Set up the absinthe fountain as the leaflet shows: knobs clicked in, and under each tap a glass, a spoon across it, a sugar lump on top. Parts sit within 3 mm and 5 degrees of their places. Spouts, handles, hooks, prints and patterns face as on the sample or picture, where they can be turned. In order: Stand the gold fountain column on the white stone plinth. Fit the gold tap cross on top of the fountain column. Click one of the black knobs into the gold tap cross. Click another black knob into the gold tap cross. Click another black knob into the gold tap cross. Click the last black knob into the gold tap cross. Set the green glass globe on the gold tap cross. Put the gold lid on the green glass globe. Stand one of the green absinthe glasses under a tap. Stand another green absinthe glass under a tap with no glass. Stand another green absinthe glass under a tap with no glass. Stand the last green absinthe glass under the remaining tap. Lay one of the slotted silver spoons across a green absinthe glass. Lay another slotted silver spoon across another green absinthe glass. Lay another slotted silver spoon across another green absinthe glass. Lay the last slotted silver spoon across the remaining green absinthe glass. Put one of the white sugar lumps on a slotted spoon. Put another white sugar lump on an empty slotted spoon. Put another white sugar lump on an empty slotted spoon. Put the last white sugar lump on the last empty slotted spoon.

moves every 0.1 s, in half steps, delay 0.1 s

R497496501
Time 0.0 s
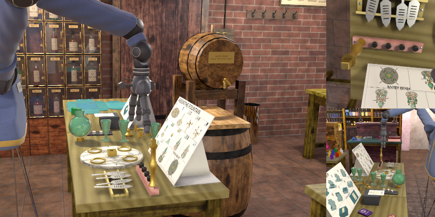C511 R479585607499600500470500595152t500408677i515590678m485590678e395469542

B496503500
B485511499
B473519498
B466524498
B468523498
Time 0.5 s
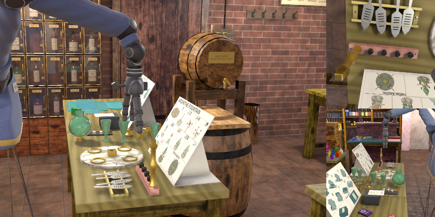C511 R469585609499600500470500596152t500408677i515590678m485590678e387469543

B477517498
B490508499
R511510498
hold
hold
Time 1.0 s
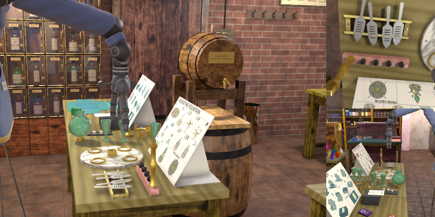C511 R460586611499600500471500596152t500408677i515590678m485590678e376469547

hold
hold
hold
hold
R502498487502500489500t500505500i500495500m500495500
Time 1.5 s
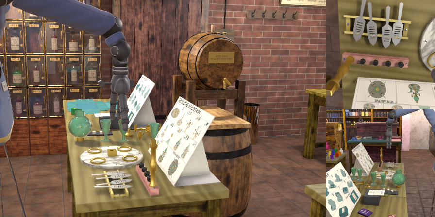C511 R459585612499600500471500596152t500408677i515590678m485590678e375469547

R502496472507500478500t500512500i500488500m500488500
R502496462509500472500
R503496461508500471500t500510499i500490499m500490499
R505498467506500473500t500507499i500489499m500489499
R506498473506500477500t500507500i500489500m500489500e455604428
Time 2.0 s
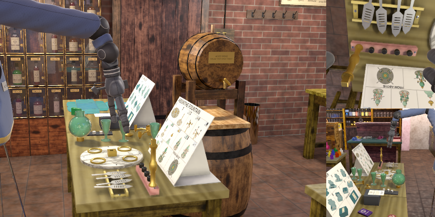C511 R462585603520598506471500596131t500422677i515576678m485576678e363482531

R505498475505500479500t500506500i500488500m500488500e465618435
R505498479504500483500t500507500i500487500m500487500e473606448
R500498486503500488500t500507500i500488500m500488500e478576465
R501498488503500488500t500508500i500488500m500488500e475554476
R500498490501500488500t500508500i500488500m500488500
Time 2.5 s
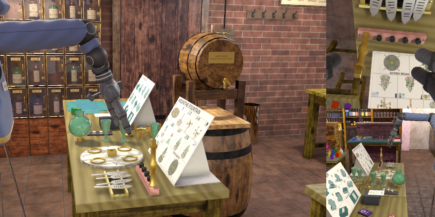C511 R464586596536592512470499595100t500434677i515556678m485556678e352509515

R499496494t500509500i500488500m500488500
Rt500509500i500488500m500488500
Rt500510500i500495500m500495500
Rt500510500i500495500m500495500
Rt500511500
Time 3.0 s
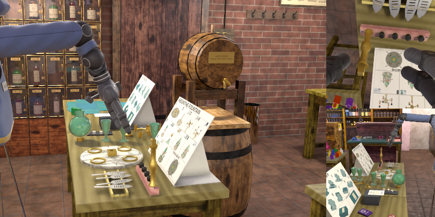C511 R464586596539591512470500595074t500446677i515543678m485543678e351512514

Rt500501500i500499500m500499500
R496494502t500506499i500493499m500493499
R495492504t500505500i500499500m500499500
Rt500505500
Ri500501500m500501500
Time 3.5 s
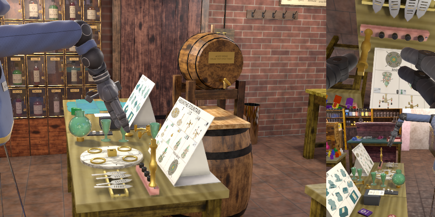C511 R464585596539591512470500596060t500456676i515538678m485538678e350512514

Rt500502500i500501500m500501500
Ri500501500m500501500
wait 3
R499498502e499508494
Re499504494
Re499504494
Re501504496
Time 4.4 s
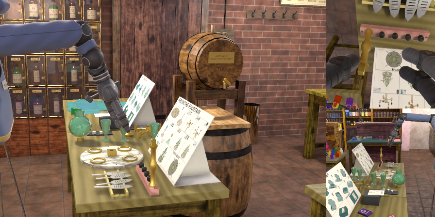C511 R464585595539591512470500596059t500458676i515540678m485540678e350511514

Re502502494
Re500500493
Re499498494
R498498503e499494494
Re499490494
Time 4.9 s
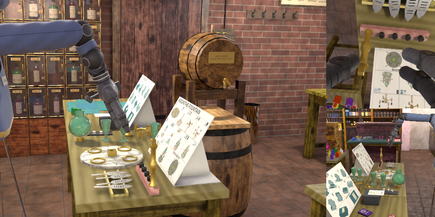C511 R464585595539591512470500596059t500458676i515540678m485540678e351510513

Re499486494
Re499486494
Re498480496
Re498478496
Re498474496
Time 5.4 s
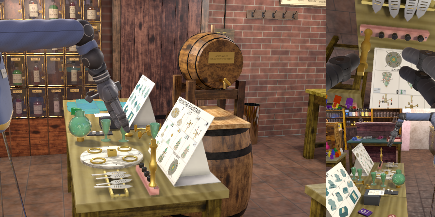C511 R464585595539591512470500596059t500458676i515540678m485540678e352505512

Re499470497
Re499468497
Re498464499
Re498466499
Re498468499
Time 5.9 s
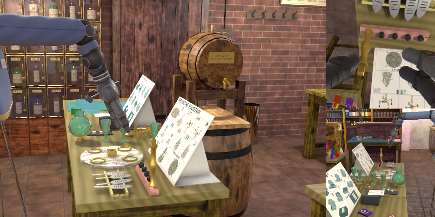C511 R464585595539592512470500596059t500458676i515540678m485540678e353498512

Re498468499
Re500470500
Re501472498
Re501468498
Re503464499
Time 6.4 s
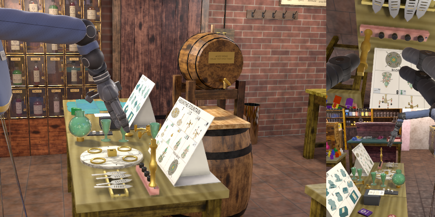C511 R464585595539591512470500595059t500458676i515540678m485540678e353492512

R499498504e503464499
Re503470499
Re501474498
Re501472498
Re503470499
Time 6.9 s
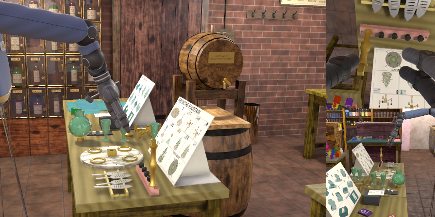C511 R464585596539591512470500595059t500458676i515540678m485540678e355483512

Re503470499
Re503472499
Re503474499
Re503476499
Re503478499
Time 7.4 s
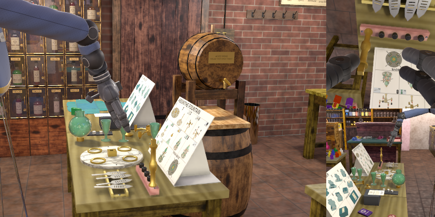C511 R464585596539591512470500596059t500458676i515540678m485540678e357478512

Re503478499
Re503476499
R496496502e503476499
Re503478499
Re504478501
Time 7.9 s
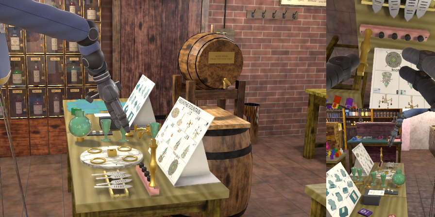C511 R464585596539591512470500595059t500458676i515540678m485540678e358474512

Re504480501
Re503480499
Re504478501
Re504480501
R498496503e503486502
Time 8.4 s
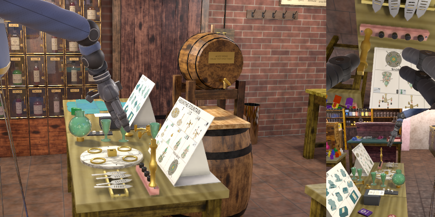C511 R464585596539592512470500595059t500458676i515540678m485540678e360469512

Re502488501
hold
Re500488500
hold
hold
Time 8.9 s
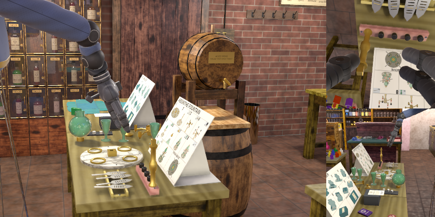C511 R464585596539591512470500595059t500458676i515540678m485540678e360467512

Re498494499
hold
hold
R496498502
hold
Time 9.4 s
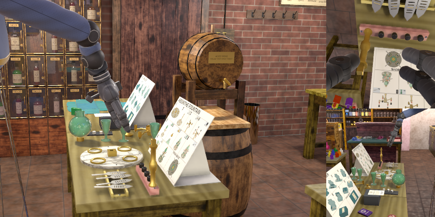C511 R464585596539591512470500595059t500458676i515540678m485540678e361465512

hold
hold
R511508491497490508500
R527520478493478517500
R541532472489468524500e535612524
R545538470486464524500
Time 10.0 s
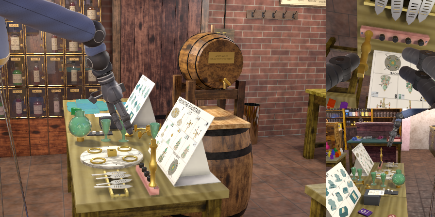C511 R466588593532594513463500593059t500458676i515540678m485540678e363472513

R539540471486466524500
R530526481488474518500
R518516488488482514500
R512512489489486509500
R514512490490486508500
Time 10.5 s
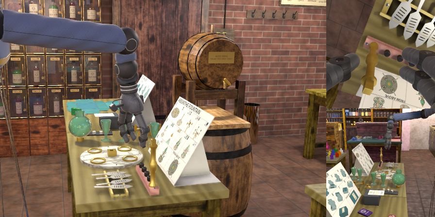C511 R476597586511599509439499580059t500458676i515540678m485540678e375496523

R514514490490486508500
R515514489489486509500e542520531
R517516492492486509500e547498527
R522522500493488507500e546498529
R518524505492492504500e538508529
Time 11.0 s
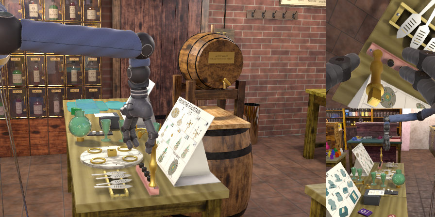C511 R480602583502600503429499571059t500458676i515540678m485540678e385501531

R508512506
hold
hold
hold
R507510512t500505500i500495500m500495500e515504513
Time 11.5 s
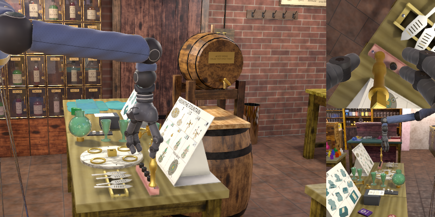C511 R483606583500600499427500568059t500458676i515540678m485540678e390502534

R517524524500498500500e529502522
R525532534t500505500e539504532
R528534536500500500500t500505500i500495500m500495500e541500533
R521534529t500505500i500495500m500495500e536500529
R515532520t500505500e529496522
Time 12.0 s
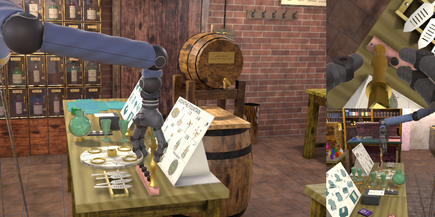C511 R489614590499600500426499568047t500465677i515534678m485534678e399502541

R507528512t500505500i500495500m500495500e520498516
R501524506t500505500i500496500m500496500e512500511
R498512503t500505500i500496500m500496500e505504506
Rt500505500i500496500m500496500
Rt500505500i500496500m500496500
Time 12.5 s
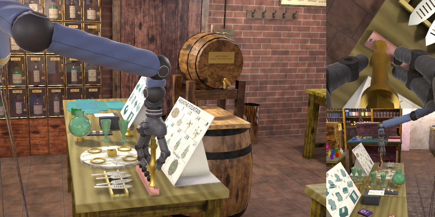C511 R491621592499600500426500568034t500472676i515528678m485528678e402501543

Rt500499500i500496500m500496500
Rt500499500i500496500m500496500
Ri500496500m500496500
Ri500496500m500496500
Ri500496500m500496500
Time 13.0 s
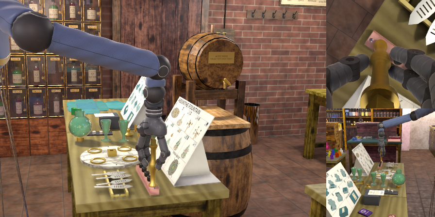C511 R491621592499600500426500568027t500472677i515522678m485522678e401501543

Ri500496500m500496500
Ri500496500m500496500
R499494502i500495500m500501500
R499478502t500509497i500495498m500495498
R497460501t500519493i500489495m500488495
R496448502t500523491i500485493m500484494e503476495
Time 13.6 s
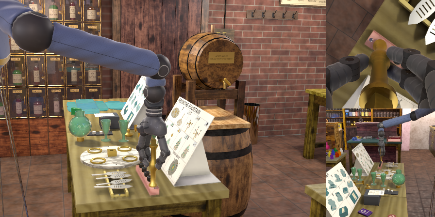C511 R491619592499600500426500568023t500473677i515517678m485519678e401501543

R494442505i500487494m500486494e506466495
R485438526t500514494i500489495m500488495e508464496
R474436548t500513494e511462498
R459448574t500515494i500487495m500486495e518462505
R449466589e522466510
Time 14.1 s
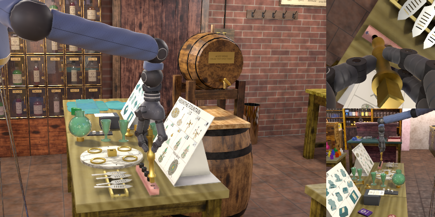C511 R487604599500600500426500568005t500484673i515512675m485513676e403489540

R445480598m500485494e525478517
R448486598t500516494i500486495e527484521
R447490599e531486526
R447492599e535488531
R445494598t500517492i500485493m500483493e538486536
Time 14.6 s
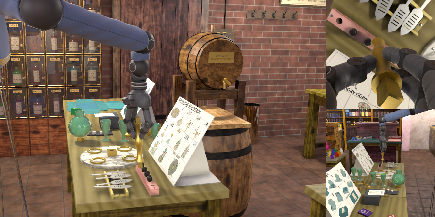C511 R475601623500600499426501568005t500484674i515511676m485512676e408484545

R445494598500502500500e544478542
R445494598e545484548
R447494599e545484550
R445498598e545494555
R446498596e548490562
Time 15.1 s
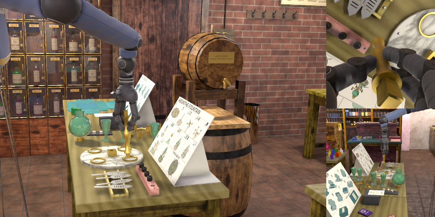C511 R460601649501600499427501568005t500484674i515511677m485512677e421480557

R445500598e549490567
R448502598e545502569
R446508596e541516571
R450512587e535524570
R464520563502502501500e522522549
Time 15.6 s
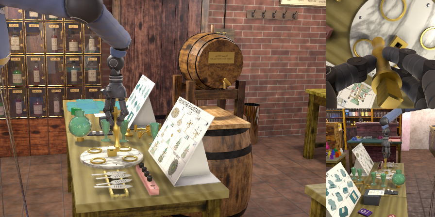C511 R446603675500600499427501568005t500484674i515511677m485512677e434480577

R479526534
R490518510
R496516499500500500500
hold
hold
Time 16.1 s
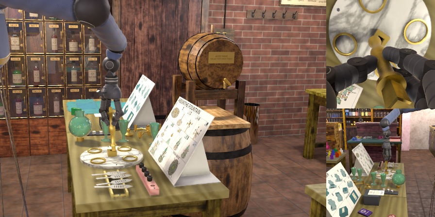C511 R441606685500600500428500569004t500485673i515511676m485512677e438483585

R501502496
R499490494e501480496
R498482496e502470497
R497476501e502470497
R496478502e501478498
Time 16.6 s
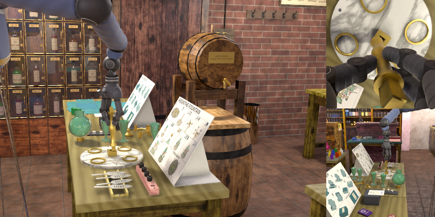C511 R442605684500600499428500569004t500485674i515511676m485512677e438480586

Rt500518492i500485494m500484493
hold
hold
hold
hold
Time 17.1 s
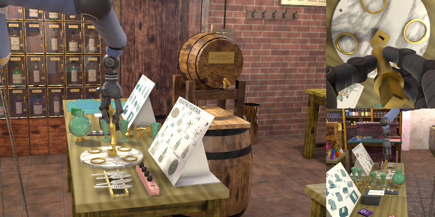C511 R441603685500600500428500569004t500485674i515511677m485512677e439477586

hold
hold
R497496501
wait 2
R499494502
R499494502503500502500
R498494499507502507500
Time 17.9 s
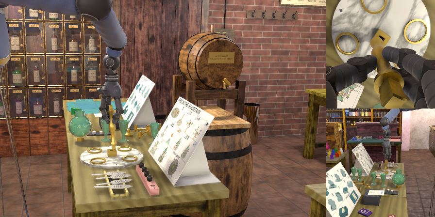C511 R442603684500600500428500569004t500485674i515511677m485512677e439477586

R499494494510504510500
R499494494510504510500
R499494497510502507500
hold
hold
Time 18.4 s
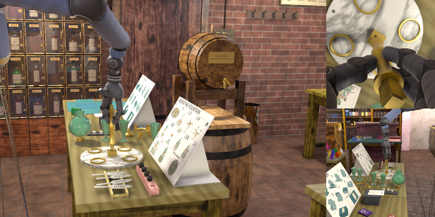C511 R442603684493599508430489570004t500485674i515511677m485512677e435478578

hold
hold
R497506501
R497518501499502502500
R497524501
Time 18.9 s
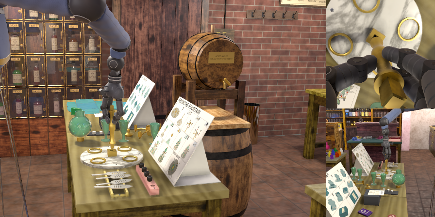C511 R442605684492599508430489570004t500485674i515511677m485512677e435479578

R496522502
R496522502
R497520501501500498500
hold
R497500501
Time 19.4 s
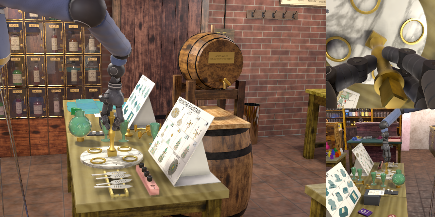C511 R442611684492599508430488571004t500485674i515511677m485512677e434483579

hold
hold
R497502501500498500500t500509496i500492497m500492497
Rt500499500i500499500m500499500
Rt500498500i500501500m500501500
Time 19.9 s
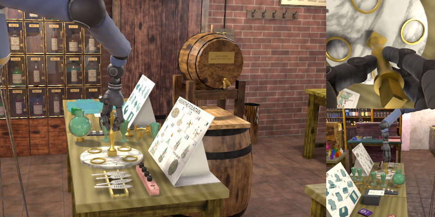C511 R442611683492599509430488570004t500485674i515511677m485512677e434483579

Rt500497500i500503500m500503500
Rt500497500i500504500m500504500
Rt500491501i500513500m500512500
Rt500482502i500522501m500521501
Rt500475502i500531500m500530500
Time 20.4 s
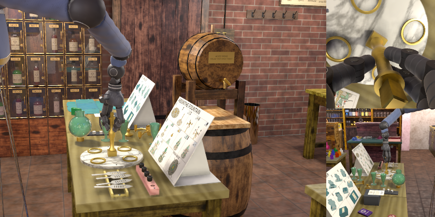C511 R442612683492599509430488570015t500479674i515516677m485517677e434483579

Ri500522501m500521501
Rt500490500
Rt500497500i500503500m500503500
R498486503t500499500
R498468503e501482496
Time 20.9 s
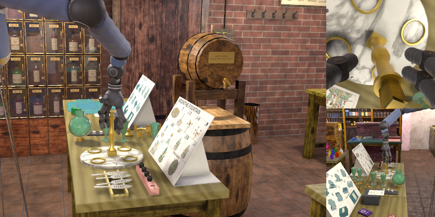C511 R442612683492599509430488570066t500455676i515544678m485544678e434483579

R497454501e500472493
R497444501
R496442502
R499442502
R501442503
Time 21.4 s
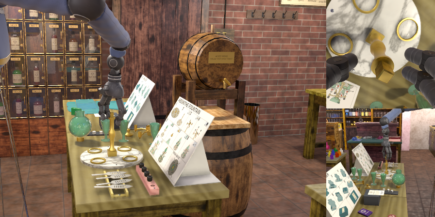C511 R442600684492599509430488570066t500455676i515544678m485544678e434477577

R503438509
R511448527497504501500e514472522
R524472550497508501500e526484547
R534496571497510498500e535500570
R541514586497514498500
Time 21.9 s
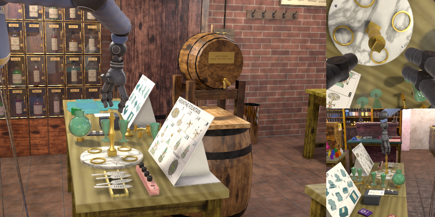C511 R445588689492599508432489572066t500455676i515544678m485544678e437470581

R541522593497516498500
R534526596498516496500
R529526595498514496500
R531526594498514496500e524520596
R532528595499514497500e520520598
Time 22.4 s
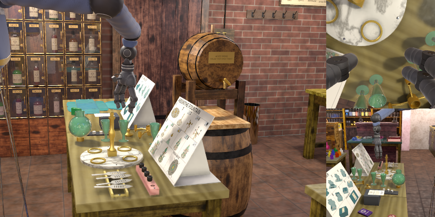C511 R456594713494600506442492581066t500455676i515544678m485544678e447475607

R534532596499514497500
R534532596498516496500
R534530596498516496500
R532530595498516496500
R532532595498514496500
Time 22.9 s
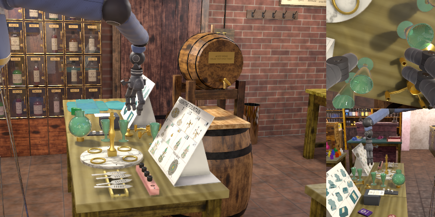C511 R466603739496600504454495589066t500455676i515544678m485544678e451481636

R533532593498514496500e492526611
R532534595498514496500e487524615
R533534593498514496500e480528617
R533534593498516496500e474530620
R534534591498516496500
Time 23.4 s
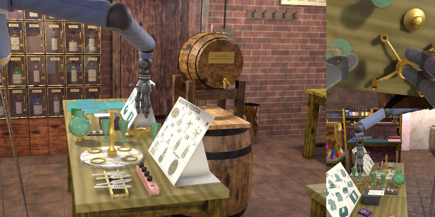C511 R475613765497600501466498594066t500455676i515544678m485544678e448488667

R531540589498514496500
R523544569499510497500
R512544542499506497500
R506532516
hold
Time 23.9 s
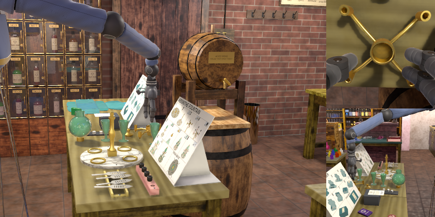C511 R483624785498600499477500597066t500455676i515544678m485544678e438496696

R501500498
hold
hold
hold
R494514501t500504500i500496500m500496500
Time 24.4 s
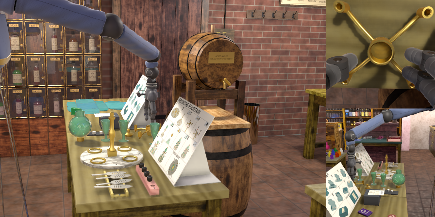C511 R483626785499600500477500597066t500455676i515544678m485544678e437498697

R494528498t500505500m500495500
R494534498501500498500i500495500
R498530499t500505500i500496500m500495500
R498528499t500505500i500496500m500495500
R497522501t500505500i500496500m500495500
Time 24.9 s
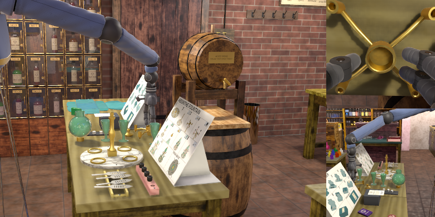C511 R483634785499600500477500597057t500460676i515539678m485539678e435502698

R496514499t500505500i500496500m500495500
Rt500505500i500496500m500495500
Rt500505500i500496500m500495500
Rt500499500i500496500m500495500
Ri500496500m500495500
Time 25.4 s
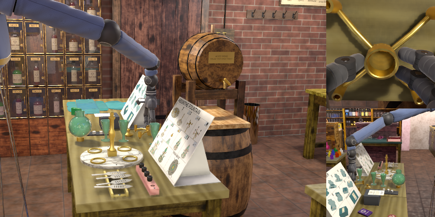C511 R483637785499600500477500597044t500466677i515534678m485532678e434504699

Ri500496501m500501500
Ri500496501m500501500
Ri500501500m500499500
Rt500510498i500494498m500491498
Rt500519495i500487496m500484496
Rt500525492i500481494m500480494
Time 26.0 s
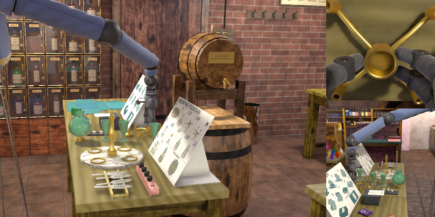C511 R483637785499600500477500597041t500466676i515530678m485530678e434504699

Rt500523492
Rt500524492i500481494m500479494
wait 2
R497478498
R495458497498500499500
R493432485e522460474
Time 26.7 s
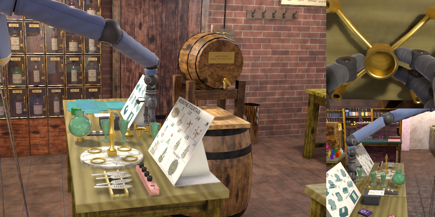C511 R483634785500600500477500597038t500468676i515529678m485529678e436502697

R485414473e533452452
R478406454e540448428
R471412439499498502500e536454418
R469418428e534454412
R468420427499498502500e528454413
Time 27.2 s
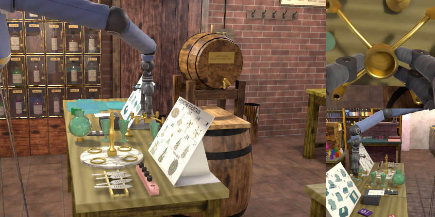C511 R478614773501600500477501597038t500468676i515529678m485529678e445491680

R466426426499498502500e525436420
R464428422499498502500e521428423
R460434420e516418424
R459438414e513432421
R458444413e507452415
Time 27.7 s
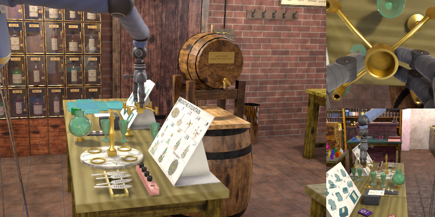C511 R468594750501600500475501597038t500468676i515529678m485529678e452469650

R459446411e502458412
R461444412
R459446411498500503500e494436421
R457450410e490440423
R458450413e486462411
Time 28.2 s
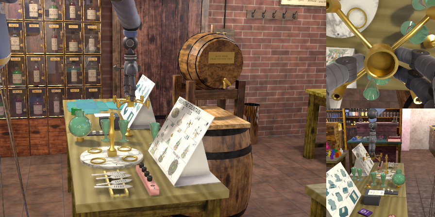C511 R457581725501600499475501597038t500468676i515529678m485529678e451455626

R458458409e482478405
R457466403e477484402
R459476404501500503500e472488399
R460484402501498503500e468496398
R462494404e466502401
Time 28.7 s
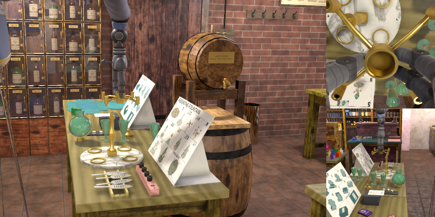C511 R448574702500600500475500597038t500468676i515529678m485529678e446451604

R463506409e465508406
R474518436500498500500e473514433
R485526468
R493520488
hold
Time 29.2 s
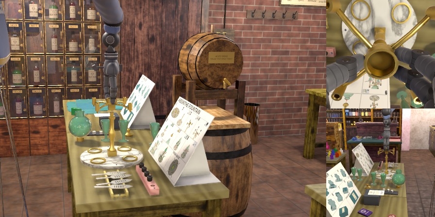C511 R441579684500600501473499596038t500468676i515529678m485529678e439453585

hold
hold
hold
hold
hold
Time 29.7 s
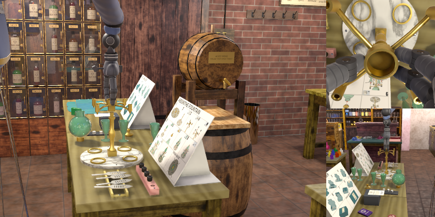C511 R441580684500600500473500596038t500468676i515529678m485529678e439453584

R498494503
hold
hold
hold
R496504502501500498500
R496514502502500497500
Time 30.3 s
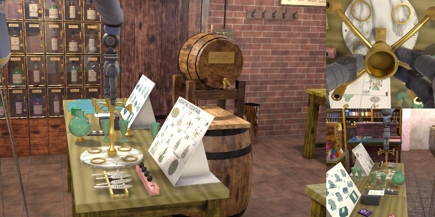C511 R441580684500600500473500596038t500468676i515529678m485529678e439453585

R496518502
R496518502
R496520502
R497518501i500482495m500479493
R497508501
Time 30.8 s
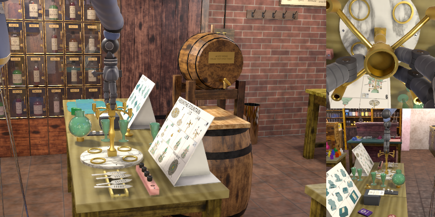C511 R441586684501600501473499596038t500468676i515529678m485529678e439458585

hold
hold
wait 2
R496498502t500512497i500491498m500489497
R496498502500498500500t500501500i500499500m500499500
Rt500499500i500501500m500501500
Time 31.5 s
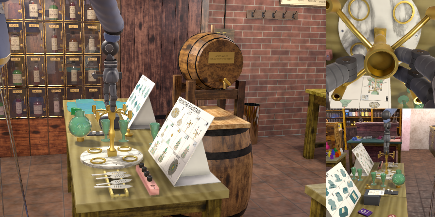C511 R441587684501600501473499596039t500468676i515529678m485529678e439459585

Rt500498500i500503500m500503500
Rt500497500i500504500m500504500
R497496501t500492500i500509500m500510500
R497486501t500490500i500509500m500510500
R496474502t500495500
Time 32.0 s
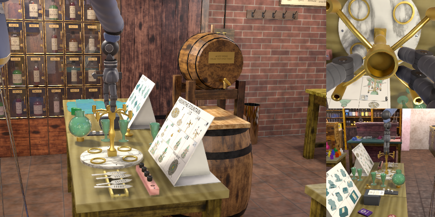C511 R441587684501600501473499596053t500461677i515536678m485536679e439459585

R496468502m500503499e496482495
R497472501e496480495
R499482502e497492498
hold
hold
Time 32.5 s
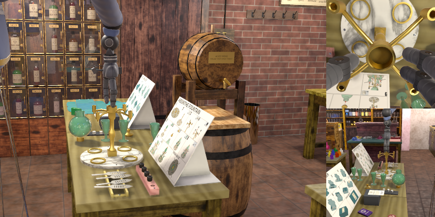C511 R441582684501600501473499596061t500457677i515541678m485541678e438455584

hold
R501478496500496500500t500504500i500496500m500496500
R506462485500492500500t500512500i500488500m500488500
R520464460500478500500t500512500i500488500
R537480436500464500500t500503500i500498500m500498500
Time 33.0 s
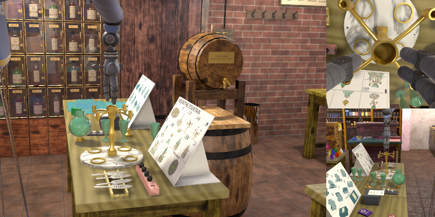C511 R444576680501600502465499593043t500467677i515532678m485532678e435452579

R545504420500454500500t500510497i500492498m500492498e460498434
R549526415498448499500t500503500i500497500m500498500
R544548426498446499500t500511498i500491498m500492499
R540564438498446499500t500499501i500500501m500499501
R541576448498448499500m500500501e491530484
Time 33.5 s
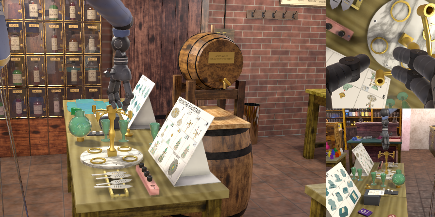C511 R455583661499600502429498570029t500475675i515525677m485527677e428453566

R546580454498450499500i500503501e499530497
R548582458498450499500e505530506
R547582460499452497500
R546580461499452497500
R543582462499452497500
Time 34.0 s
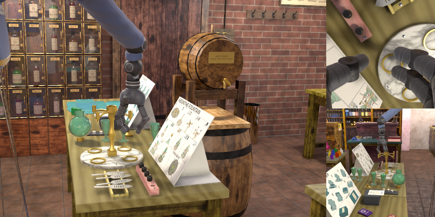C511 R468607648498600501405498531034t500471676i515528678m485528678e428461565

R541584465499456497500
R539582468499460497500e507556515
R525570478499472497500e502556508
R508550491499488497500e503538509
R500524500
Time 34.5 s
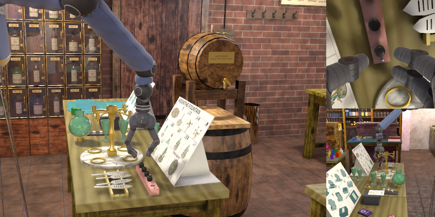C511 R478628639498600500400498497034t500471676i515528678m485528678e430473569

hold
hold
R498496503
hold
hold
R499498504
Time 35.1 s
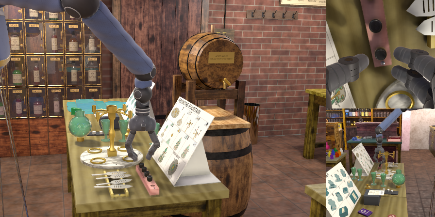C511 R478630639499600500400499496034t500471676i515528678m485528678e431475570

hold
hold
hold
R497508501501498498500t500504501i500495500m500495500
R496518499
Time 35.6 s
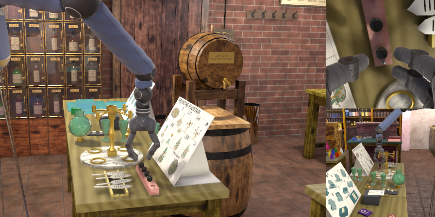C511 R478631640499600500400499496034t500471676i515528678m485528678e431476570

R497524498t500504500i500495500m500495500
R500522500t500506500i500495500m500495500
R499522502t500506500i500495500m500495500
R496518502t500505500i500495500m500495500
Rt500506500i500495500m500495500
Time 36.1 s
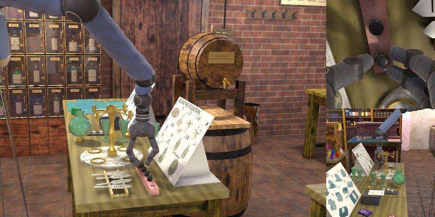C511 R478638639499600500400499496018t500480677i515520678m485520678e431480572

R497500501t500506500i500495500m500495500
Rt500500499i500495500m500495500
Rt500499499i500499500m500495500
Rm500495500
Rm500494500
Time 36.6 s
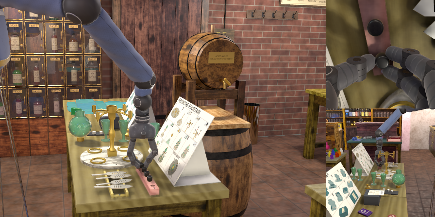C511 R478638639499600500400499496011t500481677i515516679m485514678e431480572

Ri500499500m500499500
Rt500510496i500492497m500493497
R499496502t500520491i500485494m500486493
R499480502t500526487i500480491m500481490
R499460502t500524489
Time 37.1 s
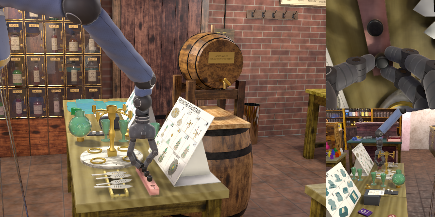C511 R478638639499600500400499496006t500483675i515515678m485510677e431479572

R500438507m500483492
R502424518t500522489e504460501
R511418537499500502500e517460521
R523416559
R526416571498500503500
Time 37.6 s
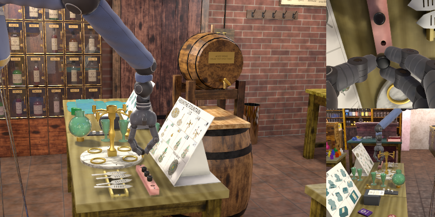C511 R481620645500600500400500496005t500484675i515515678m485510677e433469573

R525416573499500504500
R519418576499502504500
R509420576
R495424581499500502500
R485430586e525464556
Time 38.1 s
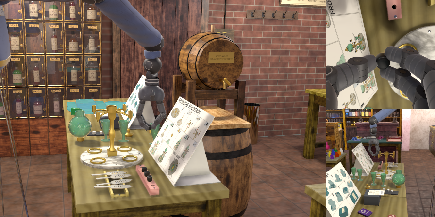C511 R486601663497600500400497497005t500484675i515515678m485510677e438462582

R469436588501500503500
R457440587
R444448583498500503500
R437452578
R428458577501500503500e513484538
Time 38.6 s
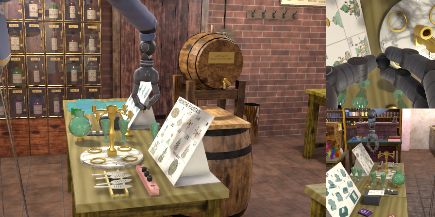C511 R476583688496600499400496496005t500484675i515515678m485510677e444453598

R423464573e511486537
R423470566e511492537
R428480560501498503500e511498541
R447500542
R470520523501500503500
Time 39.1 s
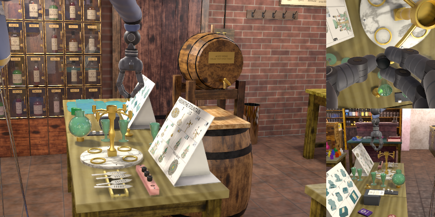C511 R457576706495600500400495496005t500484675i515515678m485510677e447451608

R489516509
R496504502t500521490i500480491
hold
hold
hold
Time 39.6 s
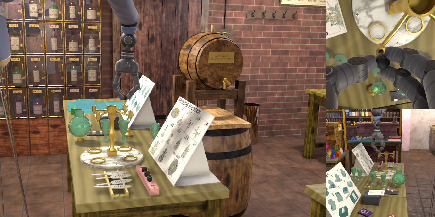C511 R455579707494600500400494496005t500484675i515515678m485510677e447452609

hold
R497504501
R498508499498502499500
R498512499
R499512502
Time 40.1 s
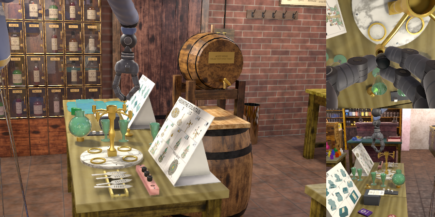C511 R455580707494600499400494497005t500484675i515515678m485510677e447453609

R499516502
R499518502
R499520502496500502500
R499520502492500504500
R499524502492500504500
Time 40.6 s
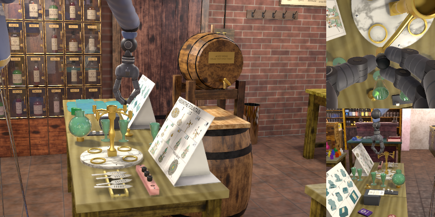C511 R455586707493600497400492497005t500484675i515515677m485509677e448457613

R497526501493500503500
R496524495t500522489i500482492m500483492
R494518491
R492506490501500498500
R492492490504500498500
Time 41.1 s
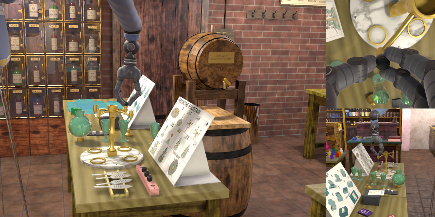C511 R456587708491599494400491497005t500484675i515514677m485509676e449457615

R493480493505500496500
R493472495508500496500e491484470
R494478501e495488479
hold
hold
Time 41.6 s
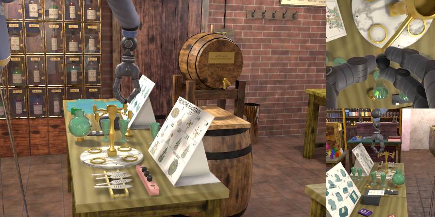C511 R455583706493600499400493497005t500484675i515515677m485509677e448455609

hold
hold
hold
R497498501t500520491i500482493m500485493
R496504502t500509496i500492497m500493497
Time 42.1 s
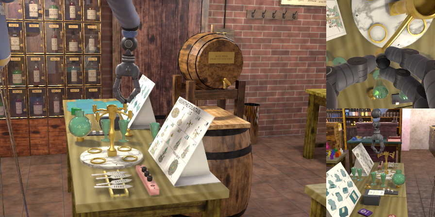C511 R455584707493600499400493497005t500484675i515515677m485509677e448455609

R496504502t500499500i500501500m500501500
R499498502t500498500i500502500m500502500
R499480502t500498500i500503500m500503500
R497466501
R496472502
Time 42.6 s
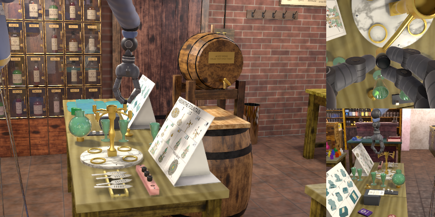C511 R455582707493600499400493497011t500481675i515518678m485512677e447454609

Rm500505500
R497498501t500499501i500501500m500506501
Rt500498501m500506501
Ri500501500
hold
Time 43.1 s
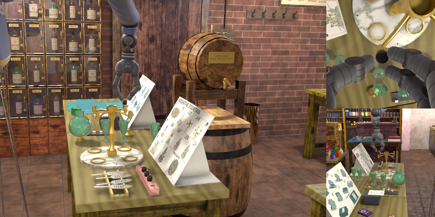C511 R455580707493600499400493497015t500480676i515519678m485518678e447453609

Ri500501500
R496496499m500501500
hold
hold
hold
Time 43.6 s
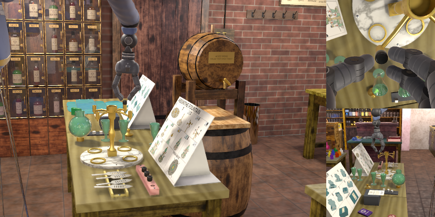C511 R455580706493600499400493497018t500479676i515520678m485520678e447453608

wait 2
R499482494501498498500t500495500i500504500m500504500
R502470479501496498500t500491500i500508500m500508500
R508476450498494499500
R514492423498490499500e478490437
R519502404501486498500e470492416
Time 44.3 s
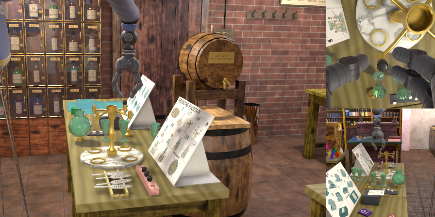C511 R457576698494600499400494493033t500471676i515527678m485527678e445451603

R522506397501486498500
R523510395498486499500
R521514395498486499500
R522520401499486497500e461510425
R523530402499486497500e463512434
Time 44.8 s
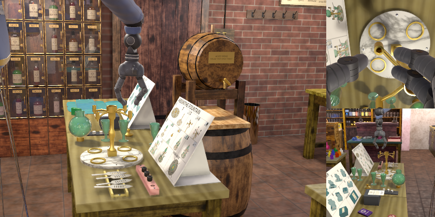C511 R464579670496600499402495479035t500471676i515528678m485528678e436451580

R526540406499486497500e466518440
R526546409501486498500
R528552413501486498500
R529556415499488497500
R530558417499488497500
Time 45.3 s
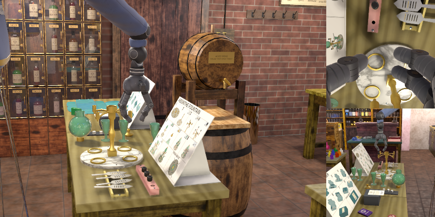C511 R472593644497600500406497466035t500471676i515528678m485528678e426455563

R531560419499486497500e483526476
R531562422499486497500e484538474
R531562422499488497500
R529562418499488497500
R531562419501488496500
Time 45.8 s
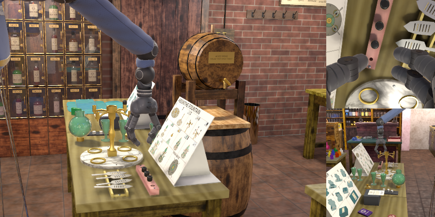C511 R481610622497600499411497455035t500470676i515528678m485528678e421464556

R528566424501488496500
R525566432499488497500
R517558454
R509546480501496498500
R502526494
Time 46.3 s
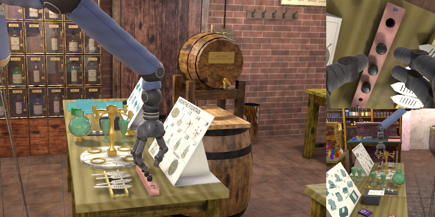C511 R487628605498600500415498447035t500470676i515528678m485528678e420472555

R498504499499500497500
hold
R496496502
hold
hold
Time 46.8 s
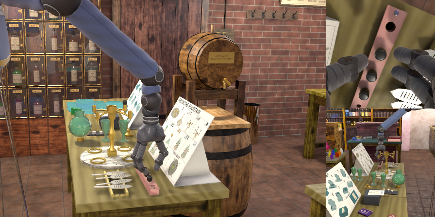C511 R488630604499600500416499446035t500470676i515528678m485528678e420474555

R501496503
hold
R498496503
hold
hold
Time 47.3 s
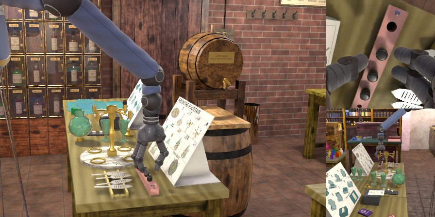C511 R488631604499600500416499446035t500470676i515528678m485528678e420474555

hold
R497508501t500504500i500496500m500495500
R497518501
R497524501i500496500
R497522501t500504500i500496500m500495500
R496520499i500496500m500495500
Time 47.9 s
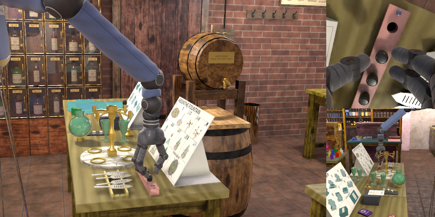C511 R488635604499600500416499446027t500474676i515524678m485523678e421477557

R497516501t500504500i500496500m500495500
R497508501t500504500i500496500m500495500
Ri500496500m500495500
Rt500503500i500496500m500495500
Rt500503500i500496500m500501500
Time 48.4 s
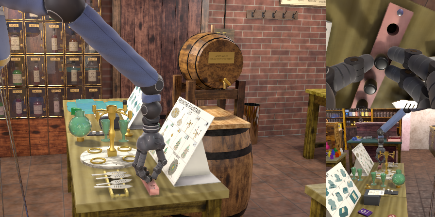C511 R488638604499600500416499447016t500480676i515519678m485517678e421479557

Rt500504500i500496500m500502500
Rt500498500i500496500
Ri500499500
Rt500508497i500494498m500493498
Rt500519492i500487494m500485494
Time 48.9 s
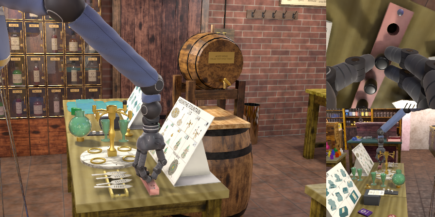C511 R488639604499600500416499447013t500480676i515515678m485517678e421479557

Rt500526488i500482491m500480491
Rt500523489i500482491m500483492
Rt500522490i500482492m500483493
hold
hold
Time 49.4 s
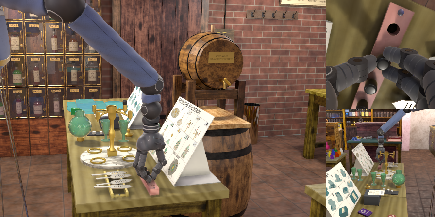C511 R488639604499600500416499446006t500484675i515513677m485513677e421479557

R497478501
R496456502
R494436508
R491424520500498500500e493468488
R481420545499494502500e501466498
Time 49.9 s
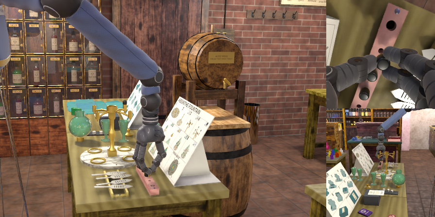C511 R487629605500600500416500446006t500485675i515513677m485513677e419475554

R474422570498492503500e513468513
R471424582498492503500e518472520
R471426585498492503500e517472521
R467430584498490503500e522476525
R467430587499490502500e523472530
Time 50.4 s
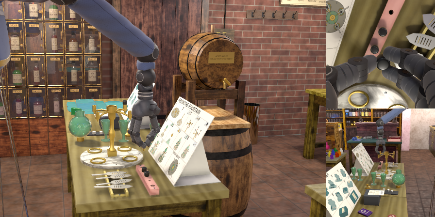C511 R480607626499600498420498439006t500485675i515513677m485513677e422464557

R468432589501490503500
R469432588499490504500
R468434589498490503500
R468432589498492503500e533470551
R466436588498492503500e531468550
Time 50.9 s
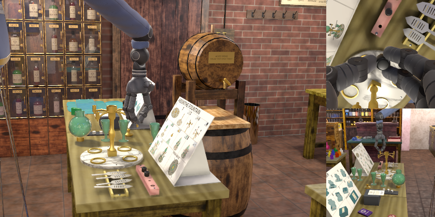C511 R472589650497600497426496433006t500485675i515513677m485513677e429456567

R467436591499490502500e530470552
R468444585498490503500e530474555
R471454577498492503500e529480554
R479482556499494502500e520496538
R487508530e513508523
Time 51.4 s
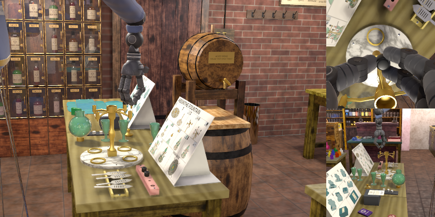C511 R465577670496600495431494427006t500485675i515513677m485513677e435449579

R494514513
R497502505502500501500
hold
R497496501
hold
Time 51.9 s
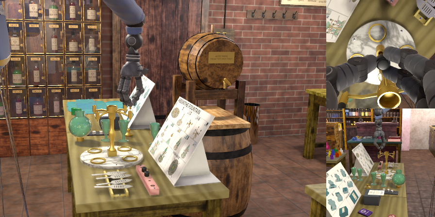C511 R464579672495600496432494427006t500485675i515513677m485513677e437450582

R496502502
R496506502
R497510501
R497512501
R498516503
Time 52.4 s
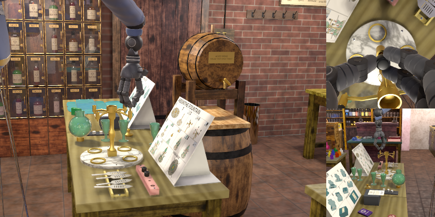C511 R464582672495600496432494427006t500485675i515513677m485513677e437452582

R499518504
R501520503502500504500
R501520503504500508500
R499522502505500506500
R494526501
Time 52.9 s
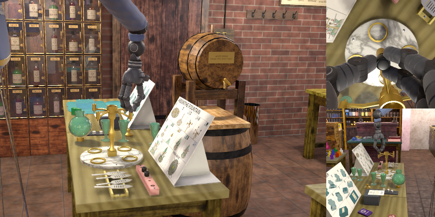C511 R465586673492600498432493427006t500485675i515513677m485513677e438455583

R492524502501500503500
R491520503
R489508505498500499500
R488494504498500496500
R488482504497500493500
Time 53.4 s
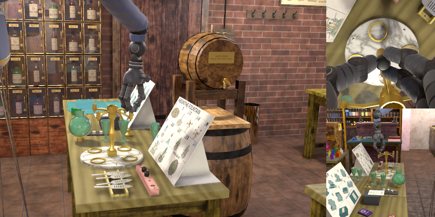C511 R465586673492600498432493427005t500485675i515513677m485513677e438455583

R491474503496500492500e498482499
R493478503e501484503
R496488502
hold
hold
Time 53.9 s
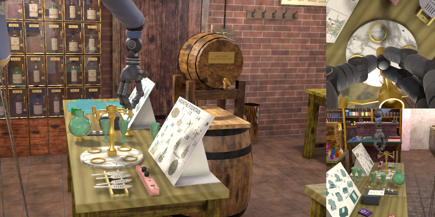C511 R464583673495600496432494427006t500485675i515513677m485513677e438452584

R500500500t500516493i500487495m500487494
R497506501t500506498i500495498m500495498
Rt500499500i500501500m500501500
R496496502t500498500i500502500m500502500
R496480502t500498500i500502500m500503500
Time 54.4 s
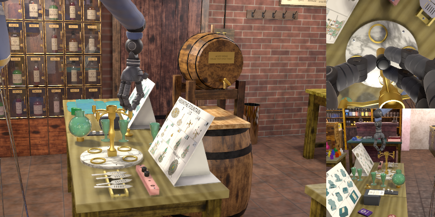C511 R464584673495600496432494427009t500483675i515515677m485515678e438453584

R496466502
R497472501
Ri500502500m500502500
Rt500498500i500503500
Rm500502500
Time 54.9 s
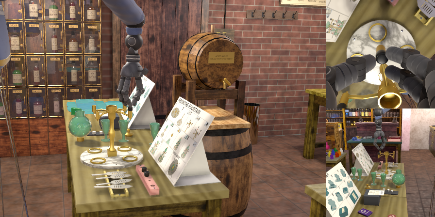C511 R464580673495600496432494427013t500482675i515517677m485518678e437451583

Rt500497501i500502501
Rm500501500
hold
hold
hold
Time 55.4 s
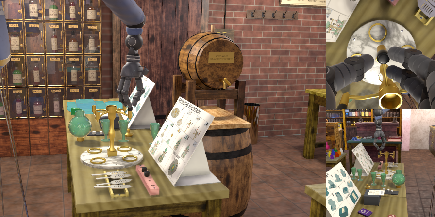C511 R464580673495600496432494427018t500479676i515520678m485519678e438451583

hold
hold
hold
hold
hold
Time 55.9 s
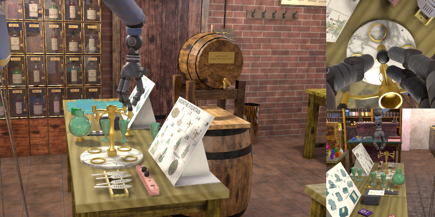C511 R464580673495600496432494427018t500479676i515520678m485519678e438451583

hold
hold
hold
hold
hold
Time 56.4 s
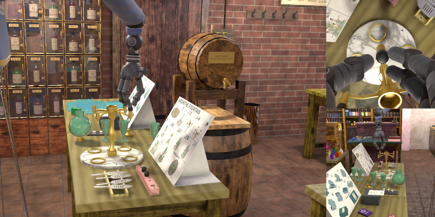C511 R464580673495600496432494427018t500479676i515520678m485519678e438451583

hold
R501482498t500494500i500506500m500506500
R505472489t500492500i500508500m500508500
R516486470501504498500
R527510450501508498500
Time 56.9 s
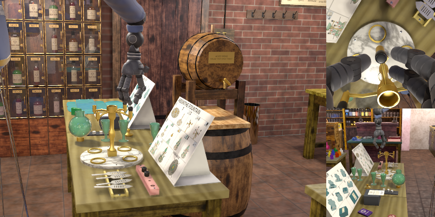C511 R466577671495600496432494427029t500473676i515525678m485525678e437450581

R532536432501510498500e479520459
R529552425501510498500
R526562423501510498500
R522564425502510497500
R520564424501510496500
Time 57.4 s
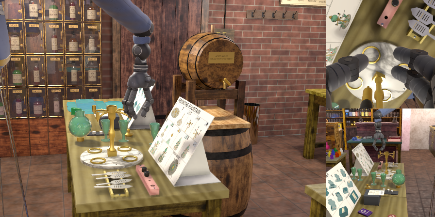C511 R474590652496600498425495433034t500471676i515528678m485527678e431455570

R519566426501510496500e478534465
R519566426501510496500e480530469
R521564427502510497500
R520568429501510498500
R517572429499510497500
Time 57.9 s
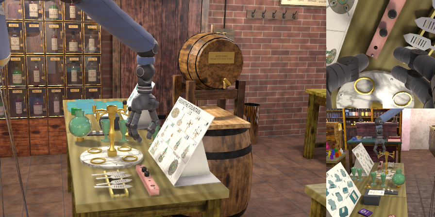C511 R480609631497600499419497441034t500471676i515528678m485527678e425464561

R518572435501508496500
R516570441502508497500
R509560462e499532502
R501546484499502497500e508520513
R499522497e506516509
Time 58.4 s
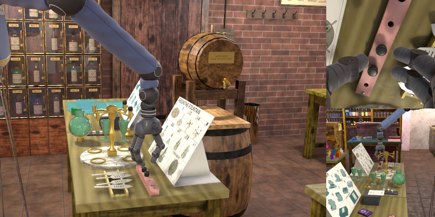C511 R484629616498600500416499446034t500471676i515528678m485527678e423474559

R499504502e501510503
Re502506504
hold
R497500501t500504500i500495500m500496500
R497508501i500494500
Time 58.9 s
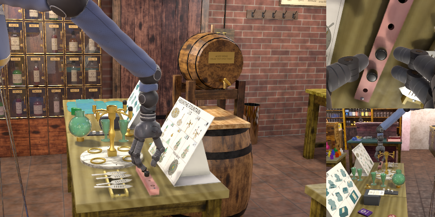C511 R485630616499600500416499446034t500471676i515528678m485527678e423475559

R496518502t500504500m500496500
R496524502t500504500i500494499m500496500
R496524502t500504500i500494499m500496500
R497522501t500504500i500495500m500496500
R499516502t500504500i500496500m500496500
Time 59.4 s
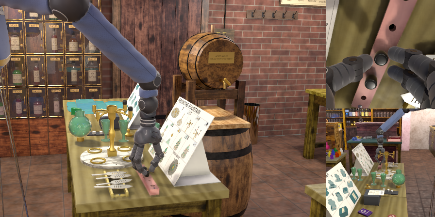C511 R484637616499600500416499446020t500478676i515519678m485521678e424478561

R496508502t500504500i500496500m500496500
R496500502t500504500i500495500m500496500
Rt500499500i500499500m500496500
Rt500504499i500497499m500497499
Rt500514494i500490495m500491496
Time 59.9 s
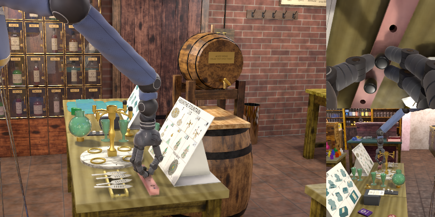C511 R484638616499600500416499446013t500480677i515515678m485516678e424479561

Rt500522490i500484493m500486494
R497498501t500516493i500488495m500491496
Rt500516493i500488495
R496494499t500519491i500485494m500490496
R496480499t500522490i500483493m500488495
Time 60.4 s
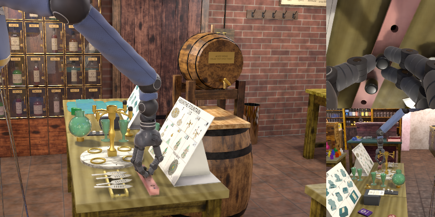C511 R485639616499600500416499446007t500483676i515514677m485512676e424480561

R497462501t500522489i500482492m500487494
R493446503500502500500t500522489i500481492m500486494
R487434508500506500500
R471426524500512500500e491468484
R457422538499518502500
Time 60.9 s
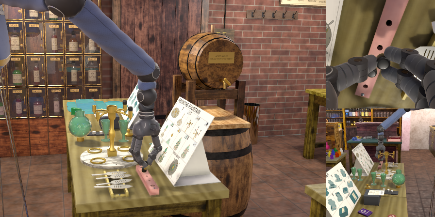C511 R483626617500600500414500449006t500485675i515514677m485512676e421475557

R446424548498520503500
R441428551498524503500
R438432552501526503500
R438432552501524503500
R435434552499524504500e502480501
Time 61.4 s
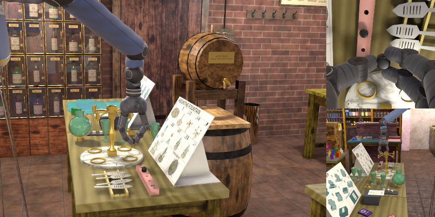C511 R468607630499600500405499469006t500485675i515514677m485512676e418467552

R436436555499526504500e507478505
R436436555499526504500
R434436557499526504500
R433436556499526504500
R433438556499526504500
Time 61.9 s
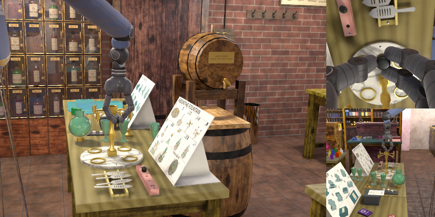C511 R451590644497600500400497492006t500485675i515514677m485512676e418462552

R432442557499528504500e515480520
R432448557499528504500e517482521
R436458555501524503500e515488520
R442474550501520503500e517492521
R459498532501514503500
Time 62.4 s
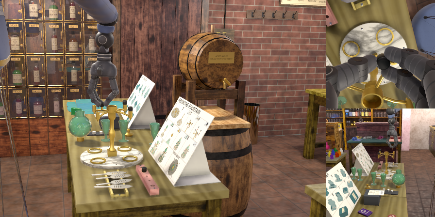C511 R434577659495600501401495516006t500485675i515514677m485512676e422457558

R478516519501508503500
R490516508
hold
R496496502i500480491
hold
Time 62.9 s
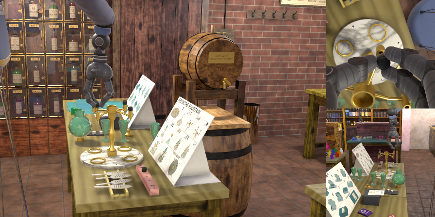C511 R430579662494600501403494522006t500485675i515514677m485512676e425458561

hold
hold
R499502502500502500500
R501508503
R499512502
R497514501
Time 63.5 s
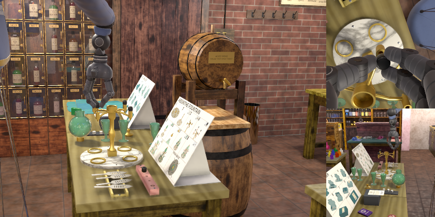C511 R430581662494600501403494522006t500485675i515514677m485512676e425459562

R497516501
R497518501
R497520501505500496500
R498520499509500494500
R497522498508500496500
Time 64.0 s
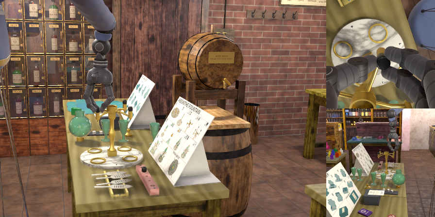C511 R430586662495600503403494522006t500485675i515514677m485512676e423462559

R499526502505500496500
R499526504t500521490i500481493
R503520507
R502508508499500502500
R502494508496500502500
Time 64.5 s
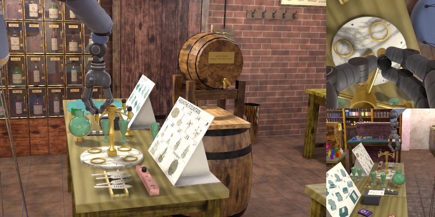C511 R429587661497600506403495522005t500486674i515515676m485512676e422463557

R500482507493500503500e511482515
R498474506493502503500
R495478504494500501500
hold
hold
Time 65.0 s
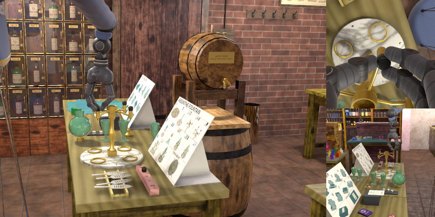C511 R430584662494600501403494522006t500485675i515515677m485512676e425460562

hold
hold
hold
Ri500483493
R498500503t500510496i500491497m500493497
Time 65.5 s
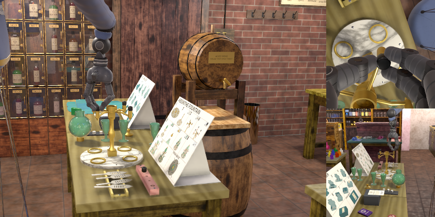C511 R430583662494600501403494522006t500485675i515514677m485512676e426460562

R499506502t500499500i500500501m500501500
R497504501t500498500i500502500m500502500
R497496501t500498500i500502500m500503500
R496480502
R496468502
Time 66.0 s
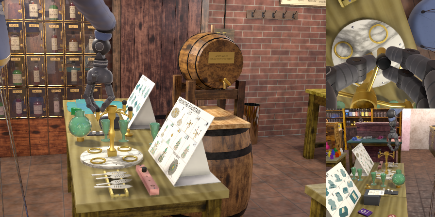C511 R430584662494600501403494522010t500482675i515516678m485514677e426460562

R496474502i500501500
hold
Rt500499500i500502500m500502500
R499498502t500498501i500502500m500503501
Rt500497501m500504501
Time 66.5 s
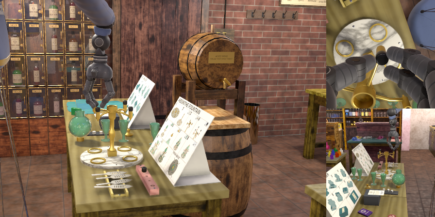C511 R430580662494600501403494522013t500481675i515518678m485516677e425459561

Rm500503501
hold
Rt500497500i500503500m500504500
R503482499t500492500i500509500m500509500
R511466495t500492500
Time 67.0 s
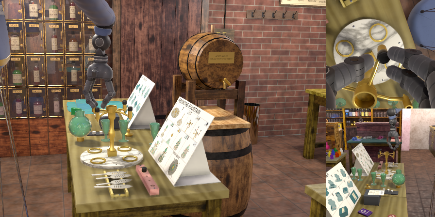C511 R430580662494600501403494522019t500479676i515520678m485520678e425459561

R536470486500502500500
R563488475e485492480
R575516464e486502481
R577540458499500497500e489518485
R572558455499500494500e490528486
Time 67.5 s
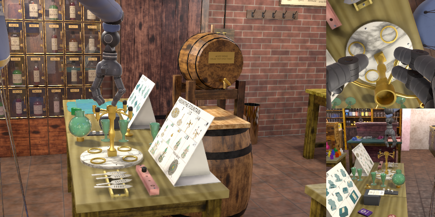C511 R443577656494600501403493523035t500471676i515528678m485528678e422456558

R562570455e494530491
R558574455
R555572455499500494500
R556574454
R555576455499500494500
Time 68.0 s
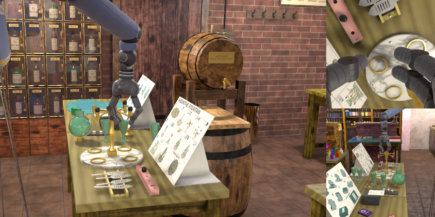C511 R461596644495600501403495523035t500471676i515528678m485528678e421464556

R554578457e506530509
R554578457499498494500
R553576458
R546578461
R532568474
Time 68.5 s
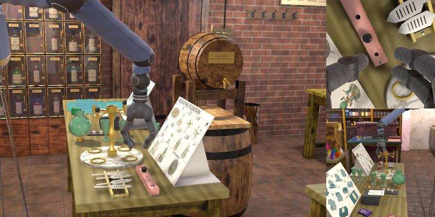C511 R476618631497600500402497522035t500471676i515528678m485528678e423472559

R515554489
R504530498
R499508502
R496498502499500497500
hold
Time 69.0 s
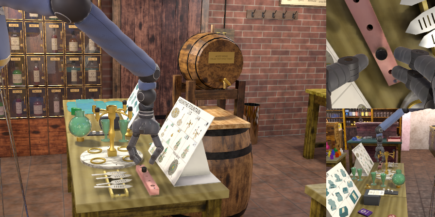C511 R482630627498600500402498522035t500471676i515528678m485528678e425479562

Rt500502500i500498500m500499500
R499508502t500504500i500496500m500496500e506504509
R496520502499500497500t500504500i500496500e508512513
R496524502t500504500i500496500m500496500e507516512
R494524501t500504500i500496500m500496500
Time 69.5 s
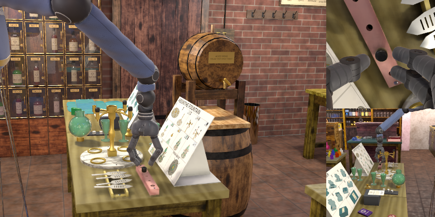C511 R482633628500600500402500522029t500474676i515525678m485525678e425479563

R496520502t500504500i500496500m500496500
R497518501t500504500i500496500m500496500
R497512501t500504500i500496500m500496500
Rt500504500i500496500m500496500
Rt500499500i500496500m500497501
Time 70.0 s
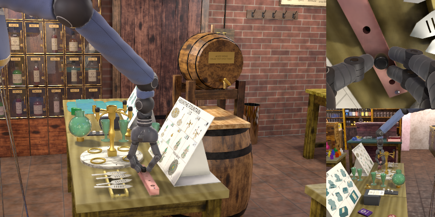C511 R481639627500600500402500522018t500479676i515520678m485520677e426482565

Rt500499500i500496501m500496501
Ri500501501
Ri500501500m500496500
Rm500495500
Rm500495500
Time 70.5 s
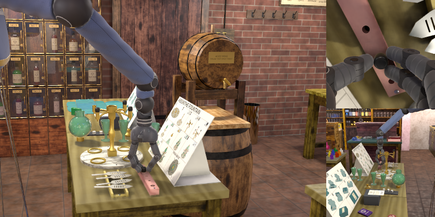C511 R481639628500600500402500522016t500478677i515518678m485516678e426482564

Rm500495500
Rm500495500
Rm500495500
R500490500m500495500
R500474500t500509497i500494498m500495498
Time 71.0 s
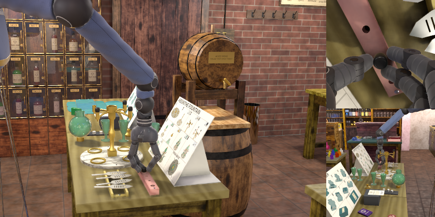C511 R481639628500600500402500522014t500478677i515518678m485511678e426482564

R495452504t500518493i500487495m500489494
R487432508500498500500i500487495
R478420521500496500500t500510496i500493498m500491496
R462414537499492502500t500512495i500492497m500489495e497462491
R452414549499488502500t500515494i500490496m500487494e503462499
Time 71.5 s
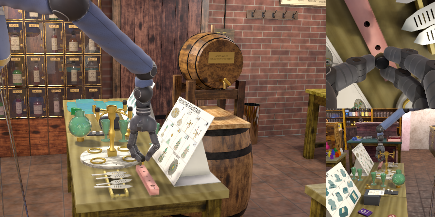C511 R479625630500600500402500520007t500482676i515514677m485510678e423476560

R446418558498486503500t500517492i500488495m500485493e503464499
R442420560499486504500t500520491i500486494m500483492e507470507
R442420560499486504500t500522489i500484493m500481490e507468507
R444420561501486503500t500521490m500481491
R441424561499486504500t500522490i500483493m500480491
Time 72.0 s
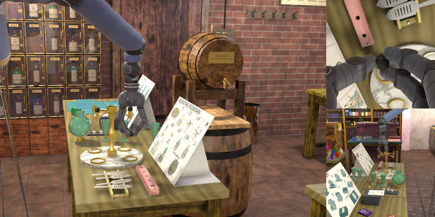C511 R466603644499600500400499508006t500483675i515513677m485510677e424466559

R440424563499486504500
R439428565499484504500
R438430566499484504500e520470531
R435434567499486504500e522466535
R434440571499486504500e527470542
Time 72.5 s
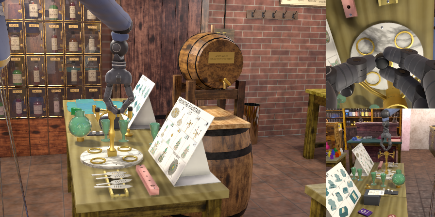C511 R450584660497600499400497494006t500483675i515513677m485509677e427458565

R430452578499484504500e534462557
R427466581499482504500e539452575
R428482584499484502500e541468586
R429494587501484503500e539492588
R433506587501484503500e539508585
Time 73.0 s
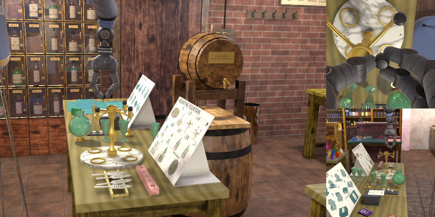C511 R431573681496600498402496480006t500483675i515513677m485509677e437447584

R445518574501488503500e532520580
R464530548501492503500e521526551
R482528526
R492516509
hold
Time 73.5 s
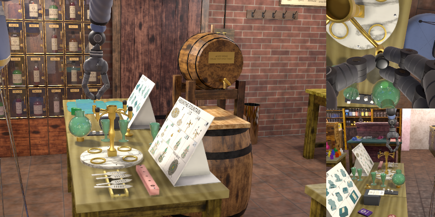C511 R420578697494600498405494470006t500483675i515513677m485509677e445450603

hold
hold
hold
hold
hold
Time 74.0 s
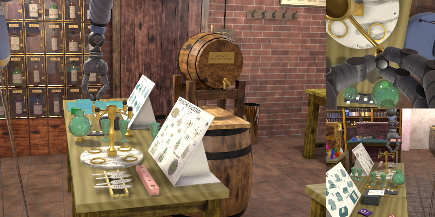C511 R420579697494600498405494470006t500483675i515513677m485509677e445451603

R496498502
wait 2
R499502502
R501508503
R499512502
R499512502
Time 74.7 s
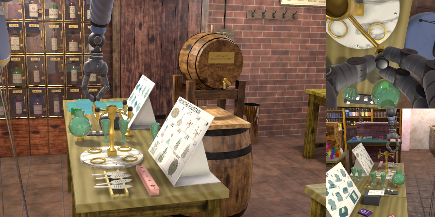C511 R420580698494600498405494470006t500483675i515513677m485509677e446452603

R499516502
R496518502498500499500
R495520504496500495500
R495522504494500491500t500521491m500480490
R497522505496500492500
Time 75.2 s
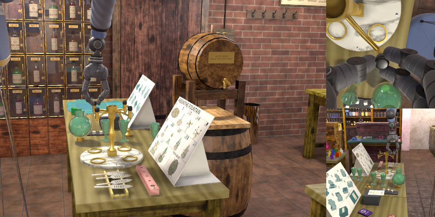C511 R420585698495600497405495470006t500483675i515513677m485509677e447455606

R499526502499500494500
R502524497499500497500t500522489m500482491
hold
R505508493499500502500e498500492
R505492493501500503500
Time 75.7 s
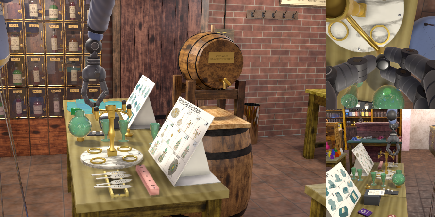C511 R419587699499600495405498470005t500484674i515514676m485510677e448456609

R502482497504500505500
R498474499504500508500
R496478502504500505500
R495488504
hold
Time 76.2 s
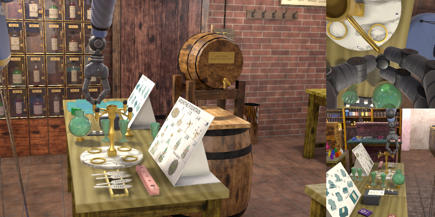C511 R420583698494600498405494470005t500483675i515513677m485510677e446454604

hold
hold
hold
R497500501t500519491i500486494m500485494
R497504501t500508497i500494498m500494498
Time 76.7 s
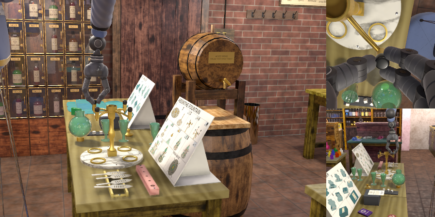C511 R420583698494600498405494470005t500483675i515513677m485509677e446454604

R496504502t500499500i500501500m500501500
R496498502t500498500i500502500m500502500
R497480501t500498500i500503500m500503500
R497466501
R496474502
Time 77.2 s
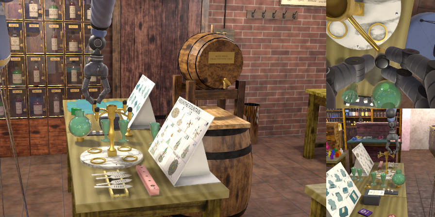C511 R420582698494600498405494470012t500480676i515516677m485512677e446454604

Ri500501500m500501500
Ri500502500m500506500
hold
Rt500499501i500502501
Rm500503501
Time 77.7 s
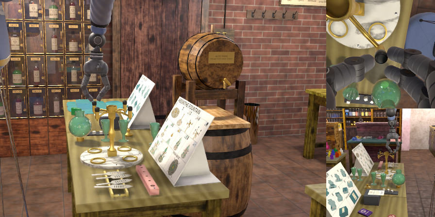C511 R420580698494600498405494470016t500480676i515519677m485518677e446452604

Rt500499501
hold
hold
hold
hold
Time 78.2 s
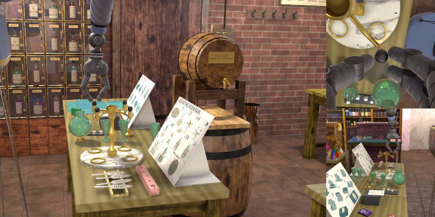C511 R420580698494600498405494470018t500479677i515520678m485520678e446452604

hold
R498496499
R499500497
R499514497
R498528499e501518503
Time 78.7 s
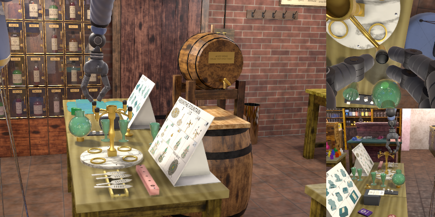C511 R420581697494600498405494470018t500479677i515520678m485520678e446452603

R496522499
hold
hold
hold
hold
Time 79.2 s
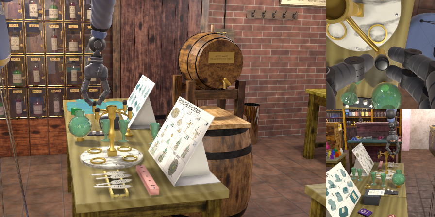C511 R420584697494600498405494470018t500479677i515520678m485520678e446455603

R499494502
R499480502
R497468501
R496474502
hold
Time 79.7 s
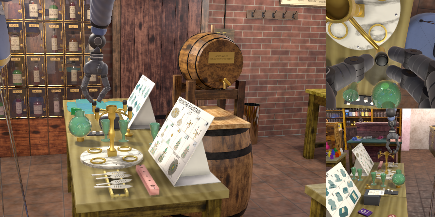C511 R420580697494600498405494470018t500479677i515520678m485520678e445452602

R496498502
hold
hold
hold
hold
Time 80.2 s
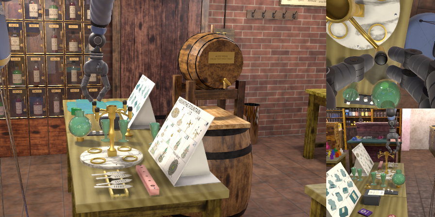C511 R420580697494600498405494470018t500479677i515520678m485520678e445452603

hold
R497498501
hold
hold
hold
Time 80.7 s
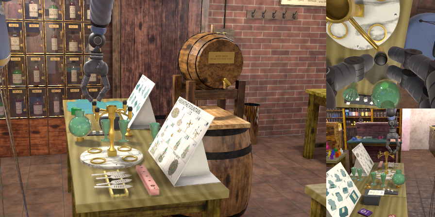C511 R420580697494600498405494470018t500479677i515520678m485520678e445452602

hold
hold
hold
R494482505500502500500t500494500i500506500m500506500
R489468512500504500500t500486500i500514500m500514500
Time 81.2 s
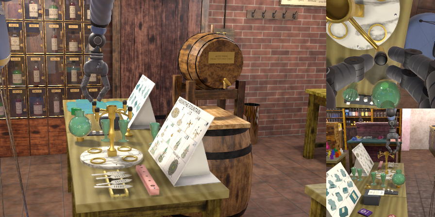C511 R420580697494600498405494470018t500479677i515520678m485520678e445452602

R480476532500508500500t500479500i500522500m500522500
R468494553498514499500t500480500i500520500m500520500e517500557
R460510572499520497500e521512580
R455518583499524497500e522520588
R450524587501524498500e519530593
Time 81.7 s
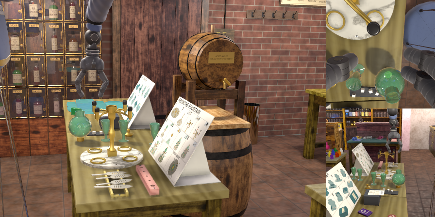C511 R412578712495600499401495485067t500454677i515544678m485544678e450452621

R449526586502524497500
R450528584501524496500
R451528585501524496500
R452530584501524498500e499538601
R454534582501522498500e497536597
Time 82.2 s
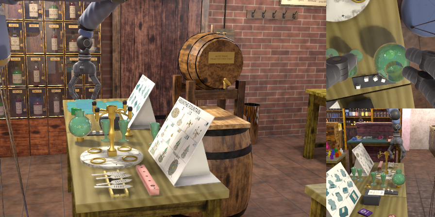C511 R400586733498600499400498506068t500454677i515544678m485544678e452459645

R455538576502520497500
R460542565501518498500
R475542544501512498500
R486538520501506498500
R494524505
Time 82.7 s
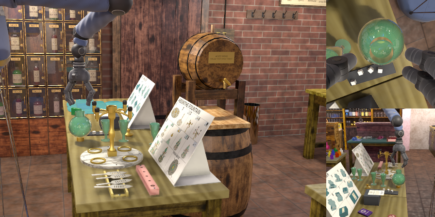C511 R391597749499600499402499522068t500454677i515544678m485544678e450470668

hold
hold
hold
R499514502t500504500i500496500m500496500
R497530501t500505500i500495500m500495500
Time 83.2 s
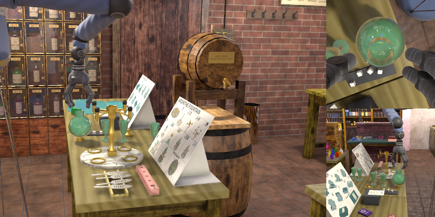C511 R391600750499600500402499522068t500454677i515544678m485544678e450473669

R498534499t500505500i500495500m500495500
R499530502t500505500i500495500m500495500
R497528501t500505500i500495500m500495500e496518502
R496526499t500505500i500495500m500495500
R497514501t500505500i500494500m500494500
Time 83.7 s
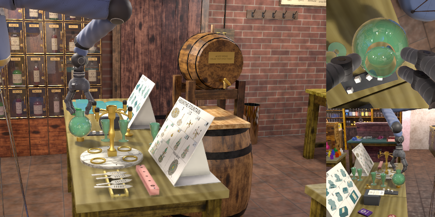C511 R391609749499600500402499522053t500461677i515537678m485537678e449479670

Rt500506500i500494500m500494500
R499498502t500506500i500494500m500494500
Rt500506500i500494500m500494500
Rt500504499i500497499m500497499
Rt500511496i500491497m500492497
Rt500519494i500486496m500487496
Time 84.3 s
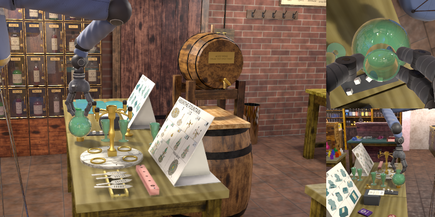C511 R391610749499600500402499522042t500466677i515532679m485531679e449481670

Rt500521493i500484495m500485495
Rm500485496
Ri500483496
R497494501
R497478501
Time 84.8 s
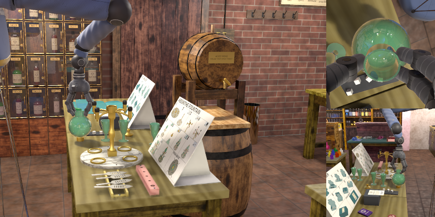C511 R391610749499600500402499522040t500468676i515531678m485530678e449481670

R498458499
R508434491
R524416480
R538410465e512426436
R550414455
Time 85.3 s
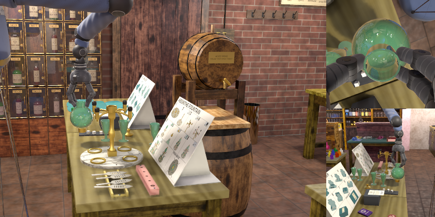C511 R396592745500600500402499522040t500468676i515531678m485530678e451467661

R555418451
R555420451
R554418452500500500500e497434408
R557418452e492434409
R557418449e488442407
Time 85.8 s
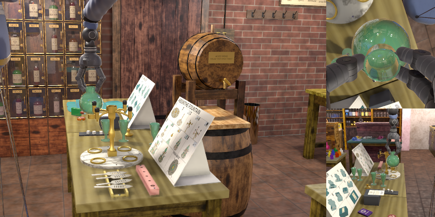C511 R411573732500600501402499522040t500468676i515531678m485530678e452452642

R558418447e484446409
R556426444e481452407
R555428441e478458405
R552434431e473462401
R549442422e468464398
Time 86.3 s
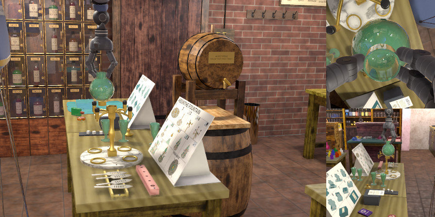C511 R429551714499600501402499522040t500468676i515531678m485530678e445435611

R542456415e460448402
R538464409497500501500e456446409
R535472410e453446417
R534478414e454462422
R524498436e471494444
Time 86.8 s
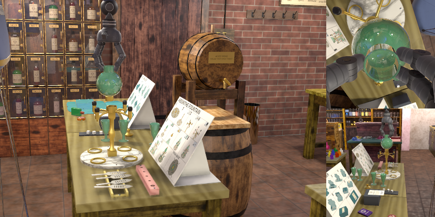C511 R439543692499600501402499522040t500468676i515531678m485530678e436424592

R512518465497500501500
R506516487
R500504500
hold
hold
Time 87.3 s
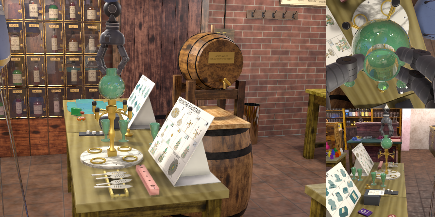C511 R442546684498600500402498522040t500468676i515531678m485530678e432424584

hold
hold
R499506502
R499514502500502500500
R499518502
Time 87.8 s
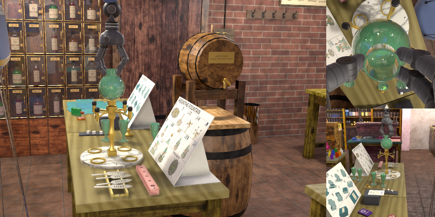C511 R442548684498600500403499522040t500468676i515531678m485530678e433425584

R497518501
R496520502
R496516502
R496508502
hold
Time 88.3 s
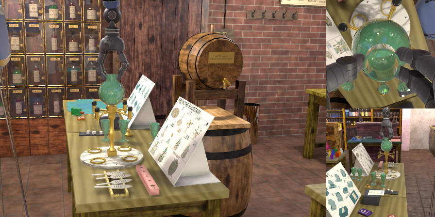C511 R442553684498600500403498523040t500468676i515531678m485530678e434428585

hold
Rt500515496i500487496m500489497
R497498501500498500500t500505499i500496499m500496499
Rt500499500i500501500m500501500
Rt500498500i500502500m500502500
Rt500497500i500503500m500503500
R496496502t500496500i500504500m500504500
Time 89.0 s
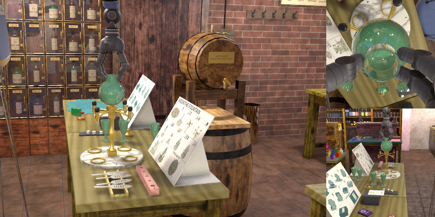C511 R442553684498600500402498522044t500466677i515533678m485532678e434429584

R496484502t500490500i500510500m500510500
R496470502t500492500i500508500e491484492
R496464502t500495500m500506500e490480493
R498466503i500501500
R498480503
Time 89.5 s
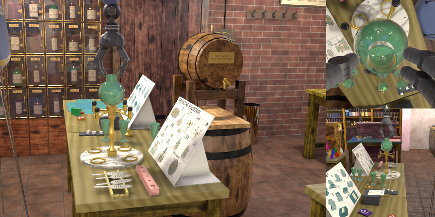C511 R442547684498600500402499522062t500457677i515542678m485541678e433425584

hold
hold
hold
R497482508t500504500i500495500m500496500
R496470519t500512500i500487500m500488500
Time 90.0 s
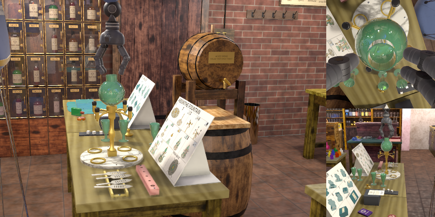C511 R442546684498600500402498522062t500457677i515542678m485541678e432424584

R497484547t500512500m500488500
R499508572t500503499i500497499m500497499e530500566
R503532587t500509498i500492498m500493499e538512582
R504548593t500503500i500497500m500498500e541526589
R505560588501500498500t500509498i500492499m500493499e539538585
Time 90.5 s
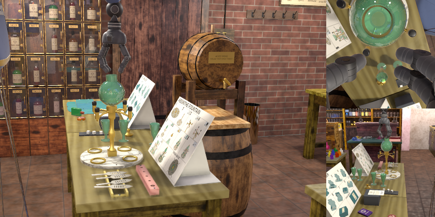C511 R443548701498600499402498522037t500470676i515529677m485530677e438423598

R505564581t500499501i500501501m500500501e533544579
R506568577t500498501e530550576
R505570574e527552574
R506570577e523554579
R506572579e521554580
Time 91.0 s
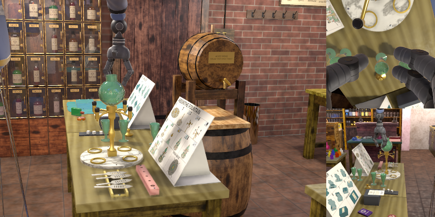C511 R445567722498600499402498522035t500471677i515528678m485529678e447433623

R507572578501502498500
R507572578
R507572575
R508572573
R507574575e501558580
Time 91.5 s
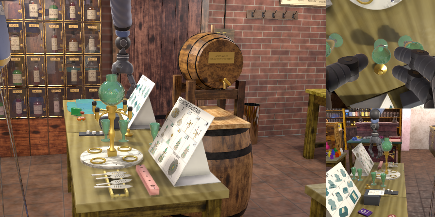C511 R448589745498600499403498523036t500470677i515528678m485529678e452451651

R507574575e497558578
R507574575
R508574573
R510576570
R510580567e481562577
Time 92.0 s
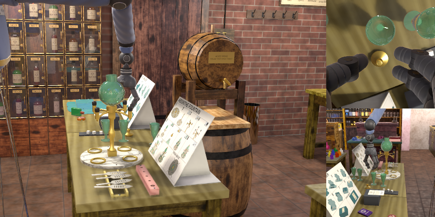C511 R450607764498600499403498523036t500470677i515528678m485529678e450464669

R510584560
R511584551502498497500
R507570532
R503552514
R501526503
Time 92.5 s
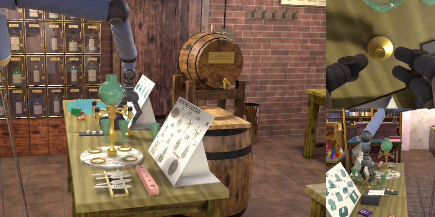C511 R453630777498600499402499522036t500470677i515528678m485529678e444482687

hold
hold
R499498502
R499500502t500504500i500495500m500495500
R499510502t500505500
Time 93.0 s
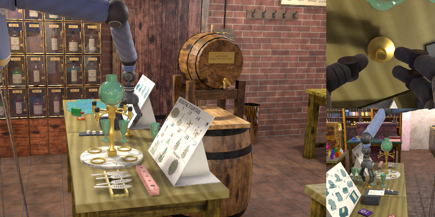C511 R453631777499600500402499522036t500470677i515528678m485529678e444483687

R500522500498500499500t500505500i500494500m500494500
R500526500t500505500i500494500m500494500
R496524502t500505500i500494500m500494500
R496524502t500505500i500494500m500494500
R497520501t500505500i500494500m500494500
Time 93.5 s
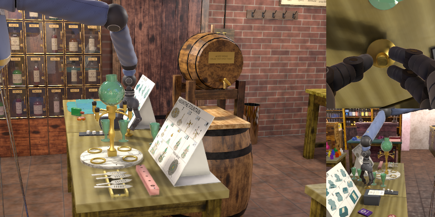C511 R453637777499600499402499522019t500478677i515520678m485520678e443487689

R498510499t500505500i500494500m500494500
Rt500505500i500494500m500494500
Rt500502500i500498500m500494500
Ri500498499m500498499
Rt500507497i500494497m500495497
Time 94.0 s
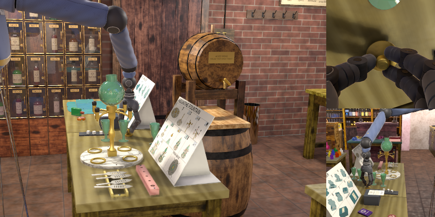C511 R453640777499600499402499522009t500483677i515514679m485513679e442490689

Rt500512495i500491496m500492496
hold
Rt500510496
R497494501t500510496i500491497
R497478501e502486501
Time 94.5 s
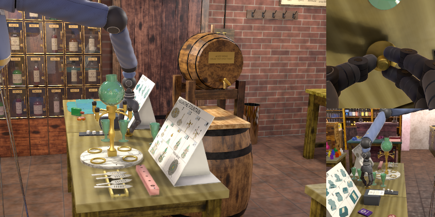C511 R453640777499600499402499522006t500484676i515513678m485513678e442490689

R497456501m500492497e506470495
R498428499t500511496e511454483
R498408492500502500500e516442477
R498396482t500512495i500490496m500491496e518432466
R496394471t500513494i500489495m500490496e518430456
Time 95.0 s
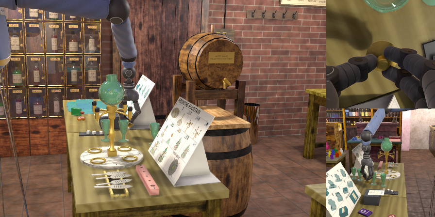C511 R454620775500600500403500523006t500485676i515513678m485513678e446475683

R494398459i500488495e518434449
R493404449e516436441
R491410438t500513494e515440428
R487414433499500504500e511440427
R488418429e508448425
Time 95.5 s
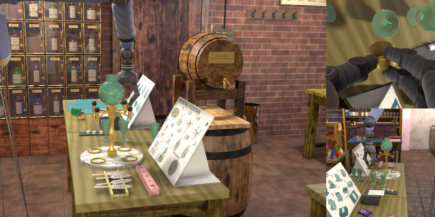C511 R452597762500600500403500523005t500485676i515513678m485513678e450460669

R489420427e504450423
R486422425e501450421
R488420426e497444420
R488420426
R486422425
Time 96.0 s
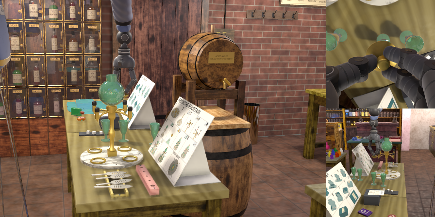C511 R450576741499600501403499523005t500485676i515513678m485513678e451444646

R487422423
R489424424498500503500
R489422424e478452415
R488422426e474452417
R486422425e471458415
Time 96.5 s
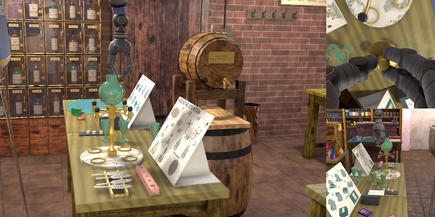C511 R447555720498600501403498522005t500485676i515513678m485513678e446430622

R485426422e468462413
R487432416e464468407
R489440410e459470404
R487460406e452458411
R486480411498500503500e453468420
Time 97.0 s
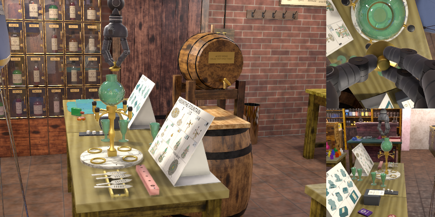C511 R444538697498600501403498522005t500485676i515513678m485513678e436419597

R489502434e471498439
R493518464e490518462
R497516486e499514484
R498506499
hold
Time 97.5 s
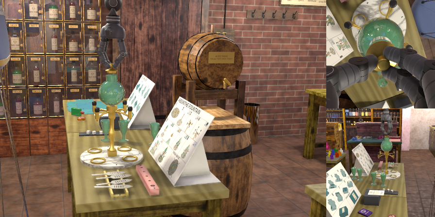C511 R442540684497600500403497522005t500485676i515513678m485513678e430417584

hold
hold
hold
R498506499
R500516500
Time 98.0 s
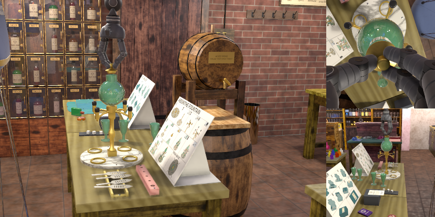C511 R442540684497600500403497522005t500485676i515513678m485513678e430417584

R499518502501498503500
R498516503
R496508502500500500500
hold
hold
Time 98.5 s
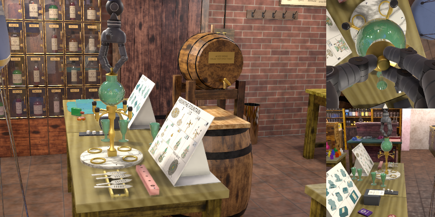C511 R443544684496600500403496522005t500485676i515513678m485513678e431420584

hold
Rt500510496i500491497m500492497
R497498501500498500500t500503499i500497499m500497499
Rt500499500i500501500m500501500
Rt500498500i500502500m500502500
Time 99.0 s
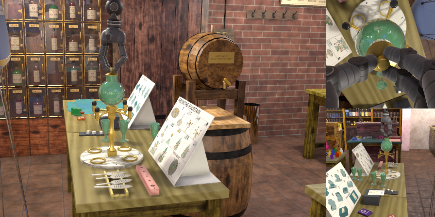C511 R443544684496600500402496521007t500484676i515514678m485513678e431420584

Rt500497500i500503500m500503500
Rt500496500i500504500m500504500
Rt500497500m500504500
Rt500499500i500503500m500504500
Ri500503500m500503500
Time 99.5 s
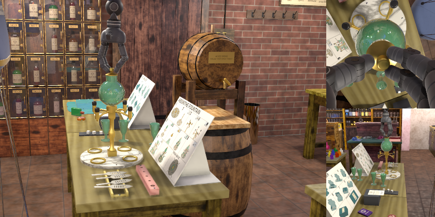C511 R442544684496600500402496521016t500480676i515518678m485518678e431420584

R496498502501500498500i500502500
R496496502501500496500t500499500
R496496499498500492500
hold
R496496502
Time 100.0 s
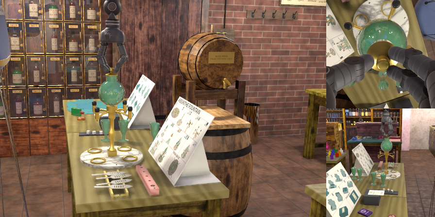C511 R442544684499600500402499521019t500479676i515520678m485520678e431419584

hold
hold
Rt500504500i500495500m500496500
Ri500494500m500495500
Rt500504500i500494500m500495500
Rt500504500i500494499m500495500
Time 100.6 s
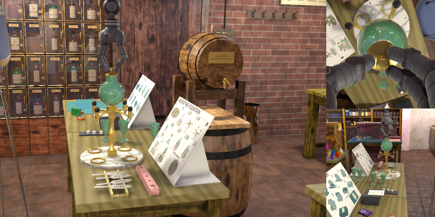C511 R442544684499600500402500521012t500482676i515516679m485517678e431419584

Rt500502500i500494499m500495500
Rt500501500i500499500m500499500
Rt500506498i500496498m500496498
Rt500511495i500492496m500492496
Rt500515493i500489495m500489495
hold
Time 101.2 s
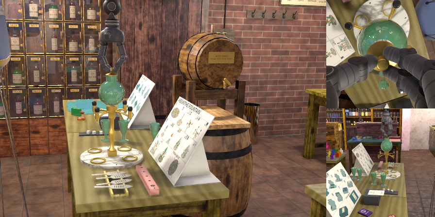C511 R442544684499600500402500521006t500485676i515512678m485514678e431419584

Rm500489496
hold
Rt500513495
hold
hold
R497494501501500498500
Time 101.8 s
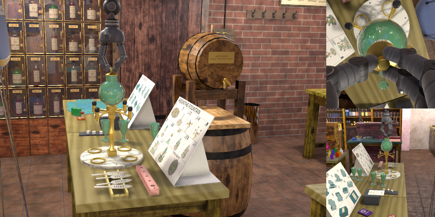C511 R442544684499600500402499521005t500485676i515512678m485514678e431419584

hold
R496494502501500503500
R498496506500500507500
R499500504
R498502503
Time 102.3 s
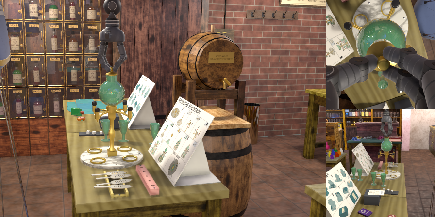C511 R442543684497600500402497521005t500485676i515512678m485514678e431419584

R496500502
R496498502
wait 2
Rt500507497i500495498m500494498
R496498502500498500500t500499500i500499500m500499500
Rt500498500i500502500m500501500
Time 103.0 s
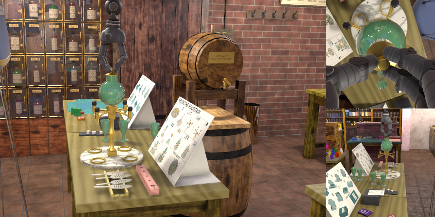C511 R443544684497600500402497521006t500485676i515512678m485514678e431420584

R497498501t500498500i500503500m500503500
Rt500497500i500504500m500504500
Rt500497500i500504500m500504500
Rt500498500i500504500m500504500
hold
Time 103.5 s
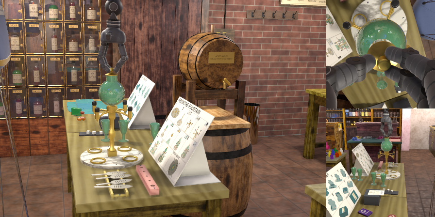C511 R443544684497600500402497520014t500480676i515517678m485518678e431420584

hold
R496478502t500496500i500505500m500504500e493488495
R497460505t500487500i500513500m500512500e489478495
R496458517502504501500t500479500i500521500m500520500
R493470532503510499500t500474500i500526500m500525500
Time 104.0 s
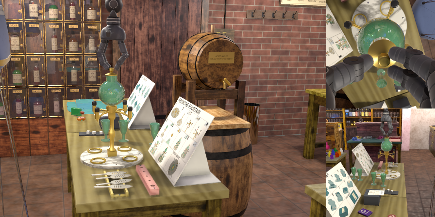C511 R443540684497600500402497520025t500476676i515523678m485523678e430417584

R490496556507520497500
R487524579511530495500i500511500e527524535
R482546587513538495500e532534541
R475558582515542493500
R468566575514546490500
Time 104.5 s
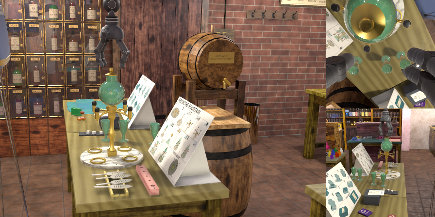C511 R440542700500600508409497541075t500450676i515548678m485548678e435419593

R463570569514548490500
R460574569513548487500e537554566
R459576567512546486500e537552588
R458576568512546486500e535556604
R460576565510548485500e532558619
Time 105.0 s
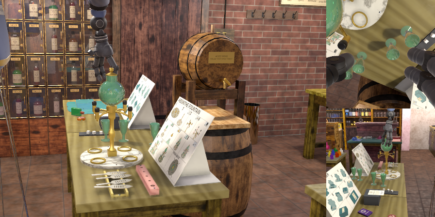C511 R432562719515598515435499576075t500450676i515548678m485548678e445432613

R463574562507546486500e527558635
R464570560506542487500e518558641
R465566558505540486500e509570642
R466566554503538485500e501578641
R468564553502538487500e488564649
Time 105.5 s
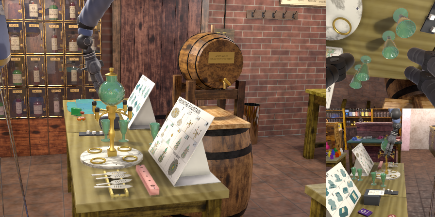C511 R422584737534594510474499597075t500450676i515548678m485548678e451452659

R468564553502538487500e477558654
R468562553500538486500
R471566553497538486500
R474572552497538486500e453568633
R485566540498530489500e453546608
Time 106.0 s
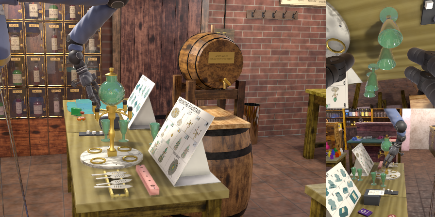C511 R416600750545589497507500600075t500450676i515548678m485548678e444465692

R500552522499516494500e464512570
R507532507499506497500e482492536
R503512499
hold
hold
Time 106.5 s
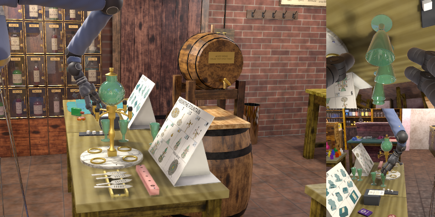C511 R415612755548587489522501598075t500450676i515548678m485548678e436469710

hold
hold
R507514500t500505500i500495500m500495500e499498502
R517530497e500504500
R518534498t500505500i500495500m500495500e503518492
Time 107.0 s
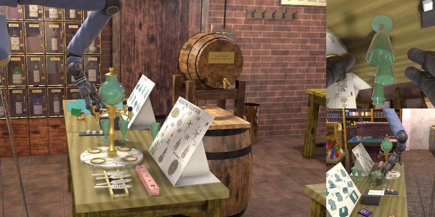C511 R417614755548587489522501598072t500452676i515546678m485546678e435469711

R517532497t500505500i500495500m500495500e507522486
R517526497t500505500i500495500m500495500e505522486
R515524496t500505500i500495500m500495500e503520488
R512524496t500505500i500495500m500495500e506516487
R508522498t500505500i500495500m500495500
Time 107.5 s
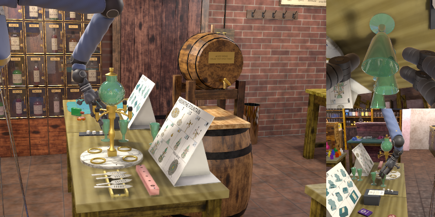C511 R422623754548587489522501598057t500459676i515539678m485539678e436474708

R504512501t500505500i500495500m500495500
Rt500505500i500495500m500495500
Rt500505500i500495500m500495500
Rt500505500i500495500m500495500
R499498502500502500500t500501500i500495500m500495500
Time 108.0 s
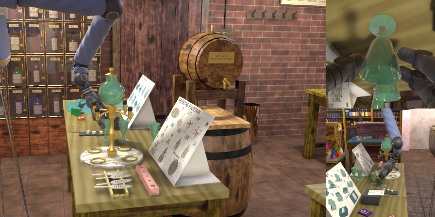C511 R423626753548587489522501598043t500466676i515532678m485533678e437476708

Rt500499500i500495500m500500499
Rt500505499i500497499m500496499
Rt500512497i500494498m500492498
Rt500517495i500491497m500489497
Rm500489497
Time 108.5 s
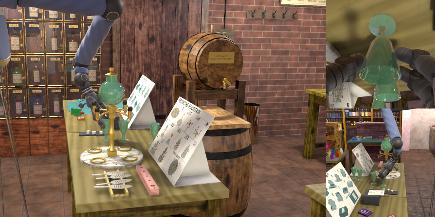C511 R423626753548587488523501597041t500467677i515530678m485531678e437476708

R496494502i500489497m500488497
R497478501
R497460498
R493452485
R487450467e513464477
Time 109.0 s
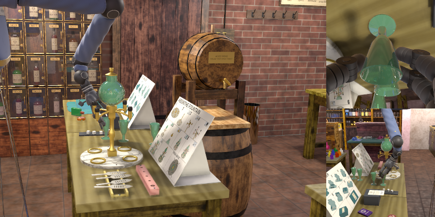C511 R423622753548587489522500597039t500468676i515530678m485531678e437473707

R480462440e515468471
R473480419e516486462
R471490405e519494458
R470496399e517500458
R470496399e517502458
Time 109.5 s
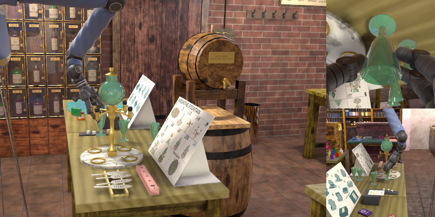C511 R417614733548587489522500598039t500468676i515530678m485531678e442466697

R470498402e514508459
R471502400e518510456
R479506403e518514449
R496510417e518514442
R512516433e521512434
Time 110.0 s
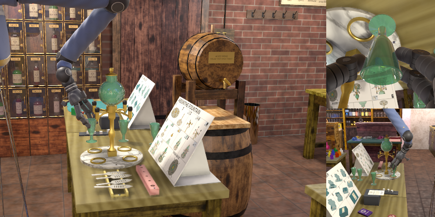C511 R411615708548587489522500598039t500468676i515530678m485531678e445468688

R527516458e519504433
R535510478e518496435
R522504493e511496459
Re505498482
R496496502
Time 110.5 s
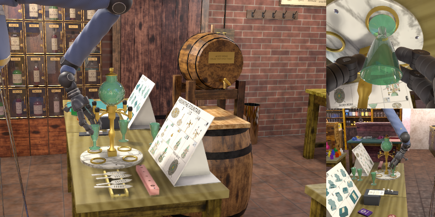C511 R418619697548587489522500597039t500468676i515530678m485531678e449470674

hold
hold
hold
R498506499502498501500
R498514499503498502500
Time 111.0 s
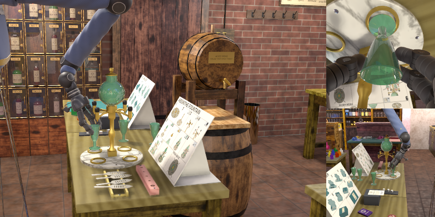C511 R418619697548587489522500597039t500468676i515530678m485531678e449469674

R498516499
R498512499
hold
R496500502
hold
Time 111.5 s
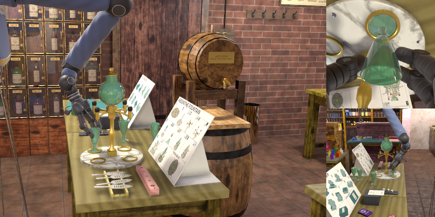C511 R418622697547588490522499598039t500469676i515529678m485531678e449472670

hold
R497500501500498500500t500507499i500494499m500494499
Rt500499500i500499500m500499500
Rt500498500i500501500m500501500
Rt500498500i500503500m500503500
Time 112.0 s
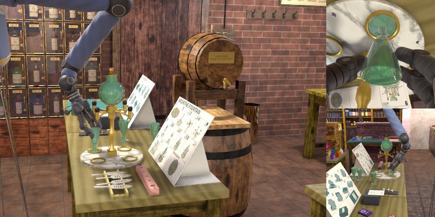C511 R418622697547588491521499598040t500468676i515530678m485531678e449472670

Rt500497500i500504500m500504500
Rt500492500i500510500m500508500
Rt500485500i500516500m500514500
hold
Rm500509500
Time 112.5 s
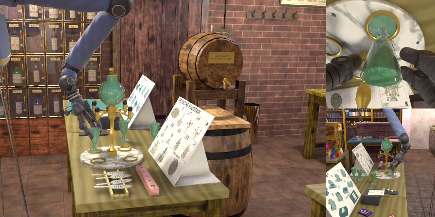C511 R418623697547588491521499598058t500459676i515539678m485539678e449473670

hold
hold
R491484503
R482468505e498478513
R471458507e495472528
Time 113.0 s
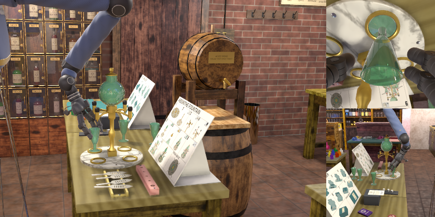C511 R417622697547588491521499598074t500451676i515548678m485548678e449472671

R464454510
R459458521498498499500
R459466535e482478572
R479468556498496499500e473448588
R509468576498492499500e479434559
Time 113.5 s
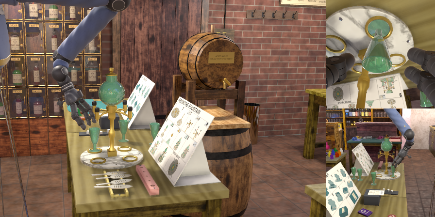C511 R408610703547588491519499598074t500451676i515548678m485548678e444462691

R531472589498490499500e493444514
R543478593500488500500e501462491
R551488593500488500500e510492471
R558494593500486500500
R558500588500486500500
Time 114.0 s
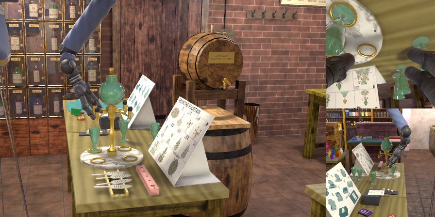C511 R417605725549587495510500599074t500451676i515548678m485548678e443454693

R559500591501486498500
R555506586501486498500e501504498
R554512581501488498500e506524485
R548520562503490499500e515548467
R536530529e519566450
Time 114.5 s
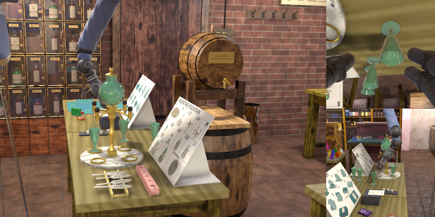C511 R433607748549587500498501600075t500451676i515548678m485548678e444456691

R520524509e514552461
R504514501e509532477
hold
hold
hold
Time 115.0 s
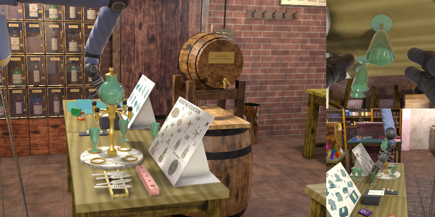C511 R439612752549587502496500600075t500451676i515548678m485548678e446465685

hold
R498500499
R498500499
hold
hold
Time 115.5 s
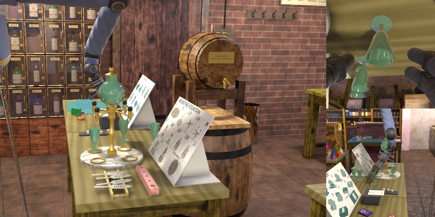C511 R439612752549587502496500600075t500451676i515548678m485548678e446466685

R506512502t500502500i500498500m500498500
R516528501t500505500i500495500m500495500
R521532502e503548475
R518530502t500505500i500495500m500495500e505558465
R514528500501498498500t500504500i500495500m500495500e503548471
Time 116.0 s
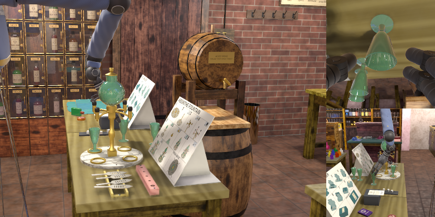C511 R442617752549587502496500600068t500454676i515545678m485545678e447471682

R514526500t500504500i500495500m500495500
R512524503t500504500i500495500m500495500
R511520502t500504500i500495500m500495500e498536482
R506512502t500504500i500495500m500495500e499532480
R500502500500500500500t500504500i500495500m500495500
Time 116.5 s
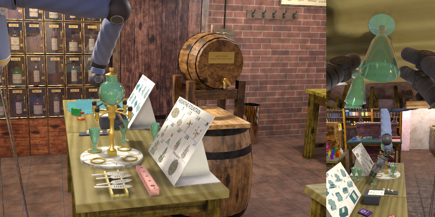C511 R447625752550587502496500600055t500460676i515538678m485538678e447481677

Rt500504500i500495500m500495500
Rt500504500i500495500m500495500
Rt500504500i500495500m500495500
Rt500501500i500495500m500499500
Rt500499500i500495500
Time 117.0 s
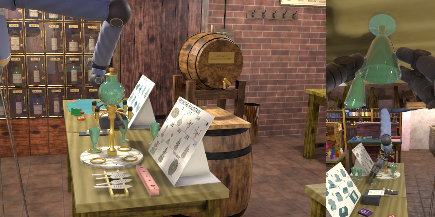C511 R447626752549587502496500600043t500465676i515531678m485532678e447482676

Rt500502500i500499500m500497500
Rt500509498i500496498m500493498
Rt500515496i500492497m500489497
R497494501t500516496i500490497m500488497
R497478501i500489497
R498460499500502500500m500488497
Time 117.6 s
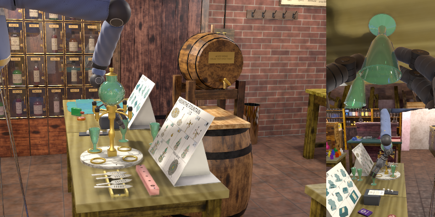C511 R447626752549587502496500600040t500467676i515528678m485531678e447482676

R496450488500506500500
R494450474500510500500e505470486
R493464447498520499500e508476481
R493480422498528499500e506490473
R493490408498534499500e508494467
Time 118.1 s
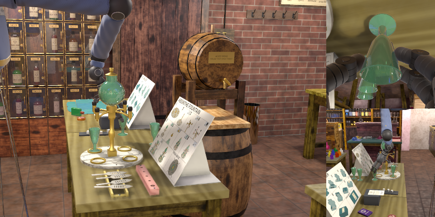C511 R446615746549587498504500600040t500467676i515528678m485531678e449475673

R492496405498536499500e506476485
R496504403498538499500e507476483
R499508405499538502500e506494463
R510512415499532502500e507508447
R520514431499522502500e505512447
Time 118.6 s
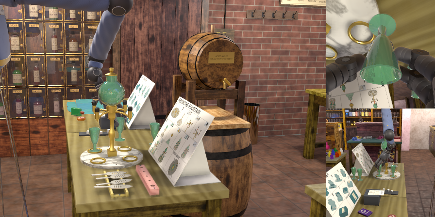C511 R446615719546587482536500593040t500467676i515528678m485531678e450471665

R529514450498514499500e505508457
R533510469498506499500
R521504487
hold
hold
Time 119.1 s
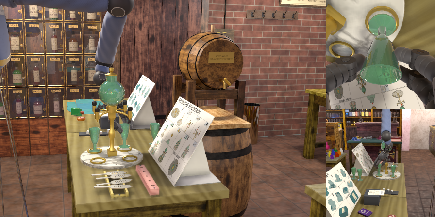C511 R453619707544587477547500588040t500467676i515528678m485531678e452472655

hold
hold
hold
R498504499
R498510499
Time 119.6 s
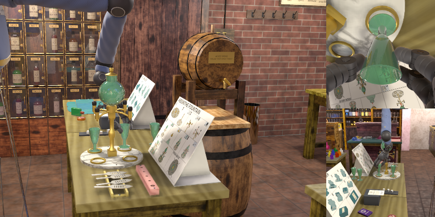C511 R453619707544587477546500589040t500467676i515528678m485531678e451472655

R497514501
R498512503
hold
R497498501
R497498501
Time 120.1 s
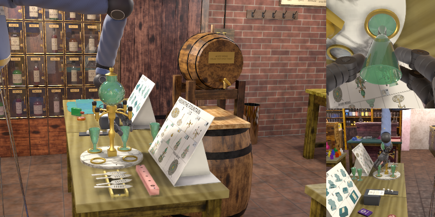C511 R453622707544587477546500589040t500467676i515528678m485531678e451475655

hold
Rt500511497i500492498m500491498
Rt500504499i500497499m500497499
R497498501500498500500t500499500i500501500m500501500
Rt500498500i500502500m500502500
Rt500497500i500503500m500503500
Rt500496500i500504500m500504500
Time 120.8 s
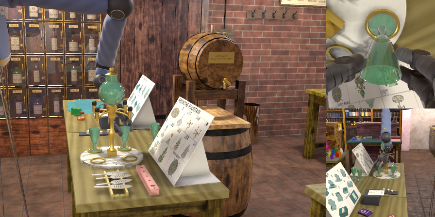C511 R453622707544587477546500589044t500465676i515530678m485533678e451475655

Rt500488500i500514500m500512500
Rt500487500i500516500m500514500
hold
Ri500507500
hold
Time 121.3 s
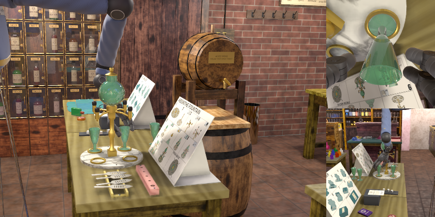C511 R453623707544587477546500589072t500452676i515546678m485547678e451475655

hold
R498496503i500501500
hold
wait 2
R487480505
R478462511
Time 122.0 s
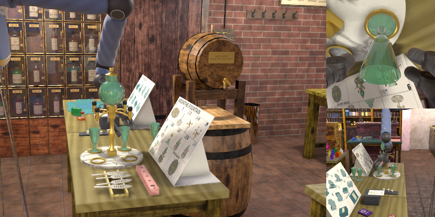C511 R453622707544587477546500589074t500451676i515548678m485548678e451475655

R473454515e500470517
R466456521e499454540
R470460537e495446567
R477466555e493462568
R510466570497498501500e491474552
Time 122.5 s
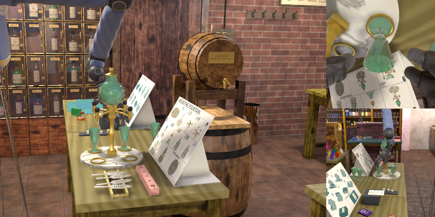C511 R446611714544587478545500589074t500451676i515548678m485548678e450463668

R546472575497496501500
R572482571500492500500
R586490561502488501500e500490500
R594496547502486501500e505508482
R600496534501484498500
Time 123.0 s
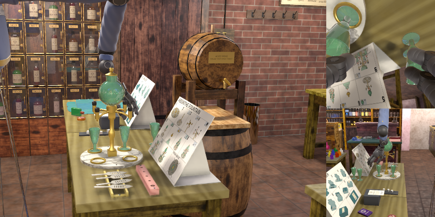C511 R460607730544587479541501591074t500451676i515548678m485548678e449460673

R605500523501484498500
R606498522503482499500
R603504520504482498500
R596508515502484497500e508550452
R572520508501490498500e505562460
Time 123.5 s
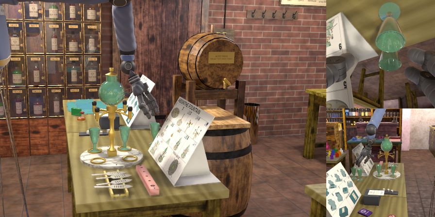C511 R491608738547587487525501597074t500451676i515548678m485548678e451465664

R546530497501496498500
R520518499
R502506501
R496496502501498498500
hold
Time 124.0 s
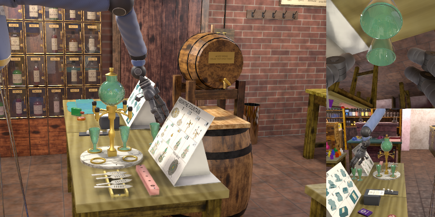C511 R500613739548587488523501597075t500451676i515548678m485548678e451471662

R498500499t500504500i500496500m500496500
R508514498t500505500i500495500m500495500
R516528499m500495500
R517534497t500505500i500495500m500495500
R516532499t500505500i500495500m500495500
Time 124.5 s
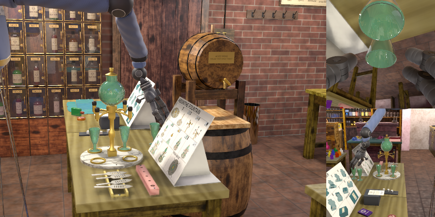C511 R501616738548587489522500598067t500455676i515544678m485544678e451473662

R514528497501498498500t500505500i500495500m500495500
R513524499t500505500i500495500m500495500
R512524496t500505500i500495500m500495500e497518508
R511520498t500505500i500495500m500495500e497516512
R506510502t500505500i500495500m500495500e497516508
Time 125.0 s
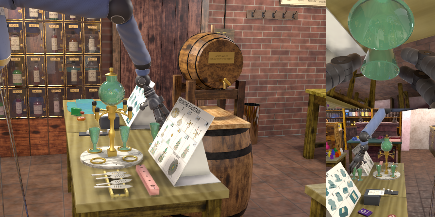C511 R506625737548587489521500598053t500462676i515537678m485537678e450479663

Rt500505500i500495500m500494500
Rt500504500i500495500m500494500
Rt500504500i500496500m500499500
Rt500499500i500496500
R497496501t500501500i500501500m500498499
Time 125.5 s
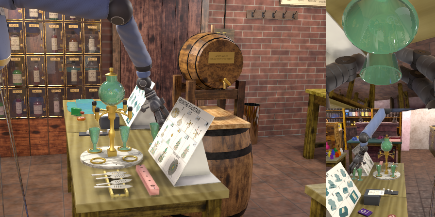C511 R507626737548587490521500598042t500467677i515531678m485533679e450480664

Rt500506498i500496499m500493498
Rt500512497i500493498m500489497
Rt500516495i500489497m500487497
Rt500515496
R497494501
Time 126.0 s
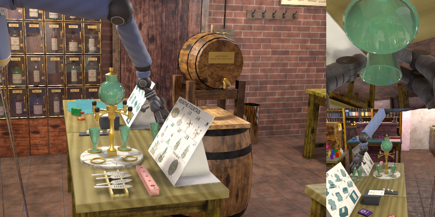C511 R507626737548587490521500598039t500469676i515529678m485531678e450480664

R497478501
R499456502m500487497
R499428504
R499408509498496499500e505444493
R500394507498494499500e506428487
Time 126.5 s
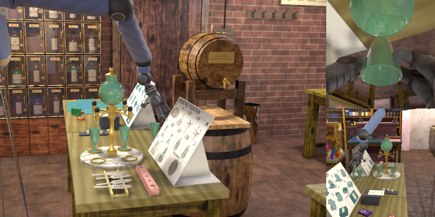C511 R507618738548587490521500598039t500469676i515529678m485531678e451475661

R495392504498492499500e506430477
R484394491499488502500e504430462
R472398481499484502500e501428442
R458414459499480502500e498434418
R451422445501478503500e494436402
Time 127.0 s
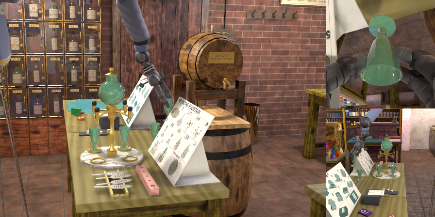C511 R505591736550587494511500599039t500469676i515529678m485531678e452454651

R442444429501476506500e490452384
R443454420501474506500e485464373
R447466411499472504500e477474363
R457472403499470504500e468480352
R472484399499468504500e460494346
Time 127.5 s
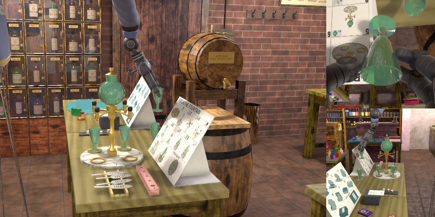C511 R491575717548588507487499599039t500469676i515529678m485531678e448440620

R485488395501468503500e450504340
R491496392502468501500e440512340
R494496392502468501500e431514346
R490500391500468500500e426522357
R482502395500468500500e420524365
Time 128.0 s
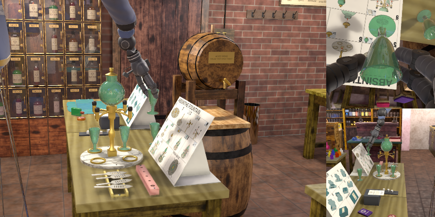C511 R487573686541588522456498590039t500469676i515529678m485531678e430440571

R475508398500468500500e416530375
R470514402500470500500e413534382
R463526409502470501500e418538400
R459538419503470499500e416558406
R456556433501472498500e430562425
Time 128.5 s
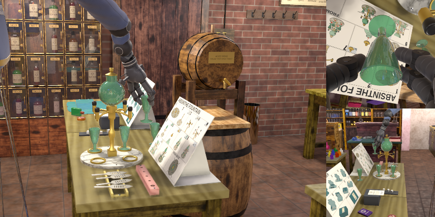C511 R480577661534588533434498575039t500469676i515529678m485531678e412447547

R450570449498474499500
R450580481498476499500
R451588508501478498500
R457586531501480498500e532534527
R463580547498484499500e548530543
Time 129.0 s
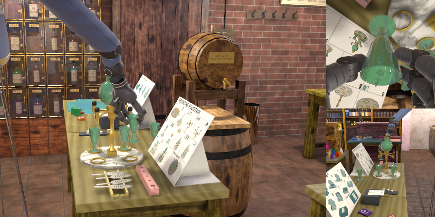C511 R467598652526588540418498557039t500469676i515529678m485531678e403460537

R472574563498486499500e559532555
R481566570501490498500e561534563
R496548563501494498500e547536552
R502528550e526540532
R505508528e510528514
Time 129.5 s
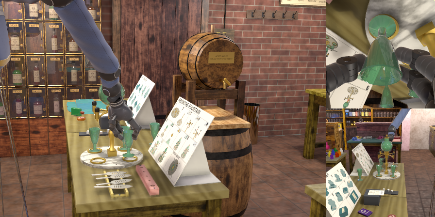C511 R462617667522588543412499547039t500469676i515529678m485531678e418468552

R499500509e502512504
Re498506499
hold
R499498502
R501504503499500502500e501512503
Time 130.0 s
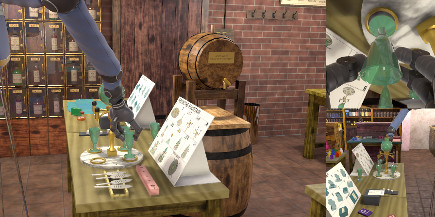C511 R463619670522588543412499547039t500469676i515529678m485531678e419472554

R501510503e499520502
R499512502e497520498
R497510501498500499500e493524495
R497506501
hold
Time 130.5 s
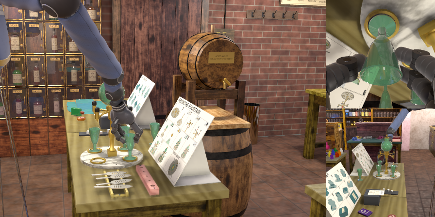C511 R463622671521588542412499547039t500469676i515529678m485531678e419477554

R497496501
hold
Rt500511497i500491498m500490498
R499498502500498500500t500504499i500497499m500496499
Rt500499500i500501500m500501500e493512493
R497496501500498500500t500498500i500502500m500502500
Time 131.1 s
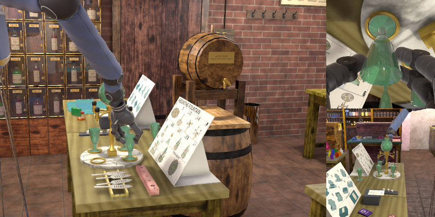C511 R463623671521588542411499546040t500468676i515529678m485531678e418477553

Rt500497500i500503500m500503500
Rt500496500i500504500m500504500
Rt500489500i500513500m500511500
Rt500485500i500516500m500514500
hold
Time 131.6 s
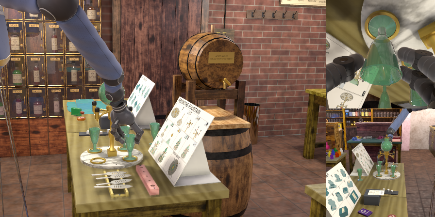C511 R463622670520588542411499545056t500460676i515538678m485539678e418478553

hold
hold
R493480493
R488462482
R484452474
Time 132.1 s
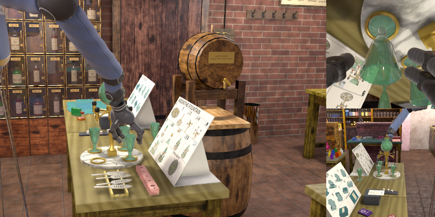C511 R463621670520588542411499545075t500450676i515548678m485548678e417477552

R485454465
R502462451500496500500e452496453
R526468438502492501500e451500454
R562474445501490503500
R590478467501488503500
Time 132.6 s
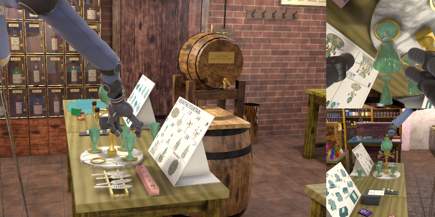C511 R463611658519588543410499543075t500450676i515548678m485548678e405474540

R603480502500490500500
R599480532500492500500e558496557
R582478561e566496570
R561474585e565496571
R536474600e557502568
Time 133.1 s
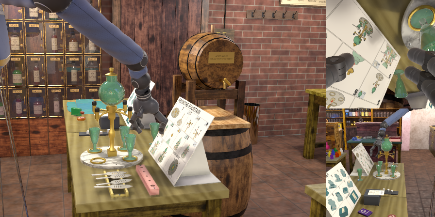C511 R488606660514588546406497535075t500450676i515548678m485548678e416471550

R516476608498504499500e551504567
R500476609e547504566
R485486611499504497500e542506563
R473490610501506498500e537512559
R464492609501506498500e536512561
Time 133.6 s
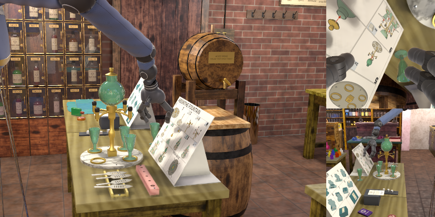C511 R493601688516588545407498538075t500450676i515548678m485548678e430471568

R459494605499504497500e535514565
R457496606499504497500e534514567
R459502605501504498500e534518571
R468510599501506498500
R489526580501506498500
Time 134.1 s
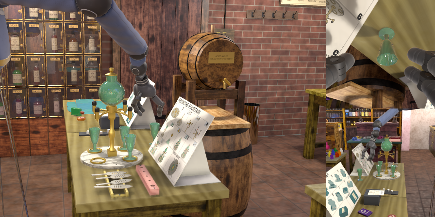C511 R483601717519588544409499542075t500450676i515548678m485548678e440474587

R511540558502506497500
R521546536502506497500
R519542522
R509524511e504516519
hold
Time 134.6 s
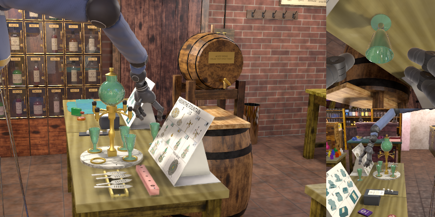C511 R485612732522587544411499546075t500450676i515548678m485548678e444483601

hold
hold
R500512510t500504500i500496500m500496500
R505528518t500505500i500495500m500495500
R508534520t500505500m500495500
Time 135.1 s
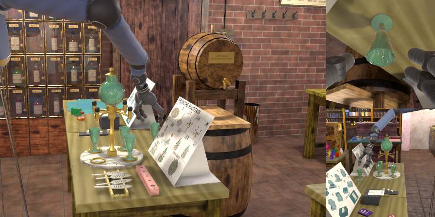C511 R486614733523587544411500546074t500451676i515548678m485548678e444484602

R508532517502502501500t500505500i500495500m500495500
R506526516t500505500i500495500m500495500
R504524515500500500500t500505500i500495500m500495500
R504522515t500505500i500495500m500495500
R504520512t500505500i500495500m500495500
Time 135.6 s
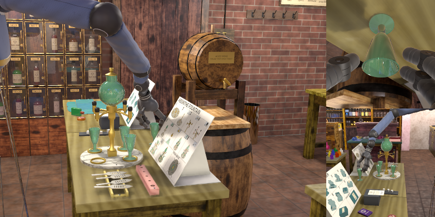C511 R488623737522587544412498547059t500459676i515540678m485540678e445491609

R502510508t500505500i500495500m500494500
R498502503t500505500i500495500m500494500
Rt500505500i500495500m500494500
Rt500505500i500496500m500494500
Rt500499500i500496500m500499499
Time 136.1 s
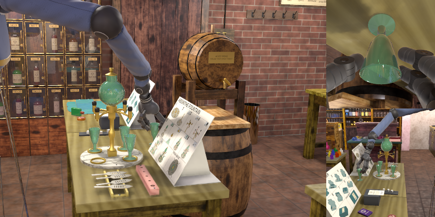C511 R489626739522587544412499547044t500466677i515533678m485533679e445493611

Rt500499500i500496500m500500499
Ri500496500
Ri500496500
Rt500501500i500501500
Rt500507498i500497499m500495499
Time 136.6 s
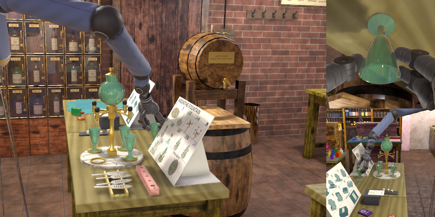C511 R489626739522587544412499547043t500465677i515528678m485533678e445493611

R497494501t500513497i500493498m500491498
R496478502t500515496i500489497m500488497e503486499
R494456498e505472493
R482432488499496502500t500514496i500488497m500487497
R467418470498492503500m500488497
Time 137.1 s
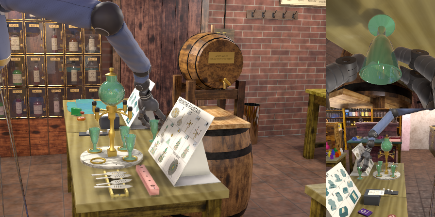C511 R488618738521587544411499546039t500468676i515528678m485531678e445487608

R463418448498486503500
R465428427498484503500e482448427
R479444410498484506500e474452417
R496460403498486506500e470462419
R512474397499486504500e467474421
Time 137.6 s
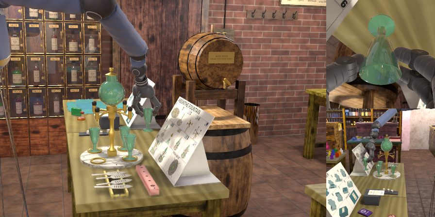C511 R481602720514588545406497535039t500468676i515528678m485531678e441475591

R523480395499486504500e466480429
R531488395501488503500e468484437
R530494397501488503500
R528502395499488502500
R523506395500490500500
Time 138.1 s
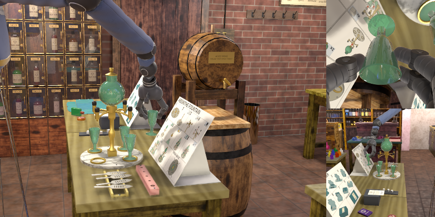C511 R488599692506588547403494524039t500468676i515528678m485531678e432469572

R511512396500490500500e468500451
R491518397500492500500e465500449
R468522405501494498500e457506442
R444524416501496498500e448508438
R423526428501498498500e445510436
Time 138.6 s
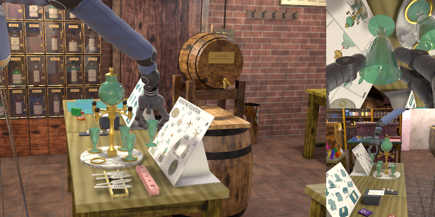C511 R486605664503588548401494516039t500468676i515527678m485531678e421469556

R412522445e442510439
R398526457499500497500e440518439
R399516470e441506445
R391520482501502498500e447510454
R390514490
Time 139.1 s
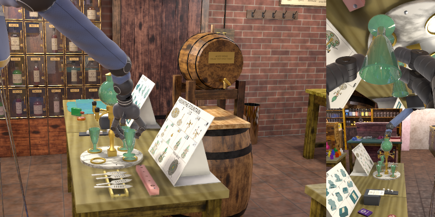C511 R461611651505587548401497516039t500468676i515527678m485531678e405471539

R389514499501504498500
R389514509501504498500
R400514526501504498500
R411514541500506500500
R445514549500504500500
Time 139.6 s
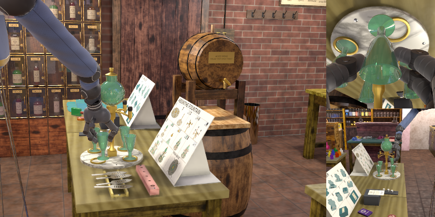C511 R433616653509587549402499520039t500468676i515528678m485531678e393475530

R476512546
R494506530e510518510
Re497510498
hold
hold
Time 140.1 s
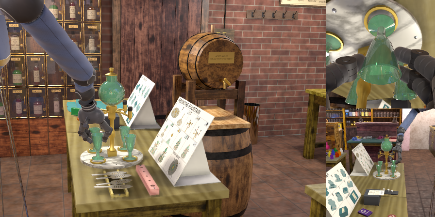C511 R428619661509587548402499521039t500468676i515527678m485531678e397480534

R498504499
R501510498
R501514498500502500500
R501512498
R498506499
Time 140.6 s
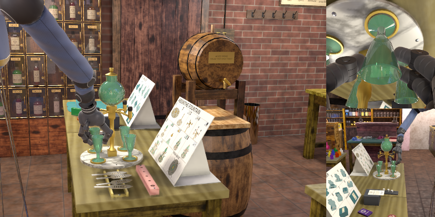C511 R429621660509587548402498522039t500468676i515527678m485531678e397481534

hold
hold
R496498502500498500500t500507499i500494499m500494499
Rt500501500i500499500m500499500
R499498502500498500500t500499500i500502500m500501500
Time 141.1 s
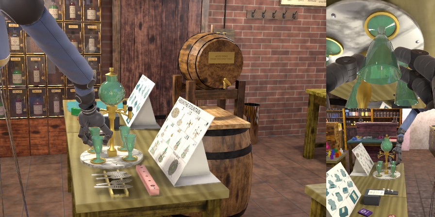C511 R428622660509587549402498521040t500467676i515528678m485531678e398481534

Rt500498500i500503500m500503500
R497498501t500496500i500504500m500504500
Rt500492500i500511500m500508500
Rt500489500i500515500m500512500
Rt500491500m500509500
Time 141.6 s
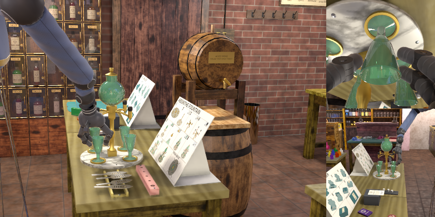C511 R428622660509587549402498521053t500461677i515535678m485538678e398481534

hold
hold
R497488498
R495474489
R492464483
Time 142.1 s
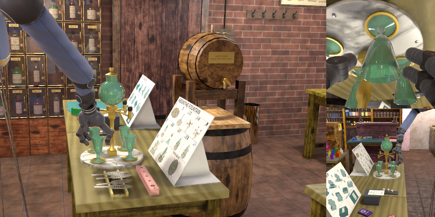C511 R428620659509587549402498521069t500454677i515545678m485545678e396480533

R493460478
R494460474
R489462466
R490466464
R491474470
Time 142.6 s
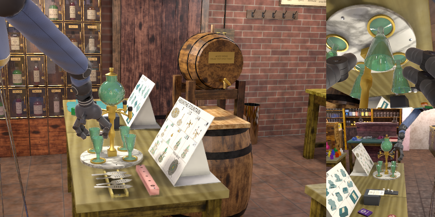C511 R426610651509587549402498521069t500454677i515545678m485545678e385475524

R494484481
hold
hold
hold
hold
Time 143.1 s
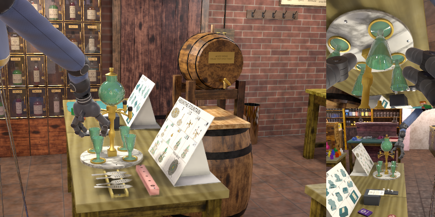C511 R426608648509587549402498521069t500454677i515545678m485545678e382474523

Rt500499500i500501500m500501500
Rt500490503i500509503m500509503
Rt500475504i500525503m500525503
Rt500464502i500532502m500532502
Rt500466498i500531499m500531499
Rt500481497i500519498m500520498
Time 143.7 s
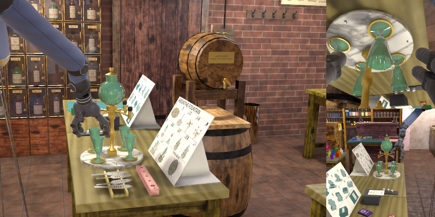C511 R426608648509587549402498521113t500431681i515567681m485566682e382474523

Rt500489497i500514497m500514497
Rt500494498
Rt500496498
R498498499t500505499i500495499m500496499
R499498494497504501500t500512500i500489500m500489500
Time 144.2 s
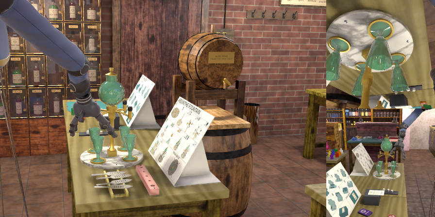C511 R426608648509587549402498521152t500407677i515590678m485590679e382474523

R500500493494508501500t500512500i500489500m500489500
R502504489494512501500t500511500i500489500m500489500
R505506486494514501500t500508500i500489500m500490500
R505506486494514501500t500506500i500489500m500490500
R505506486493514503500t500506500i500489500m500490500
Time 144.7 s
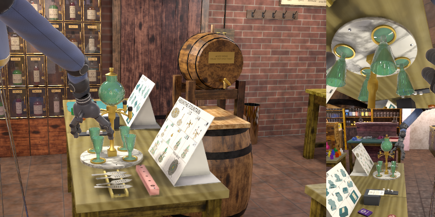C511 R427610645512589544405498530124t500425677i515572679m485572679e381474522

R503506485492514502500t500506500i500489500m500490500e505498503
R504506483492514502500t500507500i500489500m500490500e504494501
R503508485493514503500t500508500i500489500m500489500
R505508486493514503500t500508500i500489500m500489500
R505508486493514503500t500509499i500489498m500489499
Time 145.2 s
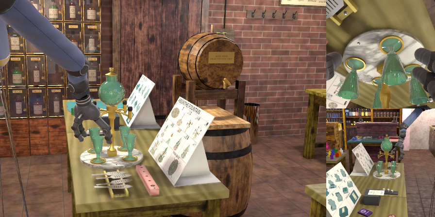C511 R429612640515592537409498541102t500434677i515557678m485559679e383474523

R506506485493514503500t500509500i500488493m500489496
R503508485493512503500t500509500i500488488m500488490
R503508485493512503500t500509500i500487484m500487484
R505506486493514503500t500510497i500489488m500488486
R505506486493514503500t500512490i500490493m500489491
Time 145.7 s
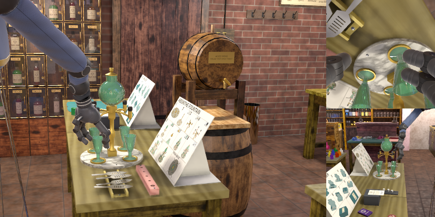C511 R431616636516594530415498552069t500447677i515537667m485539669e384474524

R505508486493514503500t500512486i500491498m500490497
R503508485492514504500t500512485i500495500m500494499
R504508483494514505500t500510491i500495500m500495500
R506508485495514504500t500508496m500496500
R506508485493514503500t500506499m500497500
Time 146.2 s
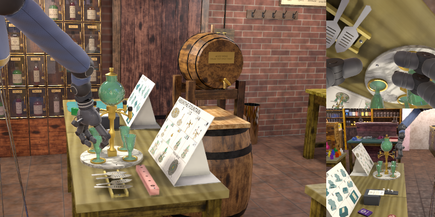C511 R432618631516596522423498563037t500466660i515526660m485526660e387475526

R505506486492514504500t500505500
R503506485494514505500t500505500
R503508485495514504500
R503510485495514504500
R506510485494514505500e516498509
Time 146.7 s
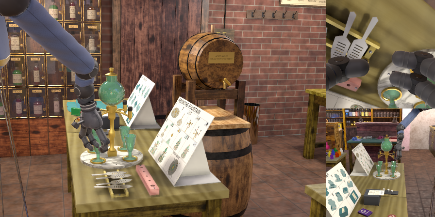C511 R434622626515598515433499574026t500474659i515523660m485523660e391476528

R506510485494514505500e518498512
R505508486494514505500
R503510485495514507500
R505510486495512507500
R506510485495512504500
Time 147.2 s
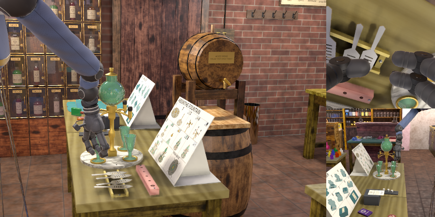C511 R436625622511599509442499582026t500475659i515523660m485523660e394476531

R506508485495514504500
R504508483495514507500
R506508485495514507500
R506510485497514505500
R506510485497514505500
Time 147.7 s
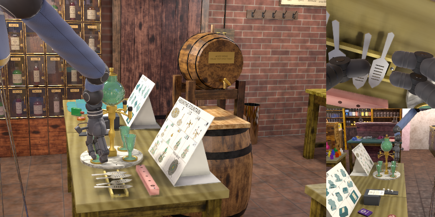C511 R438628616506600504454500589026t500475659i515523660m485523660e397477534

R504510483495514507500
R505512486495512507500
R505518486497512505500
R503522488498512506500e514508512
R501522491499508504500e515504513
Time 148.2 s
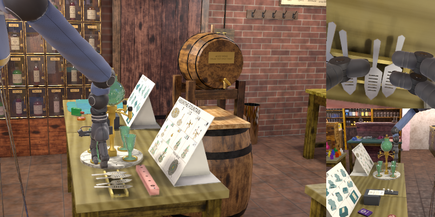C511 R440633612501600501464500593026t500475659i515523660m485523660e400479536

R501518496499504502500e510506510
R498514499
R497510501
hold
hold
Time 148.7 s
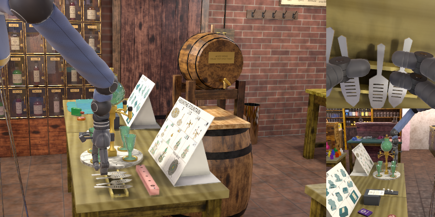C511 R440638611499600500468500595026t500475659i515523660m485523660e403480538

R499506502i500498500m500498500
R499516502t500504500i500495500m500495500
R497520501m500495500
R497520501t500505500i500495500m500495500
R499516502t500504500i500495500m500495500
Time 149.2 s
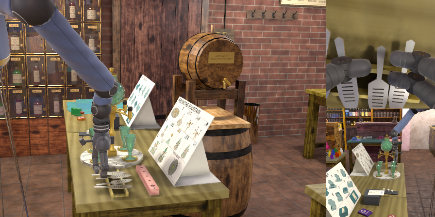C511 R440642611499600500468500595020t500477659i515520660m485520660e404482539

R499514502i500495500m500495500
Rt500504500i500495500m500495500
R496500499t500504500i500495500m500495500
Rt500504499i500495500m500495500
R497498501t500504499i500495500m500495500
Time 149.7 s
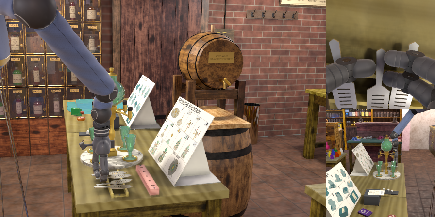C511 R440645611499600500468500595006t500484659i515512660m485512660e404484540

Rt500504500i500495500m500495501
Rt500501499i500499499m500499500
Rt500502498i500498498m500499499
Rm500499498
Rt500505498i500496498m500497498
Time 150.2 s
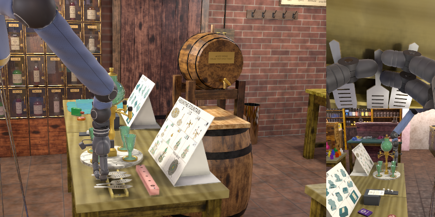C511 R440645611499600500468500595003t500485659i515510661m485510660e404484540

R499488502
R499476502
R499460504498498499500
R504448508498490499500
R521436522500468500500e509472504
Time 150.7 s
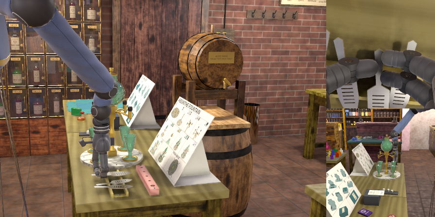C511 R440639611500600500467500594003t500485659i515510660m485511660e403481538

R537432538500448500500e523472516
R547436544500438500500e529476522
R549442546500434500500e532476527
R549446546501432498500e535474531
R549446546501432498500e533474530
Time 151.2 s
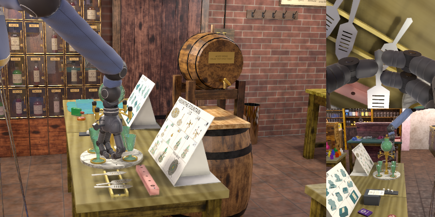C511 R450625620500600500429500570003t500485659i515510660m485511660e408474542

R547448544501432498500e533474533
R546454546500434500500
R547466549500434500500
R547476552498432499500
R544484552498432499500
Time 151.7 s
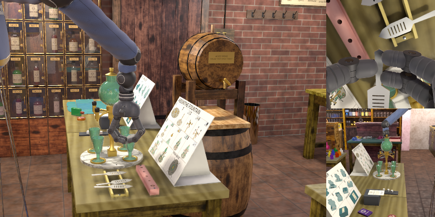C511 R464613632499600502401499513002t500485659i515510660m485511660e418468552

R544486552498432499500e548484562
R542482553498434499500
R538480555498432499500
R539486556498432499500
R537496556498434499500
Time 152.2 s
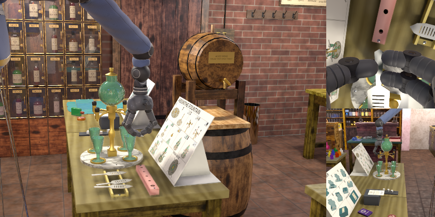C511 R478609648499600500416499445002t500485659i515510660m485511660e432462572

R523512555499442497500e528526548
R508526552498452496500
R486526541499470497500
R473516532499486497500
R474508516
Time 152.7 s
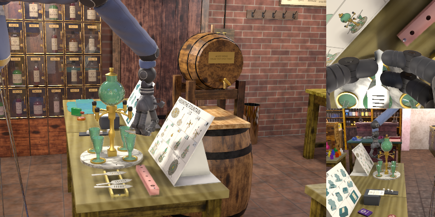C511 R482614660500600499446499416002t500485659i515510660m485511660e438466582

R488500507500498500500
R497496501
hold
hold
hold
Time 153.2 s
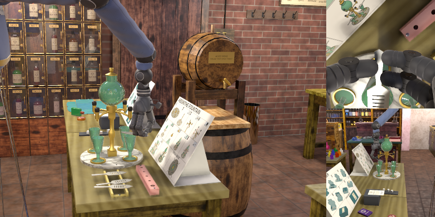C511 R479615662501600499448499414002t500485659i515510660m485511660e438467583

R497502501503502499500
R500508500504504501500
R498512499504502501500
R499510502
R496506502
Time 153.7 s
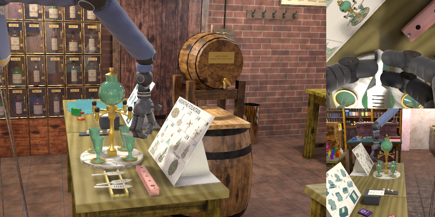C511 R479618662500600501447501415002t500485659i515510660m485511660e438468582

hold
hold
hold
R499498502t500503499i500497499m500497499
R499500502t500501500i500499500m500499500
Rt500499500i500501500m500501500
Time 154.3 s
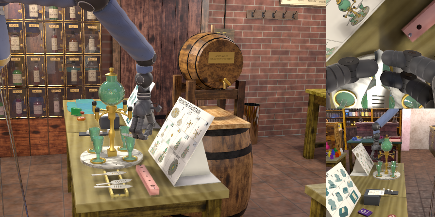C511 R479618662500600501447501415002t500485659i515510661m485511660e438469582

R497498501497500501500t500498500i500503500m500503500
Rt500496500i500504500m500504500
Rt500495500i500505500m500505500
Rt500488501i500513500m500512500
Rt500491500i500512499m500511500
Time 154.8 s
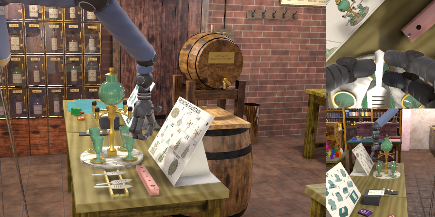C511 R479619662500600500447500415010t500482659i515514661m485514660e438469583

Ri500509499
Rt500499499
hold
hold
R503480495500502500500t500503500i500497500m500498500
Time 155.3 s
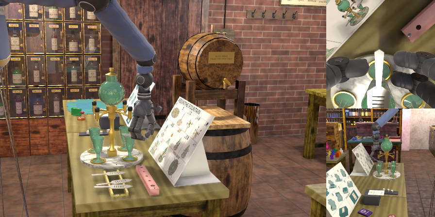C511 R479619662500600500447500415029t500473659i515525660m485525660e438469583

R506462487500506500500
R501462467500524500500t500502500i500498500
R491474446500544500500
R476488433500560500500e464508436
R464502429500568500500e461512437
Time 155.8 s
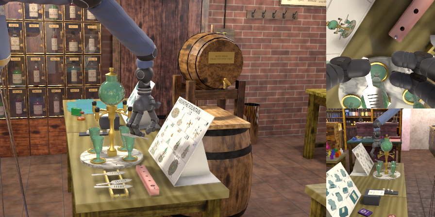C511 R479612653500600500428500430025t500476659i515523660m485523660e434467575

R458512430500572500500e458518437
R458516430500574500500e455520438
R455522431500572500500e452526438
R455520431500574500500e450524439
R453522431500574500500e451522445
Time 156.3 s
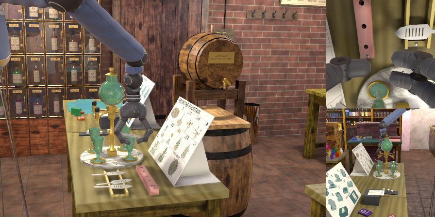C511 R468616633500600500400500491025t500476659i515523660m485523660e422471557

R455520431500572500500e450516446
R455522431500572500500e448514448
R454520432502574501500e446514448
R453522431502574501500e445512450
R455524431500574500500
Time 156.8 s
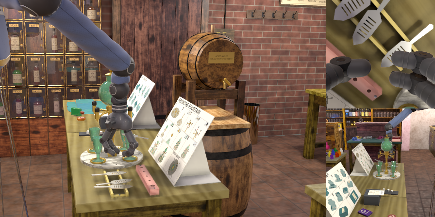C511 R455624612500600500422500563025t500476659i515523660m485523660e404475539

R455526431499572502500
R455526431499572502500
R457528432500570500500
R456532436500566500500
R469538457500548500500e477506484
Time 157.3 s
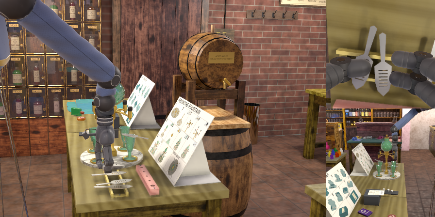C511 R445631594499600500473500596025t500476659i515523660m485523660e392477530

R484540477501526498500e497506498
R493524493500510500500e503506502
R497506498
hold
hold
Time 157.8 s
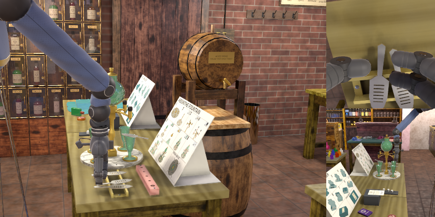C511 R442638589499600500491500600025t500476659i515523660m485523660e390479528

R496506502t500503500i500496500m500496500
R498516503t500504500i500495500m500495500
R499520502m500495500
R500520500499500497500t500504500i500495500m500495500
R497518501t500503500i500495500m500495500
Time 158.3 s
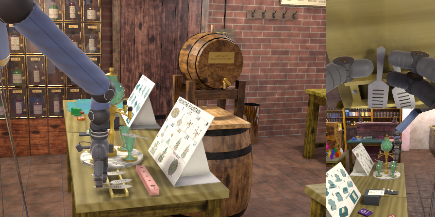C511 R442643589499600500491500600015t500480659i515518660m485518660e391481530

R496514502t500503500i500495500m500495500
Rt500504500i500495500m500495500
R499500502t500504500i500495500m500495500
Rt500504499i500495500m500495500
Rt500504499i500495500m500495500
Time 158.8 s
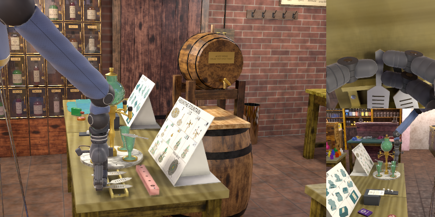C511 R442645589500600500491500600004t500484659i515511660m485511660e392482530

Rt500501499i500499499m500499499
Rt500503498i500498498m500498498
hold
Rt500504498i500497498m500497499
R497496501
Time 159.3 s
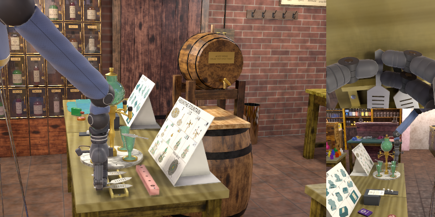C511 R442645589500600500491500600003t500485659i515511660m485510660e392482530

R497486501
R498474503500498500500
R503458509500492500500
R509446518500484500500
R522438542500464500500
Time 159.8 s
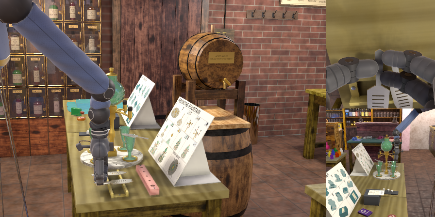C511 R443637591500600500484500599003t500485659i515511660m485510660e390479528

R535436563498442499500e536486525
R542444573499432497500e546484532
R545450577499430497500
R543454578499428497500
R542454577501428498500
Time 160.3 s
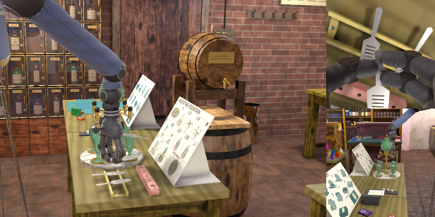C511 R453624608502600501435501576003t500485659i515511660m485510660e398476534

R540456576501430498500e552486545
R539458578501430498500e554484549
R538462579501430498500e553486551
R537468581500430500500e553488553
R538472579500430500500e554490559
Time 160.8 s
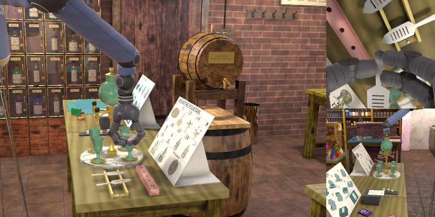C511 R466614631501600503401501513003t500485659i515511660m485510660e416471550

R535478580500430500500e555486564
R532480580501430498500
R531484582501430498500
R530486584501430498500
R528488582498430499500e551490581
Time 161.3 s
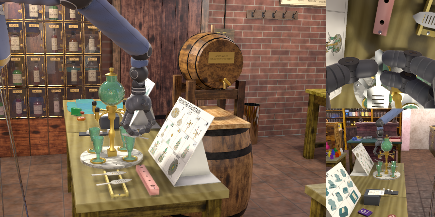C511 R475610651499600504411501454003t500485659i515511660m485510660e427468565

R526490586498428499500
R523492586499430497500t500503499i500496498m500496498e548486589
R518492587501430498500
R511494590501430498500
R502496589499430497500
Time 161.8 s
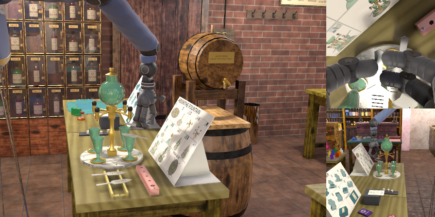C511 R482609677497600503465501406002t500485659i515510660m485510660e442464593

R497492593499430497500
R487492593499430497500e526484593
R479494595499428497500
R471496596499430497500
R468498597502430497500
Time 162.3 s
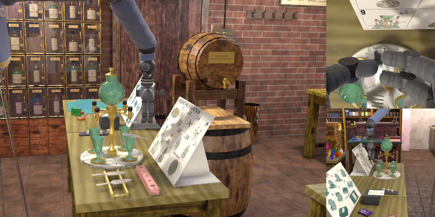C511 R479608699498600501525501403002t500485659i515510660m485510660e448460613

R461508597502430497500
R458512593502430497500
R455518576502436497500e507500578
R454520553504446498500
R458518519503464499500
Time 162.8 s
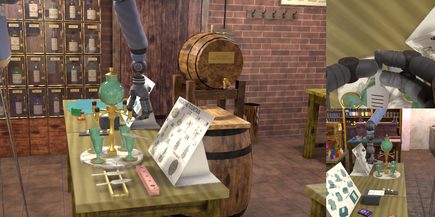C511 R469612723500600502577501437002t500485659i515510660m485509660e452458636

R465516491501482498500
R482504488501492498500
R493500495502498501500
hold
hold
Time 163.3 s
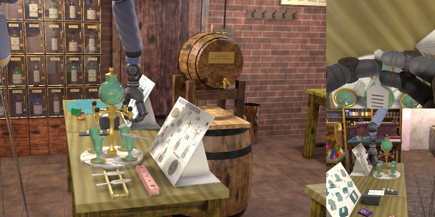C511 R463615722500600503585502448002t500485659i515510660m485509660e452458637

R499500504502500511500
R502504501505500521500
R503508499506500516500
R500512500504500508500
R496508502501500503500
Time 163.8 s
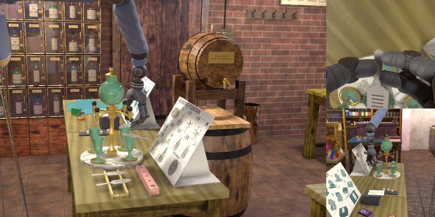C511 R464617723489599507585513448002t500485659i515510660m485509660e452461635

R496500502
hold
hold
R497498501t500503498i500498499m500498498
R499500502t500501500i500499500m500499500
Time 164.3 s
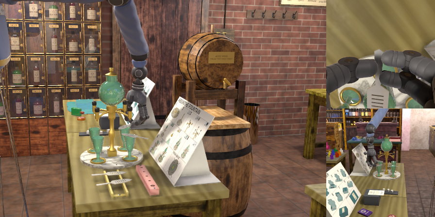C511 R463618723488599507585513448002t500485659i515510660m485509660e452462635

R499500502t500499500i500501500m500501500
R497498501498500499500t500497500i500502500m500502500
Rt500496500i500504500m500504500
Rt500495500i500505500m500505500
Rt500489499i500513500m500514500
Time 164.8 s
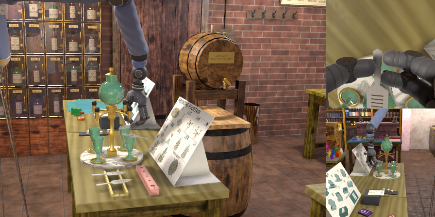C511 R464618722489599506585513448008t500482660i515512660m485512660e452462636

Ri500512500
hold
hold
hold
R491498506496492492500
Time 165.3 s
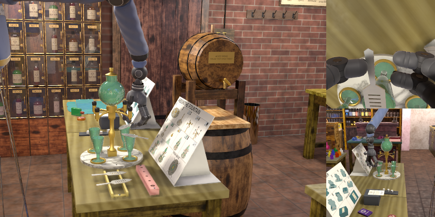C511 R464618722489599506585513448031t500472658i515525660m485525660e452462636

R484500509493484485500
R482500512493482485500t500501500
R483500508495484487500t500502500
R489498505496490492500
hold
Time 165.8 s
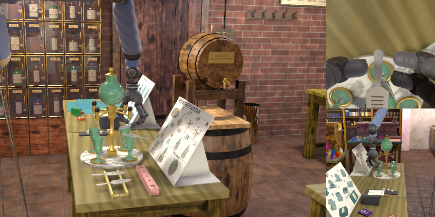C511 R461619724499600500592501460030t500473658i515525660m485525660e452459643

hold
hold
Rt500504500i500496500m500496500
Rt500505500i500495500m500495500
Ri500495500m500495500
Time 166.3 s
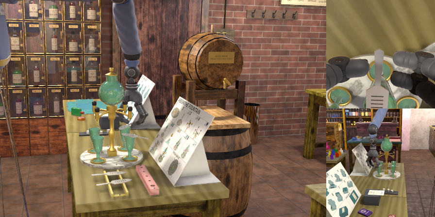C511 R461619724499600500592501460026t500475658i515524660m485524660e452459643

Rt500503500i500495500m500495500
Rt500503500i500495500m500495500
Ri500495500m500495500
Rt500503500i500495500m500495500
Rt500504500i500495500m500495500
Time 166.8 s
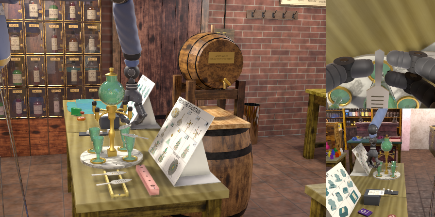C511 R461619724499600500592501460014t500480659i515516660m485516660e452459643

Rt500504500i500495500m500495500
Rt500504500i500495500m500495500
Rt500504500i500495500m500495500
Rt500504500i500495500m500495500
Rt500501499i500499499m500499499
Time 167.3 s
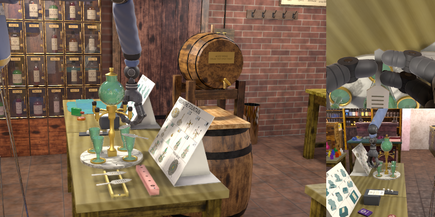C511 R461619724499600500592501460003t500484659i515510661m485510661e452459643

Rt500503497i500498497m500498498
hold
Rt500505497i500496498m500496498
Rt500505498
hold
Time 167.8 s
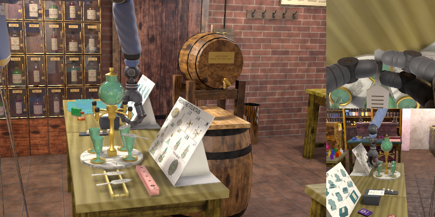C511 R461619724499600500592501460003t500485659i515510660m485510660e452459643

hold
hold
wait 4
R496492502501500498500
R497488501501504498500
R507488493504516498500
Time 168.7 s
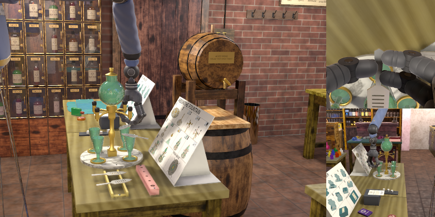C511 R461618724500600500591500459002t500485659i515510660m485510661e452459643

R516490487508526496500
R512494489507518497500
R503500495
R499504502
R497502505498500499500
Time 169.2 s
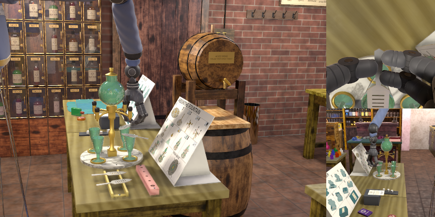C511 R464617722502600504585501448002t500485659i515510661m485510661e452460636

R496500502
hold
hold
hold
hold
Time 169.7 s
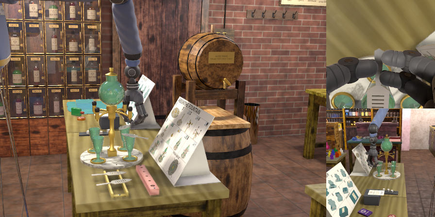C511 R463618722502600503585500448002t500485659i515510661m485510661e452460637

hold
hold
R496500502t500502499i500498499m500498499
Rt500499500i500499500m500499500
R499500502t500498500i500502500m500502500
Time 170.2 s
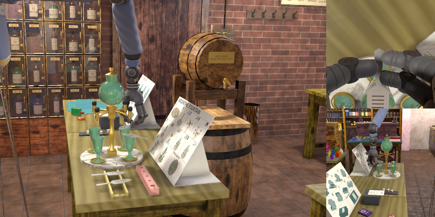C511 R463618722502600503585500448002t500485659i515510661m485510660e452460637

R499500502499500497500t500497500i500503500m500503500
Rt500496500i500505500m500505500
Rt500493500i500510500m500510500
Rt500490501i500513500m500513500
Rt500493500
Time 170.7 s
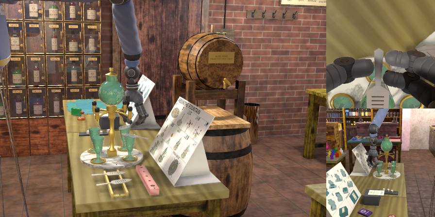C511 R463618722503600503585499448016t500478659i515517661m485517660e452461638

hold
Rt500499499
hold
R497496501
R501484503500502500500
R504468505500504500500
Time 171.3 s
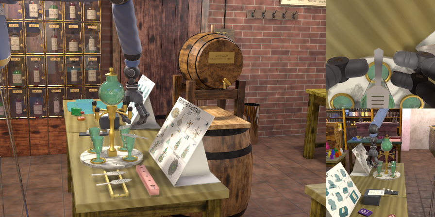C511 R463618722503600503585499448030t500473659i515525661m485525661e452460638

R515462496500514500500
R527466478499530502500e498512457
R538474448499548502500e494530431
R542484417499562502500
R539488403498568503500
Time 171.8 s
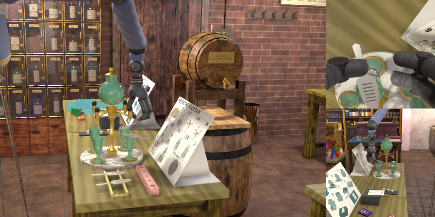C511 R471610714503600502567499426030t500473659i515525661m485525661e451460628

R534488400498570503500
R529490401499570502500
R523492402499570502500
R516494406501570503500e477510421
R507496408501572503500
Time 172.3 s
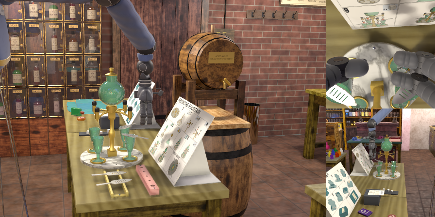C511 R480608687500600500507500400030t500473659i515525661m485525661e446464604

R497498408499572502500
R488500412500570500500
R481504414500572500500
R475506415500572500500
R470510419500572500500e459520429
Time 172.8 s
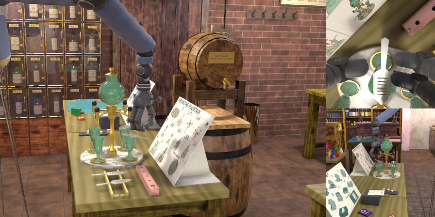C511 R478609662499600501443500418030t500473659i515525661m485525661e437467581

R467514421500570500500e459518433
R465516423500570500500e456518433
R461520422500572500500e453520434
R461520422500572500500
R458524423499572502500
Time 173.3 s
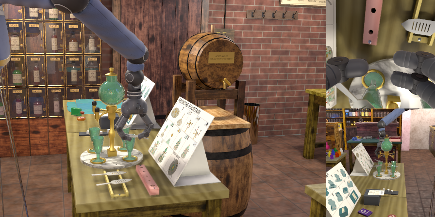C511 R469614640500600501404500472030t500473659i515525661m485525661e425472561

R457526425499570502500
R459526426500570500500
R455528423498572499500e447514447
R454528425500572500500e450510453
R452530426500572500500
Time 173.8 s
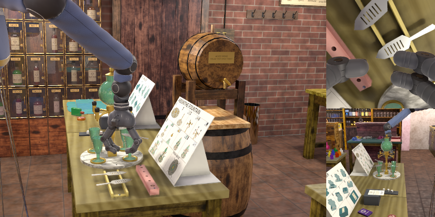C511 R458622619500600500408500539030t500473659i515525661m485525661e410476544

R450530425500570500500
R449534426500570500500
R449542429500568500500
R460546446500552500500
R474544468500532500500
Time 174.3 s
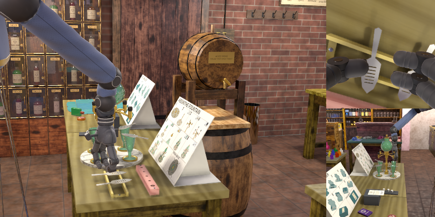C511 R445633599499600500450500587030t500473659i515525661m485525661e395479532

R488528489500514500500
R495508497500504500500
R497498501
hold
Rt500503500i500498499m500498499
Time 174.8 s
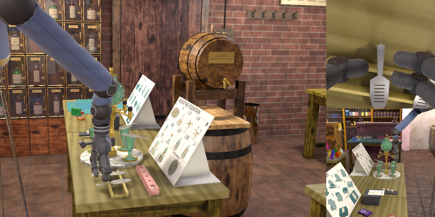C511 R443638596499600500459500591030t500473659i515525661m485525661e392481530

R497504501t500506500i500494499m500494499e508500506
R499514502500496500500t500506500
R501518503i500495500m500495500
R499518502500498500500t500503500i500495500m500496500
R498516499i500495500m500496500
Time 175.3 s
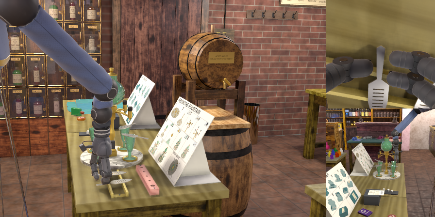C511 R443642596499600500457500590018t500479659i515520660m485519660e394482532

R497516501t500503500i500495500m500495500
R497510501t500504500i500495500m500495500
Rt500504500i500495500m500495500
Rt500504500i500495500m500495500
R498496503t500504499i500495500m500495500
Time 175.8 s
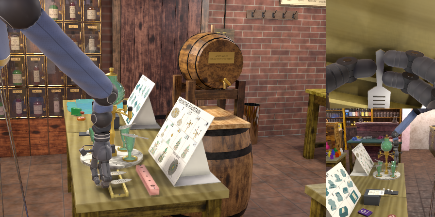C511 R443645596499600500457500590005t500484659i515512660m485512660e395484533

Rt500500499i500499500m500495500
Rt500501498i500499499m500499499
Rt500502498i500498498
Ri500499499
Rt500504499i500498499m500498499
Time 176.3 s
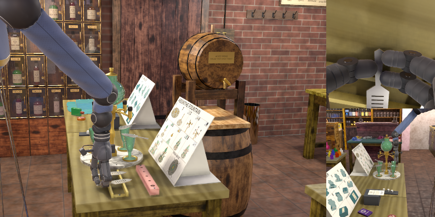C511 R443645596499600500457500590003t500485658i515510660m485510660e395484533

R497490501
R497478501
R497464505498498499500
R494450508500496500500
R483440522500492500500
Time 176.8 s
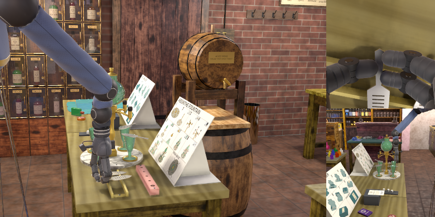C511 R443640596499600500456500590003t500485659i515511660m485510660e394482532

R471434543500484500500
R460436562500476500500e503482499
R455438569500474500500e509482504
R452440574500472500500
R448442576499470502500
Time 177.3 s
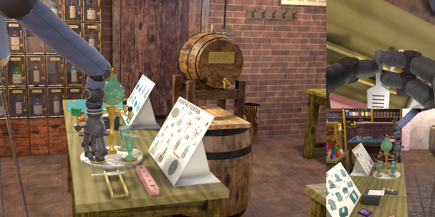C511 R432622612500600500438500578003t500485659i515511660m485510660e393477530

R448444576499472502500
R451444575502472501500
R452452574502472501500
R457462570499474502500e542496534
R467490570499478502500e553504546
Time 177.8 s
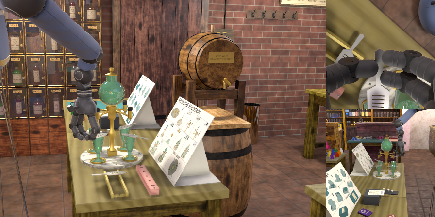C511 R421610630500600500421500561003t500485659i515511660m485510660e399476534

R477522569498482503500
R489532563498488503500
R507522551
R509510530
R501502513
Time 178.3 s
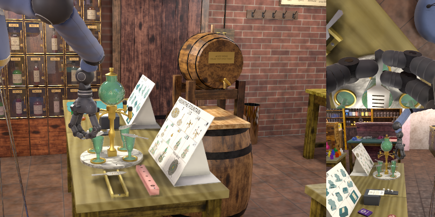C511 R419614646498600499414499552003t500485659i515511660m485510660e414480550

hold
hold
R499502502498500496500
R501508503497500493500
R499512502499500494500
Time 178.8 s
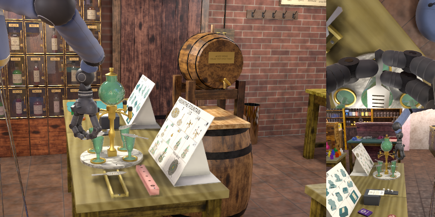C511 R419615646500600498415501552003t500485659i515511660m485510660e416481552

R499510502
R497504501
hold
hold
hold
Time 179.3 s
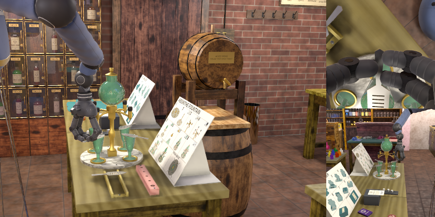C511 R419618646502600498415503552003t500485659i515511660m485510660e416483552

R498498503t500501500i500498500m500498499
R499500502t500500499i500499500m500499500
Rt500498500i500502500m500502500
R497498501501500503500t500497500i500504500m500503500
Rt500496500i500505500m500505500
Rt500492500i500509500m500510500
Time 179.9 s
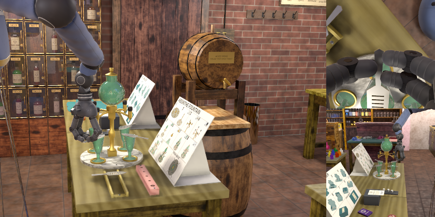C511 R419618646501600498415502552005t500484659i515512660m485511660e416483552

Rt500490500i500512500m500513500
Rt500493500m500510500
hold
hold
hold
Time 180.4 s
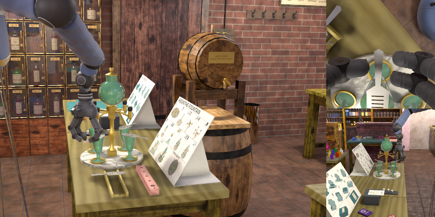C511 R419618646501600498415501552029t500474659i515525660m485525660e416483552

R493480495
R491462484500502500500
R502458462500514500500e463470455
R518470442500526500500e449470441
R537494428502540501500e441480441
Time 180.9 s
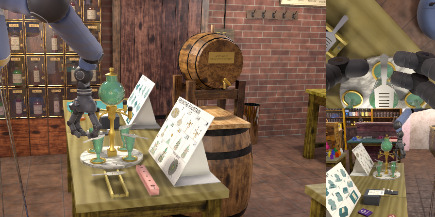C511 R420611640501600498418501558029t500473659i515525660m485525660e412479547

R551518421502552501500
R552548424502558501500
R545570438500558500500
R533580459501554498500
R522582479501546498500e504528508
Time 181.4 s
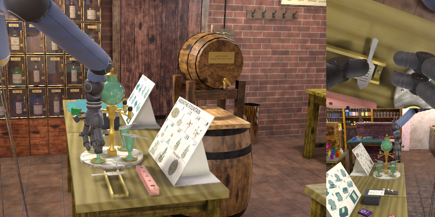C511 R433626620498600500460500592029t500473659i515525660m485525660e400481536

R507572493499528497500
R499554502499514497500
R495528504
R496506502
hold
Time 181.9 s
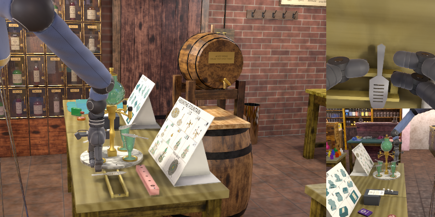C511 R434638619499600500474500597029t500473659i515525660m485525660e403486539

hold
R498506503t500505500i500496500m500496500
R498516503t500506500i500495500m500495500
R499520502i500495500m500495500
R499518502t500503500i500495500m500495500
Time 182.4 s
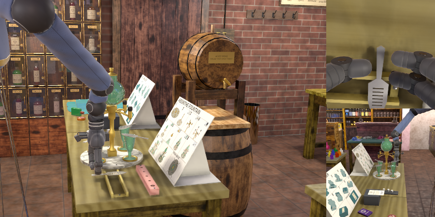C511 R434641619499600500473500596021t500478659i515522660m485522660e403487540

R497516501t500502500i500495500m500495500
R497514501t500502500i500495500m500495500
R497508501t500503500i500495500m500495500
Rt500504500i500495500m500495500
Rt500504500i500495500m500495500
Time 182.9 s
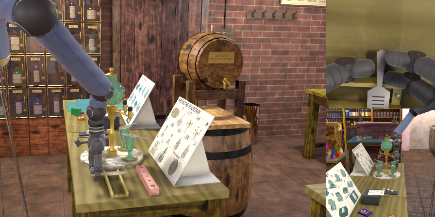C511 R434645619499600500474500596011t500481659i515515660m485515660e404489541

Rt500504500i500495500m500495500
Rt500504500i500495500m500495500
Rt500500499i500499500m500499500
Rt500502498i500498498m500499498
Rm500498498
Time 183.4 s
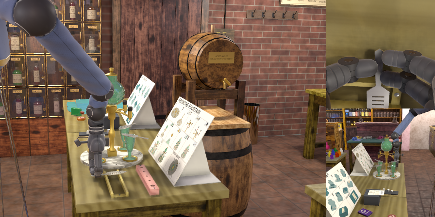C511 R434645619499600500474500596003t500484659i515511661m485510661e404489541

R499496502t500504498i500497498m500497498
R498486503i500497499m500497499
R496474502
R494456501e492478487
R490438500500502500500e486468481
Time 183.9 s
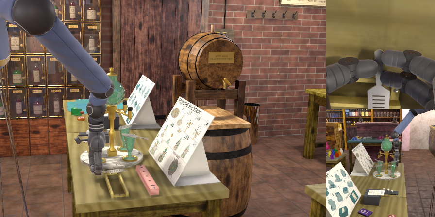C511 R434640619499600500473500596003t500485659i515510660m485510660e403487540

R481418504500508500500
R468404512501512503500
R454406524501516503500
R447414542501518503500
R441432561501520503500e514490512
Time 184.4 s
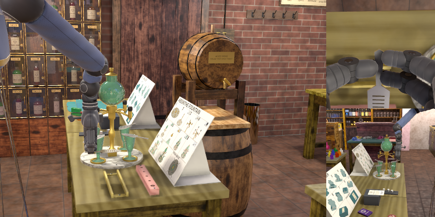C511 R426619623499600501483499599003t500485659i515510660m485510660e398480534

R441450579499520502500e537500530
R443470590499520502500e555508547
R446484596501522503500e565514564
R448492600501522503500
R450498601499520502500
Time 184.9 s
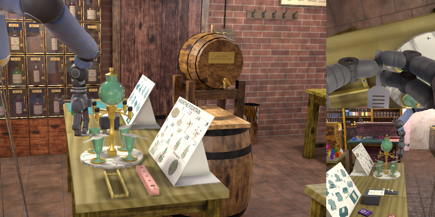C511 R412610645498600501503499600003t500485659i515510660m485510660e409480544

R453498601499520502500
R454496602501522503500e567528594
R458492604501522503500e565524603
R463488603500522500500e562520611
R471486606500524500500e556518616
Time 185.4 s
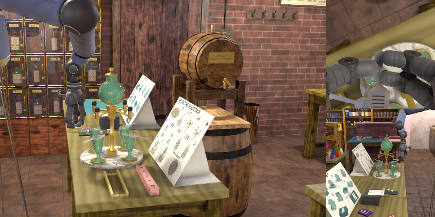C511 R401609673497600501523500597003t500485659i515510660m485510660e430488572

R477488608502526501500e550508614
R484496608501526503500e551486624
R492504604501524503500e540490615
R504514590501522503500e523506583
R514526565503518502500
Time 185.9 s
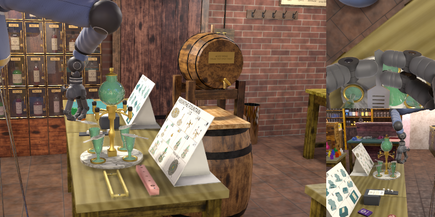C511 R397609701496600501545501589003t500485659i515510660m485510660e445488607

R525524531503512502500
R532518500502506501500
R522506493
hold
R498498503501500498500
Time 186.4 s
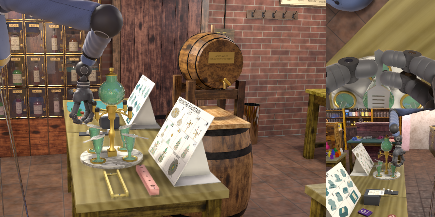C511 R403614706494600503552501585003t500485659i515510660m485510660e445492611

R498498503
R499500502499500497500
R499506502497502493500
R499512502497504491500
R499514502t500503499m500496498
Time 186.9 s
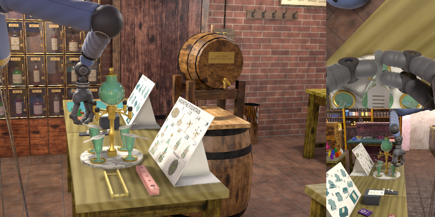C511 R403616707498600502553499585003t500485659i515510660m485510660e446493614

R499512502498500496500
R497506501
hold
hold
hold
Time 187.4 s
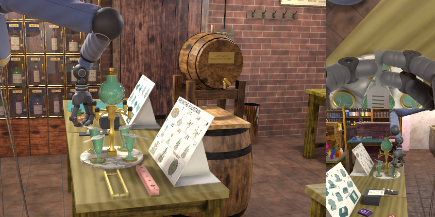C511 R403618707500600501553499585002t500485659i515510660m485510660e446494615

hold
R499500502t500502499i500498499m500498498
Rt500501500i500499500m500499500
R497500501t500499500i500501500m500501500
R497500501503500499500t500497500i500503500m500503500
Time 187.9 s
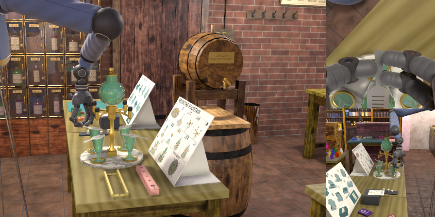C511 R404618707500600501553499585003t500485659i515510661m485510660e446495615

Rt500496500i500504500m500504500
Rt500495500i500506500m500506500
Rt500489500i500513500m500513500
Rt500492501
Rt500494500
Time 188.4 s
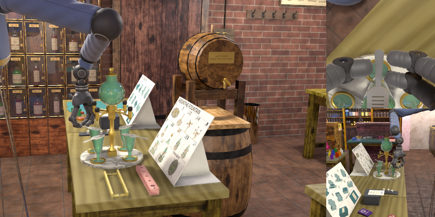C511 R403618707500600502553498585021t500476659i515520661m485519660e445495614

hold
hold
hold
R497482505500496500500
R495466511500486500500t500501500
R492462529498464499500e514470529
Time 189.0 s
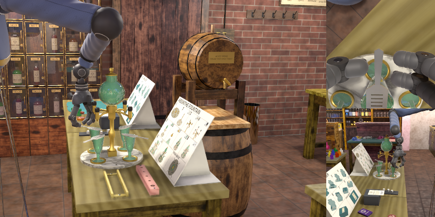C511 R404616707500600502551498586030t500473659i515525661m485525660e445494614

R490468544498442499500e517470550
R493474553498434499500e515476552
R494480552499434502500e511480548
R495484543500446500500
R494488530500462500500
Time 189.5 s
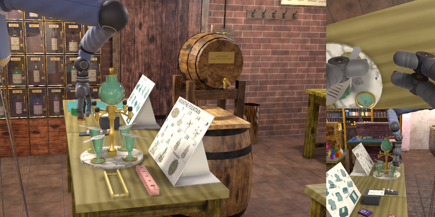C511 R402609719499600502500498600029t500473659i515525661m485525660e449487627

R495494514500480500500
R498496506
hold
R496498502500500500500
hold
R497498501 B501505502
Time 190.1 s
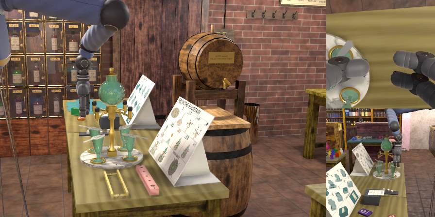C511 R402608722499600502487498599029t500474659i515525661m485525660e450486631

B504515505
B507525509
B510535512
B513543515
B515551518
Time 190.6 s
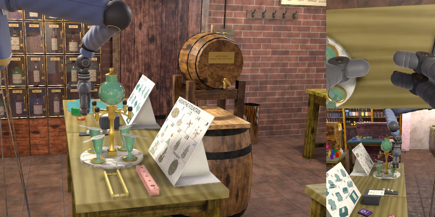C511 R401608735499600502484498599029t500473659i515525661m485525660e451486647

B516557521
B517561523
B518564524
B518565524
B517565523
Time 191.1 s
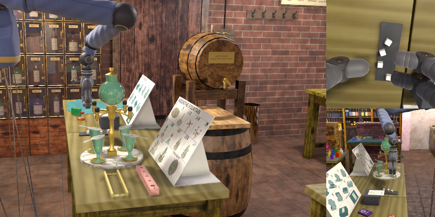C511 R396608777498600502477498597029t500473659i515525661m485525660e453486692

B517562522
B516556521
B514550519
B512543516
B510535513
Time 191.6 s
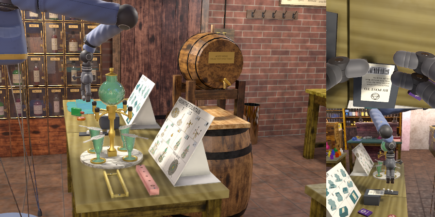C511 R387608820498600501469498595029t500474659i515525661m485525660e451486739

B507524509
B504514505
hold
hold
hold
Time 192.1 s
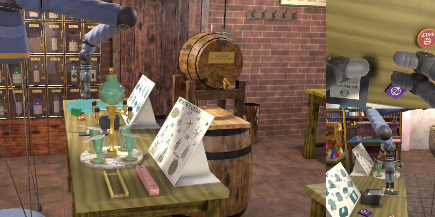C511 R383608835498600501466498594029t500474659i515525661m485525660e449486756

hold
hold
hold
hold
hold
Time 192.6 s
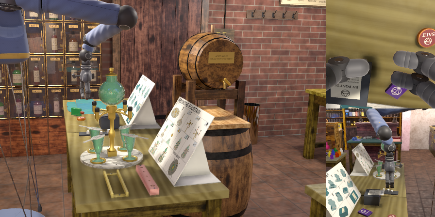C511 R383608835498600501466498594029t500474659i515525661m485525660e449486756

hold
R512504482505498493500
R530510463511494488500
R549518439517492482500
R558522426519490479500e499508359
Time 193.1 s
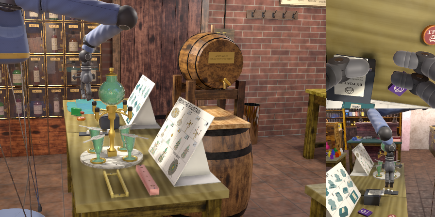C511 R387610830503600505464496593029t500474659i515525661m485525660e450487749

R560522427519488479500e493496357
R553520437519488479500e485502352
R547518442518490481500e472516343
R544518443517490482500e459524326
R546518444517490485500e445520322
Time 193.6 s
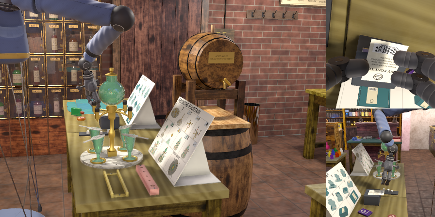C511 R403616813519596523453488588029t500474659i515525661m485525660e447488713

R547520442517490485500e432518323
R548524441518490484500e423516329
R548526441521488483500e418510347
R549540446521488483500e423516375
R549558453521488483500e434528409
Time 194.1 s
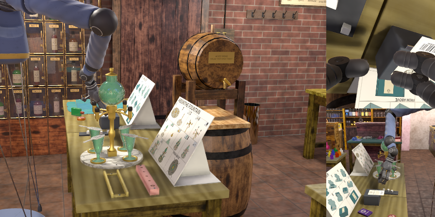C511 R416623797528588538443483581029t500474659i515525661m485525660e431492672

R541566465518490484500e456534448
R522558481512494489500
R508540496506498495500
R499518502
R497502501
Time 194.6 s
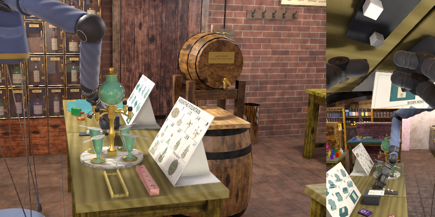C511 R425637789534580550436481574029t500474659i515525661m485525660e423500661

hold
hold
hold
hold
R499498504
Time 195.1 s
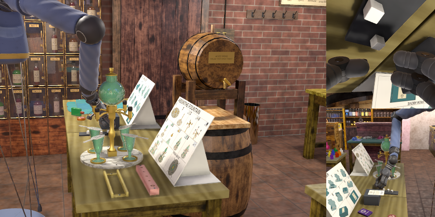C511 R425638789534579551436480574029t500474659i515525661m485525660e422500661

R499498504
hold
hold
R497500501501488498500t500505500i500494500m500495500
R497502501501476498500
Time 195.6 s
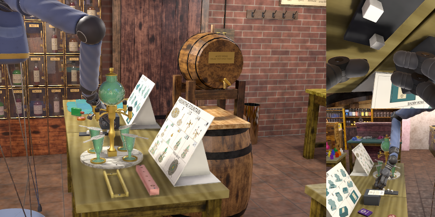C511 R425638790534579551435480573029t500474659i515525661m485525660e422501661

R497502501500468500500m500495500
R496502502500466500500t500503500i500494500m500495500
R496504502500466500500i500494500m500495500e492494487
R495504504500464500500t500503500i500494500m500495500
R496506502499464502500t500504500i500494500m500495500
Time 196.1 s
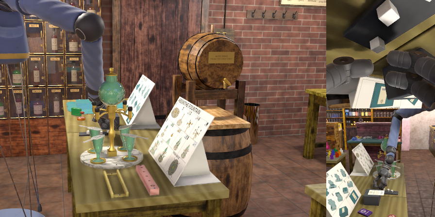C511 R424640790518579559416481551015t500480659i515516661m485517660e422498659

R498508503500466500500t500504500i500494500m500495500
R499514502500470500500t500504500i500494500m500495500
R499516502500476500500t500504499i500495499m500495499
R497512501t500504500i500499499m500495500
R496508499499496502500t500503501m500496500
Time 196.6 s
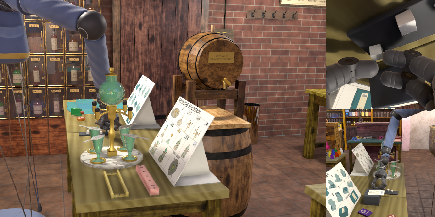C511 R424643791501578562405481526002t500486657i515511662m485510660e424496661

R496506499t500502502
Rt500502502
Ri500498499
Rt500499502
R497504501t500497501i500496498m500498499
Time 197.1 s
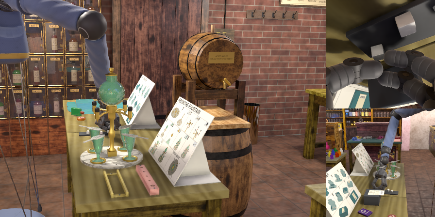C511 R424643791500579562405480525000t500492656i515513661m485507660e424496661

R497492501t500498501
R497478498i500495498m500498499
R493456488500502500500i500497498m500498499
R486440471500504500500t500501500i500498499
R475440441500508500500e455456431
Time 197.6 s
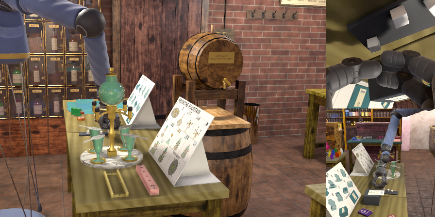C511 R423637789501579562406480526000t500490657i515509659m485505659e422493658

R464446417500512500500e439452415
R463454409501514498500t500501500i500499500
R461458405500512500500
R462458406502512501500
R462460406502514501500t500501500
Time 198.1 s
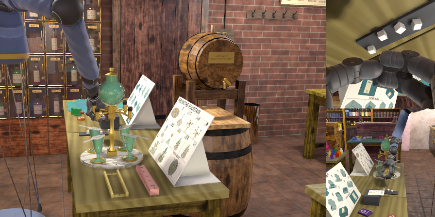C511 R414622763508579561410480538000t500491657i515508659m485505659e400479631

R461462405500514500500
R462462404500512500500
R462462404500512500500
R463462405500512500500
R465462406500512500500i500499500e385446445
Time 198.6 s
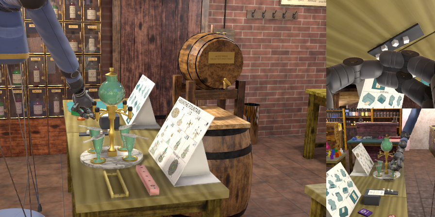C511 R405613739516579560414481548000t500491657i515507659m485505659e378468615

R466462404502514501500
R467470403502514501500
R468482398500514500500
R478504400500514500500t500501500e425464482
R496522407500514500500e454482490
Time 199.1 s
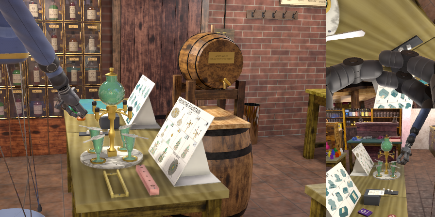C511 R397606712523578558421480558000t500491657i515507659m485505659e348453604

R528520424500514500500e481494496
R559510446500512500500t500500501i500501500m500501500e498502499
R585500471500510500500m500501500e513514502
R597492493500508500500t500501500i500500501m500499500e530520506
R580494514t500501499i500499500m500498499e539520507
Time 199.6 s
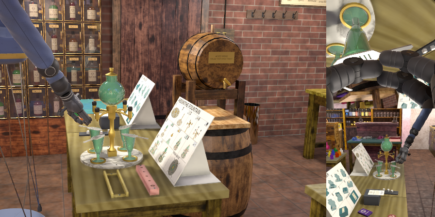C511 R411609696529578556428479567000t500491658i515507659m485506660e342451603

R555500523
R526502515t500501499
Rt500499500m500499500
Rt500499500
hold
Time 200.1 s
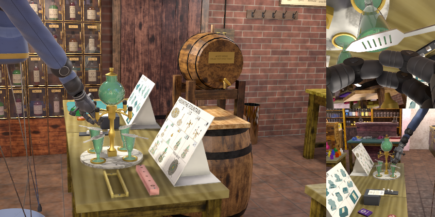C511 R421610699529578555429479567000t500491658i515507659m485505660e349455604

Rt500502499m500499499
R499498502
R492494497t500500499i500501500m500501500
R479488485t500492502i500508501m500509501
R460488485t500485503i500516501m500516501
R442496499501502498500t500484502i500517501m500518501
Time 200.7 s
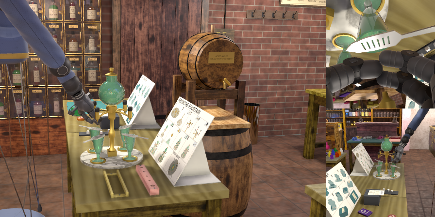C511 R418609696530578555429480567000t500487658i515510660m485509660e345452603

R431500526499504497500t500489500m500513500e483498496
R427498554e497510501
R438496576e518514502
R456498593500496500500e545526509
R480504600500492500500e571536517
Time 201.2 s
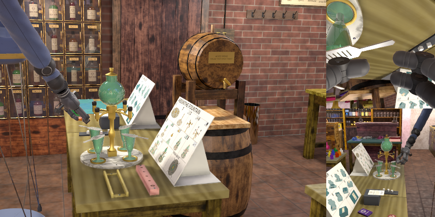C511 R402608706532578554430481569028t500474659i515525660m485525660e344453603

R502512600500488500500e593542527
R515522602500486500500e606552533
R524524599500484500500
R531524596499484502500
R532526595499484502500
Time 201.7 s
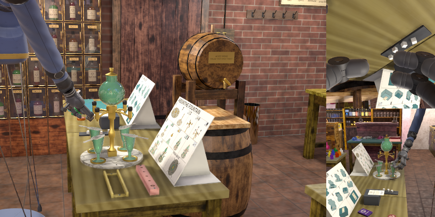C511 R403614736525578557422481560029t500473659i515525660m485525660e375468614

R534528596500482500500
R532530595500482500500e589548561
R535530594500484500500e584550565
R534534599499482502500
R536532600500484500500
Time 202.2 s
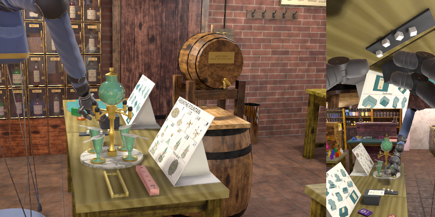C511 R412622758516578560415480548029t500473659i515525660m485525660e396478628

R534528591498484499500
R533530590498484499500
R534534589498484499500
R526538571500488500500
R516538545500492500500e538526555
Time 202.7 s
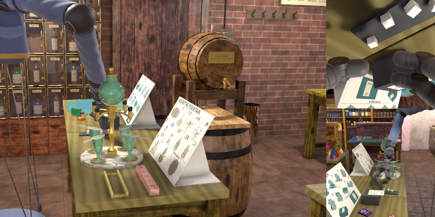C511 R422632784506579562408480534029t500474659i515525660m485525660e416491649

R503530517
R499512504
R496500499
hold
hold
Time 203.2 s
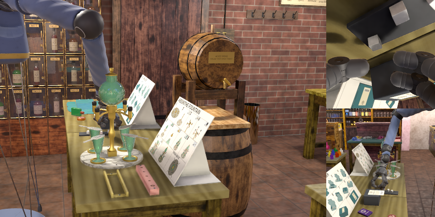C511 R424638790504578562407480531029t500474659i515525660m485525660e421495657

R499510502500496500500t500506500i500495500m500495500
R501522503497494501500
R502524501497496501500t500506500i500495500m500495500
R500520500500498500500i500494500m500495500
R497512501t500502500i500495500m500495500
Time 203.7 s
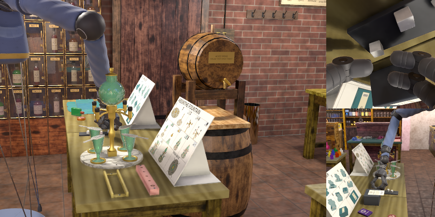C511 R425642790502579561406480528019t500479659i515521660m485520660e422497660

Rt500502500i500495500m500495500
Rt500503500i500494500m500495500
Rt500504500i500495500m500495500
Rt500504500i500494500m500495500
Rt500499499i500500499m500495500
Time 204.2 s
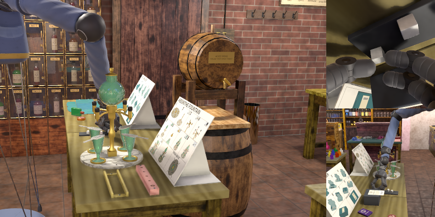C511 R424644790501579562406480528008t500483659i515514661m485513660e423498660

Rm500495500
Rt500502498i500497498m500500499
Rt500505498i500496498m500500498
Ri500496499
hold
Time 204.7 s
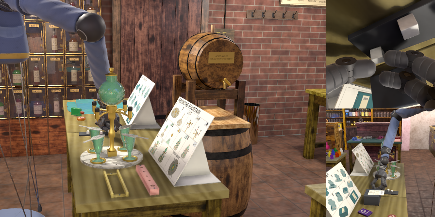C511 R424644790501579562406480528006t500483658i515513660m485509659e423498660

R497496498
Ri500495498m500500501
hold
hold
R499486502
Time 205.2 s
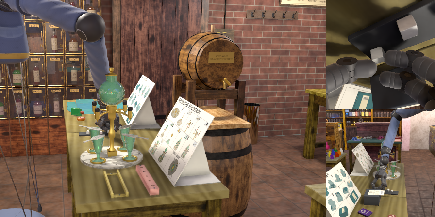C511 R424644790501579562406480528005t500483659i515514661m485509659e422498660

R497470501
R492454490
R487444477500504500500
R481442450500510500500
R471446425500512500500e445454424
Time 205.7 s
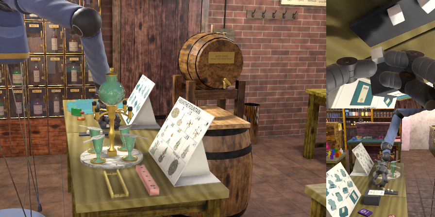C511 R423634786503579561407480530005t500483659i515514661m485509659e419493654

R465454413500514500500e434452416
R465458413500516500500e427456419
R466460411500516500500
R464460410500516500500
R463462409501516498500
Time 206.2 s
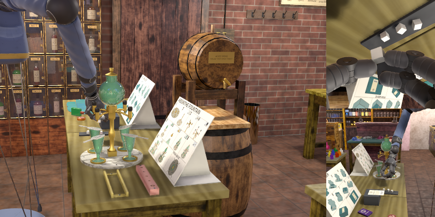C511 R415622762512579560412480543005t500483659i515514661m485509659e401481632

R463462409503516499500
R464464410502516501500
R466464409500516500500
R468462408500516500500
R467462407500516500500e392444453
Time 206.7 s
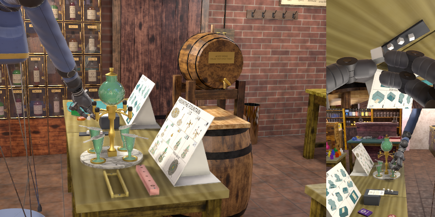C511 R405611734522579557421480557005t500483659i515514661m485509659e371463612

R467470407500518500500
R467478407501518498500
R472494406501516498500
R487504406500518500500e440464485
R520508417500516500500e460482492
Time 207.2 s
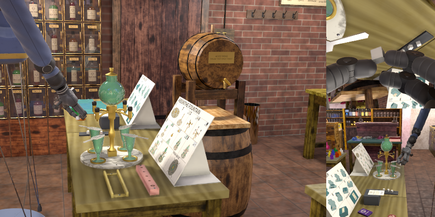C511 R398607711530579554430480568005t500483659i515514661m485509659e351451605

R553508432500514500500e482498498
R579510455500512500500e507508500
R588510478500508500500e524522504
R576508499500504500500e536522508
R552506509e536522510
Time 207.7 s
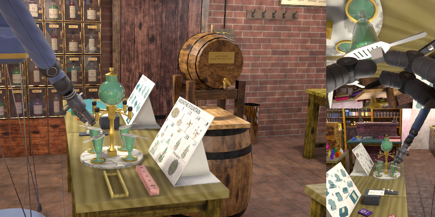C511 R416610697536578551437480575005t500483659i515514661m485509659e347451604

R525502513498502499500
R505498506
hold
hold
R498502503501498498500
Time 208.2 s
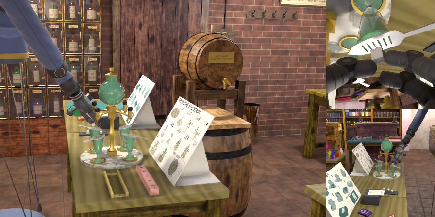C511 R421611698537578550438480576005t500483659i515514661m485509659e352453605

R498508503501496498500
R499510502
R499508502
hold
hold
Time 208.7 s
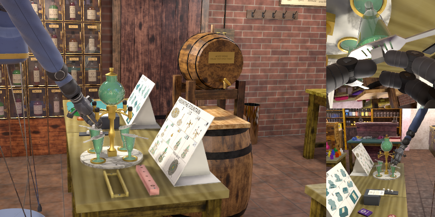C511 R421613699536578551437480575005t500483659i515514661m485509659e354454606

hold
R499498502502500501500t500501500i500497499
R499498502502498501500t500499500i500499500
Rt500498500i500502500m500502500
Rt500497500i500503500m500503500
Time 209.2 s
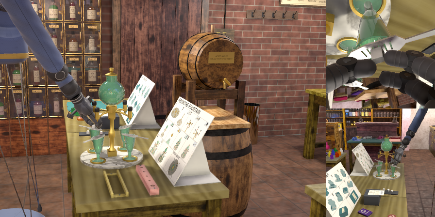C511 R421613699535578552436479574007t500482659i515514661m485509659e354454606

Rt500496500i500505500m500505500
Rt500493500i500508500m500511501
Rt500493500i500509500m500513501
Ri500507499
Rm500506500
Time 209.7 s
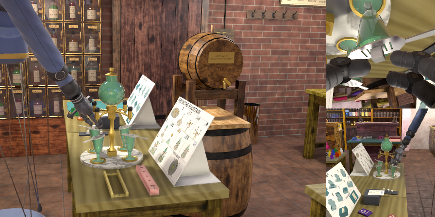C511 R421613699535578552436479574025t500475659i515523661m485521660e354454606

hold
hold
R486482495
R471468492500496500500
R437466496500488500500
R409472506498478499500e457472492
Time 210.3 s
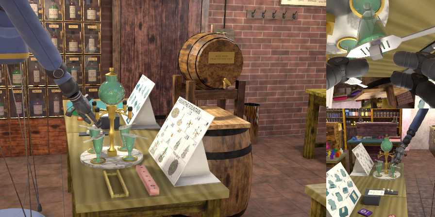C511 R418610698535578553435479573029t500473659i515525660m485525660e350452605

R400480526498464499500e476476496
R407490548498454499500e506488502
R430506574499442502500e551512511
R462518595499434502500e589544522
R487524607499428502500e614564532
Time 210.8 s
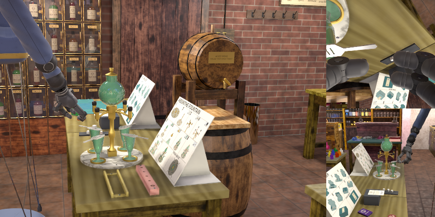C511 R395606707516578560414481547029t500473659i515525660m485525660e348447605

R503526609499426502500e626578543
R512524603497430501500
R515522598497432501500
R519520588497436501500
R521520582499440502500
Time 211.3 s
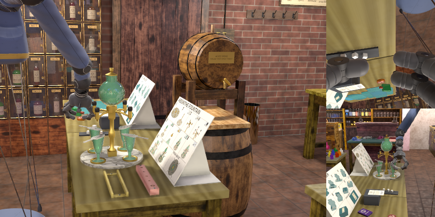C511 R394614733476579557403481485029t500473659i515525660m485525660e380467616

R525522577500444500500
R524524575498444499500
R524526572497446501500
R525526570497448501500
R526526569498448499500
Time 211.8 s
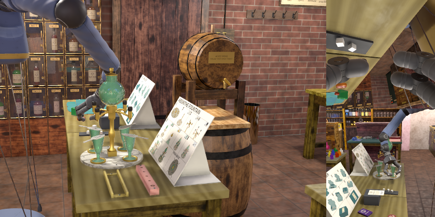C511 R400621753450578536424480438029t500473659i515525660m485525660e410486642

R525526566498448499500
R527528567500448500500e588532645
R526530564498452499500e578526648
R529532564498452499500
R524536553498458499500
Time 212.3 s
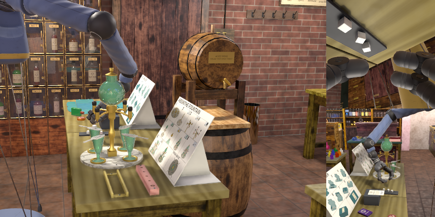C511 R407629770438578510461481410029t500473659i515525660m485525660e434496678

R514542536498472499500
R505536518498486499500
hold
hold
R498498499499500497500
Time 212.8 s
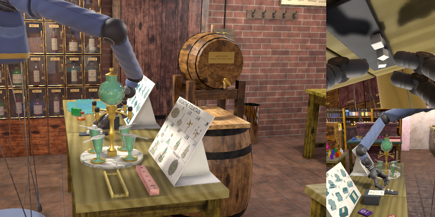C511 R411638778437577495482480404029t500473659i515525660m485525660e441502700

hold
hold
R499510502t500508500i500495500m500495500
R499520502500502500500
R497524501i500495500m500495500
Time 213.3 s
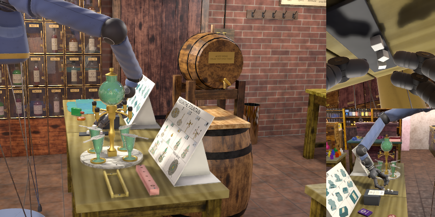C511 R412640778438578495482480404024t500477659i515523660m485523660e441504701

R497522501501502498500i500495500m500495500
R497512501t500502499i500495500m500495500
Ri500495500m500495500
Rt500503500i500495500m500495500
Rt500503500i500495500m500495500
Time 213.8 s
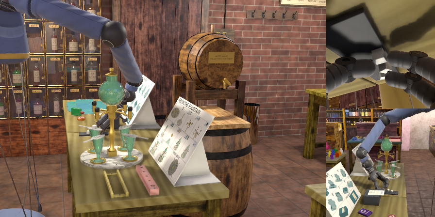C511 R412644778438578496481480404012t500482658i515517660m485516660e440505701

R497498501t500504500i500495500m500495500
Rt500499500i500500499m500495500
Ri500500499m500495500
Rt500501499i500497499m500500499
R497496501t500503499i500496499m500500499
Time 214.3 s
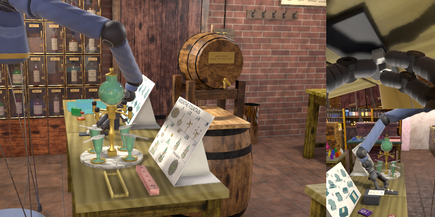C511 R412644778438578496481480404007t500483659i515515660m485509660e440505701

R497486501i500497499m500501499
R498472499
R505454493500498500500i500497498
R514442483500494500500
R534442465500486500500
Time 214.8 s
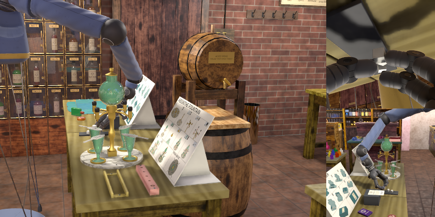C511 R412638777438578496481480404006t500484659i515514661m485509659e441502699

R551448447500480500500
R561452435497476501500e513452506
R563454432497476501500i500496498e515454513
R562456434497474501500t500503498m500499500
R560458434497474501500t500504498i500495498e511454515
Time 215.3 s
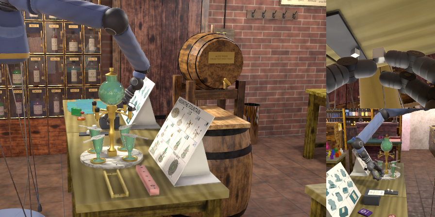C511 R428624761440579484500481402006t500483659i515514661m485509659e443488697

R561460435500476500500e522432532
R565460433498474499500e524412546
R567460430498474499500e518416544
R565458430498474499500e515442532
R564458428498472499500
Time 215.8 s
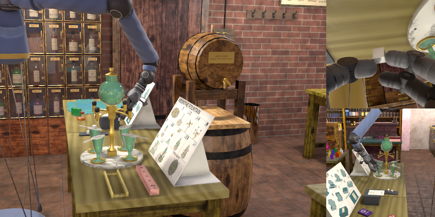C511 R444615745444579473520481404005t500484659i515515661m485509659e447471702

R561464428498472499500
R563474429497474501500
R566482429497474501500
R562494431498474499500
R551504433498474499500
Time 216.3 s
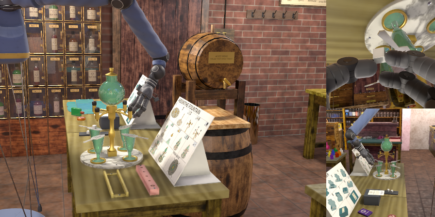C511 R462607724452578461543482411005t500484659i515515661m485509659e448462703

R518506442498476499500
R478506454497478498500e497492486
R439506461497482498500
R418506468498486499500
R425508471499490497500
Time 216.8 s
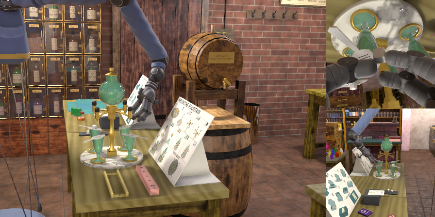C511 R461609708462578450561481423005t500484659i515515661m485509659e445459695

R445508477
R471506490
R489500498
hold
hold
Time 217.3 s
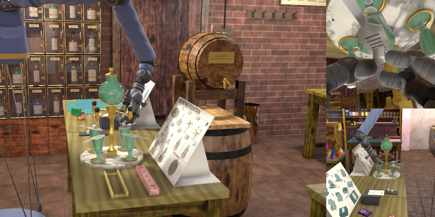C511 R452611704464578449563480425005t500484659i515515661m485509659e443460691

R497496501504492505500
R500498500507482507500
R502498501510478507500
R501498503508478506500
R499502502505484506500
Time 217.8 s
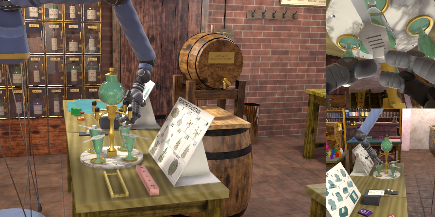C511 R452611704466579449571486431005t500484659i515515661m485509659e443459690

R499506502
R499504502
R497500501
hold
hold
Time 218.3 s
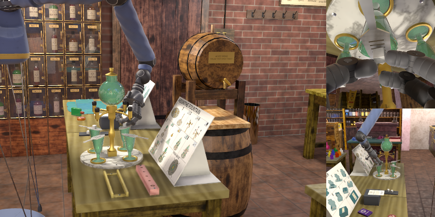C511 R453613705468580449576490436005t500484659i515515661m485509659e444459691

R497496501501498498500t500502499i500496498
R497496501499498497500t500501500i500498499
Rt500499500i500501500m500501500
Rt500498500i500503500m500503500
Rt500496500i500504500m500504500
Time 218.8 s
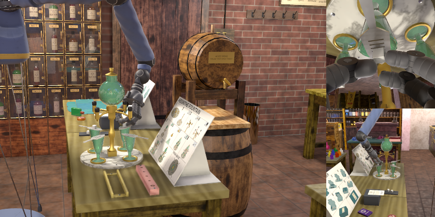C511 R453613704469580448577489437005t500484659i515515661m485509659e443459691

Rt500492500i500508500m500511501
Rt500491500i500509500m500514501
hold
Ri500504499m500507500
Rm500503500
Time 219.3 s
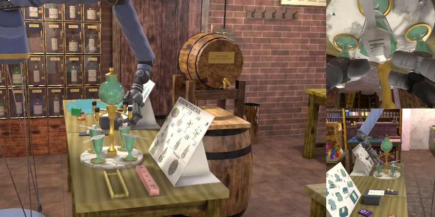C511 R453613704469580448577489437026t500474659i515524661m485522660e443459691

hold
R496498502495498497500t500508500i500495500m500495500
R496502502490498490500t500507499m500495500e512504532
R496502502490498490500i500495500m500495500
R497498501495500494500t500503500i500495500m500495500
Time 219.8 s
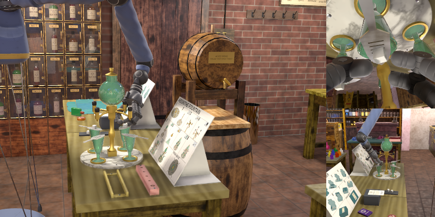C511 R453614704473579444577483438020t500479659i515522660m485521660e444459694

Rt500502500i500495500m500495500
R497498498t500502500i500495500m500495500
Rt500503500i500495500m500495500
Rt500504500i500495500m500495500
Rt500504500i500495500m500495500
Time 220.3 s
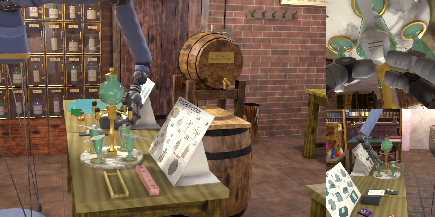C511 R452614704474578443576481438010t500482659i515515660m485514660e445459695

Rt500499500i500500499m500495500
Ri500500499m500495500
Rt500502499i500497499m500500499
Rt500504498i500496499m500500499
hold
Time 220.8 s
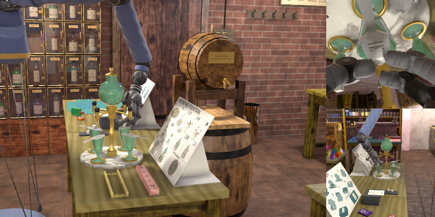C511 R453614704474578443577481438006t500483659i515514661m485509660e445459695

Rt500504498i500495498
hold
R497494501
R497490501
R497488501
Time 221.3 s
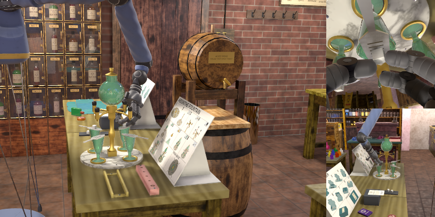C511 R453613704474578443576481438006t500483659i515514661m485509659e445459695

hold
R496494499498510499500
R494496498501530498500
R496498499501532498500
R496502499500518500500
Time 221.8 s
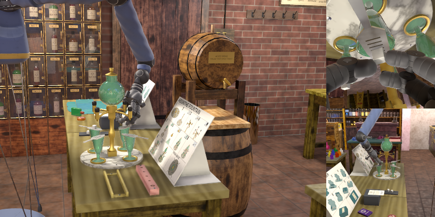C511 R452612704467579448567480429006t500483659i515514661m485509659e444459692

R496502502
R496502502
hold
hold
hold
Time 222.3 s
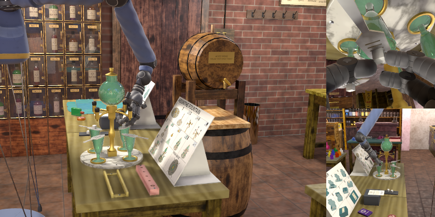C511 R452614704465578449564480426006t500483659i515514661m485509659e444461692

Rt500502499i500497499
R497496501498498499500t500499500i500499500
Rt500498500i500502500m500502500
Rt500497500i500503500m500503500
Rt500496500i500505500m500505500
Rt500493500i500508500m500511501
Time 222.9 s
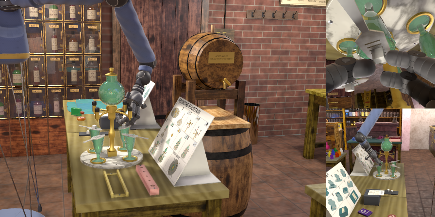C511 R452613704465578448565480426010t500481659i515516661m485511659e444461692

Rt500492500i500509499m500513501
hold
Rt500497499i500503499m500506500
hold
hold
R502488504
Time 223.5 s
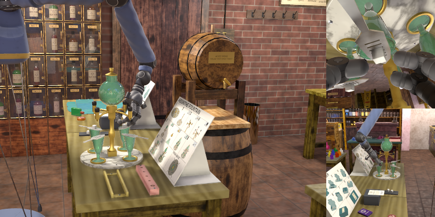C511 R452613704465578448565480426029t500473658i515525660m485525660e444461692

R510476510
R532472520500502500500
R557476530500506500500
R557486541500508500500
R529492549500510500500
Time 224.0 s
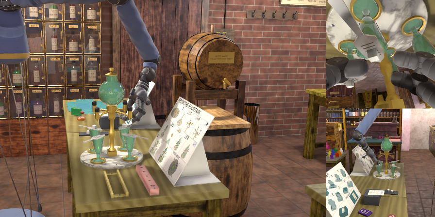C511 R459609708464578449563480425030t500473658i515525660m485525660e445459696

R490496556500510500500
R456498564500510500500e509510526
R434502569500512500500e508514520
R425508570500512500500e505520521
R427516571500512500500e509526523
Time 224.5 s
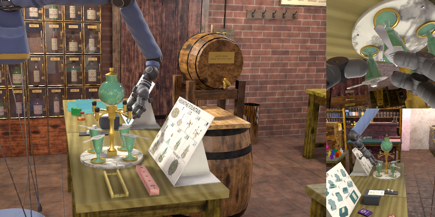C511 R456609724459578453555480419030t500473658i515525660m485525660e448461704

R427524571502514501500e507530524
R427526571502514501500
R427526571502514501500
R428528570502514501500
R428528567500514500500
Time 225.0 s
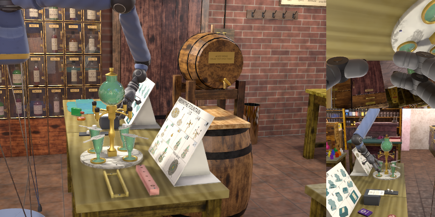C511 R436616743454578457546480413030t500473658i515525660m485525660e449468710

R427530568501514498500
R427532568503514499500e502542528
R429532565502514501500e499540526
R429532568502514501500e500544532
R432536565502514501500
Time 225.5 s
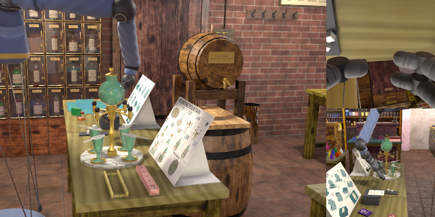C511 R417624762449578463535479409030t500473658i515525660m485525660e450479718

R434540561503512499500
R448542547503510499500
R470542526
R488530511500504500500
R493512503
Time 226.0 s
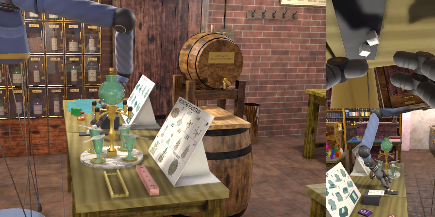C511 R403636776446578468527480406030t500473658i515525660m485525660e449491726

hold
hold
R499498502t500502500i500499500m500499500
R497508501t500506500i500495500m500495500
R494520501503498499500
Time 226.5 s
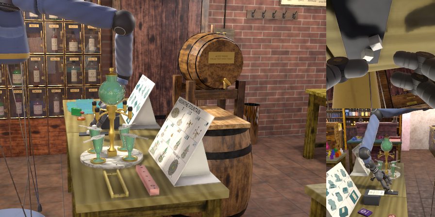C511 R402638776446578469526480405029t500473658i515525660m485525660e449492726

R494524501i500495500m500495500
R497522501t500503500i500495500m500495500
R498512499i500495500m500495500
Rt500503500i500495500m500495500
Rt500503500i500495500m500495500
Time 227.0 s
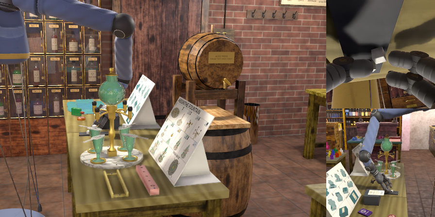C511 R402644776446578469526481405016t500479658i515518660m485517660e448496728

Rt500504500i500495500m500495500
Rt500504500i500495500m500495500
Rt500499500i500499500m500495500
Ri500500499m500495500
Rt500502499i500498499m500500499
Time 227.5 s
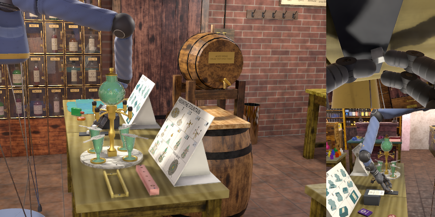C511 R402643776446578469526481405007t500482659i515513661m485510660e448496727

Rt500504498i500497498m500500498
Rt500503499i500497499m500502499
R497496501m500501500
R497484501
R497472498
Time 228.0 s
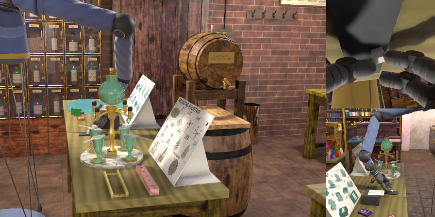C511 R402643776446578469526481405007t500482659i515514661m485510659e448496727

R490456486498504499500
R481448468498510499500e499466441
R470450441501518498500e490468401
R460456417503524499500t500503499i500496498m500499500e478470366
R451466406503526499500
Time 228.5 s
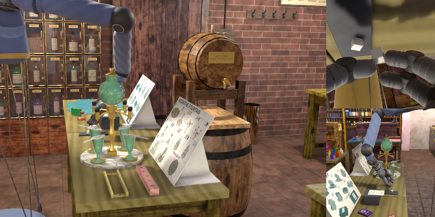C511 R399633769445579473519481404007t500482659i515514661m485510659e447488713

R449472405501526498500
R451472406499526497500
R452472407501526498500i500495498
R454472408501526498500
R455472406499526497500t500504498e418468364
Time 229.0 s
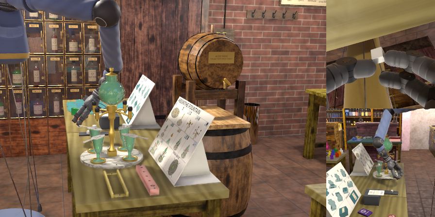C511 R386625743443581488495482402006t500483659i515514661m485509659e434482673

R459474407499524497500
R466474409500524500500
R470476409500524500500
R477476409499524497500
R483476408498522499500
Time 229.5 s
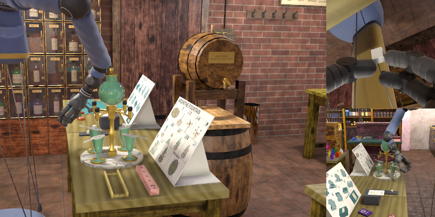C511 R376618716444582504469483406006t500483659i515514661m485509659e402473632

R489474403500522500500
R500474401500522500500
R510474397500524500500
R521474398499522502500
R531474402499520502500
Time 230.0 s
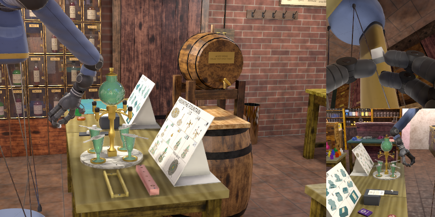C511 R376612692446583515451484414006t500483659i515514661m485509659e375468614

R539476403499518502500
R544480407499518502500
R552484410499516502500e480496491
R558490411499514502500e496504499
R561494414499514502500
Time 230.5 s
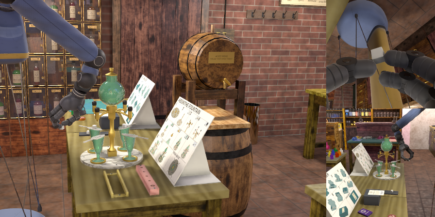C511 R387606665449582525436483425006t500483659i515514661m485509659e358464607

R564498418501516503500
R573500429501514503500
R583504446501512503500
R591506473499512502500
R593506513498508503500
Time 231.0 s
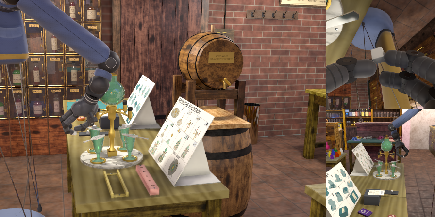C511 R407606644450580534427482434006t500483659i515514661m485509659e366465609

R583506549499504504500
R565510578
R539512585
R509510572500500500500
R492506548
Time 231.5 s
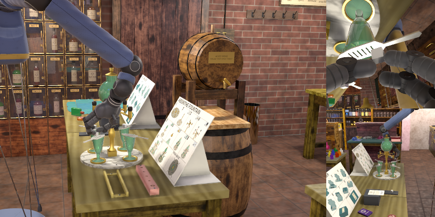C511 R427609657450579536425480437006t500483659i515514661m485509659e385469619

R490502522
hold
hold
R499502504500498500500
R499506504500496500500
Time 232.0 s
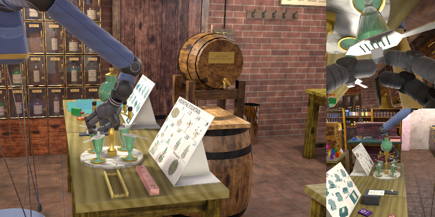C511 R426611663450579536425480437006t500483659i515514661m485509659e386469620

R498508503500496500500
R497506501
R497502501
hold
hold
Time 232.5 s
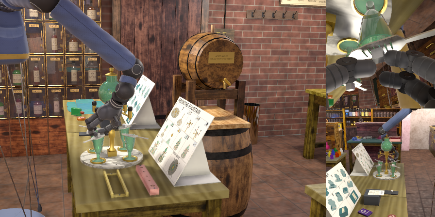C511 R426613664448578535426480436006t500483659i515514661m485509659e388470622

hold
Rt500503499
R499496502499500502500t500501500i500497499
Rt500499500i500501500
R497498501499498502500t500498500i500502500m500502500
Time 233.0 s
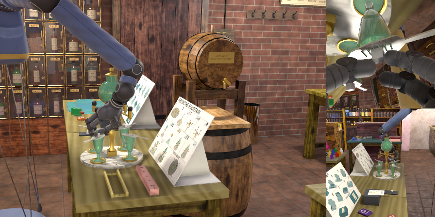C511 R427613664448578534426479436006t500483659i515514661m485509659e389470622

Rt500497500i500504500m500504500
Rt500496500i500505500m500505500
R496496502t500492500i500509500m500512501
Ri500509500m500513501
Ri500506499
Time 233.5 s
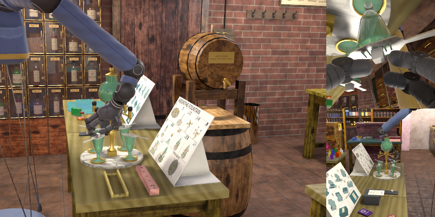C511 R426613663447578534427479435020t500476659i515521661m485517659e389471622

Ri500503499
hold
hold
R499488494
R504474483500502500500
R500468464501512498500
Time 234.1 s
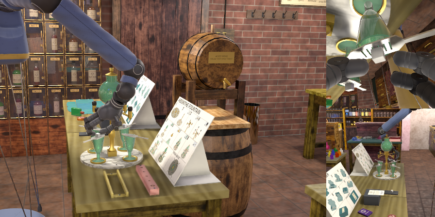C511 R427612663447578534427479435029t500473659i515525660m485525660e389471622

R490474444501526498500
R473482440501534498500
R461488451503536499500
R449494472504538498500e413494457
R438500492502538497500e395498455
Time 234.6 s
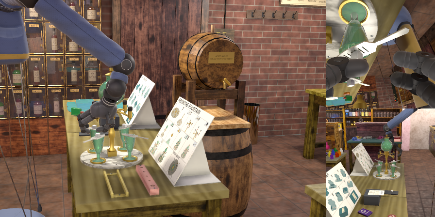C511 R422607650458578547412480456029t500473659i515525660m485525660e370465611

R422506515502542497500e374502450
R409512534501542498500e366508455
R412510558501536498500e374512467
R420506574501532498500e384518474
R436498590501530498500e395522484
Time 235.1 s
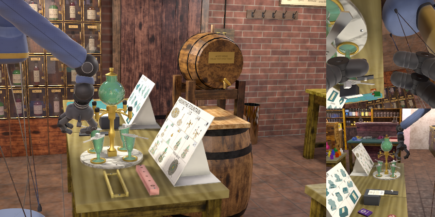C511 R404609656476578558403481485029t500473659i515525660m485525660e341466602

R448494600501528498500e411530488
R462490605501524498500e431530494
R473488607501522498500e448530498
R483488610501520498500e470534501
R488492610502518501500e486534503
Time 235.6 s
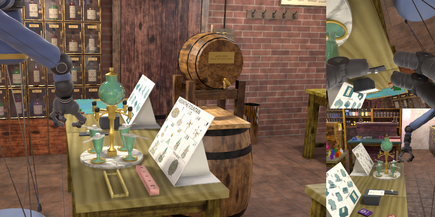C511 R392608683492578562402482510029t500473659i515525660m485525660e317473599

R492496611500518500500e502536504
R494502612500518500500e514536505
R498506613500516500500e527542506
R502512610500516500500e543542508
R503512587500512500500e570508507
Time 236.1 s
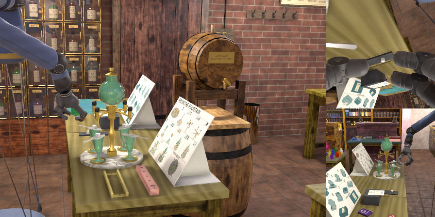C511 R390609713502578562405482526029t500473659i515525660m485525660e318483600

R502510557500508500500e599456504
R501510537500506500500e613434509
R499510533500504500500e605444513
R501508534500504500500e594462518
R501506534501504498500e580476521
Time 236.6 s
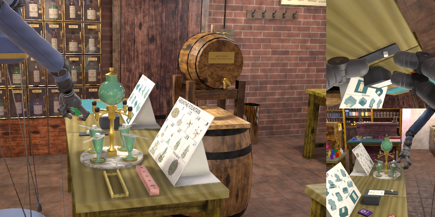C511 R391612729506579562408481533029t500473659i515525660m485525660e344475603

R498508535501504498500e580482525
R501514544500506500500
R505518557500508500500
R506522562500510500500
R505524567500510500500
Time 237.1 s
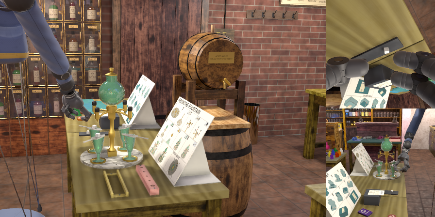C511 R392616740509578562409481538029t500473659i515525660m485525660e371470612

R505526571500510500500e608528569
R505526574498510499500e600536571
R505528578500512500500e598542579
R507530585500512500500e601546593
R508536588500512500500e595554602
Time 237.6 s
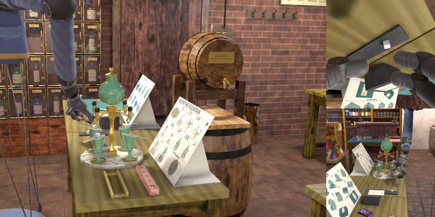C511 R395625762515579560414480548029t500473659i515525660m485525660e408481639

R509542589500512500500
R508544573500510500500
R502542547500508500500e523556547
R499532523e500542514
hold
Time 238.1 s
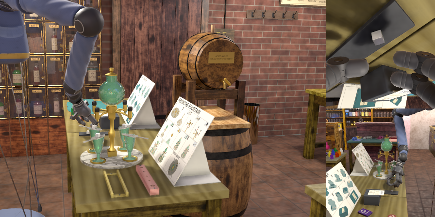C511 R398636780520579558419479555029t500473659i515525660m485525660e421494657

hold
hold
hold
hold
R497512501499502497500t500507499i500496500m500496500e490516493
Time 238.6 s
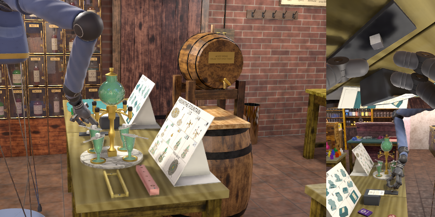C511 R398638781520579558419480555029t500473659i515525660m485525660e421497657

R497524501i500495500m500495500e484530491
R497526501500502500500t500506500i500495500e484528491
R497520501500502500500t500503500i500495500m500495500e488522497
R499512502i500495500m500495500e494512498
Rt500502500i500495500m500495500
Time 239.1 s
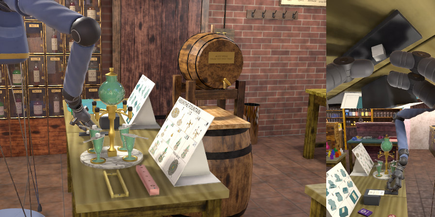C511 R398643781522579558420480557017t500480659i515520660m485520660e418503657

R496498502t500503500i500495500m500495500
Rt500504500i500495500m500495500
Rt500504500i500495500m500495500
Rt500499500i500500499m500495500
Ri500500499m500495500
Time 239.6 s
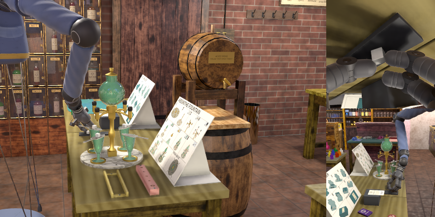C511 R398644781522579558420481557007t500483659i515514661m485512660e418504657

Rt500501499i500498499m500501500
R497496501t500504498i500497499m500500499
R497484501i500496499m500500499e486494481
R498470499e473490462
R497454483497498501500t500503499e457476439
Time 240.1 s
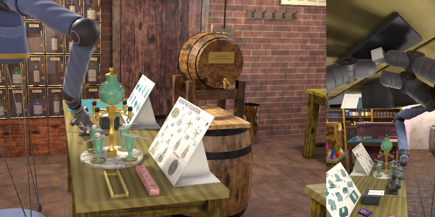C511 R397642781522579557420481557006t500483658i515514660m485510659e415503653

R495442465496496502500
R493438439493494503500
R490444418491490503500i500496498
R491450407491490503500
R490454401491490503500
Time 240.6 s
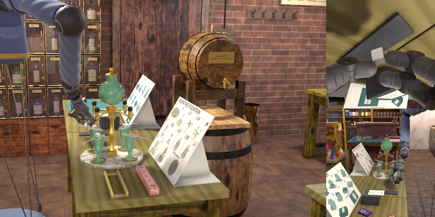C511 R396629768518582554418482554005t500484659i515514661m485509659e405490637

R490454401491488503500
R490456401488488504500
R491458399488488504500
R492460402489488502500
R492464398489488502500
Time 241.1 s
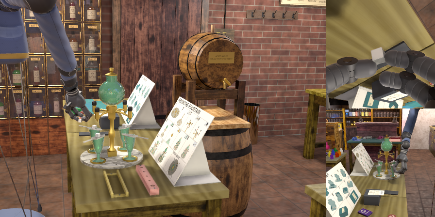C511 R394617741510587548413485547005t500484659i515514661m485509659e382469618

R493468396491488503500e402444455
R496476396492488502500e407452463
R500480393494488501500e413458472
R503484393494488501500e424456477
R504488391494488501500e432462483
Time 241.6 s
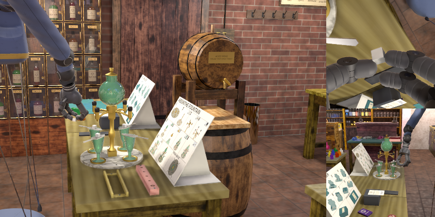C511 R393610712504591542408487538005t500484659i515514661m485509659e356455606

R507490394497488501500
R509490395500486500500
R512490394500484500500
R518490396500484500500e473480496
R528490398503484499500
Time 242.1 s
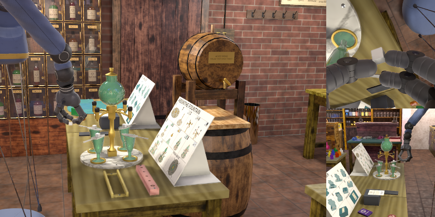C511 R395607683499591541404487526005t500484659i515514661m485509659e341444603

R537492399504480501500
R553498408506476502500
R570502422509474501500e563522511
R587506441509470501500e587540518
R598510460508466503500e608552526
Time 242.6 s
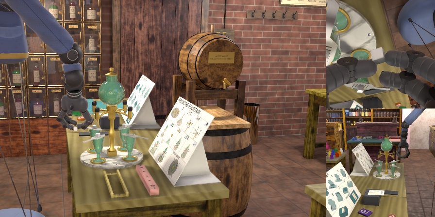C511 R408606656490588546401486506005t500484659i515514661m485509659e345443604

R606512480507466505500e623566536
R609512497507466505500e625584544
R606510515507464505500e626594553
R603504527507464505500
R591502538504466505500
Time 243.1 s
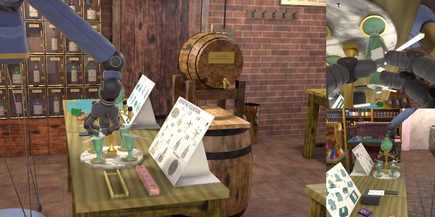C511 R435609651472583548405483473005t500484659i515514661m485509659e374460613

R583500545504468505500
R568498546502472504500
R547498542501480506500
R527498535499484504500
R521500534501486503500e560530558
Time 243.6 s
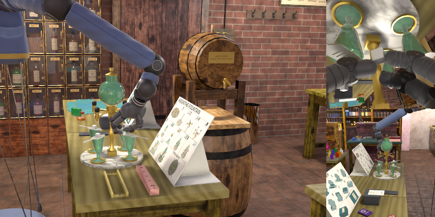C511 R456609660457580542416481450005t500484659i515514661m485509659e400478631

R522500535502486501500e563518560
R522498535502488501500e563508560
R511502541501490503500e549502553
R498504542501492503500e533502540
R492502526
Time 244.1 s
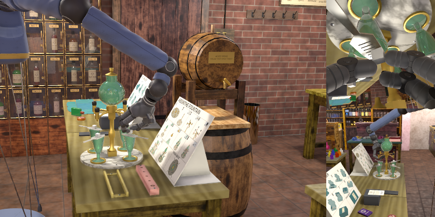C511 R462610670450578539423480440005t500484659i515514661m485509659e412480642

hold
hold
hold
R498502503498498499500
R498506503497494498500
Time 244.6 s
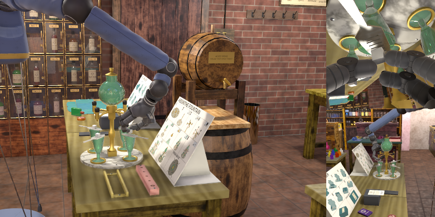C511 R461611673449577538424480438005t500484659i515514661m485509659e413479643

R496506502e521502522
R496506502
hold
R496498499
hold
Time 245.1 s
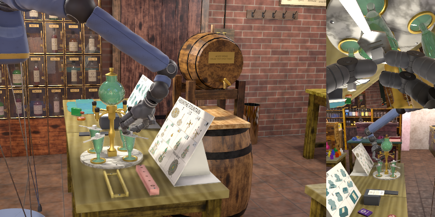C511 R461613673449578535425480437005t500484659i515514661m485509659e415479645

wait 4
R496496502
hold
hold
R494496501499500502500t500502499
Rt500501500i500499500e521504522
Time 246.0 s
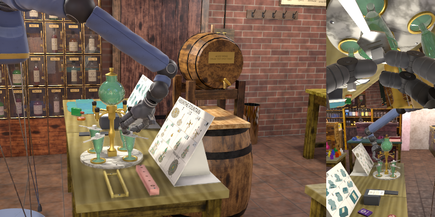C511 R461613673449578535425480437005t500484659i515514661m485509659e415479645

Rt500499500i500501500m500501500
R498496503500498500500t500498500i500502500m500503500
R496496502t500496500i500504500m500504500
Rt500495500i500505500m500505500
Rt500490500i500509499m500513500
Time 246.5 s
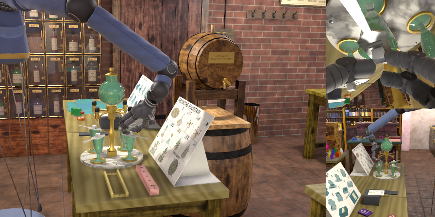C511 R461613673448578534426479436010t500482659i515516661m485511659e416478646

Rt500493500m500512501
hold
hold
Rm500502500
Ri500501500
R499486494t500491501i500509500m500510500
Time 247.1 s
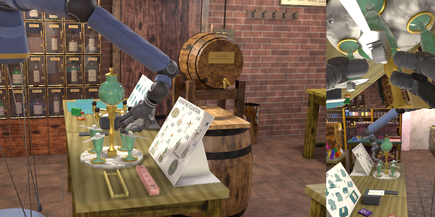C511 R461613673448578534426479436029t500473659i515525660m485524660e416478646

R503472485t500488506i500517512m500518512e513488516
R503464456498502496500t500481515i500519516m500519516e506482502
R504462427495502494500t500482516e496486492
R500464422494502491500i500507507m500506507
R501464438491502489500i500506504m500506504
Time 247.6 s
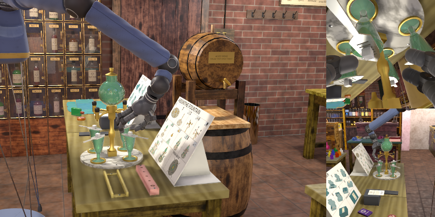C511 R463606662451580533425480437072t500451675i515546675m485545675e412473641

R517460454487504484500i500504502
R536456469484504482500m500503501
R548452469481504478500
R552450463479506474500
R543458462481506478500
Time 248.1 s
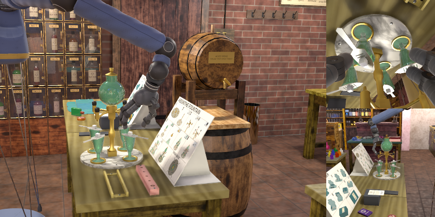C511 R472596649467591523419485443079t500448677i515550678m485550678e400467630

R533468469485504483500
R519480486491500489500
hold
hold
hold
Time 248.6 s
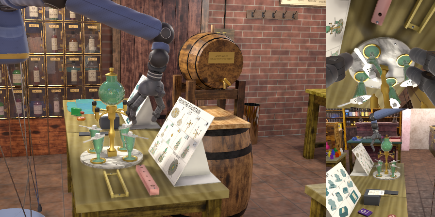C511 R480591644478596515417489445079t500448677i515550678m485550678e397466628

hold
R496496499
hold
hold
hold
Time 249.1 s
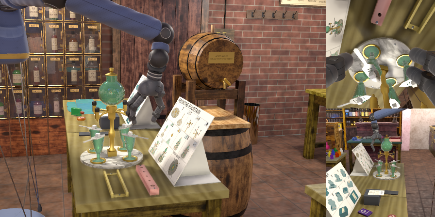C511 R479591644478596515417489445079t500448677i515550678m485550678e397466627

hold
hold
hold
hold
hold
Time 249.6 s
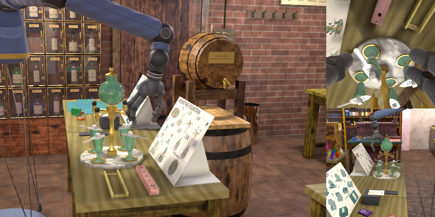C511 R479591644478596515417489445079t500448677i515550678m485550678e397466627

hold
hold
hold
hold
hold
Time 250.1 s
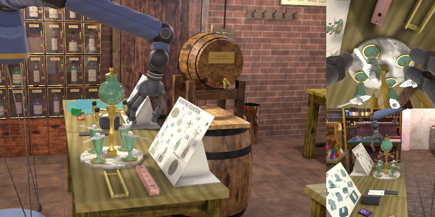C511 R479591644478596515417489445079t500448677i515550678m485550678e397466627

done
